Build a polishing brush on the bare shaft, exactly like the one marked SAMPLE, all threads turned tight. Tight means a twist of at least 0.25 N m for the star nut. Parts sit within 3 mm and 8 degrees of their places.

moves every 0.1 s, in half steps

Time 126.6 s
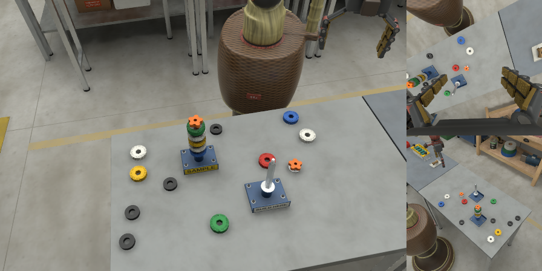C551 R592639428500600499597500477132e560543525

R497496504
B501496500
B503487500
B507474500
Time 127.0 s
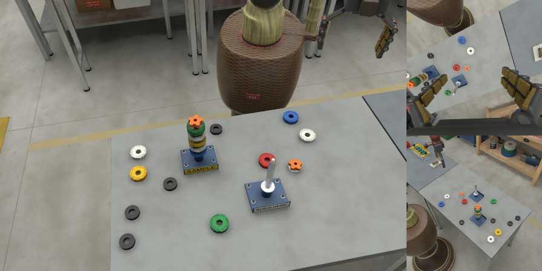C551 R591639428500600499597500477132e558543525

R490496503 B511460500
B514449500
B515441499
B516437499
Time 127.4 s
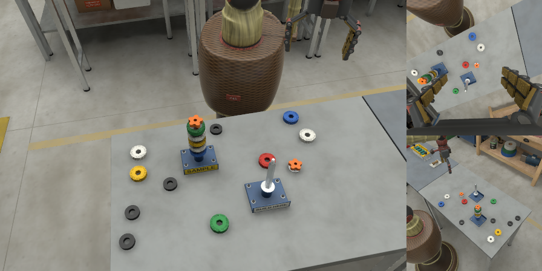C551 R566639428500600500597500477132e538543524

B517436499
B517438500
B515443500
B512451500
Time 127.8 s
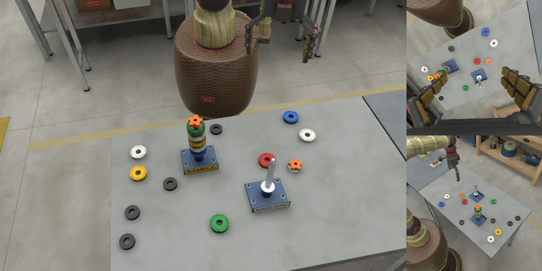C551 R542639427500600500597500477132e513543523

B509462499
B506475499
B503489500
hold
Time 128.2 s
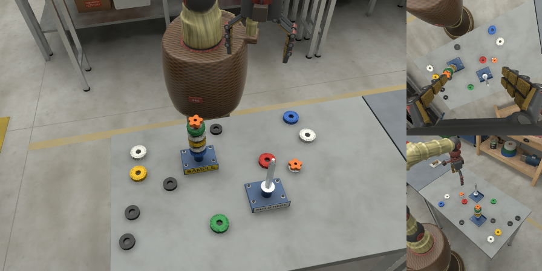C551 R532639427501600499597499477132e501543523

hold
hold
hold
hold
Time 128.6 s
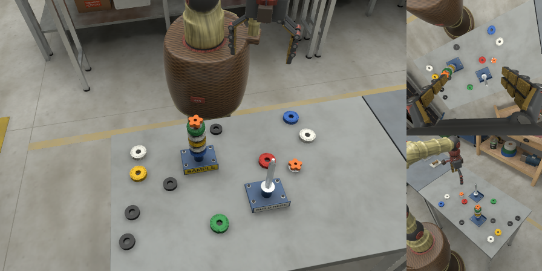C551 R533639427500600500597500477132e501543523

hold
hold
hold
hold
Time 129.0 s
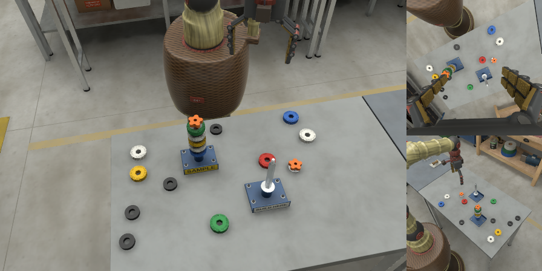C551 R533639427500600500597500477132e501543523

hold
R509520513500494500496
R521546525500488500489
R538574535500480500500
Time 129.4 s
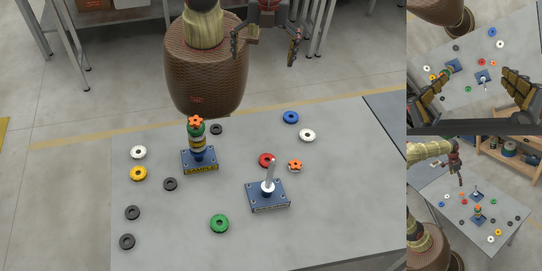C551 R536645429500600500598500482132e502544523

R545586540499474498481
R549596545499468498500
R547596546499464498475
R547592544500462500500
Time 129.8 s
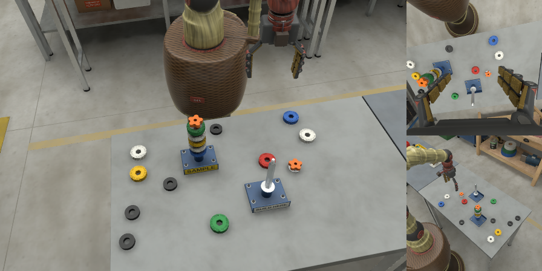C551 R547665438500600500600500505115e505545520

R546590542500460500481
R545590540501460497500
R543588541501460497492
R542586539499460498500
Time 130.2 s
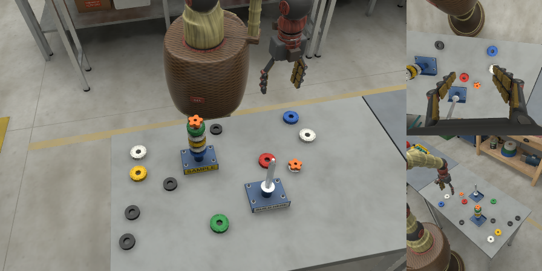C551 R556684445499600500595501533094e512549514

R543588541499458498489
R546590542501458497500
R548592543501460497489
R547594541499464498500
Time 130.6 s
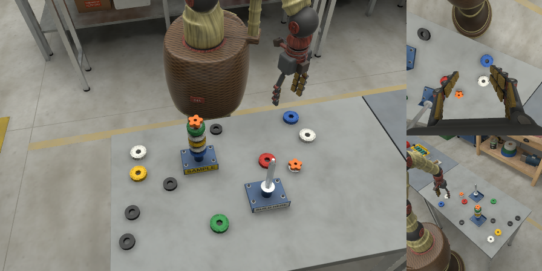C551 R565701452499600500583500555083e522554507

R547596541499466498495
R544598538501470497500
R537596533501474497500
R523582524499484498500
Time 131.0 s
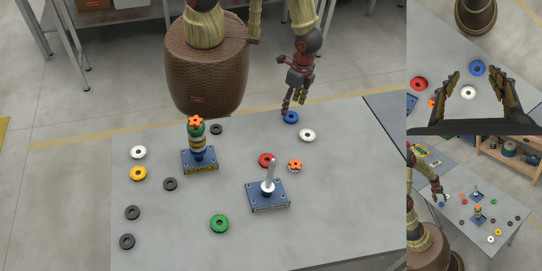C551 R575724460499600501568500573078e536564499

R512560514
R504530507
R499508503
hold
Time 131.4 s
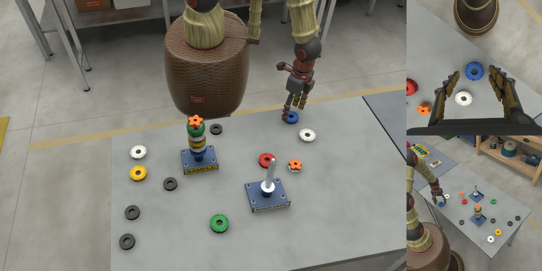C551 R576730461499600500568500574078e541569496

hold
hold
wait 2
R497494504
hold
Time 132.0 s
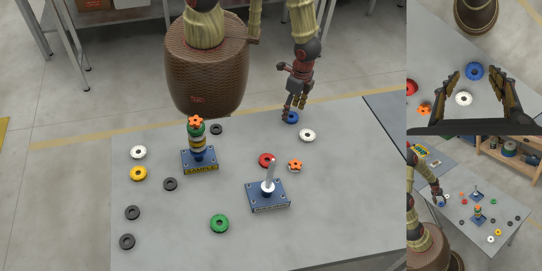C551 R576730461500600500568500574078e541569496

hold
R499496503
hold
hold
R498508501499498498500
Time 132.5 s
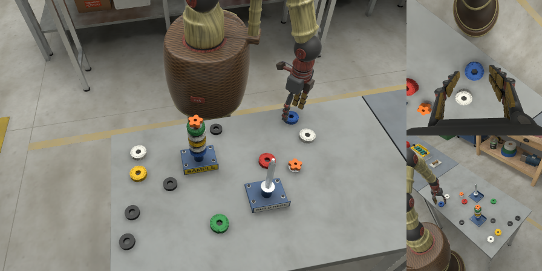C551 R576729461500600500568500574078e540568496

R500518500499498498489
R501524502
R503518501500498500500
R501508502
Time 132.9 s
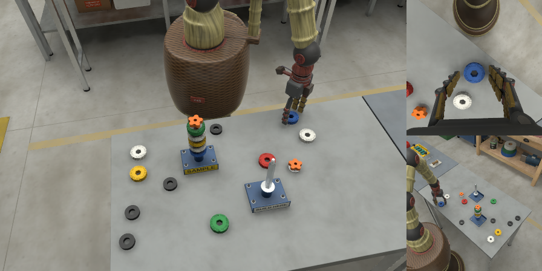C551 R576734461500600500566500575075e543571494

R498500501
hold
R497496504499500498479
R499498503
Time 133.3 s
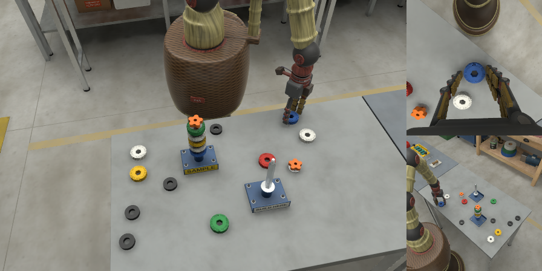C551 R576734461501600500566500575060e543572493

hold
hold
hold
hold
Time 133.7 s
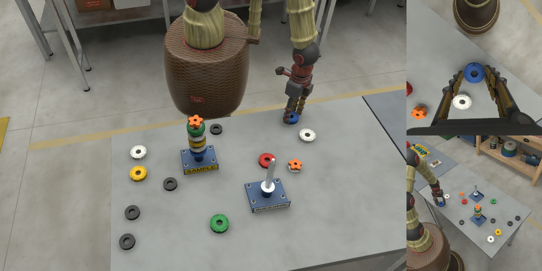C551 R576734460501600500566500575056e543572493

R498492501
R496470497
R493440490
R487414470500502500500
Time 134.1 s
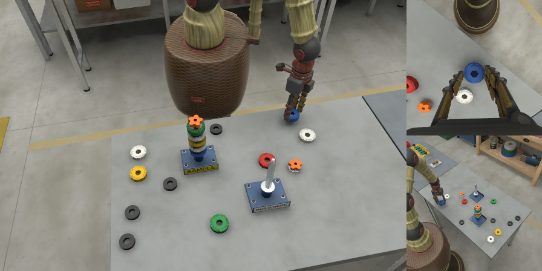C551 R576729459501600500566500575056e540568496

R478402451501504502500
R471404434501506502500
R468408427500506500500
R468412422500506500500
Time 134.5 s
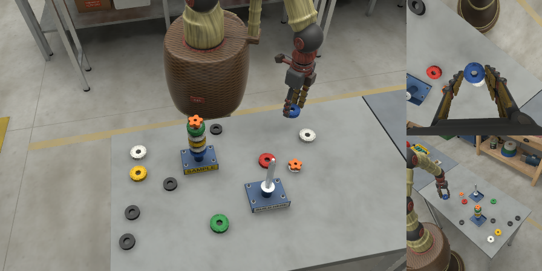C551 R570709446501600500569499573056e529560499

R467412420501506502500
R463418418499506503500
R462424414498506501500
R459432409498508501500
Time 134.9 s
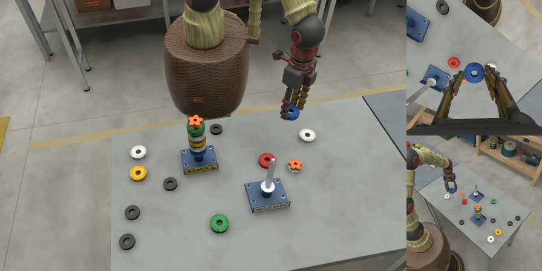C551 R563693428501600500572499570056e521557498

R459440404498508501500
R456448399498506501500
R455456397498506501500
R454464395498506501500
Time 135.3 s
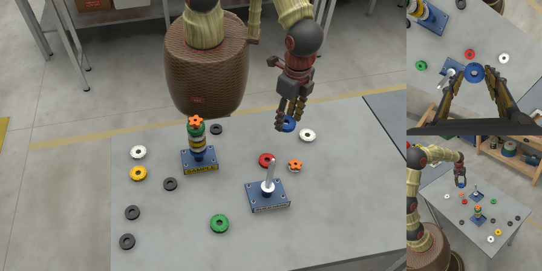C551 R554683407501600500575499566056e518558490

R454474395498506501500
R453482396498506501500
R454490400498504501500
R463494418
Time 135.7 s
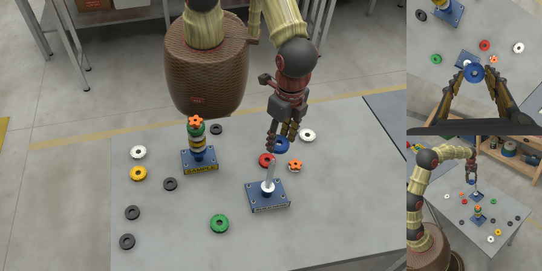C551 R545680386501600501577499564056e516564478

R473496442498502501500
R486496471
R495496494
R497496504
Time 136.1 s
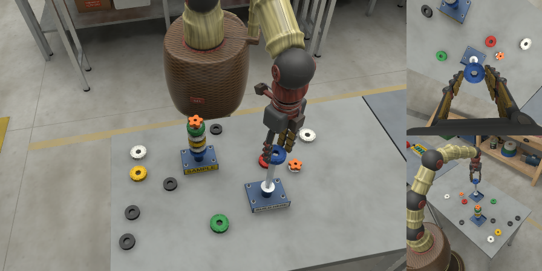C551 R542680380500600500578499563056e515568472

hold
hold
hold
R497510499
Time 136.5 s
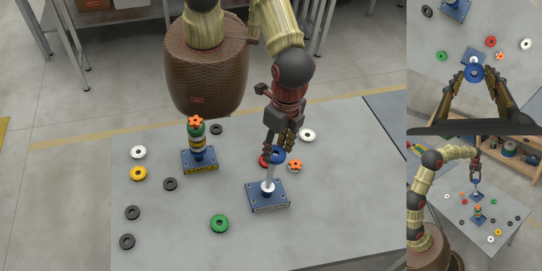C551 R542680380500600500578500563056e515568472

R496524500
R496534502
R497534504
R497534504
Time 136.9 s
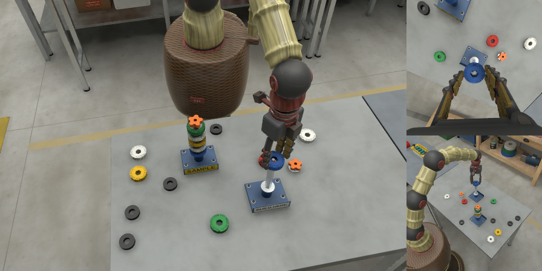C551 R542688379500600500578500563056e516570470

R497534504
R497542504
R498554501
R500568500
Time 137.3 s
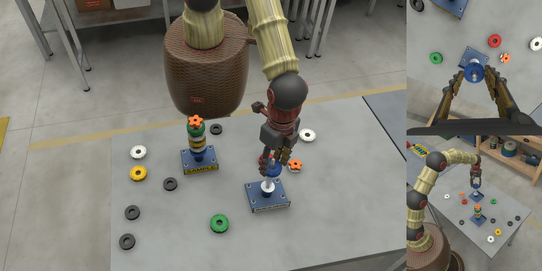C551 R541696380500600500578500563056e517574467

R501574502
R499578503
R499576503
R499564503
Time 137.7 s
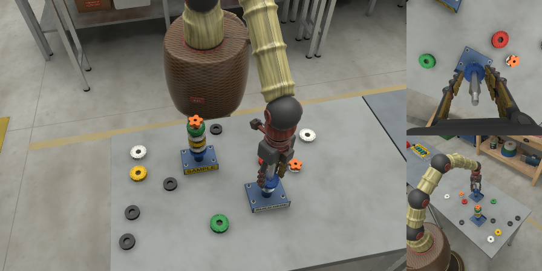C551 R542712380500600500578499563056e518581461

R499548503498500501515
R498524501
R499508503
hold
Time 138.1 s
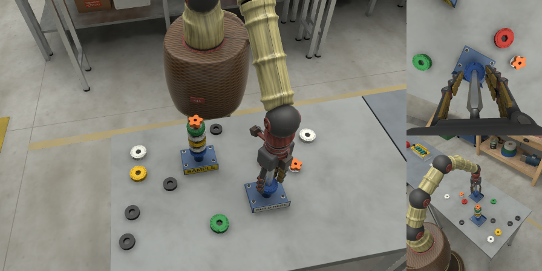C551 R542720379500600500578500563063e519584459

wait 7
R497496504
hold
hold
hold
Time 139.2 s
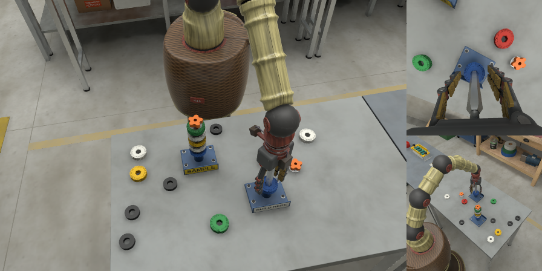C551 R541720380500600500578500563071e519584459

R499468503
R499438503
R498402501
R496390506
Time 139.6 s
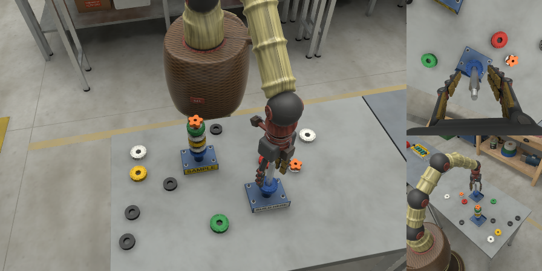C551 R541707380500600499578500563071e518579463

R490384516
R481398534
R466438562
R453482589502500499500
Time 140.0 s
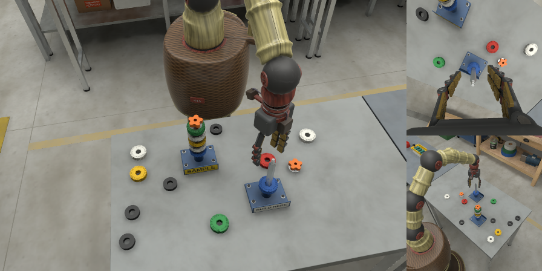C551 R537691389500600499578500563071e514567474

R445522601
R448538598502500499497
R450550597
R450552597
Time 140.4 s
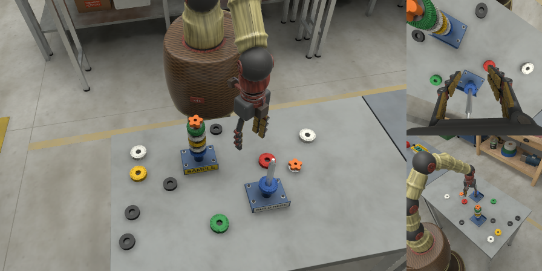C551 R527699408501600500578499563071e509561484

R450550597
R449548595
R449550595
R449552595
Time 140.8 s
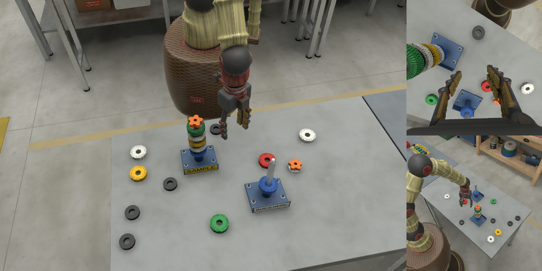C551 R518709425501600500578499563068e505559491

R451552594
R453554593
R454558588
R459562579
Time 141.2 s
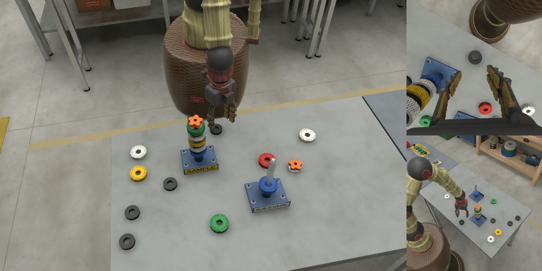C551 R508721443501600500578499563068e502560493

R470560555
R483550533
R494528514
R498508505
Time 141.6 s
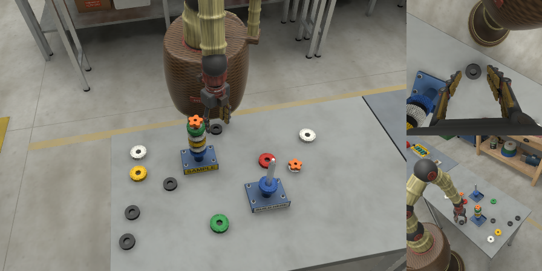C551 R504732450501600500578499563068e501565487

hold
hold
hold
R497514499500500500488
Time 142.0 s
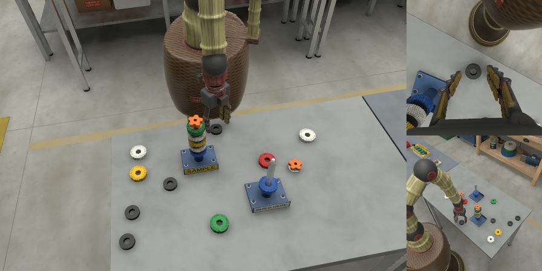C551 R504732450501600500578500563068e501565487

R495530498499500503467
R496526500
Re501506470
hold
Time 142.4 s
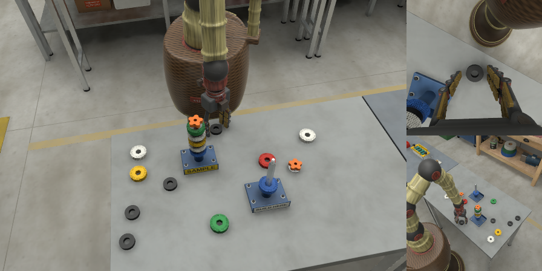C551 R504736450499600500578501563068e501568483

Re498500483
hold
hold
hold
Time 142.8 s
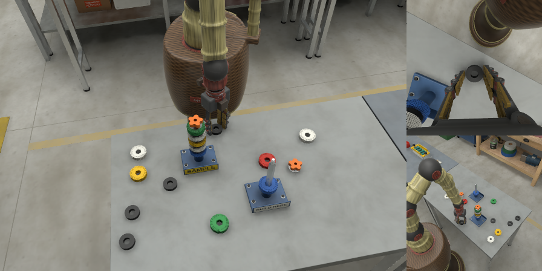C551 R504736450499600500578501563045e501568482

hold
R499498503
hold
hold
R499494503500500500490
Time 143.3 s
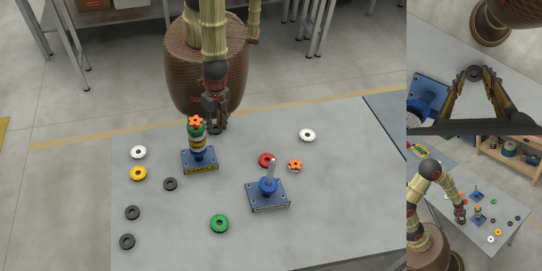C551 R504736450499600500578501563043e501568482

R500472500
R502444495
R510418479
R519406466
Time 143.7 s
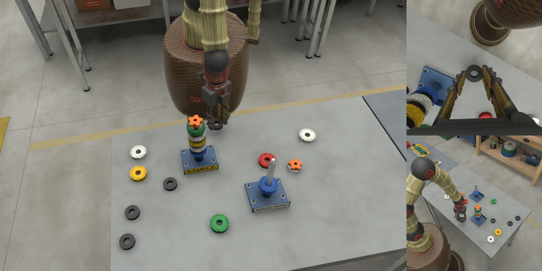C551 R505724447499600499578501563043e501562490

R530410445
R537420430
R542432419
R544438413
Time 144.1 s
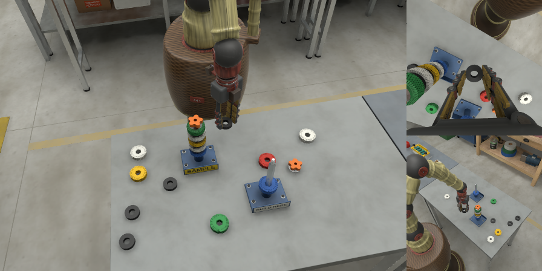C551 R513709433499600500578501563042e503557495

R546444412
R546446414
R546446414
R546446414
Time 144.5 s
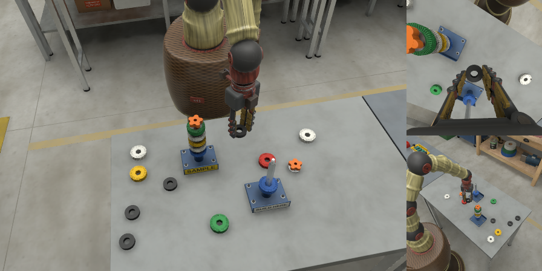C551 R522700417499600501578500563042e507558490

R546446412
R546446412
R546446412
R546448414
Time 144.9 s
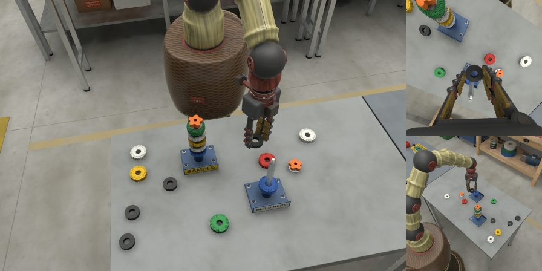C551 R532688396499600501578500563042e510561482

R546452414
R545460419
R534482438
R521502461
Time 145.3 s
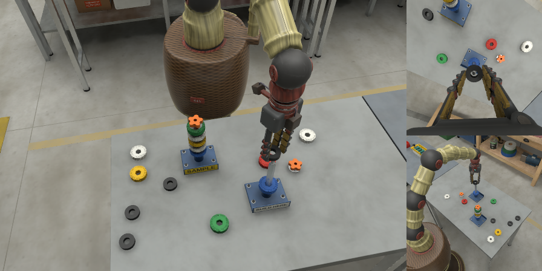C551 R541682381499600501578500563042e515567473

R507506483
hold
hold
hold
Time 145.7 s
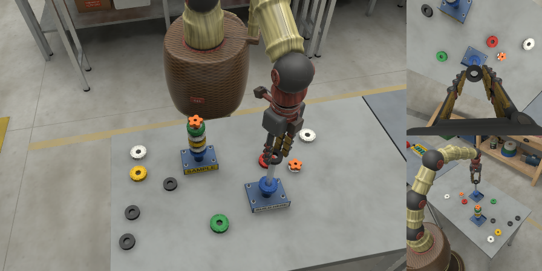C551 R541683380499600500578501563042e516569471

hold
hold
hold
R499498503
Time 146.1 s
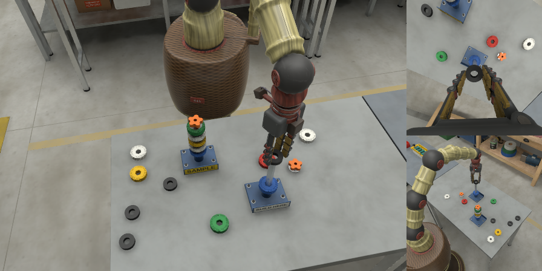C551 R542683379499600500578500563042e516569471

hold
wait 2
R497512504
R497526504499500498500
R498536505
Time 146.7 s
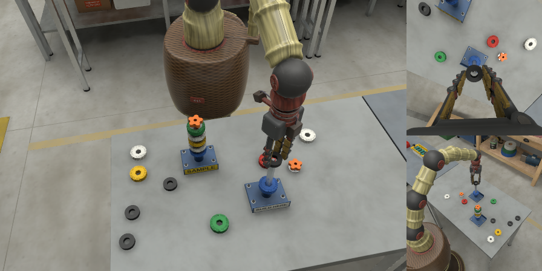C551 R542687380500600500578500563042e516570470

R497532504
R497534504
R497540504
R497558504
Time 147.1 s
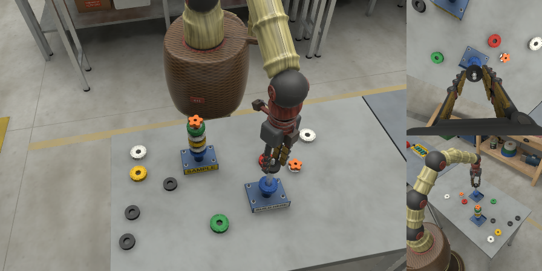C551 R542694380500600500578500563042e516573468

R499570503
R499578503
R497574504
R497564504
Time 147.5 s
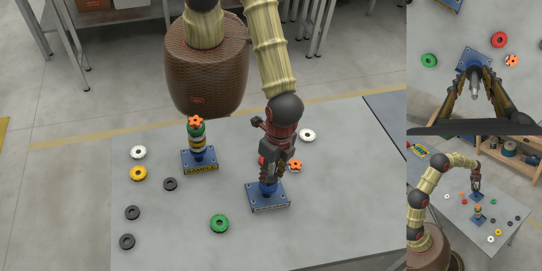C551 R542710380500600500578500563042e518579462

R497548504499500498517
R497526504
R497508504
R499498503
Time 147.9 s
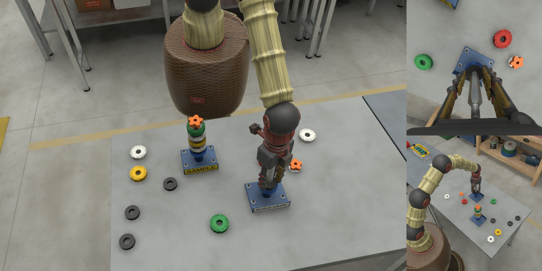C551 R541717380501600500578500563045e519583459

hold
hold
R499492503
R499470503
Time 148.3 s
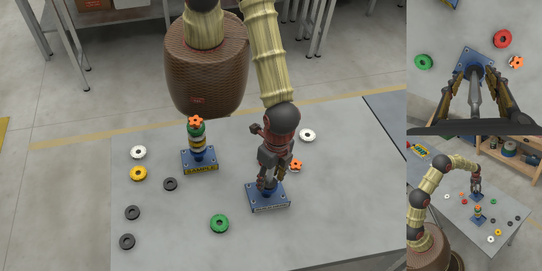C551 R542717380501600500578500563059e519583459

R499440503
R498408501
R497392504
R500384504500498500500
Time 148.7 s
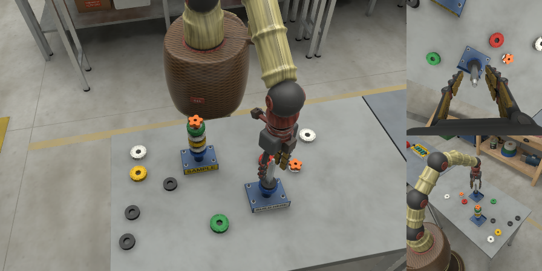C551 R542699380501600499578500563059e517575465

R504386509501496502500
R517396525503492501500
R532412542502490499504
R548460565500490500500
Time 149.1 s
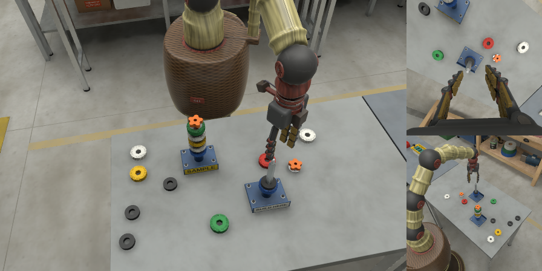C551 R546680385501600500574500567059e516566475

R559508578500488500507
R561546586503486501500
R560556580502486499507
R555560575500486500500
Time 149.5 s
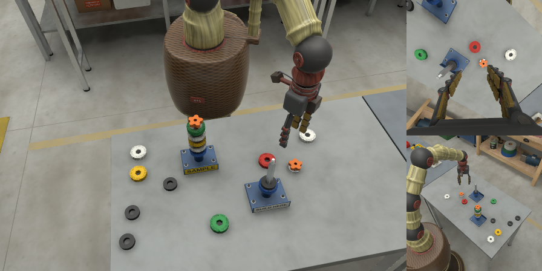C551 R559689401500600500567500574070e521564482

R554562576499486498503
R552564577501484497500
R554564576502486499503
R553564574502486499500
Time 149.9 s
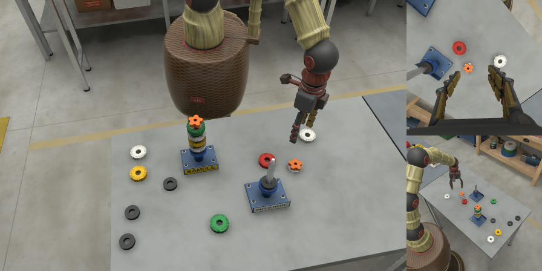C551 R569701414500600500560500580075e528566485

R555566573500486500503
R552568572499488498500
R550568573499488498500
R545572567501490497500
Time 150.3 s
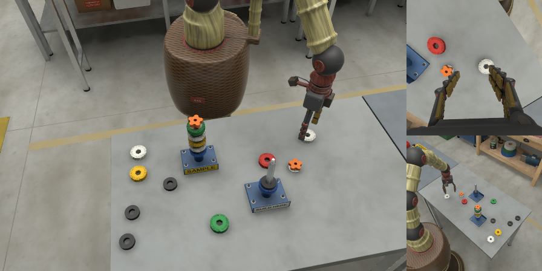C551 R580716429500600500553501585078e537570486

R540572558501492497500
R527566540
R515552521
R503528510
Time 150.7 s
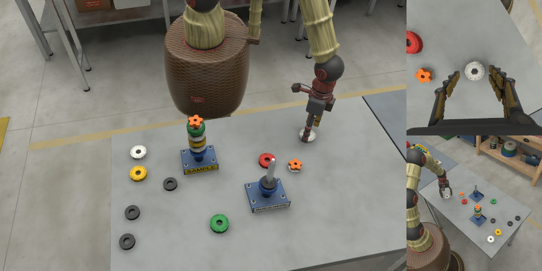C551 R587731437500600500550500587078e545577484

hold
Re513502489
hold
hold
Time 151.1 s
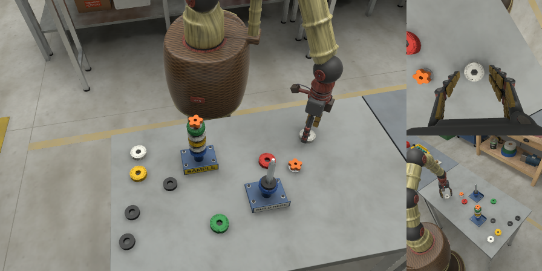C551 R587731437501600500550500587078e545577484

R500498500
R498506501500498500489
R498522501499498503500
R499528503499498503500
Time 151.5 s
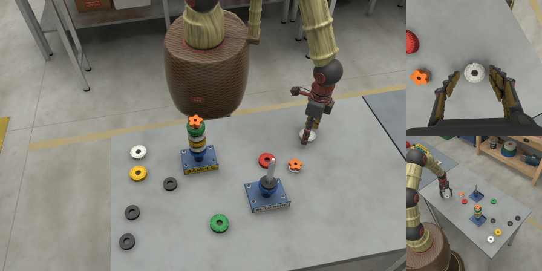C551 R587734437500600500549500587078e547579482

hold
R499500503
hold
R497496504500500500478
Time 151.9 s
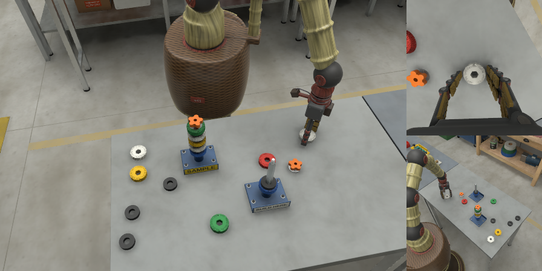C551 R587736437500600500549500587066e548580482

hold
hold
hold
hold
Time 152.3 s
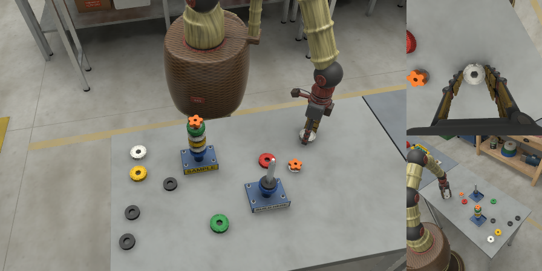C551 R587736437499600500549500587056e548580482

hold
R496484500
R494460496
R485434483499502498500
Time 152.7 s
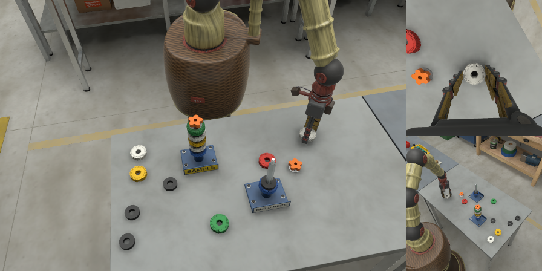C551 R587733437499600500549500587056e546578483

R472420467500506500500
R458418452500508500500
R452422439500510500500
R449428434500514500500
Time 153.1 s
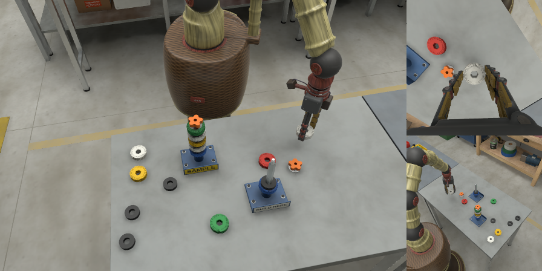C551 R578716426501600500554500584056e537571484

R448430432501514502500
R446432433499514503500
R446432433498516501500
R445434434498516501500
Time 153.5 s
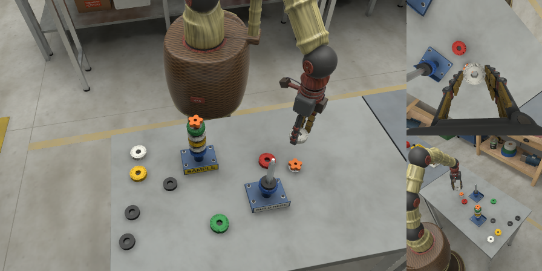C551 R567703412500600500563500578056e529567483

R444432432500516500500
R444432432501516502500
R445434431499516503500
R445434431498514501500
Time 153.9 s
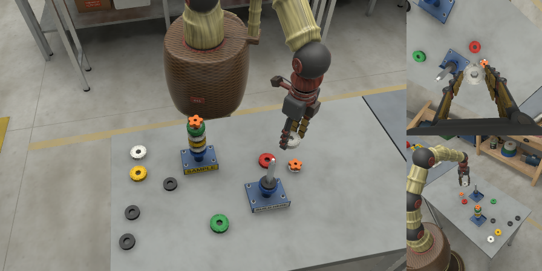C551 R556690397500600500571500570056e522565480

R445436434498514501500
R442442433500512500500
R442454428498510501500
R453480441498508501500
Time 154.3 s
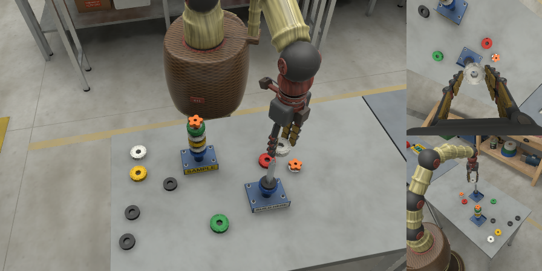C551 R544679383500600500576500565056e517566475

R469512464
R487526487
R496514500
hold
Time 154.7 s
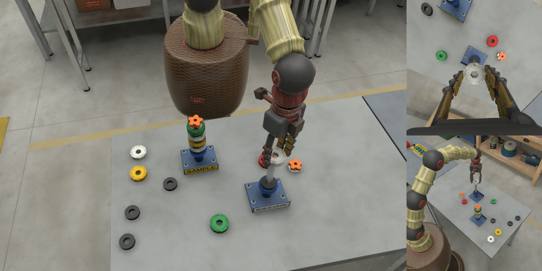C551 R542683379500600500577500564056e516569471

hold
hold
hold
hold
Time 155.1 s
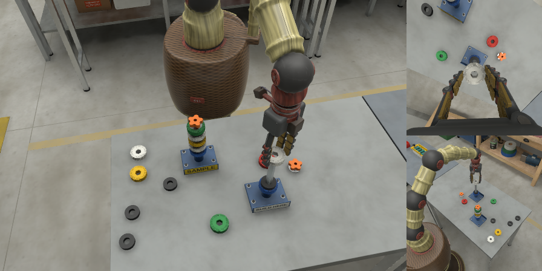C551 R542683379500600500577500564056e516569471

R499512503502502499500
R499524503
R497534504500502500500
R499532503
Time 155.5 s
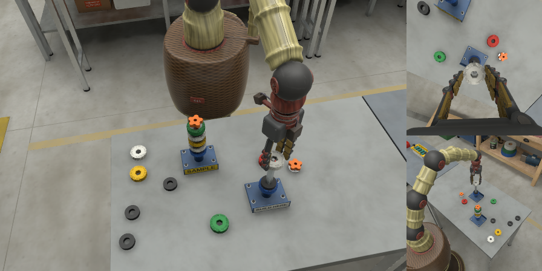C551 R542689379500600500578500563056e516571469

R498532505499502498500
R497536504
R498548501
R500564500
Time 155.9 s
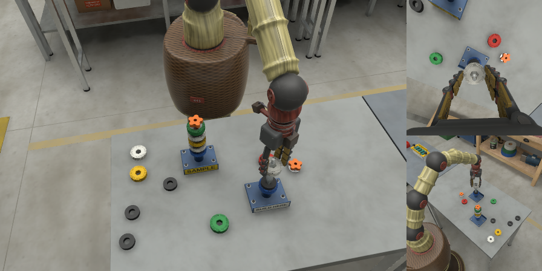C551 R542698380500600501578499562056e517574466

R500570500
R500570500
R500560500
R498544501498500501515
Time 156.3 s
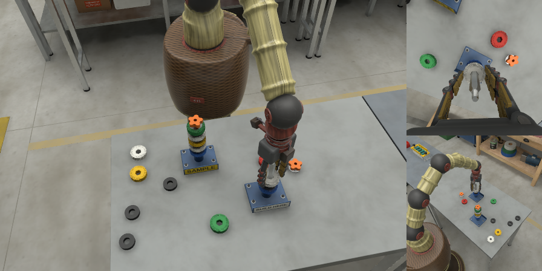C551 R542712380500600501578499562056e518580461

R498524501
R498510501
hold
hold
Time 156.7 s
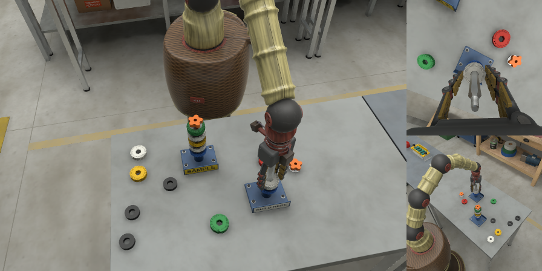C551 R542715379500600500578500562060e519582460

R499496503
R500490504
R500466504
R499438503
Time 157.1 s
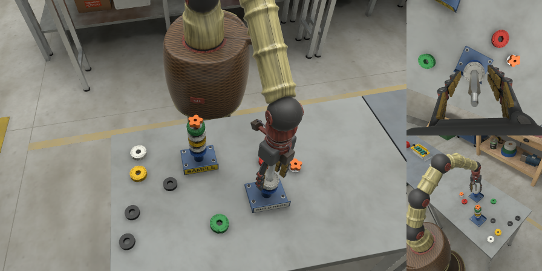C551 R542711379500600500578500562071e519581461

R498408501
R496392504502502499500
R492382502502508499500
R484386504500514500500
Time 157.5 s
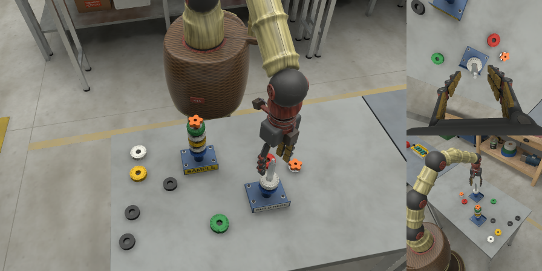C551 R541690380501600500580499559071e516572468

R455410509501518502500
R427440514501522502500
R403488517502524499500
R395526519502526499500
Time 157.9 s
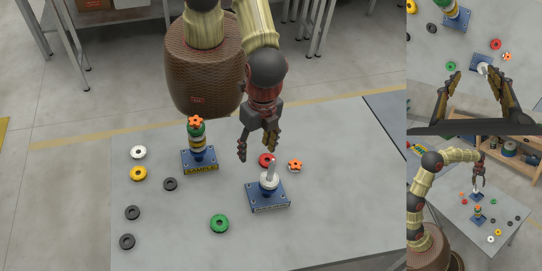C551 R526682382501600500589499546071e509566474

R396552521500528500500
R403556520499530503497
R405558521501530502500
R404560519501530502500
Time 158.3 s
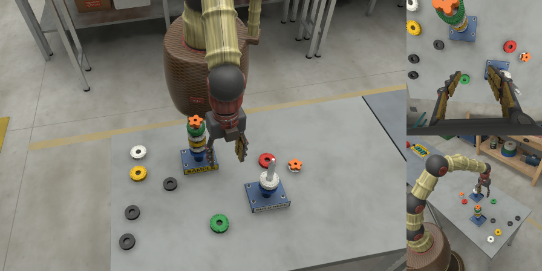C551 R506694385501600501596499527071e501567473

R403564520500530500500
R404564519498530501500
R405562521499528503500
R407562520499528503500
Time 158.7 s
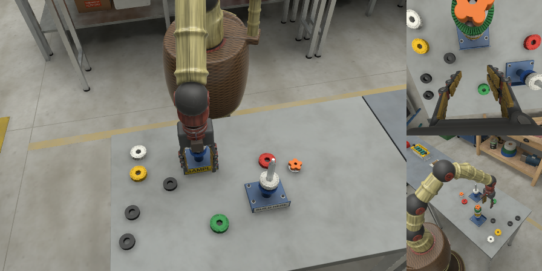C551 R489706388501600501600499509068e493571469

R408564517498526501500
R411568518500522500500
R414572516501520502500
R425572515499516503500
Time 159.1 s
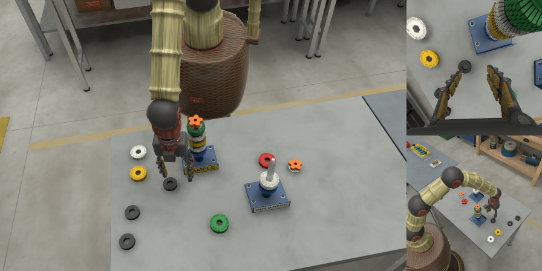C551 R469723392501600501600499490068e483578464

R449564510498510501500
R472550507
R491528504
hold
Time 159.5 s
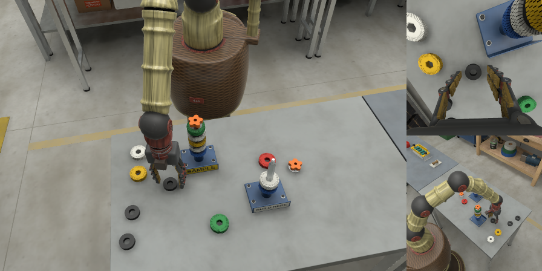C551 R464732392501600501599499488068e478584460

hold
R499496503
hold
R496506502500500500488
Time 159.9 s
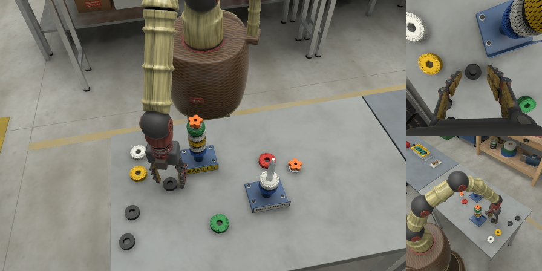C551 R464732392501600500599499488068e478584460

R495518503499500503500
R493522504499500503467
R495512503
hold
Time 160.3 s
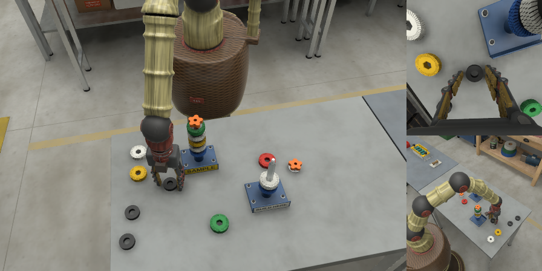C551 R463736392499600500599501488059e478586458

hold
R500498504
hold
R499498503
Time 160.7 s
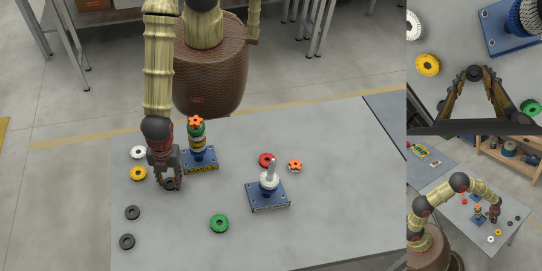C551 R463736393499600500599501488042e478586458

hold
R501484502500500500490
R505460502500498500500
R517430498500494500500
R536410496500488500500
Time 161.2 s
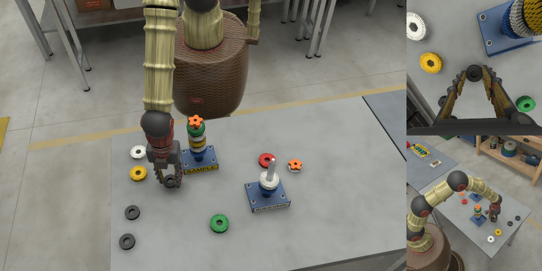C551 R465729392499600500599501489042e480582461

R553402494500482500500
R563402491500476500500
R568408488502472499500
R570412487501470497500
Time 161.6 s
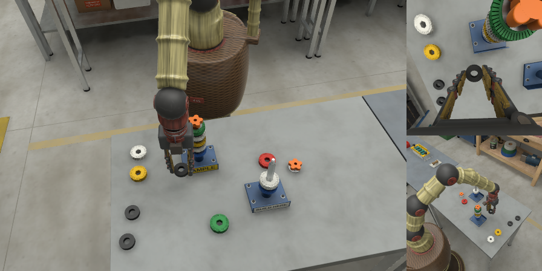C551 R477710390499600499600501505042e487572469

R575418489501470497500
R581420488501468497500
R588428487502466499500
R594438487500466500500
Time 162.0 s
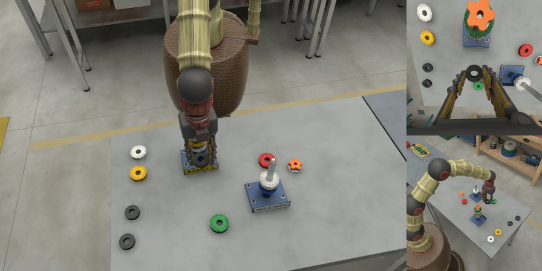C551 R491696388499600500597501524042e495566474

R597448485499466498500
R602456485499468498500
R605464486501470497500
R606472485501472497500
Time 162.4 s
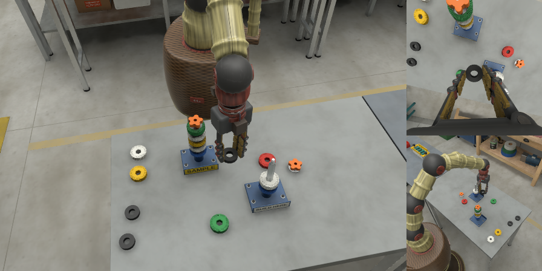C551 R514686384499600500588501548042e504565475

R606480485499474498500
R605486486499478498500
R593492489499484498500
R572496491499490498500
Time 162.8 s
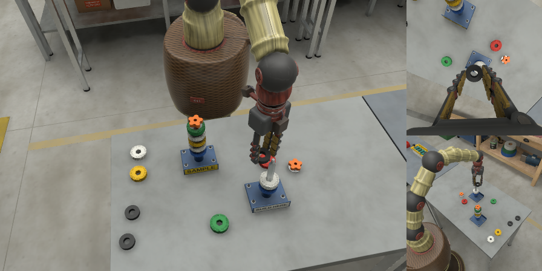C551 R536683381499600500579501561042e513568473

R543498496
R518496500499498498500
hold
hold
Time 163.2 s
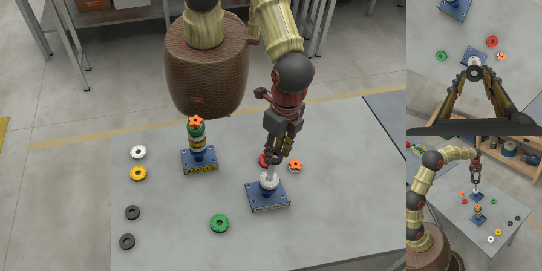C551 R542683380500600500578500563042e515569472

hold
R499512503
R499528503
R499538503
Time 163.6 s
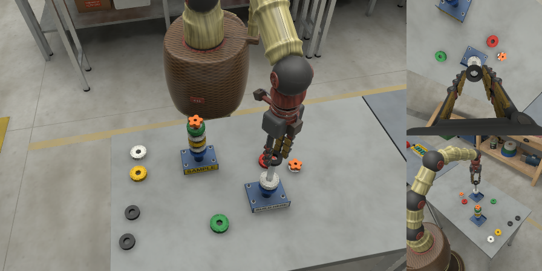C551 R542686380500600500578500563042e516570471

R499536503500500500500
R497538504
R497544504
R497562504
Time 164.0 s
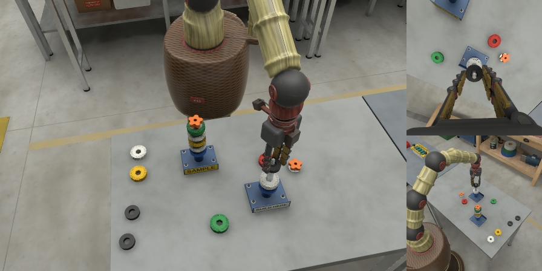C551 R542695380500600500578500563042e517574468

R499570503
R497568504
R497552504500500500517
R497528504
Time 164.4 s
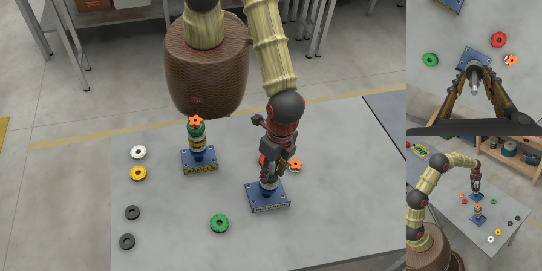C551 R542708380500600500578500563042e518580463

hold
R499498503
Re504500487
hold
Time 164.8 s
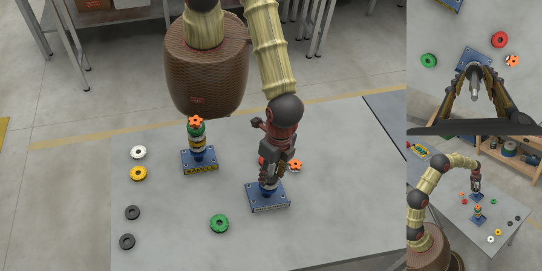C551 R542711380500600500578500563048e518580462

R499492503
R497466504
R497436504
R499402503
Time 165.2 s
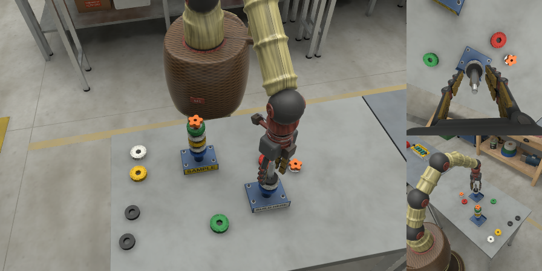C551 R542705379500600500578500563059e518577464

R496388504500502500500
R479382506500504500500
R456392511500506500503
R425414515502508499500
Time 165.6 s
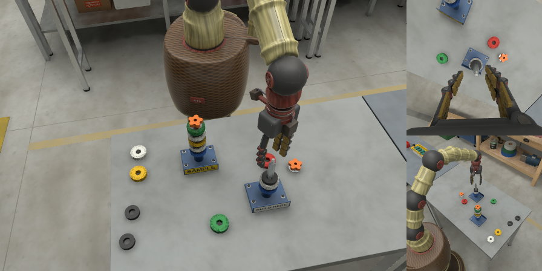C551 R538683381500600499579501561059e514568473

R402442522502508499505
R387468525500508500500
R383484530501510502500
R381496530501510502500
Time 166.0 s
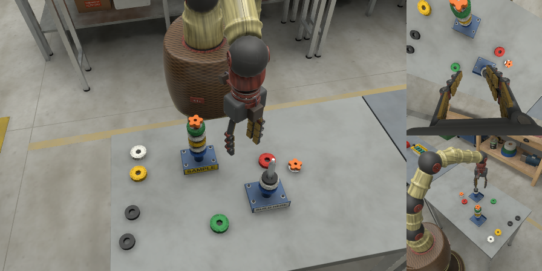C551 R517675385500600500583500556064e504561480

R383504530501510502503
R385514529501510502500
R385522529501512502500
R386532526500512500500
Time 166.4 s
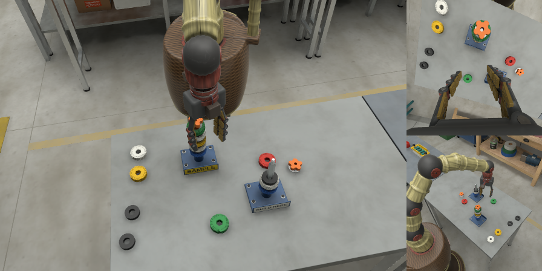C551 R493678391500600500587500550067e495559483

R388540527500512500504
R393548527501510502500
R397556527499510503503
R403566526499510503500
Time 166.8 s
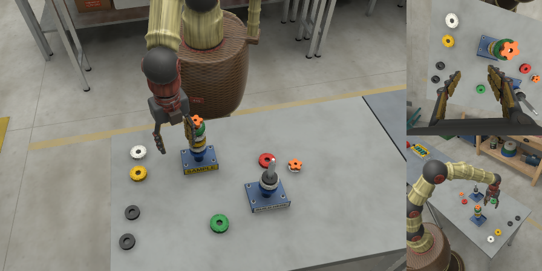C551 R471688395501600500590499543073e486561482

R409572523499510503500
R415580522501510502500
R417584521500510500504
R419586521498508501500
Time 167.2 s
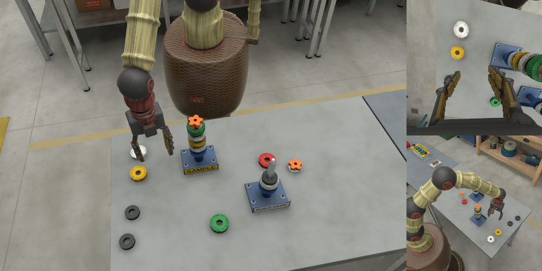C551 R454704400501600501593499537077e477568476

R420586520499508503500
R429588520499506503500
R437588518
R457576513498502501500
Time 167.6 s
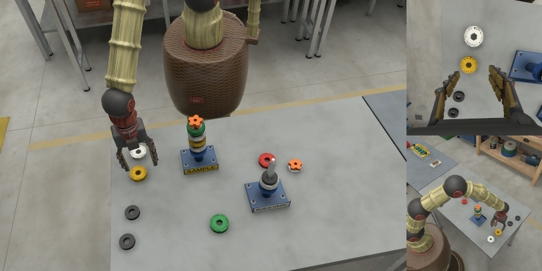C551 R439723403501600501594499533078e467578469

R477560507
R493532504499502503500
R499508503
R503496501
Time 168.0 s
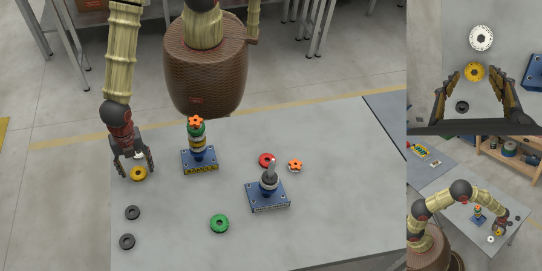C551 R435731404500600500595500532078e463582466

hold
hold
hold
R498514501499498498489
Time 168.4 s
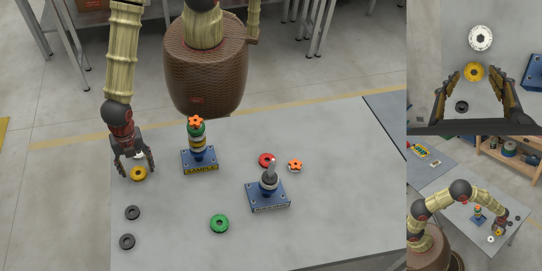C551 R436731404500600500595500532078e464583466

R498526501499496498468
R499524503
R500506500500498500500
hold
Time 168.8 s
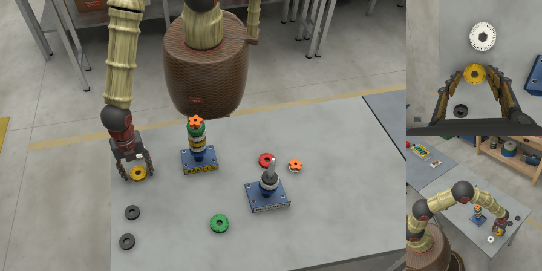C551 R435736403500600500594499534065e462585464

R502496504
hold
hold
hold
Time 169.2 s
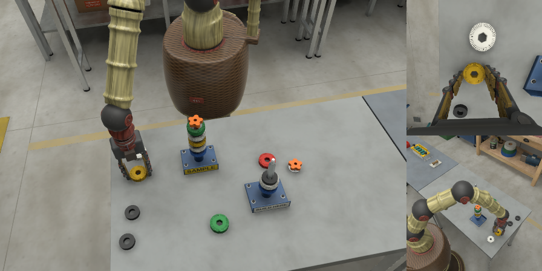C551 R435735404500600500594500534056e462585464

R501494502
R506472499
R517448498
R543428492500496500500
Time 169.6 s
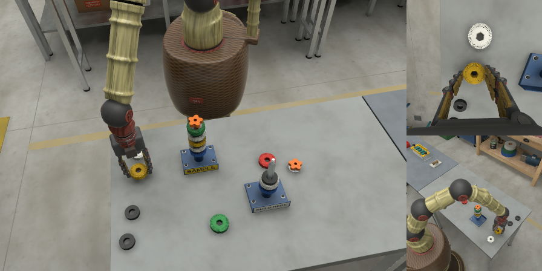C551 R438729403500600500594500534056e464582466

R570426487500494500500
R589432480500492500500
R597442479500492500500
R601448479502492499500
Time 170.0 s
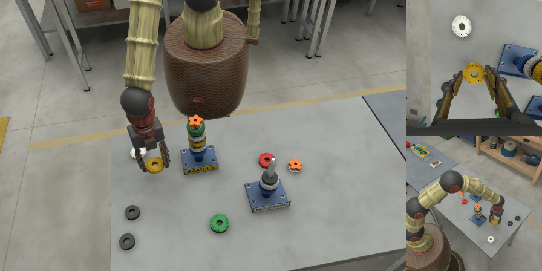C551 R455717399499600500592501539056e475574470

R601450479501490497500
R600452481499490498500
R599452479499490498500
R599452479499488498500
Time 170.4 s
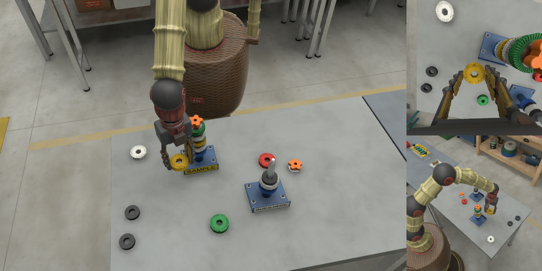C551 R476707394499600500589501545056e486569473

R600450477501488497500
R600452481501488497500
R599452479499488498500
R599452479499488498500
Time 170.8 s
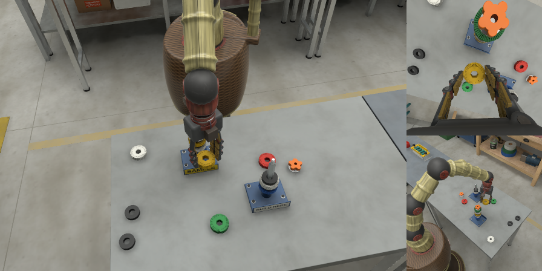C551 R497698390500600500585500553056e495567474

R599450479500490500500
R599452479500490500500
R600452477499490498500
R599454479501490497500
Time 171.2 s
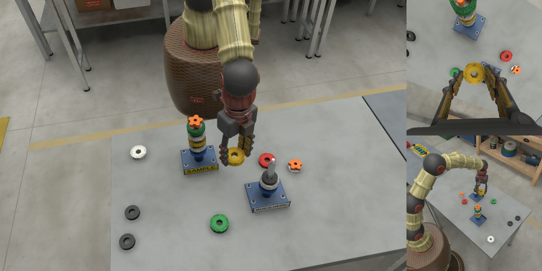C551 R515690385499600500581501558056e504566475

R599452479501492497500
R597456480499492498500
R594466482499494498500
R572484487499496498500
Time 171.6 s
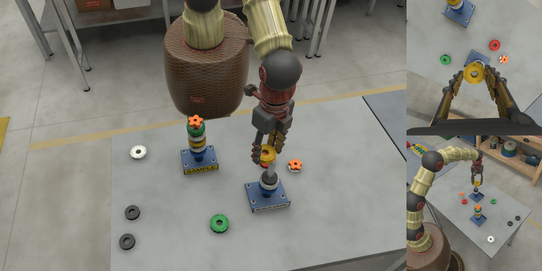C551 R538681380500600500578500563056e513568473

R546504493
R519508497
R503502501
hold
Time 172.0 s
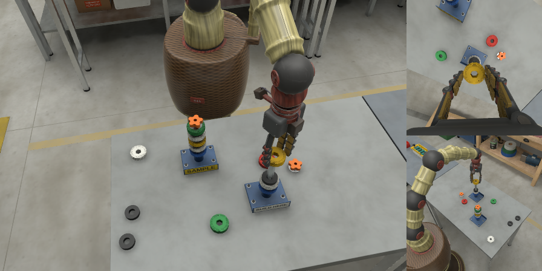C551 R542683379500600500578500563056e515570471

hold
hold
hold
R499510503
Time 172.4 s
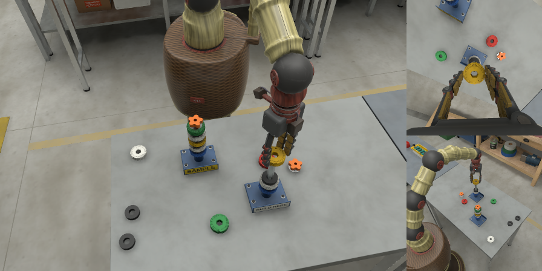C551 R542683379500600500578500563056e515569471

R499524503501498502500
R498534505
R499534503
R497534504
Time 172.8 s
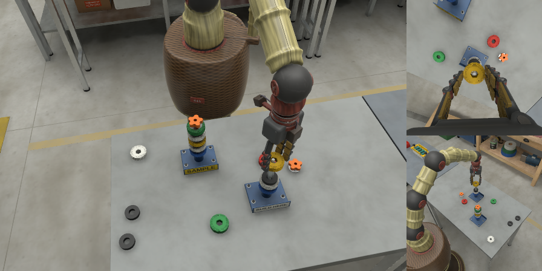C551 R542690379499600501577500564056e516572469

R497538504
R499550503497500499500
R501562502
R501560502
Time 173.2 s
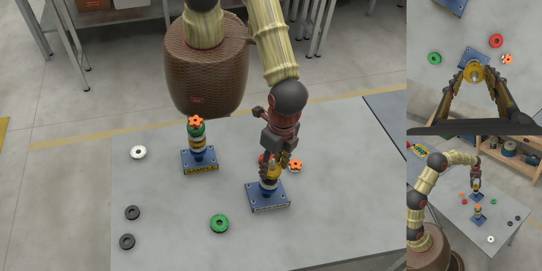C551 R542702380499600501577500564056e517576466

R498546501500500500515
R498524501
R498508501
hold
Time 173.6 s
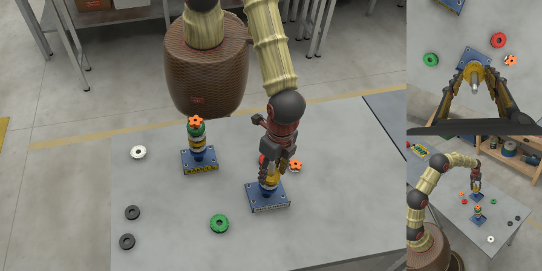C551 R542707380499600501577500564056e518579463

Re503498487
R499496503
R500490504
R499466503
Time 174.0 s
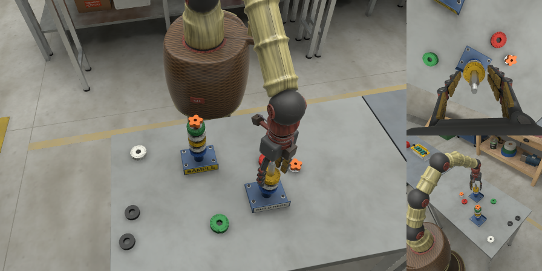C551 R542707379499600501577500564071e518579463

R497436504
R496406502
R490392503
R462400496
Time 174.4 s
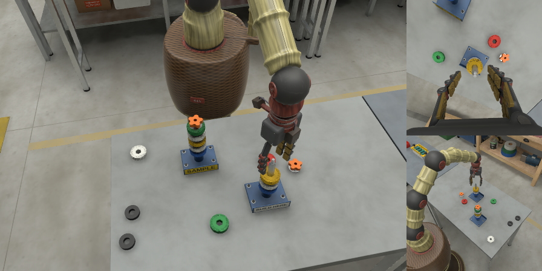C551 R541689379500600500577500564071e516572469

R429424493
R402470491
R392506489
R390534490
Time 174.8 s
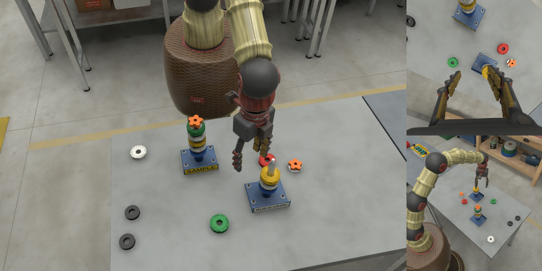C551 R521685377500600500577500564071e508568470

R392542489500500500497
R394546493498500501497
R392546494498500501497
R392544494498500501497
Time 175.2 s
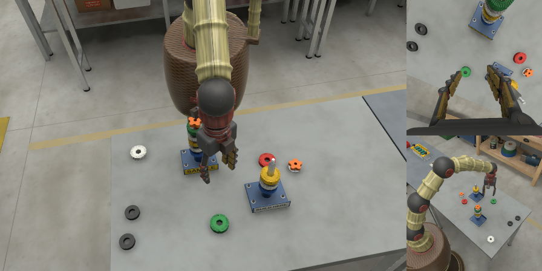C551 R500694375500600500577500564068e499572466

R391546492
R393546491
R393546491
R394544490
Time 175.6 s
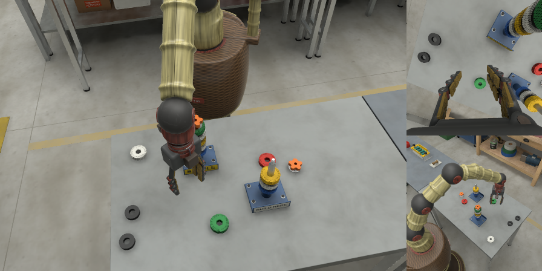C551 R478704372500600500577500564068e489577461

R393544491
R393544491
R393546491
R394548490
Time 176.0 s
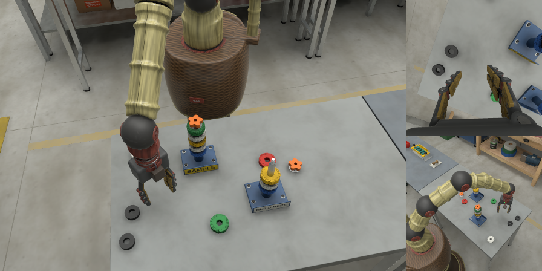C551 R456714370500600500577500564068e478585456

R397550491
R402554491
R411558493
R438556497
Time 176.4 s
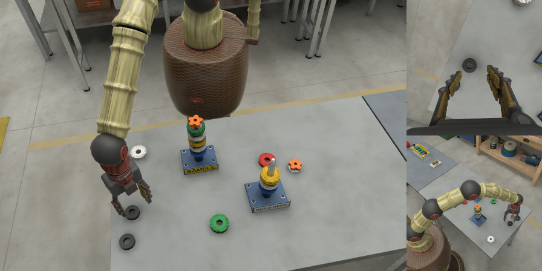C551 R437726368500600500577500564068e466596451

R466548499
R491526500
hold
hold
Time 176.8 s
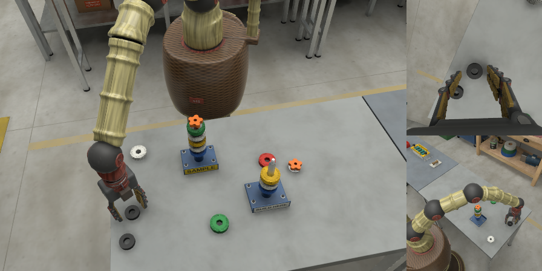C551 R434732368500600500577500564068e464601449

R502496504500502500500
R499498503
hold
R499506503500500500488
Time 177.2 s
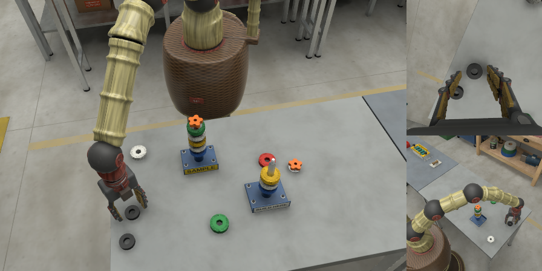C551 R434732368500600500578500563068e464601449

R499520503
R499526503500500500467
R499514503
hold
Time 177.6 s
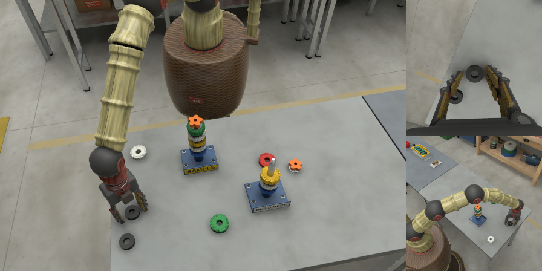C551 R434736368500600500578500563060e463604447

hold
hold
hold
hold
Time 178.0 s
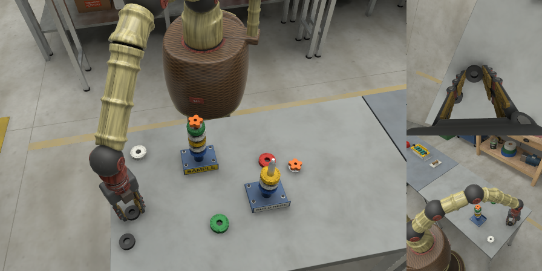C551 R434736368500600500578500563044e463604447

hold
R504484503
R508460503500500500490
R524434504
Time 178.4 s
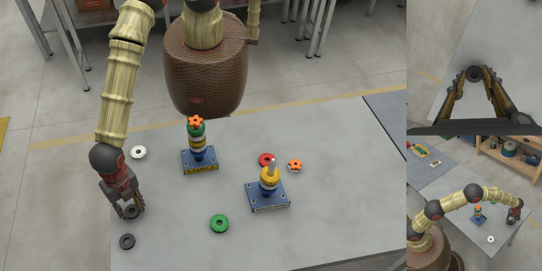C551 R435731368500600500578500563043e464602448

R549418509
R572416511
R586422511
R591430513
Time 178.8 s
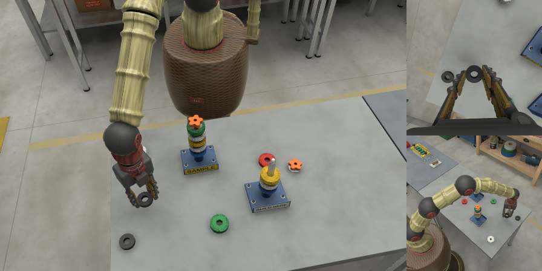C551 R448717369499600500578501563042e472589454

R593434512
R591436513
R592436514
R594436513
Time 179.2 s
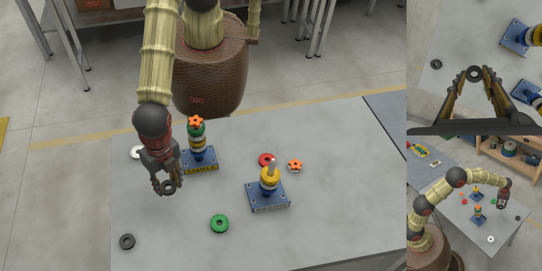C551 R469703372499600500578501563042e482580460

R596438513
R597444514
R598448513
R601452514
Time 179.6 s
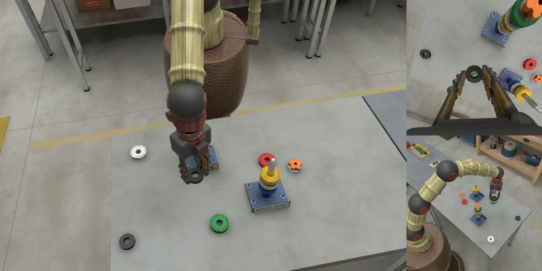C551 R489693374499600500578501563042e492573465

R603456513
R606462514
R606466514
R607474513
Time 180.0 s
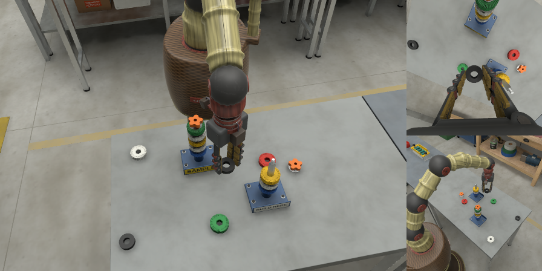C551 R511686376499600500578500563042e502569469

R608480515
R608486515
R606490514
R592494514
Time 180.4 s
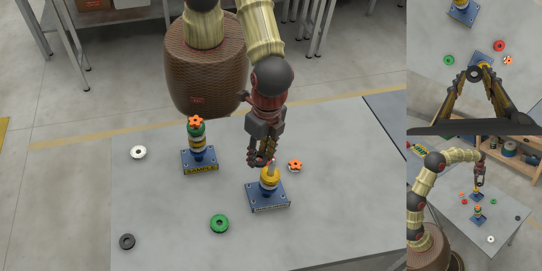C551 R533684378499600500578500563042e511569471

R571496512
R543496510
R518496504
Re505500488
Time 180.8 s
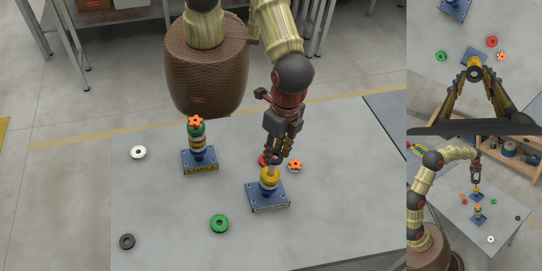C551 R542684379500600500578500563042e515570471

hold
R497496504
hold
hold
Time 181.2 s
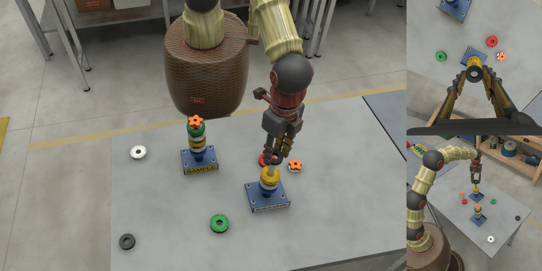C551 R542684380500600500578500563042e515569471

hold
R497494504
hold
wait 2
R498508505
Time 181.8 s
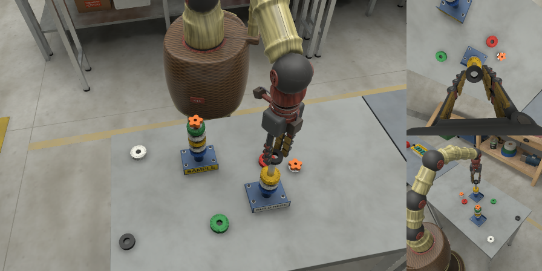C551 R541683380500600500578500563042e515569471

R498522505
R498532505
R499530503498500501500
R497530504
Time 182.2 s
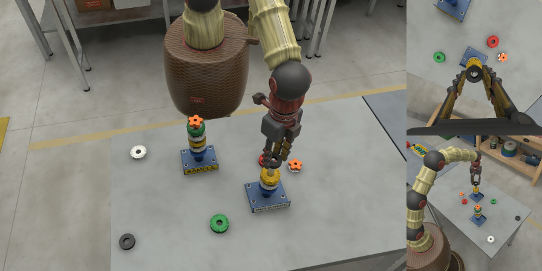C551 R541688380500600500578500563042e516571469

R498530505
R498538505
R499546503
R499546503
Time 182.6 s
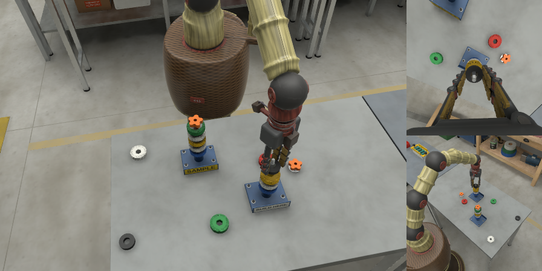C551 R542698380500600500578500563042e517574467

R499538503500500500517
R497522504
R497506504
R497498504
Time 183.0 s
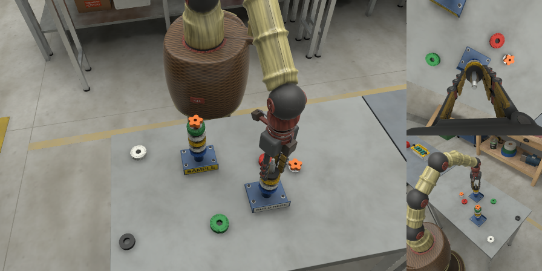C551 R542704380499600500578500563042e517576465

hold
hold
R499492503
R499468503
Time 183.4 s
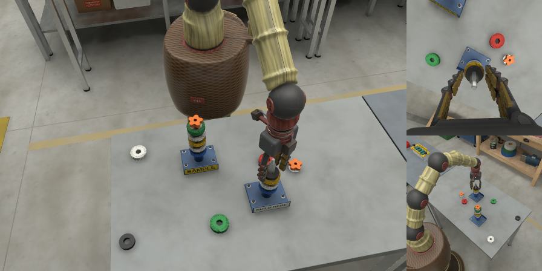C551 R541704380500600500578500563060e517576465

R496438502
R493406504
R483392511
R459396521
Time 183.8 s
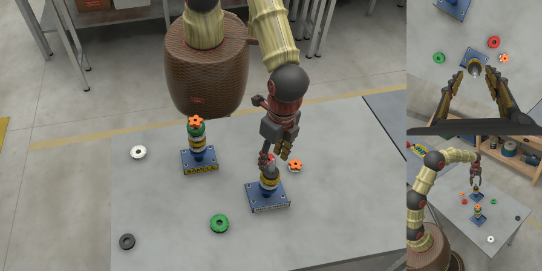C551 R540688381500600500578501563060e515569471

R430416530500500500503
R408444539
R396466543502500499505
R392484547
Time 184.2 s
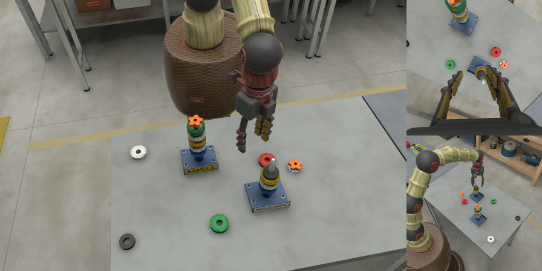C551 R526676387500600499578501563061e506561481

R390494548
R390496548501498502500
R390498548501498502503
R389498551
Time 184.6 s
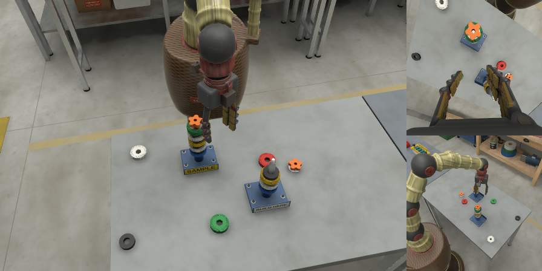C551 R502675397501600500577500564067e498556490

R389500551
R390502548
R391510546501500502503
R392520547
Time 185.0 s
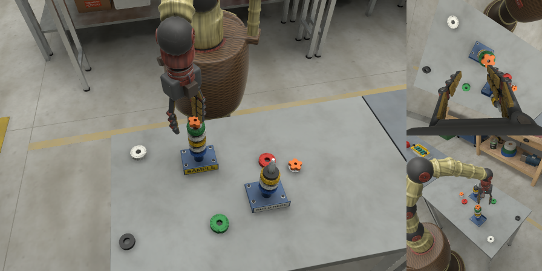C551 R480676406501600500577500564070e490553496

R394528547e464498500
R397540545499498503500
R401550543499498503504
R410566543
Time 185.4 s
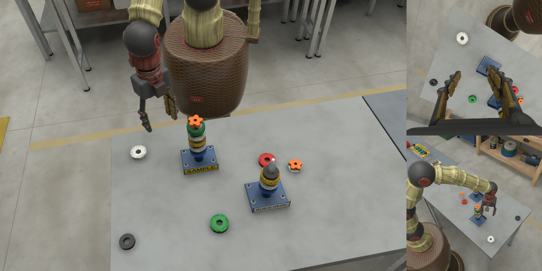C551 R459684415500600500576500565074e483553497

R416574538
R426586535
R434592529501500502503
R443600529
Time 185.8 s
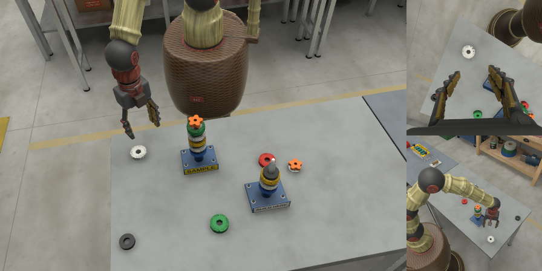C551 R444701422500600500576500565077e474559491

R447602524
R457606521498498501500
R468602516
R481586512
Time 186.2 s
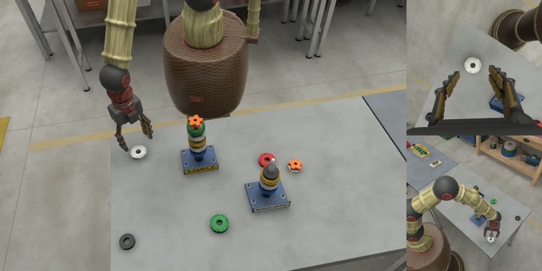C551 R434722426501600500576499565078e464570481

R493564508
R499534503
hold
hold
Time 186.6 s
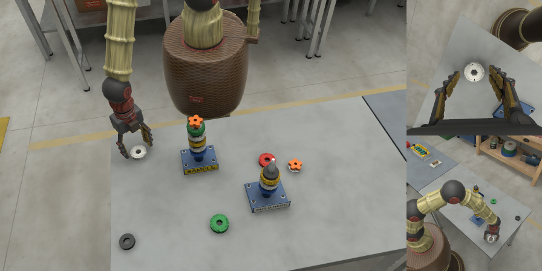C551 R433731426500600500576500565078e461575477

hold
R501498502
hold
hold
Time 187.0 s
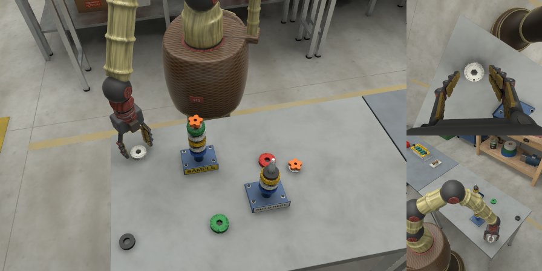C551 R433731426500600500576500565078e461575477

R503498501
hold
R503498501
hold
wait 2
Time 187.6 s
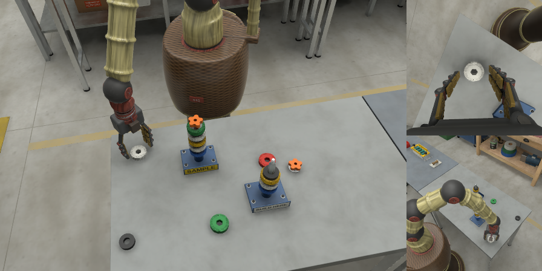C551 R433731426500600500576500565078e461575477

R501514502500500500489
R500528500500500500468
R501526502
R498508501500500500500
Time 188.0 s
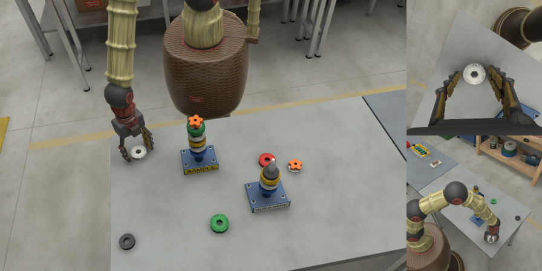C551 R433736426500600500576500565075e460578474

hold
hold
hold
hold
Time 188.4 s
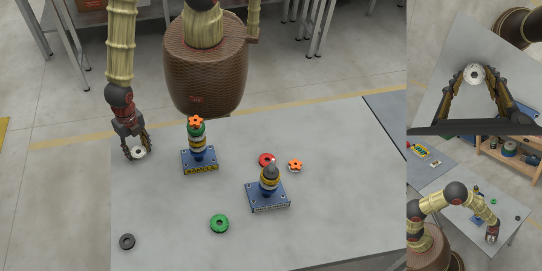C551 R433736426500600500576500565056e460578474

hold
R503492501
R504468500
R510440497
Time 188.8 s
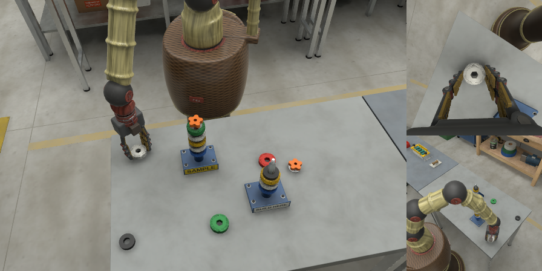C551 R433732426500600500576500565056e461577475

R521412492
R534396487
R545390482
R550392479
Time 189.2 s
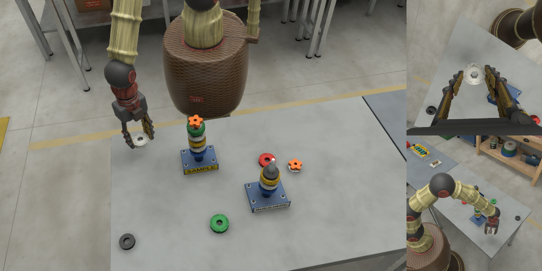C551 R439715423499600500576501565056e469566484

R554396478
R557396476502502499500
R563402475
R571406471
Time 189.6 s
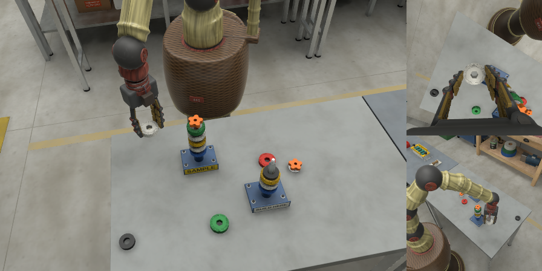C551 R453692418499600500576501565056e479557493

R579416470
R586424466
R592436461
R597446458499502498500
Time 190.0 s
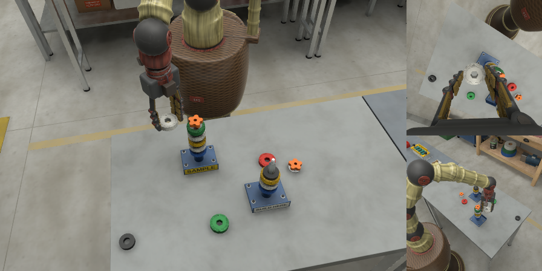C551 R470678410499600500576500565056e487553497

R602460458
R605470459
R606484458
R606490456
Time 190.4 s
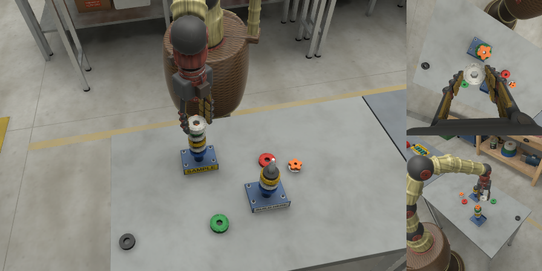C551 R492673401499600500577501564056e494553494

R607496455499502498500
R608496457
R608498457
R606498458
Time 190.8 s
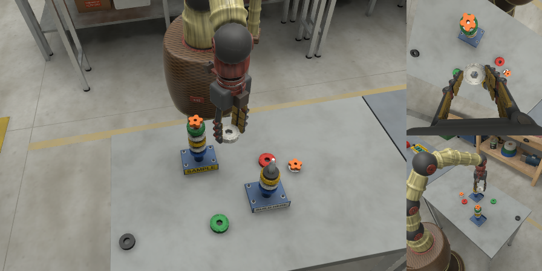C551 R511673393499600500578500563056e502557486

R606502458
R606506456
R602518458
R591530463499502498500
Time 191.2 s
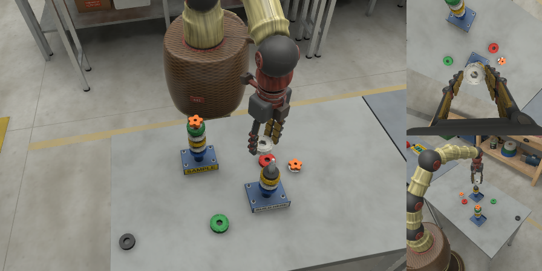C551 R536676382499600501578500563056e511563477

R563542478
R530542489499500498500
R506526499
R497508504
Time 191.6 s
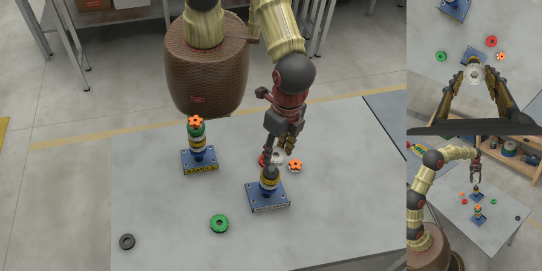C551 R542683379500600501578500563056e516569471

hold
hold
hold
R498512501
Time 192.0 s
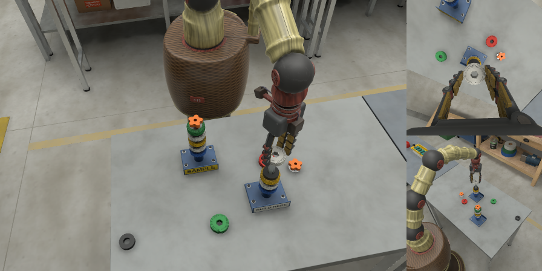C551 R542683380500600500578500563056e516569471

R496526502
R496536504
R497534504
R497536504
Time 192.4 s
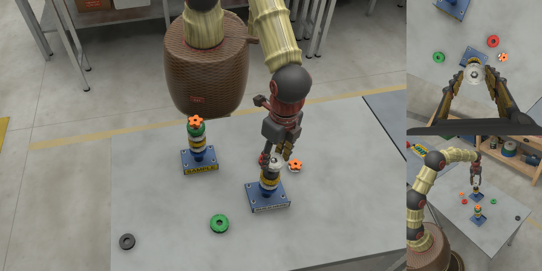C551 R542691380500600501578500563056e516571469

R497538504
R498544501497500499500
R500542500498500501515
R500526500
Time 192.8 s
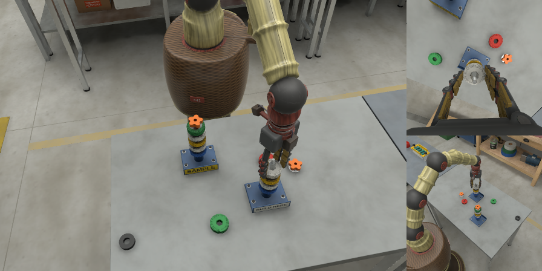C551 R541700380499600500578500563056e517575466

R500510500
hold
hold
hold
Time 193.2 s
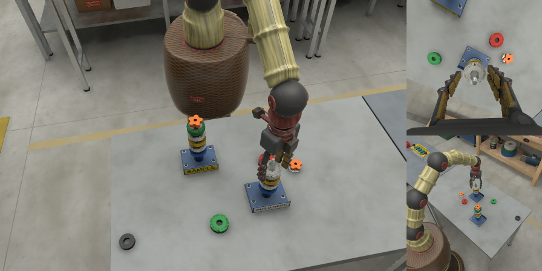C551 R542701379499600500578500563070e517576465

R498490505
R496468504
R492442502
R474418493
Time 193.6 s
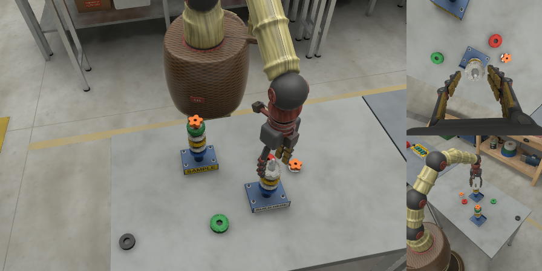C551 R541696379499600500578501563071e517573467

R451414487
R421436477
R402468471
R394500466
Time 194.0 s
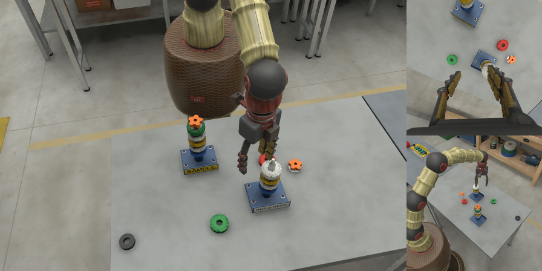C551 R525683374500600500578500563071e509570469

R394518466500500500500
R394528468500500500500
R396532471500500500497
R398536470
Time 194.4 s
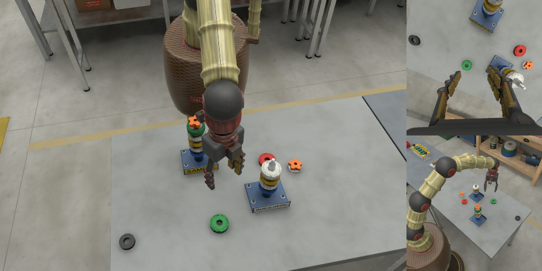C551 R506689368500600501578499563071e500574463

R398540470
R400544470
R401546471
R401546471
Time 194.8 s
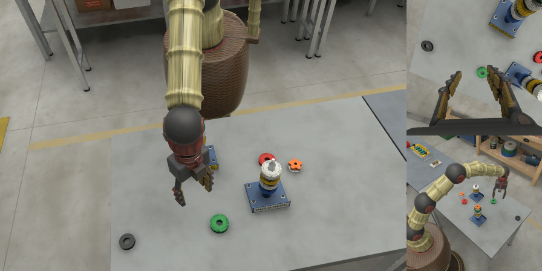C551 R483699360500600501578499563068e491582455

R401546471
R403546470
R403546470
R402546469
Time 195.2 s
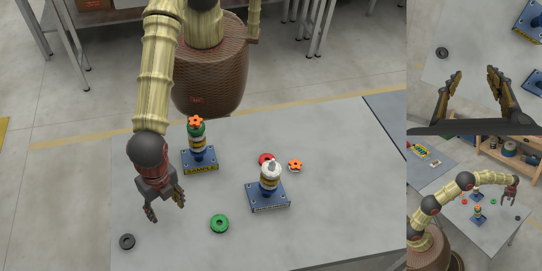C551 R466708354500600501578499563068e481593448

R401548471
R403550472
R405550471
R411554473
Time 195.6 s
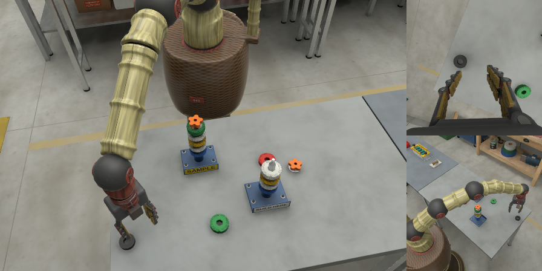C551 R446719348500600501578499563068e470608441

R419560478
R445558485
R470548493
R492524497
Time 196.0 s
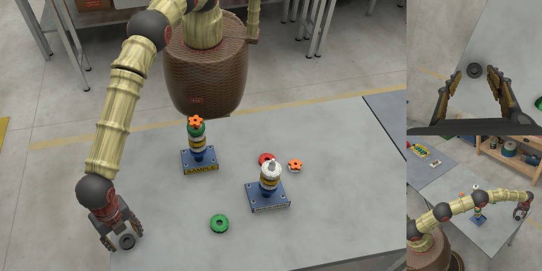C551 R433731344500600501578499563068e464622437

R501506502
hold
hold
hold
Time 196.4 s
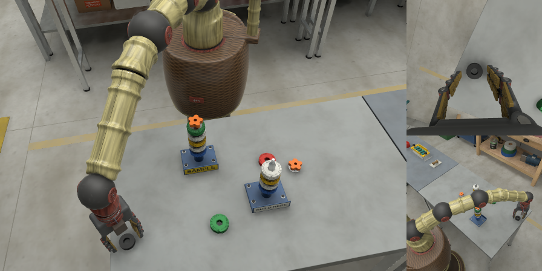C551 R433732344500600500578500563068e464623437

R500510504497500499488
R499522507
R499520507500500500467
R500504504500500500500
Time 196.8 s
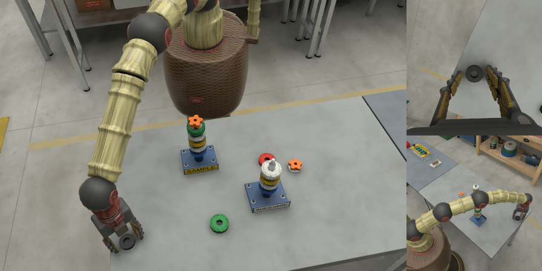C551 R433736344500600500578500563060e463624437

hold
hold
hold
hold
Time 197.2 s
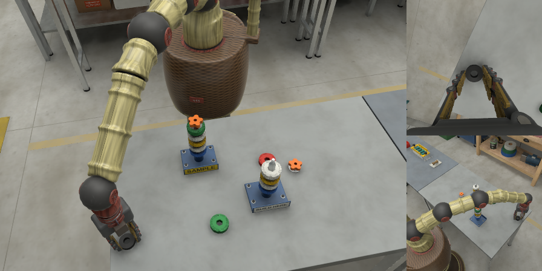C551 R433735344500600500578500563044e463624437

hold
hold
R504482503
R510458506
R531434513
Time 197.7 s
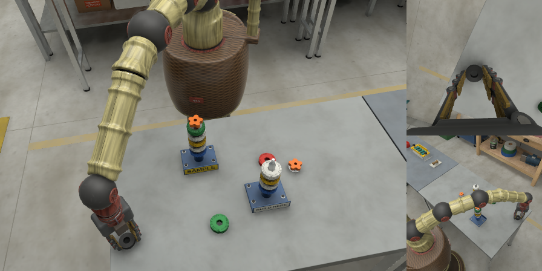C551 R434734344500600499578500563044e464621438

R559424524
R585428531
R595436533
R600446535
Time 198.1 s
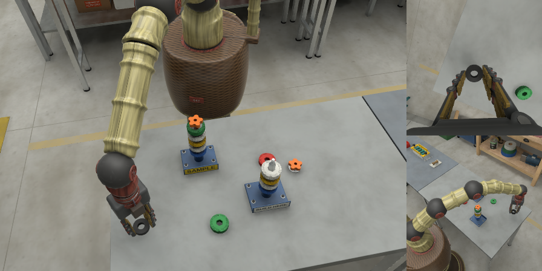C551 R449719350500600499578501563044e472604443

R600450535
R601452537
R601452537
R601450537
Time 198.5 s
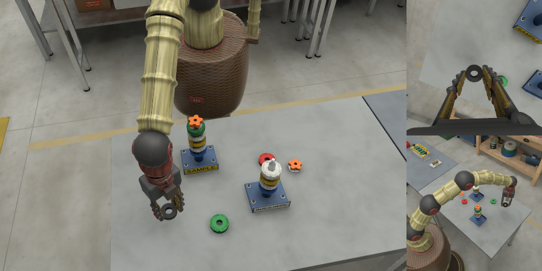C551 R467711355500600499578501563044e483591450

R601450537
R603450536
R601452537
R600452535
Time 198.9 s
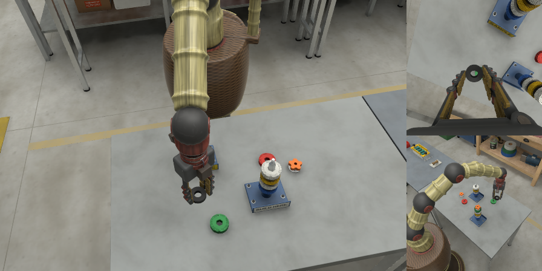C551 R488702362500600499578501563044e494581457

R600452535
R601452537
R601450537
R601450537
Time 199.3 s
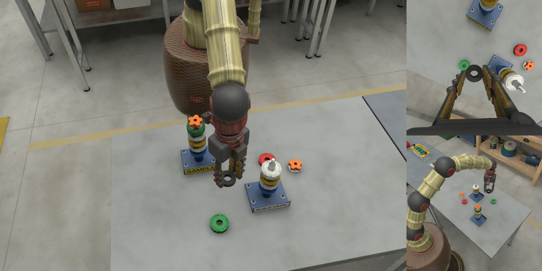C551 R512691370500600499578501563044e503574464

R600452535
R600456535
R598458536
R585472531
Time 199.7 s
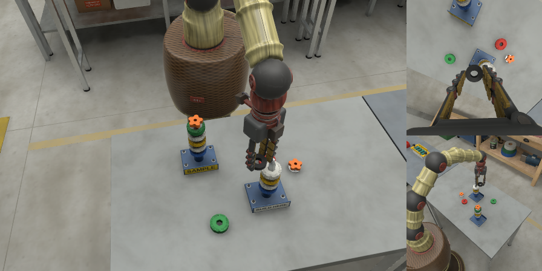C551 R533683377500600499578501563044e512569471

R561496523
R531508513
R510506506
R499498503
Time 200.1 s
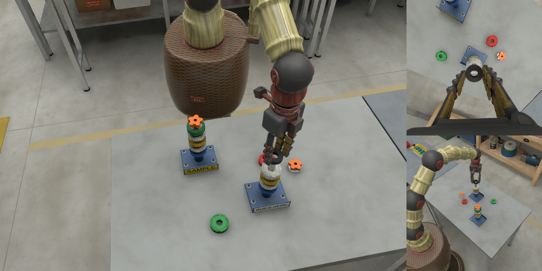C551 R542683380500600500578500563044e515569472

R497496504
hold
hold
hold
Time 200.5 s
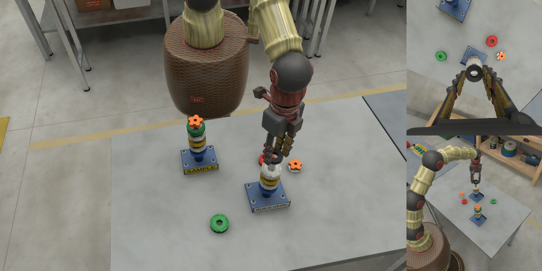C551 R542683380501600500578500563044e515569472

hold
R496494504
R496494504
hold
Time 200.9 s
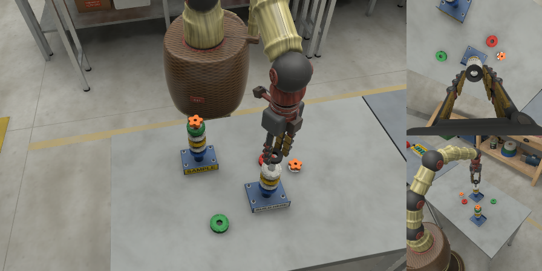C551 R541683380501600500578500563044e515569472

hold
hold
R501510502501498502500
R501522502
R501530502
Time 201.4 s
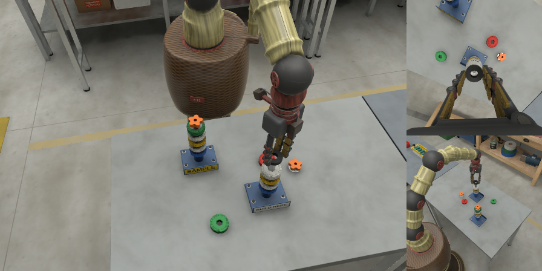C551 R542686380500600500577500564044e516570471

R498528501
R497528504
R497528504
R497528504
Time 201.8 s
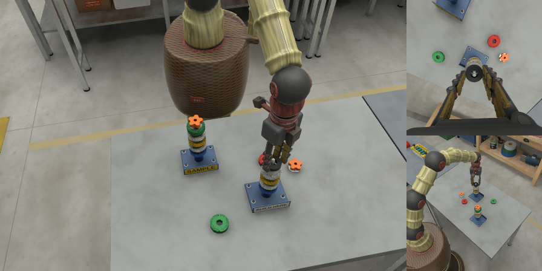C551 R542691379500600500577500564044e516573469

R497528504500500500516
R499518503
R499508503
hold
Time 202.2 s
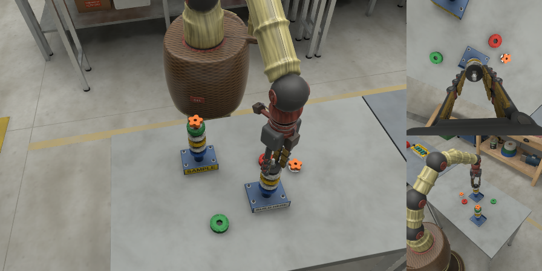C551 R542697379500600500577500564044e517574467

hold
hold
R499492503
R496468500500502500500
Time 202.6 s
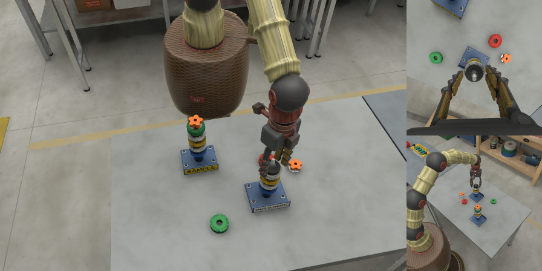C551 R542697380500600500577500564060e517574467

R488440495
R463426480498506501500
R436434465500510500505
R412464450500512500500
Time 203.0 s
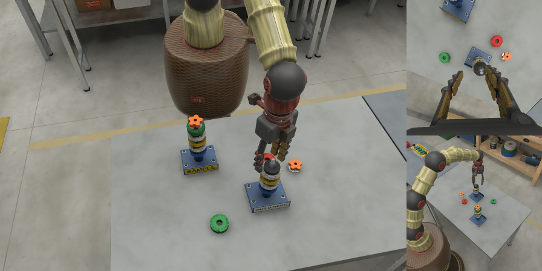C551 R535685376499600500580501560060e513571469

R404502443500514500509
R411542448500516500500
R421564454500516500513
R436584465498516501500
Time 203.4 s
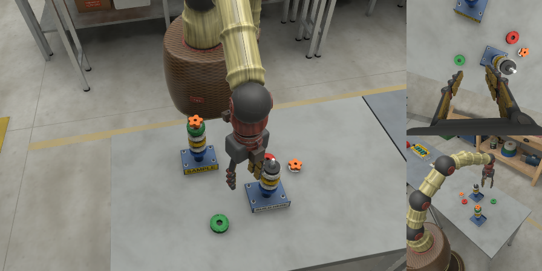C551 R519689365500600501585500553060e506578460

R445596471498516501515
R453604479498514501500
R459608480498514501500
R462608483498512501500
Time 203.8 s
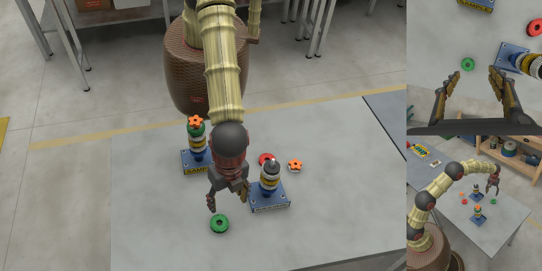C551 R508708359500600501590500544077e502590450

R468602485498510501500
R478586491
R490564498
R499532503
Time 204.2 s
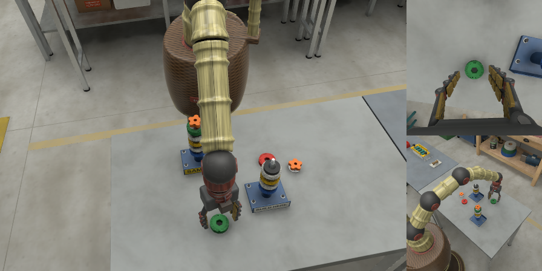C551 R503730355500600501592500538077e500602443

hold
R499496503
hold
hold
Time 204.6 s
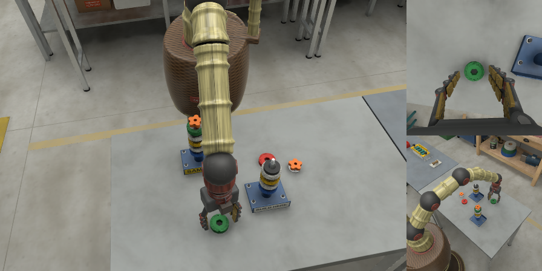C551 R503731356499600500592500538077e500603443

hold
R499512503499502498490
R499524503499502498469
R497522504
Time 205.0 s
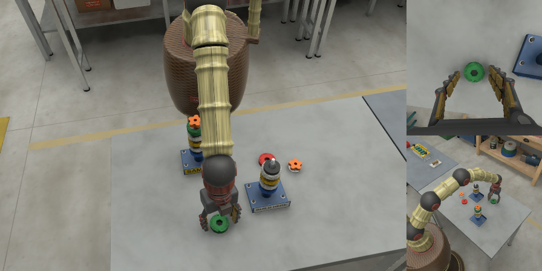C551 R503734356500600500593500538077e500604442

hold
hold
hold
hold
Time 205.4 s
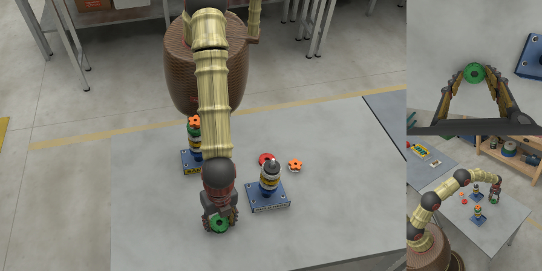C551 R503735355500600500593500538057e500605442

hold
hold
R499492503
R503470505
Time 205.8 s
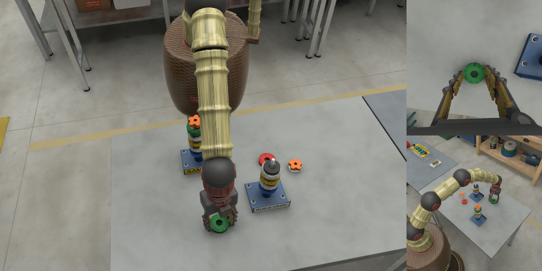C551 R503735355500600500593500538056e500605442

R506442508
R519414515498496501500
R531400522500492500500
R543394528500488500500
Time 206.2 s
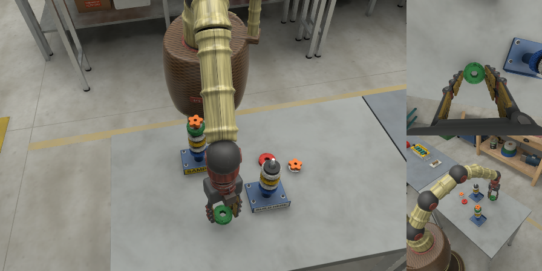C551 R506721358500600499592501540056e501594448

R547394530502486499500
R548398534502486499500
R550400533502484499500
R554404536502484499500
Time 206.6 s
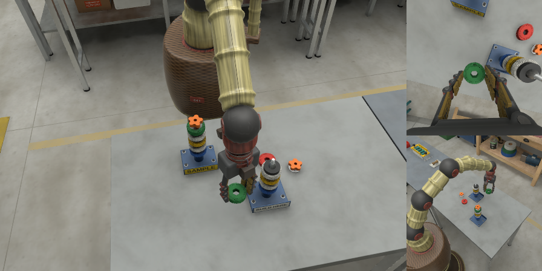C551 R516701364500600499587500549056e506582457

R557404538502484499500
R561408541502484499500
R564414544502486499500
R573440548502488499500
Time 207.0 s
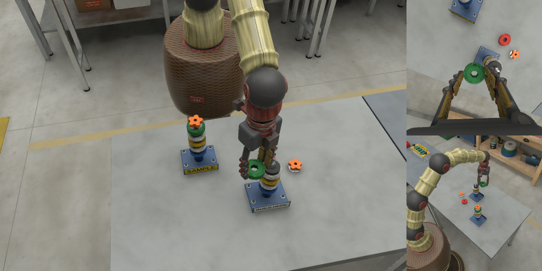C551 R527685371500600499582500557056e510572467

R576468549500490500500
R558504540501492502500
R535524525
R513522512
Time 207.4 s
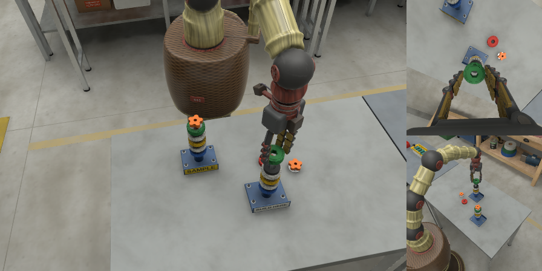C551 R541681379499600500578501563056e515569472

R500508504501500497500
hold
hold
hold
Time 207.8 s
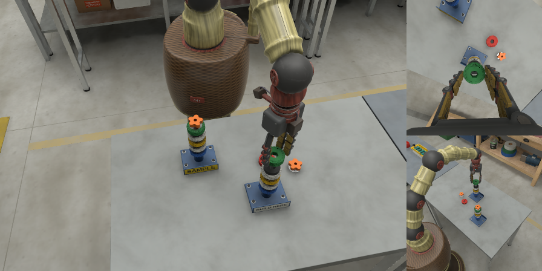C551 R542683380500600500578500563056e515569472

hold
R500510500
R500522500
R499530503
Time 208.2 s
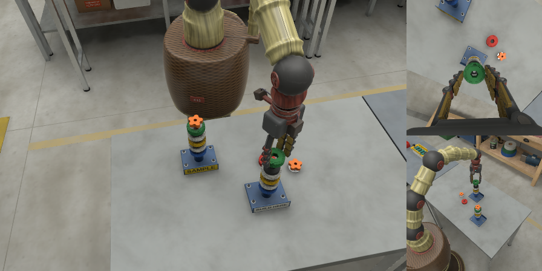C551 R542685379500600500578500563056e516571470

R499528503
R497528504
R497526504498500501515
R497516504
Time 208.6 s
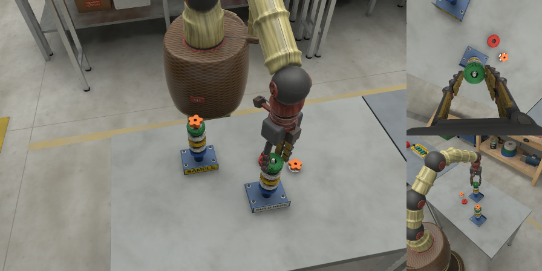C551 R542691380500600500578500563056e516573469

R500510500
R500500500
hold
hold
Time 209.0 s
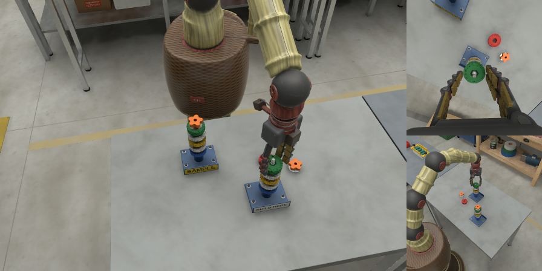C551 R542693379499600500578501563066e517573468

hold
hold
hold
hold
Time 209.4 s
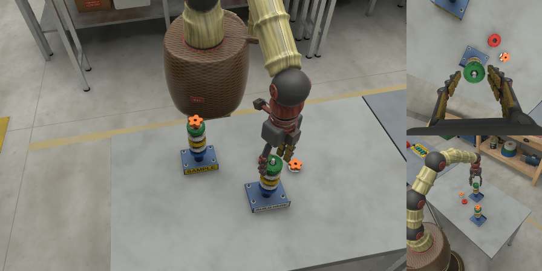C551 R542693379500600500578501563071e517573468

R500470504500494500500
R507446510500486500500
R521438523499474498500
R535456538502466499500
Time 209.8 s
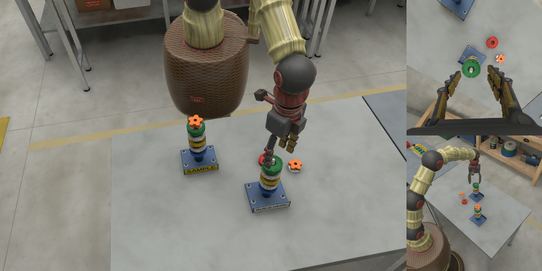C551 R545685382500600499569500572071e516569472

R543478546502462499500
R545500545500462500497
R540516540500462500500
R534522537502462499500
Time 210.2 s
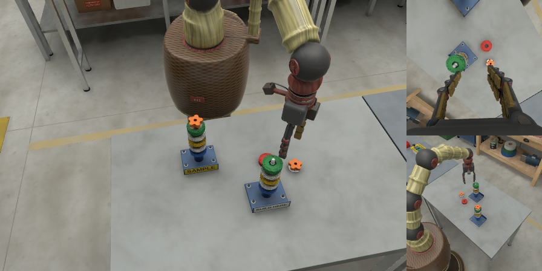C551 R554685390500600500547501588069e520567477

R530524534502462499500
R528526533500464500500
R528528533499462498500
R526530530499462498500
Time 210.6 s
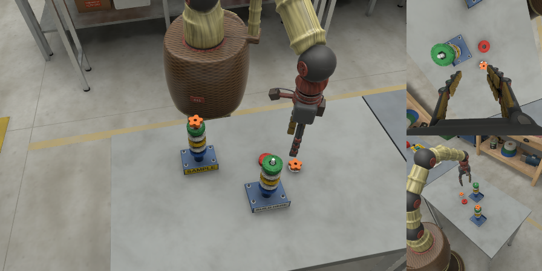C551 R560692396500600500522500597068e523568478

R525532528502462499500
R524536526502462499500
R521538523500462500500
R521540523499462498500
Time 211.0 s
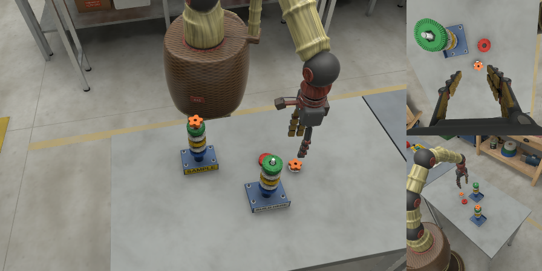C551 R565700401499600500495500600068e526570478

R518542522499462498500
R514548520501462497497
R511554517500462500500
R509560513500464500500
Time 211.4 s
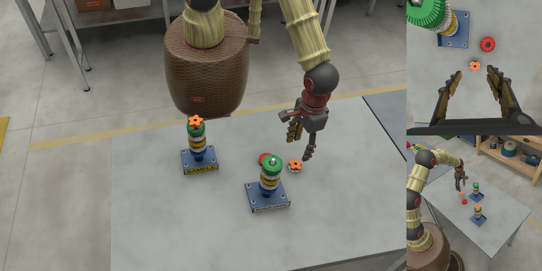C551 R568709404500600501472499596068e530574476

R507570510500464500500
R502576508499466498500
R498570505499478498500
R497552504
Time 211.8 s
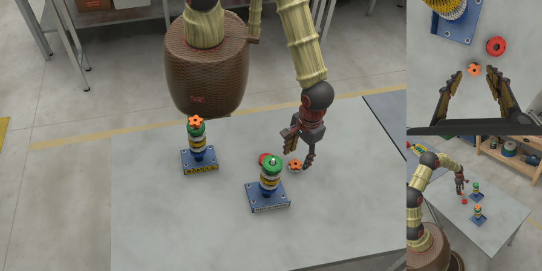C551 R569724405500600501451499587065e533582470

R497528504500498500500
hold
hold
hold
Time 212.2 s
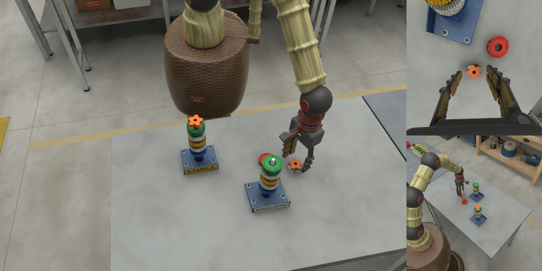C551 R569728405500600501451499587065e534584469

hold
R500508500
R501520502497500499487
R501524502
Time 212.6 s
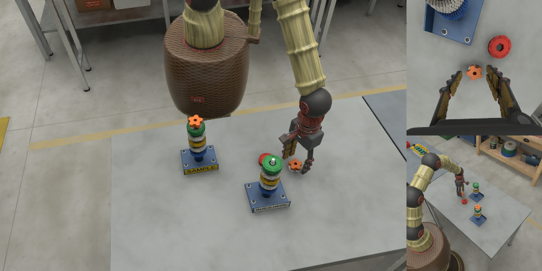C551 R569731404500600500451500587065e535585468

R501518502
R501508502
hold
R499496503
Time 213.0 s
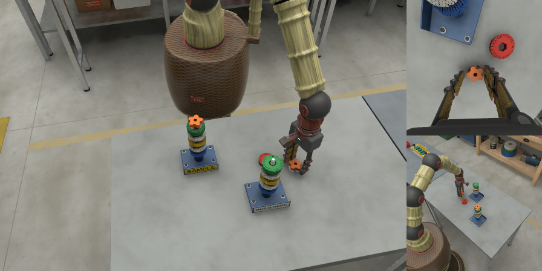C551 R570734404500600500451500587052e536587467

R497496504499500498479
hold
hold
hold
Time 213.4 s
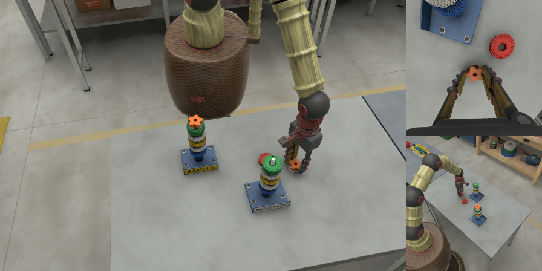C551 R570734404501600500451501587042e535587467

hold
hold
R499492503
R496472502
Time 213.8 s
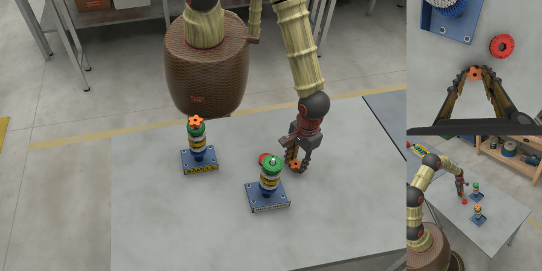C551 R570733404501600500451501587042e535587467

R495444498500498500500
R487416491500492500500
R479400484500484500500
R472394476500480500500
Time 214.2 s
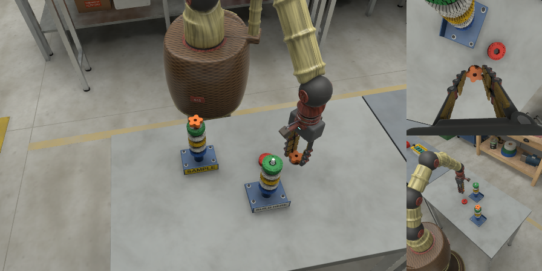C551 R567717402501600499444501583042e531579472

R469394473501476502500
R468396471501472502500
R467398470500470500500
R464398469500470500500
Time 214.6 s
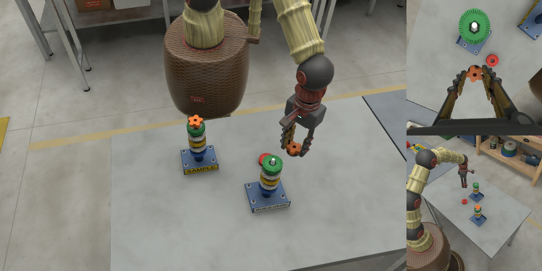C551 R560696396501600499429501571042e525570476

R459400467500470500500
R456404462500472500500
R449414456500474500500
R439442450500476500500
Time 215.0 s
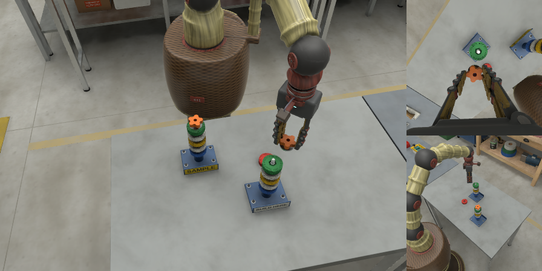C551 R551678387501600500417501556042e519566478

R435472445500480500500
R448508459500488500500
R470524477
R490520494498498501500
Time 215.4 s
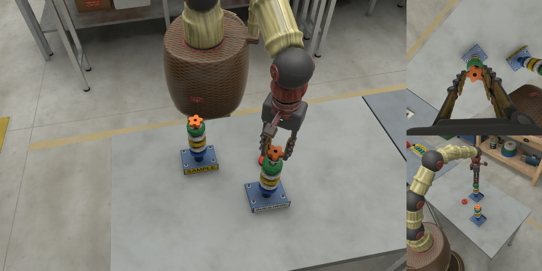C551 R542680379501600500413501549042e515568473

R496504502
R498496505
hold
hold
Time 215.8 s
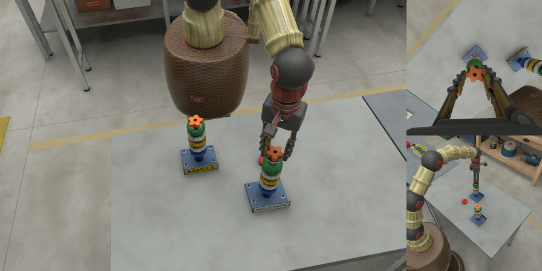C551 R542681380501600500413501549042e515569473

hold
R499498503
R499502503501500502500
R498506505
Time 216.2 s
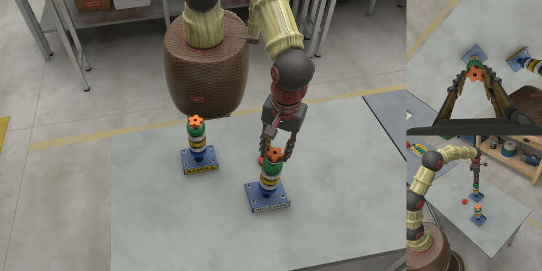C551 R542681380500600500413500549042e515569472

R497508504
R499508503498500501500
R497508504
R498508505
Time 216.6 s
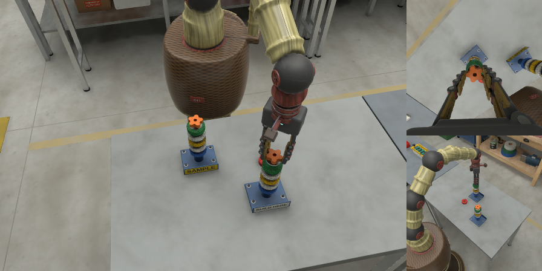C551 R542684380500600500413500549042e516570472

R497508504
R497514504
R499496503
hold
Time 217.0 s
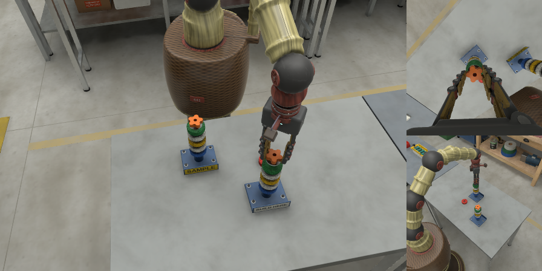C551 R542683379500600500413500549042e516570471

hold
hold
hold
hold
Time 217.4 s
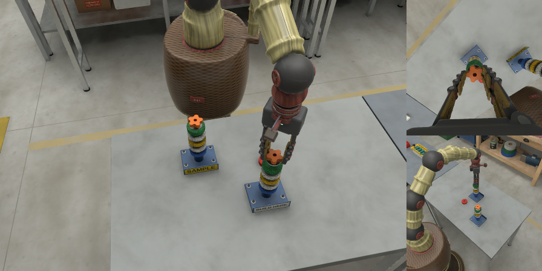C551 R542684379500600500413500549042e516570472

R497498504
R497500504
R497504504
R497506504
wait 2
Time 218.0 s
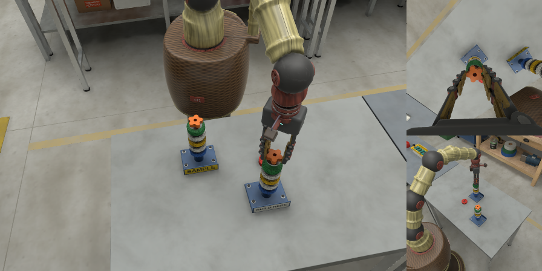C551 R542684380500600500413500549042e516570471

R497504504
hold
R496504502
R496504504
R496504506
hold
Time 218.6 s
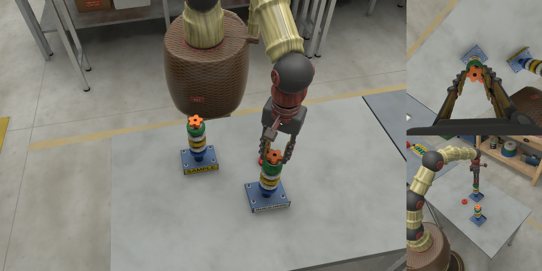C551 R542684380500600499413500549042e516570471

R498504505
R500504504
R501504506
R500504504
R499504503
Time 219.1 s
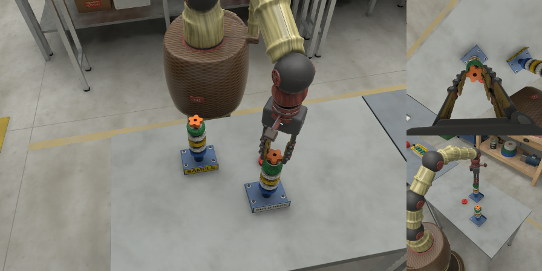C551 R542684380500600499413500549042e516570471

R501504502
R498504501
hold
R496504500
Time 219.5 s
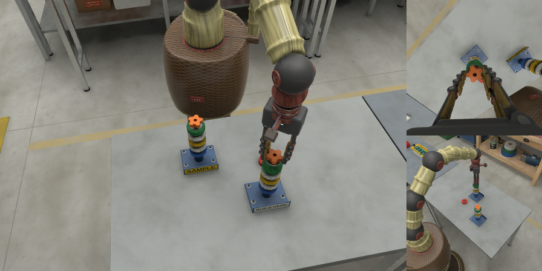C551 R542684379500600500413500549042e516570471

hold
R495504503
R493504504
R492504506
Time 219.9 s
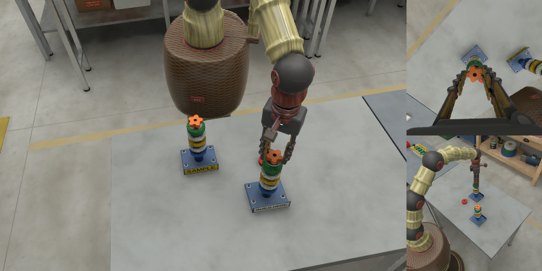C551 R542684379500600500413500549042e516570471

hold
R496502509
R496504511
R497504513
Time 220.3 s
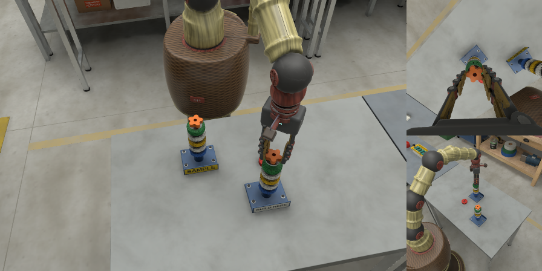C551 R541684380500600499413500549042e515569472

R501504511
R504504507
R506504504
R508504503
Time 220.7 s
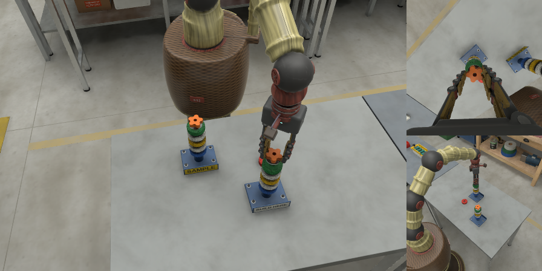C551 R542684380499600499413500549042e516570472

R506504499
R499502503
hold
R498500505500500500500
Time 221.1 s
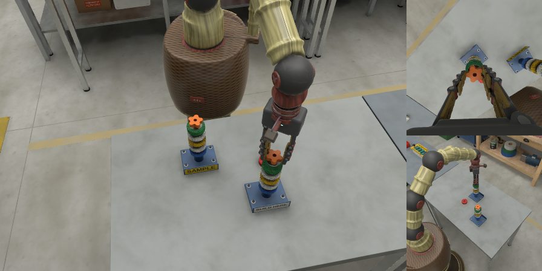C551 R542685380499600500413499549042e516570471

hold
R497502504501500502500
R497502504
R497504504
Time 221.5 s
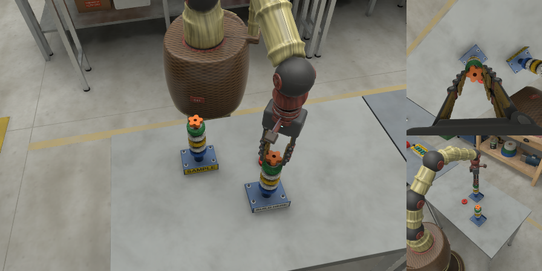C551 R542686380498600500413498549042e516571471

R500502504
R499504503
hold
R497506504
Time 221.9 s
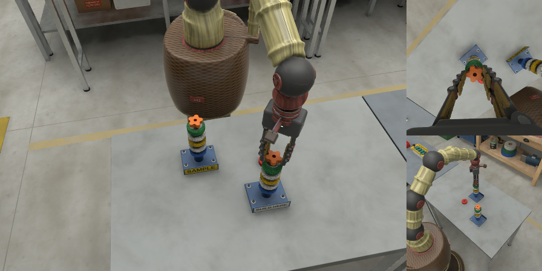C551 R542686380498600500413498549042e516571471

hold
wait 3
R499496503
hold
hold
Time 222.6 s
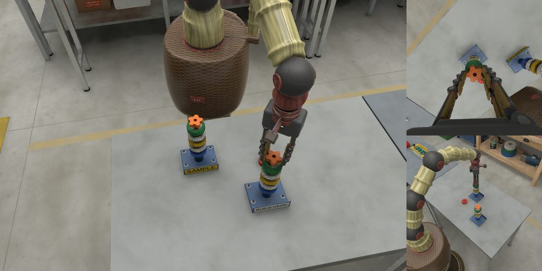C551 R542686380498600500413498549042e516571471

hold
hold
R498498501500532500500
R496498502500566500500
R496498502498594501500
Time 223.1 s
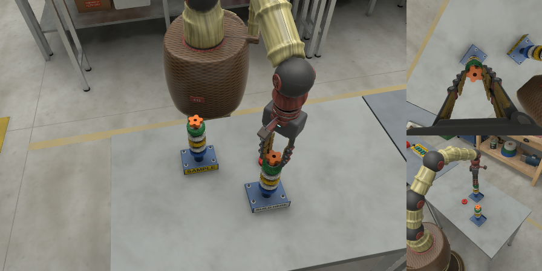C551 R542686380499600501430499572042e516571470

R496500502498610501500
R496500502500618500500
R496500502501620502500
R496500504501620502500
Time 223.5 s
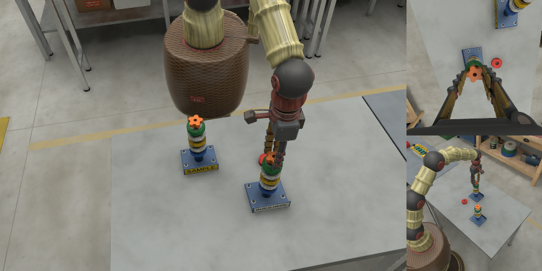C551 R542686380500600501494499600042e516571470

R496500504501620502500
R496500504501620502500
R496500506501620502500
R496500506501620502500
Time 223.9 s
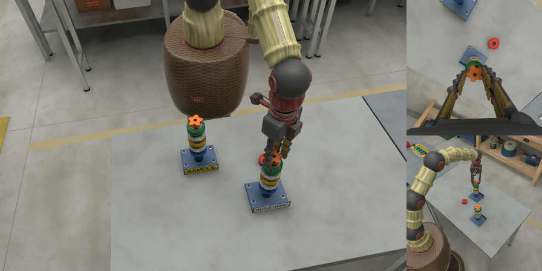C551 R541686379501600501578498563042e515571470

R497500508501618502500
R497498508501618502500
R499498507501620502500
R499498507501620502500
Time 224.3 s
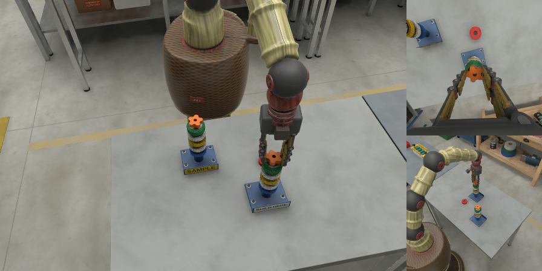C551 R541686380502600500600498495042e515570471

R499498507501620502500
R502498508501620502500
R502498508501620502500
R501498506501618502500
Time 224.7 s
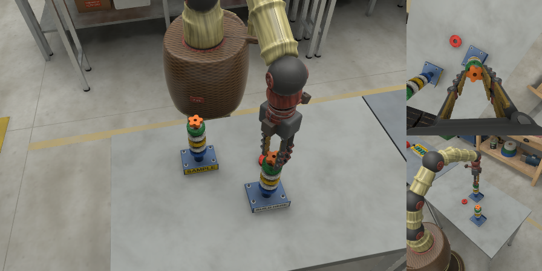C551 R541686380502600498555498416042e515570472

R503498505501618502500
R503498505503620501500
R503498505502620499500
R502498504502620499500
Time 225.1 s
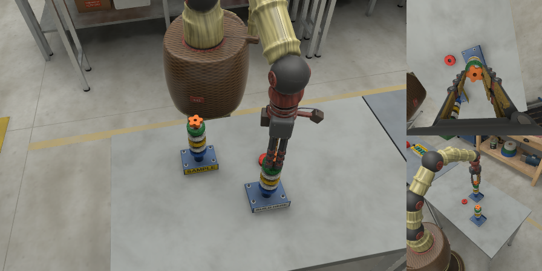C551 R541686380500600498475498403042e515570472

R504498503502616499500
R504498503500604500500
R501498502500586500511
R501498502500556500500
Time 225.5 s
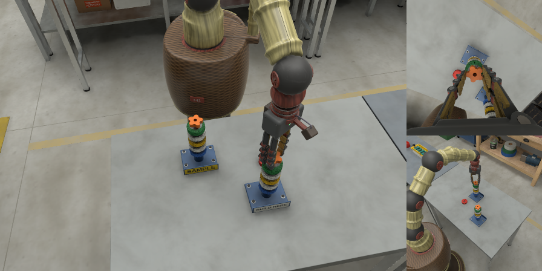C551 R542686381499600498420498441042e516570472

R501498502500528500500
R501498502500510500500
R501496502500498500500
R499496503500466500500
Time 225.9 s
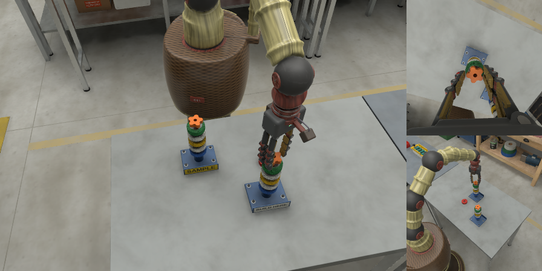C551 R542687380499600499417498445052e516570472

R497494504502434499500
R496496504501406497500
R495496503499390498500
R496496504499382498500
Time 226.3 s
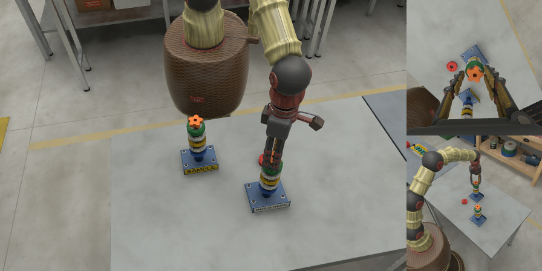C551 R542687380500600498470498405053e515570472

R497496504500380500500
R498496501500380500500
R498496501500380500500
R498496501501382497500
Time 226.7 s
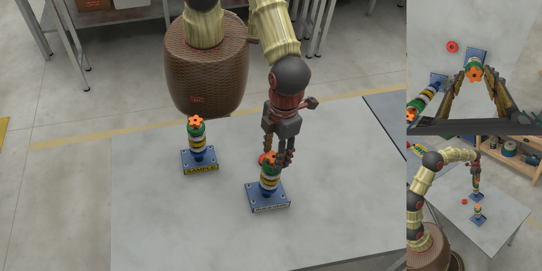C551 R542686380501600499551499414053e515570472

R497496504501382497500
R496496502500380500500
R497496504500380500500
R499498503500380500500
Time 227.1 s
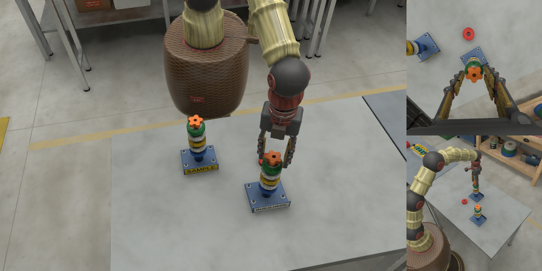C551 R542686380501600500598499480053e515571471

R499498503500382500500
R499496503499380498500
R499496503501380497500
R497496504500380500500
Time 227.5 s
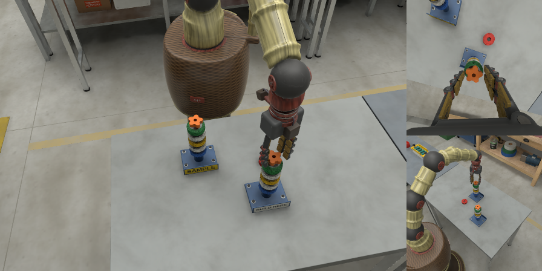C551 R542687380501600502580498559053e515571471

R497496504500382500500
R499494503500382500500
R499496503499382498500
R499496503499380498500
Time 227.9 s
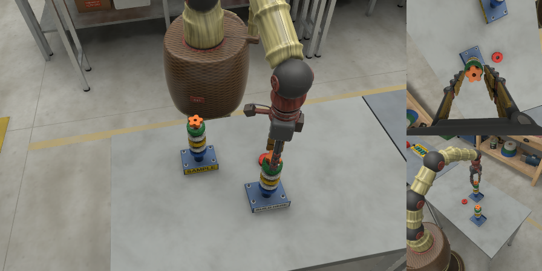C551 R542687380500600501510499599053e516571470

R498496505500380500500
R497496504500380500500
R497496504502382499500
R497496504501382497500
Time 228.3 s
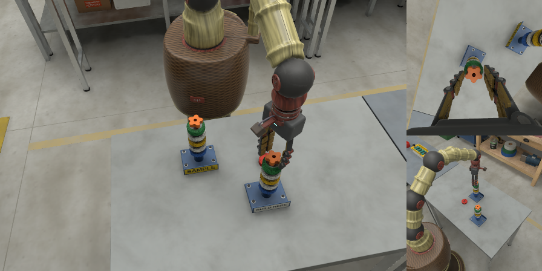C551 R542686380498600501433498574053e516571471

R497496504499382498500
R497496504499394498500
R498496501500412500479
R498498501500442500500
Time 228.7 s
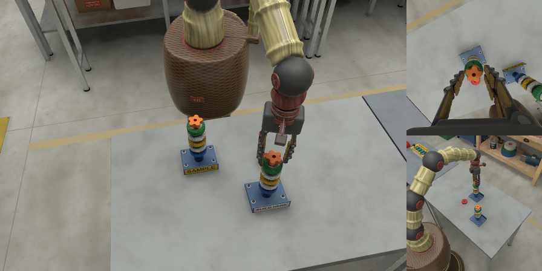C551 R541686380498600500401498514053e516571471

R499498503500470500500
hold
hold
hold
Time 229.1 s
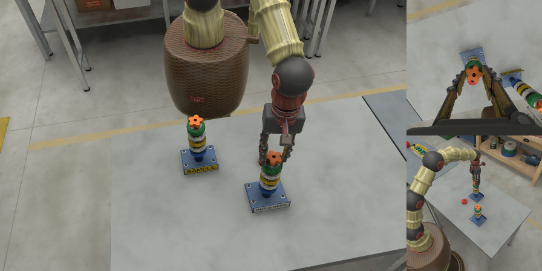C551 R541686380498600500400498507042e516571471

hold
hold
hold
hold
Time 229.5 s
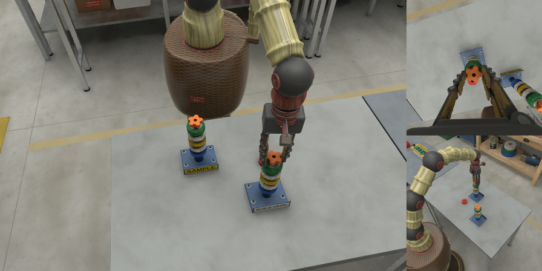C551 R541686380498600500400498507041e516571471

R499496503500532500500
R499496503500568500500
R499496503498598501500
R499496503498610501500
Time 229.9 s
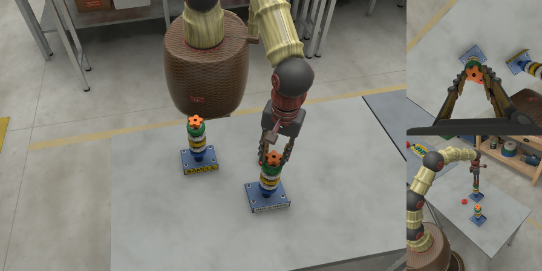C551 R541687380498600500416499554040e516571471

R500496504498618501500
R500496504500620500500
R500496504501620502500
R500496504501618502500
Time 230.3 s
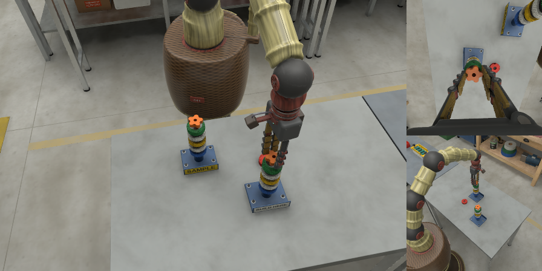C551 R542687380499600501483499599040e516571471

R500496504501618502500
R500496504500620500500
R498496505500620500500
R500496504500620500500
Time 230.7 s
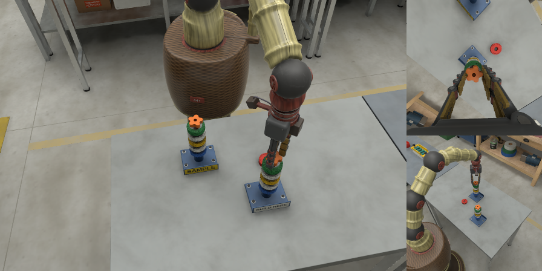C551 R542687380501600501562499579040e516571471

R500496504501620502500
R500496504501620502500
R500496504501620502500
R500496504500620500500
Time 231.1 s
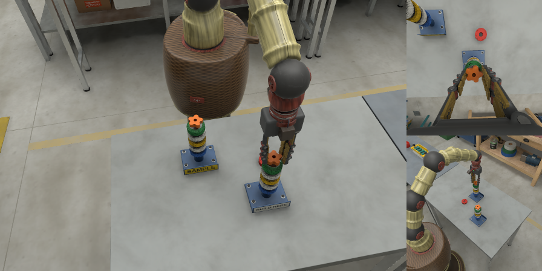C551 R542687380501600501599498517040e515571471

R500496504500620500500
R500496504501620502500
R500496504501620502500
R500496504501618502500
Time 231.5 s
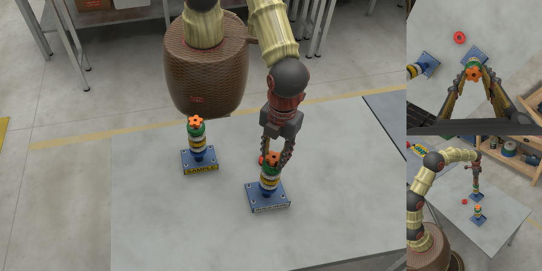C551 R542687380502600500579498438040e515571471

R500496504501618502500
R500496504501620502500
R500496504501620502500
R500496504501620502500
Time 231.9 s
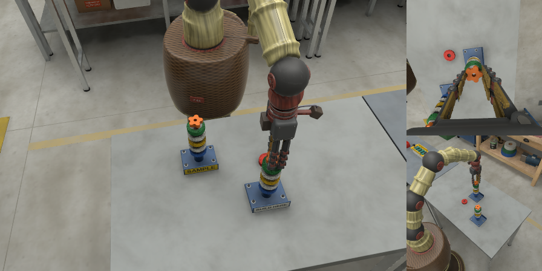C551 R541687380501600498507498400040e515570472

R500496504501620502500
R500496504500618500500
R500496504500606500500
R499496503500588500513
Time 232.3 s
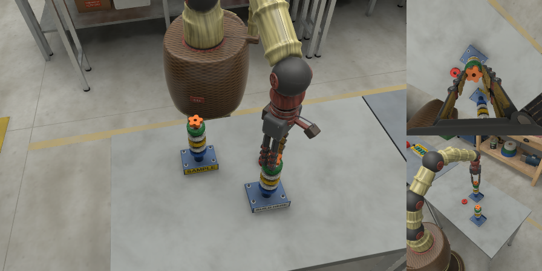C551 R541687380499600498433498426040e516571472

R499496503500558500500
R499496503500530500500
hold
R497496504500496500500
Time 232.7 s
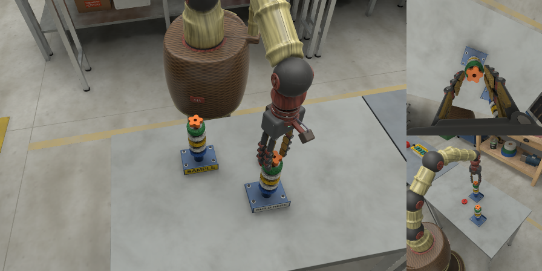C551 R542687380499600499415498447053e516571472

R497496504500466500500
R497496504499434498500
R499496503499406498500
R499496503500390500500
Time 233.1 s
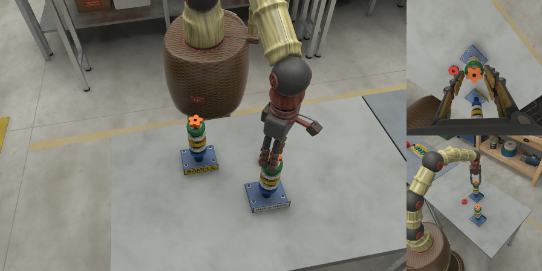C551 R542687380500600498442498418054e516570472

R499496503500382500500
R499496503502380499500
R499496503501380497500
R499496503501382497500
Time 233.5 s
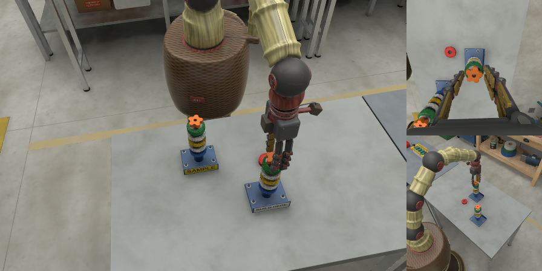C551 R542687380501600499532499405054e515571472

R497496504499382498500
R497496504500380500500
R497496504500380500500
R497496504500380500500
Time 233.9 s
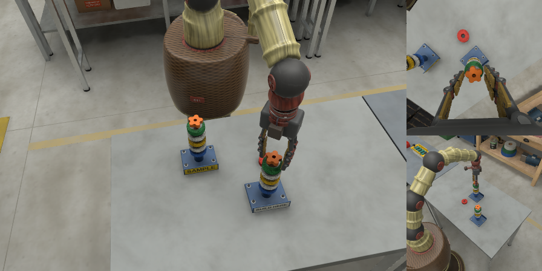C551 R542687380501600500592499460054e515571471

R497496504499382498500
R497496504499382498500
R497496504500380500500
R499496503500380500500
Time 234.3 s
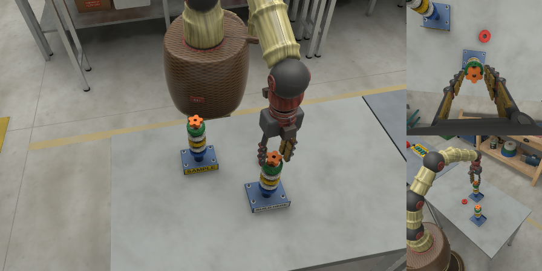C551 R541687380501600501591499541054e515571471

R499496503500380500500
R498496501502382499500
R498496501502382499500
R499496503499380498500
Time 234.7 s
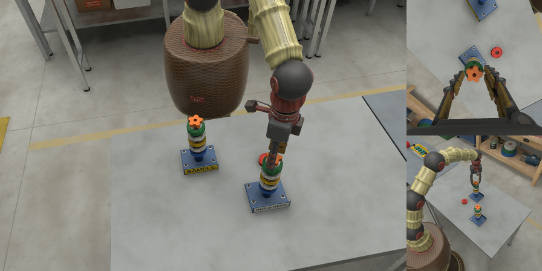C551 R542687380500600502531498595054e516572470

R499496503499380498500
R500496504499380498500
R499496503500382500500
R499498503500382500500
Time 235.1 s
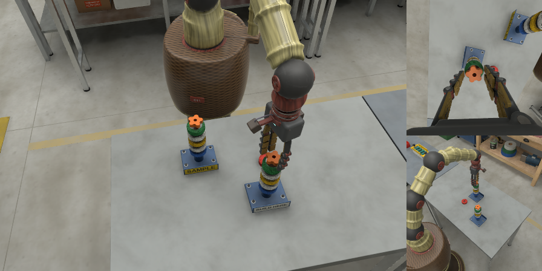C551 R542687380499600501459498591054e516572470

R499496503499380498500
R500496504501382497500
R498496505500394500500
R499496503500412500479
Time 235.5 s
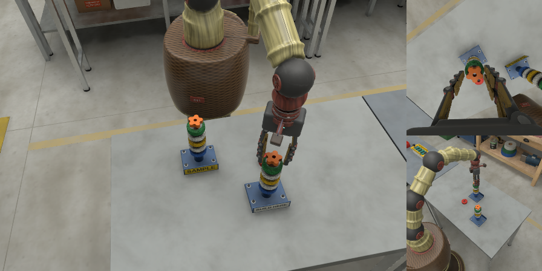C551 R542687380498600500404498526054e516571471

R499496503500442500500
R499496503499472498500
hold
R497496504500498500500
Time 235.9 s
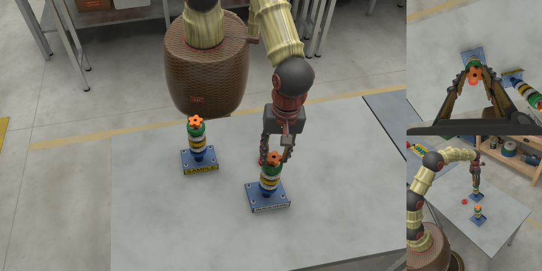C551 R542687380498600499400499507043e516571471

hold
hold
hold
hold
R499496503500532500500
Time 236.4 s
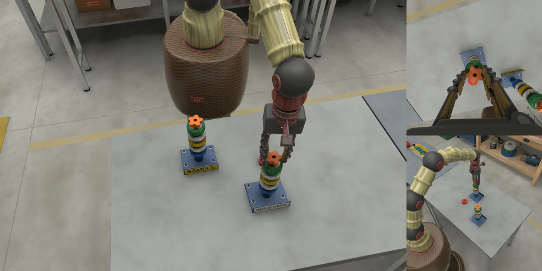C551 R542687380498600500400498507042e516571471

R499496503500568500500
R499496503500598500500
R496496502500610500500
R497496504501618502500
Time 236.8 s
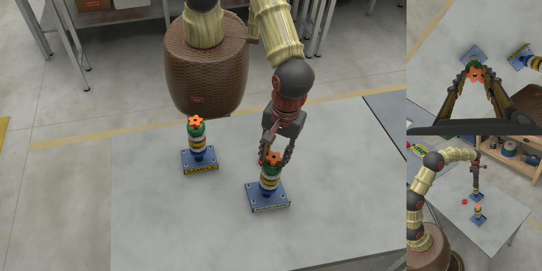C551 R542687380499600501421499562042e516572471

R497496504499620503500
R497496504501620502500
R497496504501618502500
R497496504501620502500
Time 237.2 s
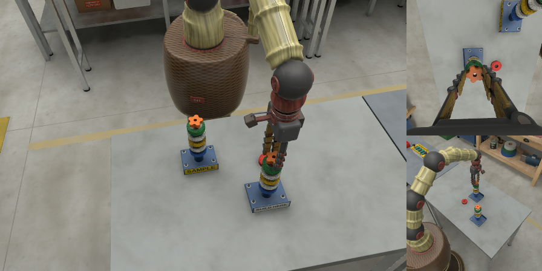C551 R542687380499600501483499599042e516572470

R496496506501620502500
R496496506500620500500
R496496506500620500500
R498496505501620502500
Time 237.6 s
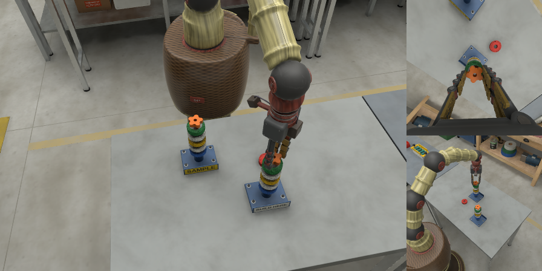C551 R541687380501600501570499572042e515572471

R499496507501620502500
R499496507501618502500
R499496507501618502500
R499496507501620502500
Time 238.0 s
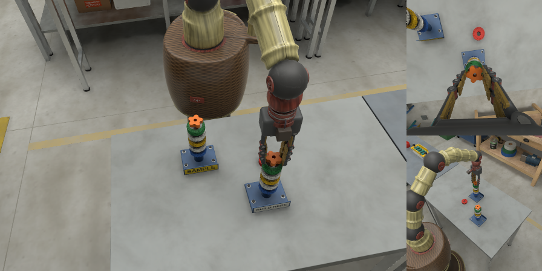C551 R541687380502600501600498497042e515571471

R501496506501620502500
R501496506501620502500
R501496506501620502500
R503496505501620502500
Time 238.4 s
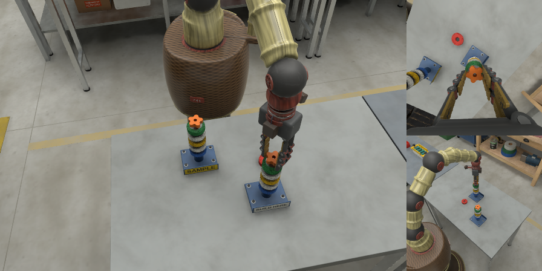C551 R541687380502600499572498430042e515570472

R503496505501618502500
R503496505501618502500
R502496504502620499500
R502496504500620500500
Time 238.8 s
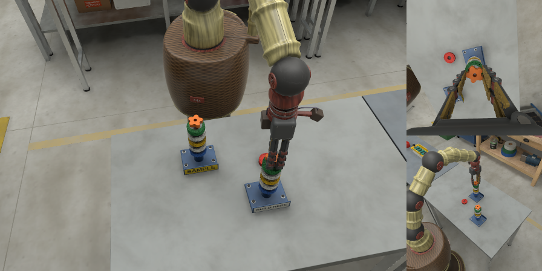C551 R541687380500600498486498401042e515570472

R502496504500618500500
R501494502500606500500
R501494502500588500512
R501494502500556500500
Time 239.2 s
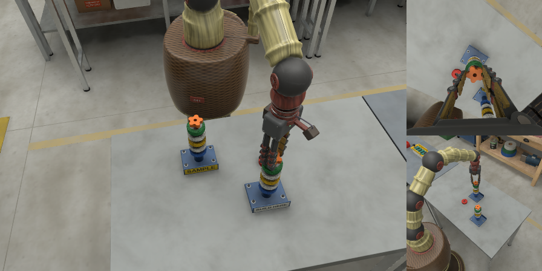C551 R542687380499600499423498436041e516571472

R499494503500528500500
R499494503500510500500
R497494504500498500500
R497496504500468500500
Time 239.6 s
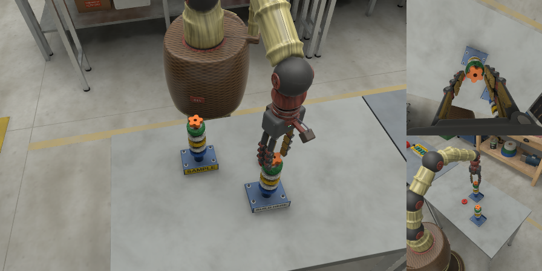C551 R542687380499600499415499447054e516571472

R497498504500434500500
R497498504499404498500
R497496504499390498500
R496496502499382498500
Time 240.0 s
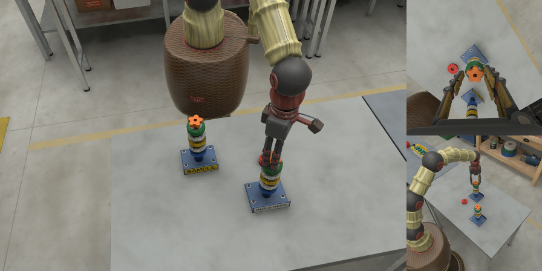C551 R542687380500600498451498413054e515570472

R496496502500380500500
R497498504502380499500
R499496503502382499500
R498496501500382500500
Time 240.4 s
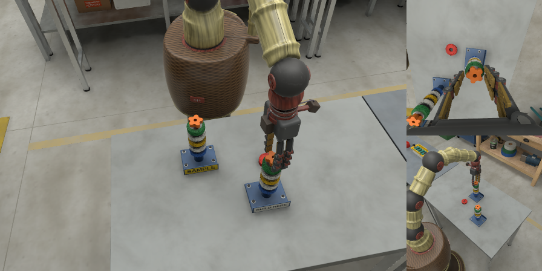C551 R542687380501600499541499409054e515571472

R496496502499380498500
R497496504499380498500
R497496504500380500500
R499496503500382500500
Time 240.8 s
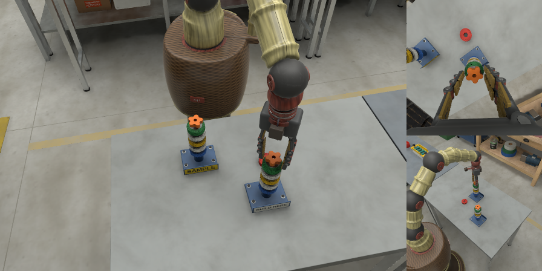C551 R542687380502600500595499470054e515571471

R499496503502382499500
R499496503501380497500
R498496501499380498500
R497496504499380498500
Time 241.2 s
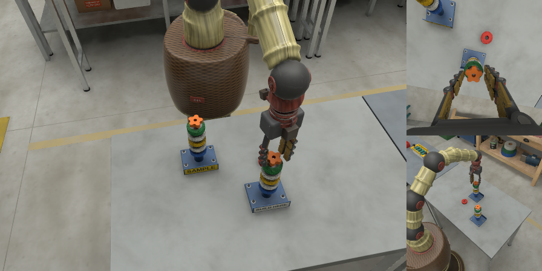C551 R542687380501600502591498542054e515572471

R497496504500382500500
R497496504500382500500
R499498503500380500500
R499496503499380498500
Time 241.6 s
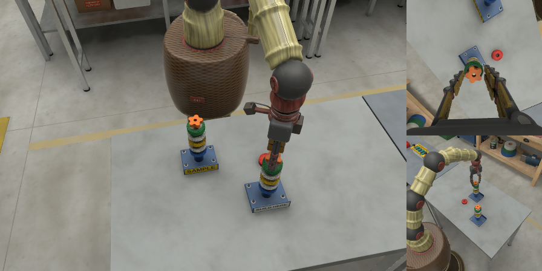C551 R542687380499600502520498598054e516572470

R500496504499380498500
R497496504499382498500
R497496504500382500500
R497496504500382500500
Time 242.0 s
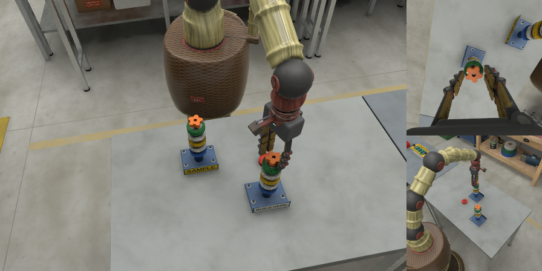C551 R542687380499600501450499586054e516572471

R499496503500382500500
R497498504502394499500
R496496502501412497478
R496496502499442498500
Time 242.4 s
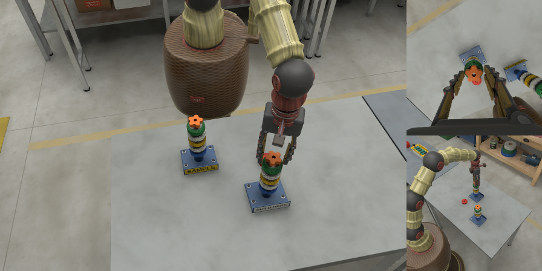C551 R541687380498600500402498520054e516572471

R499496503499470498500
R500496504500490500500
hold
hold
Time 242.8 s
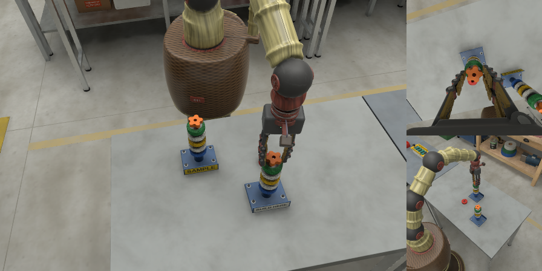C551 R541687380498600500400498506043e516571471

hold
hold
hold
R499496503500534500500
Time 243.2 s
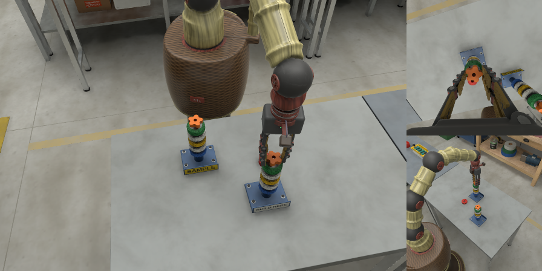C551 R541687380498600500400498507041e516571471

R499496503498568501500
R499496503498598501500
R499496503498610501500
R499496503500618500500
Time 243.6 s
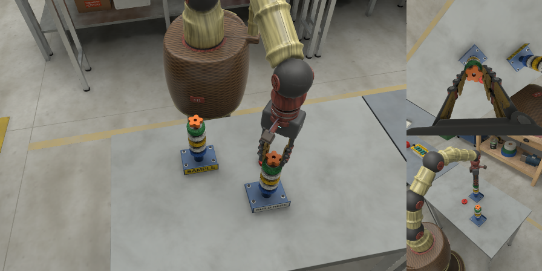C551 R542687380498600500416499554041e516572471

R499496503500620500500
R497496504500620500500
R497496504501620502500
R497496504501620502500
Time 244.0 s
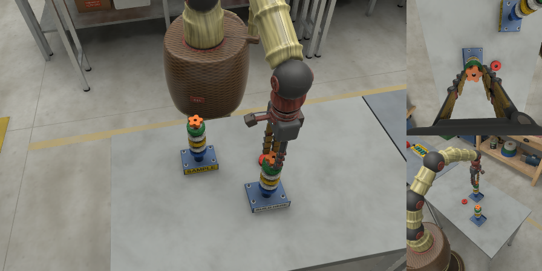C551 R542687380499600501494499600041e516572471

R497496504501620502500
R498496505500618500500
R498496505500618500500
R498496505500620500500
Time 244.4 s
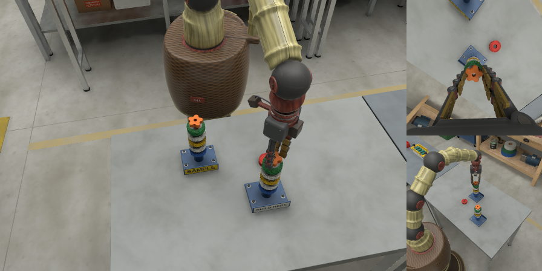C551 R542687380501600501569498572041e515572471

R498496505501620502500
R498496505501620502500
R498496505501620502500
R498496505500620500500
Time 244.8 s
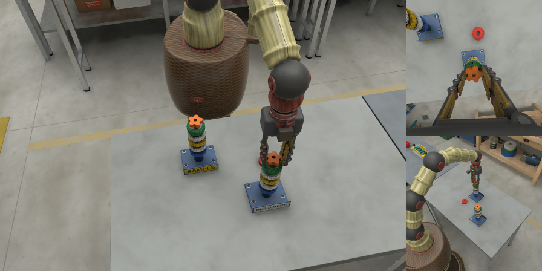C551 R542687380501600500600499496041e515571471

R500496504500618500500
R500496504500618500500
R500496504500620500500
R499496503500620500500
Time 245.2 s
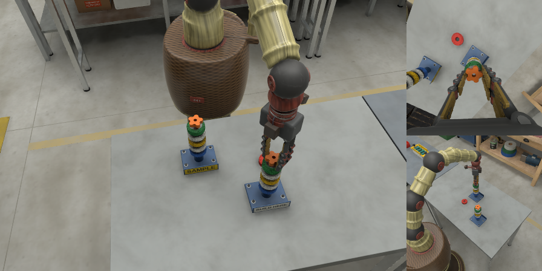C551 R542688380501600499564499423040e515571471

R499496503500620500500
R499496503498620501500
R499496503499620503500
R499496503501620502500
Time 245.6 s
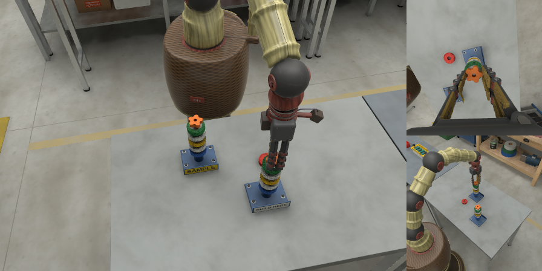C551 R541688380501600499496499400040e515571472

R500496504500616500500
R500496504498606501500
R500496504498590501513
R499496503498558501500
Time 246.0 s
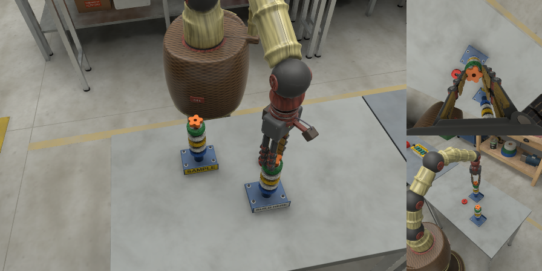C551 R541688380499600499423499437040e516571472

R499496503500528500500
R499496503500510500500
R499496503498498501500
R499494503498468501500
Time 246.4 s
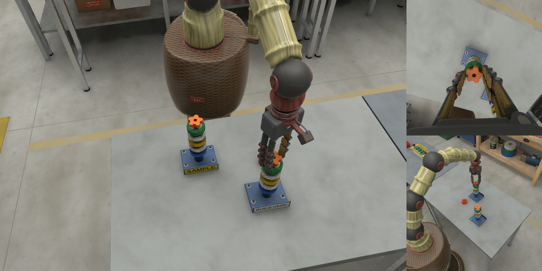C551 R542688380499600499415499447048e516571471

R497494504500434500500
R497496504502404499500
R499498503502390499500
R499496503499382498500
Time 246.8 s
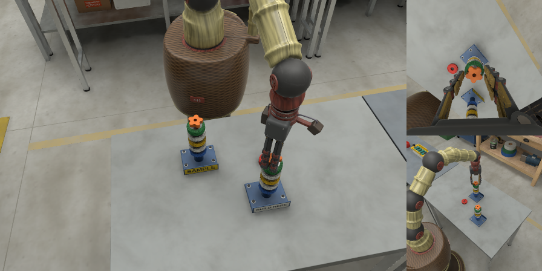C551 R542688380500600499460499409053e516571471

R499496503499380498500
R498496505499380498500
R498496505502382499500
R499496503500382500500
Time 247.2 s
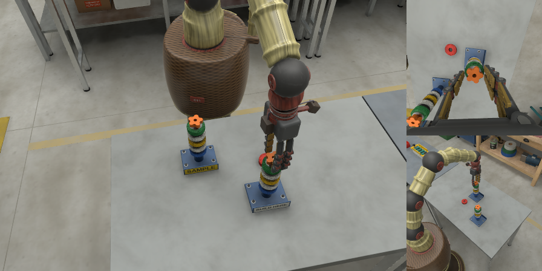C551 R542688380501600499531498405053e515571472

R498496501500380500500
R497496504499380498500
R497496504501380497500
R497496504502382499500
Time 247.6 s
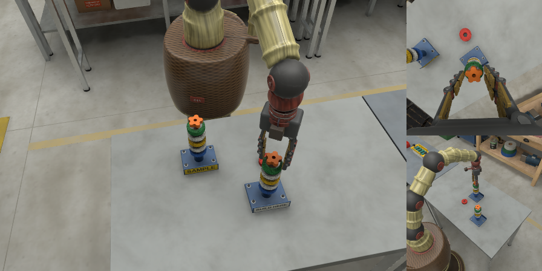C551 R542687380502600500591498460053e515571471

R499496503500382500500
R499496503500380500500
R497498504499380498500
R496498502499380498500
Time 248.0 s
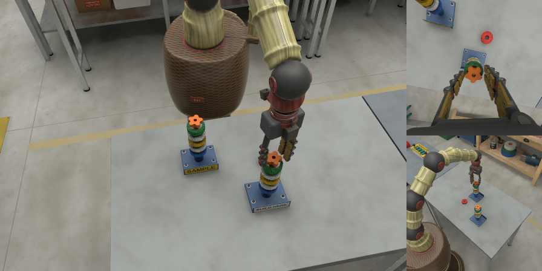C551 R542687380501600501586499550053e515572470

R496496502500382500500
R499496503500382500500
R499496503500380500500
R499498503501380497500
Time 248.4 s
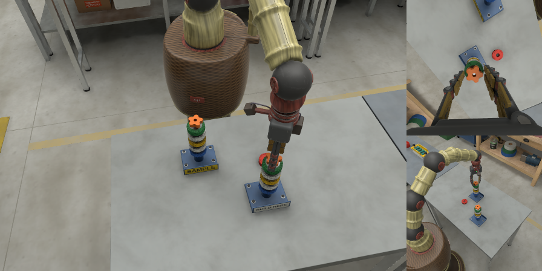C551 R542687380500600502531499595053e516572470

R499496503501380497500
R499496503499382498500
R499494503500382500500
R500496504500380500500
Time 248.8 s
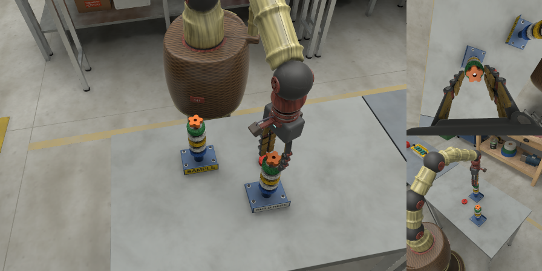C551 R542687380499600501441498581053e516572470

R500496504499382498500
R500496504499394498500
R497496504499412498480
R497498504500442500500
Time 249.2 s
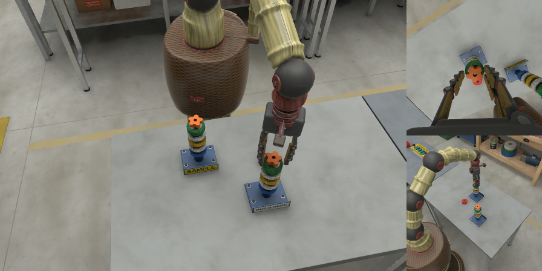C551 R542687380498600500402499520053e516572471

R499496503500472500500
hold
R499496503500498500500
hold
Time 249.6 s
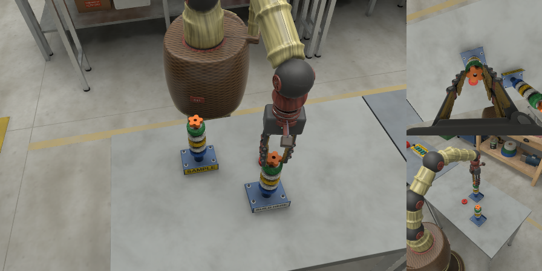C551 R542687380498600500400498507043e516572471

hold
hold
hold
R499496503500544500500
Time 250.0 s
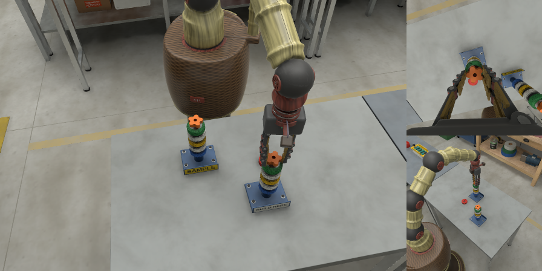C551 R542687380498600500400498507042e516572471

R499498503500590500500
R499498503498616501500
R497498504498618501500
R497498504498618501500
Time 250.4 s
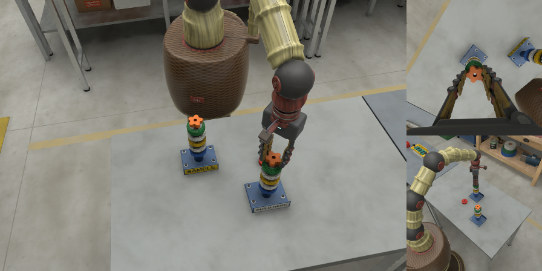C551 R542687380498600500422499562042e516572471

R497498504500618500500
R497498504500620500500
R497498504500620500500
R498498505501620502500
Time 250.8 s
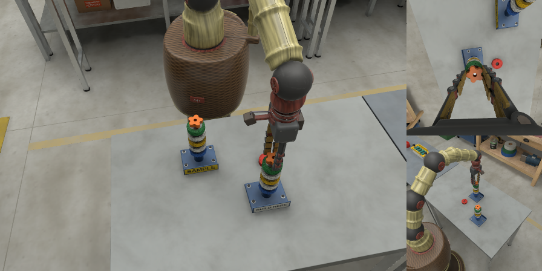C551 R542688380500600501504499600042e516572470

R498498505501620502500
R498498505501620502500
R498498505500620500500
R499498507500620500500
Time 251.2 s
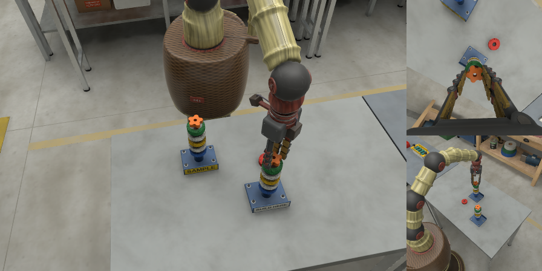C551 R541688380501600502577498564042e515572470

R499498507500620500500
R499498507501620502500
R499498507501618502500
R501496506501618502500
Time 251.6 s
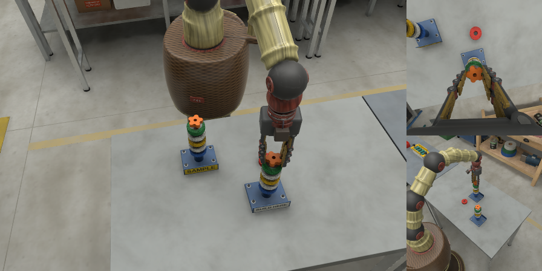C551 R541688380502600500599498486042e515572471

R501496506501620502500
R501496506501620502500
R501496506501620502500
R503496505501618502500
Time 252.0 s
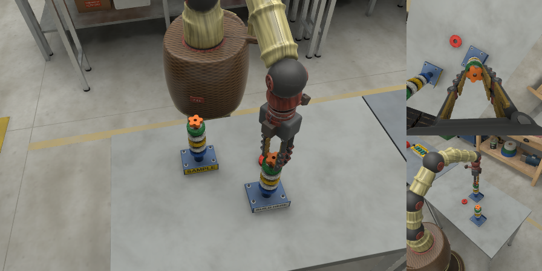C551 R541688380502600499556498417042e515571472

R502496504501612502500
R502496504501590502500
R502496504500566500500
R502496504502554499500
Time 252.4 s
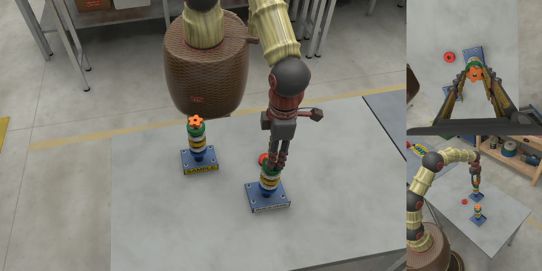C551 R541688380500600498494498400042e515571472

R502496504502552499500
R502496504500552500500
R497496504500494500500
hold
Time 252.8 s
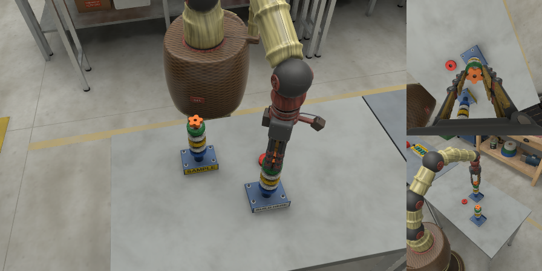C551 R542688380499600498466498406043e516571472

hold
hold
hold
R497494504500494500518
R497494504500492500500
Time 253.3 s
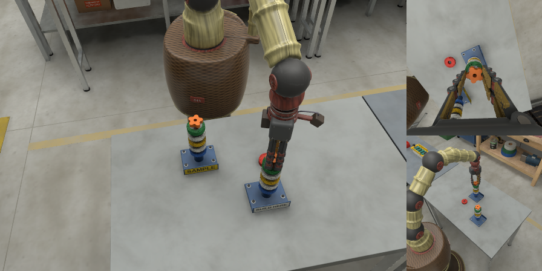C551 R542688380500600498479498402042e515571472

hold
R497494504500496500500
hold
R499492503500498500515
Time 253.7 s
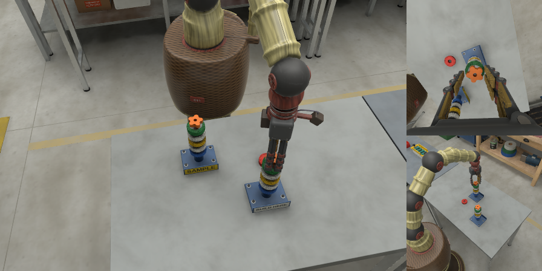C551 R541688381500600498483498401059e515571472

R500472500
R499446503500500500511
R497416508
R494402519500500500516
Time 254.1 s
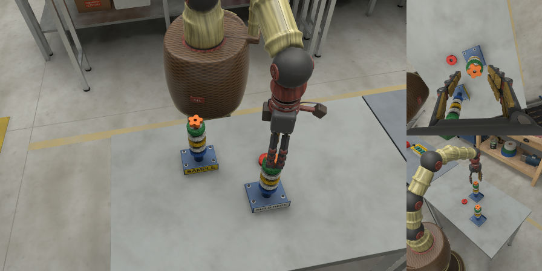C551 R542679381500600498483498401075e515568475

R490396530
R486408543500500500509
R486430543
R488450535
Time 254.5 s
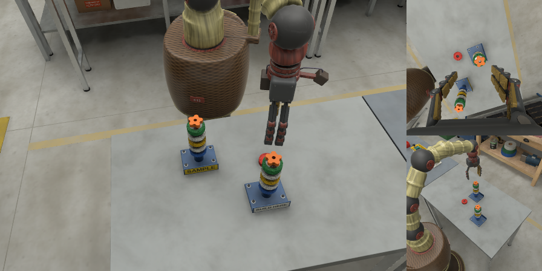C551 R539661388500600497483497401090e511559486

R495474521
hold
R498498501
hold
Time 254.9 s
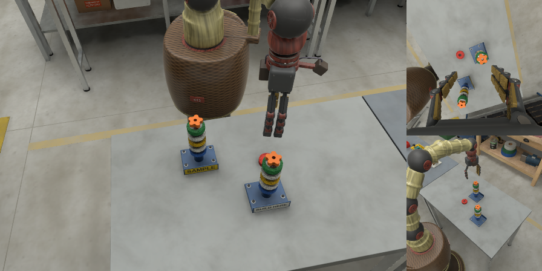C551 R539658390500600498483498401090e511558488

hold
hold
R498494505
R498494505
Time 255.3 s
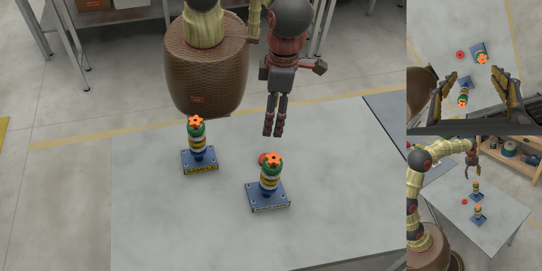C551 R539658390500600498483498401090e511558488

R498496505
hold
hold
hold
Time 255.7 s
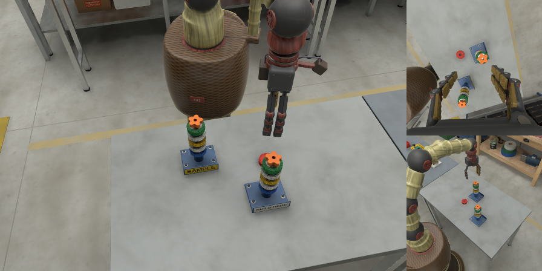C551 R539658390500600498483498401090e511558488

hold
hold
hold
hold
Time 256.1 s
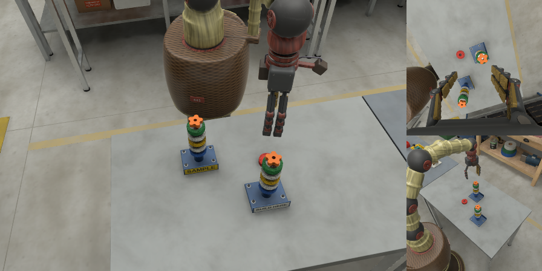C551 R539658390500600498483498401090e511558488

hold
hold
hold
hold
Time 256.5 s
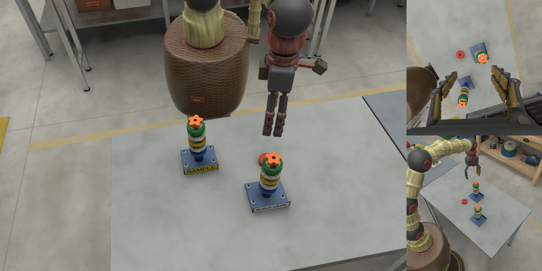C551 R539658390500600498483498401090e511558488

done
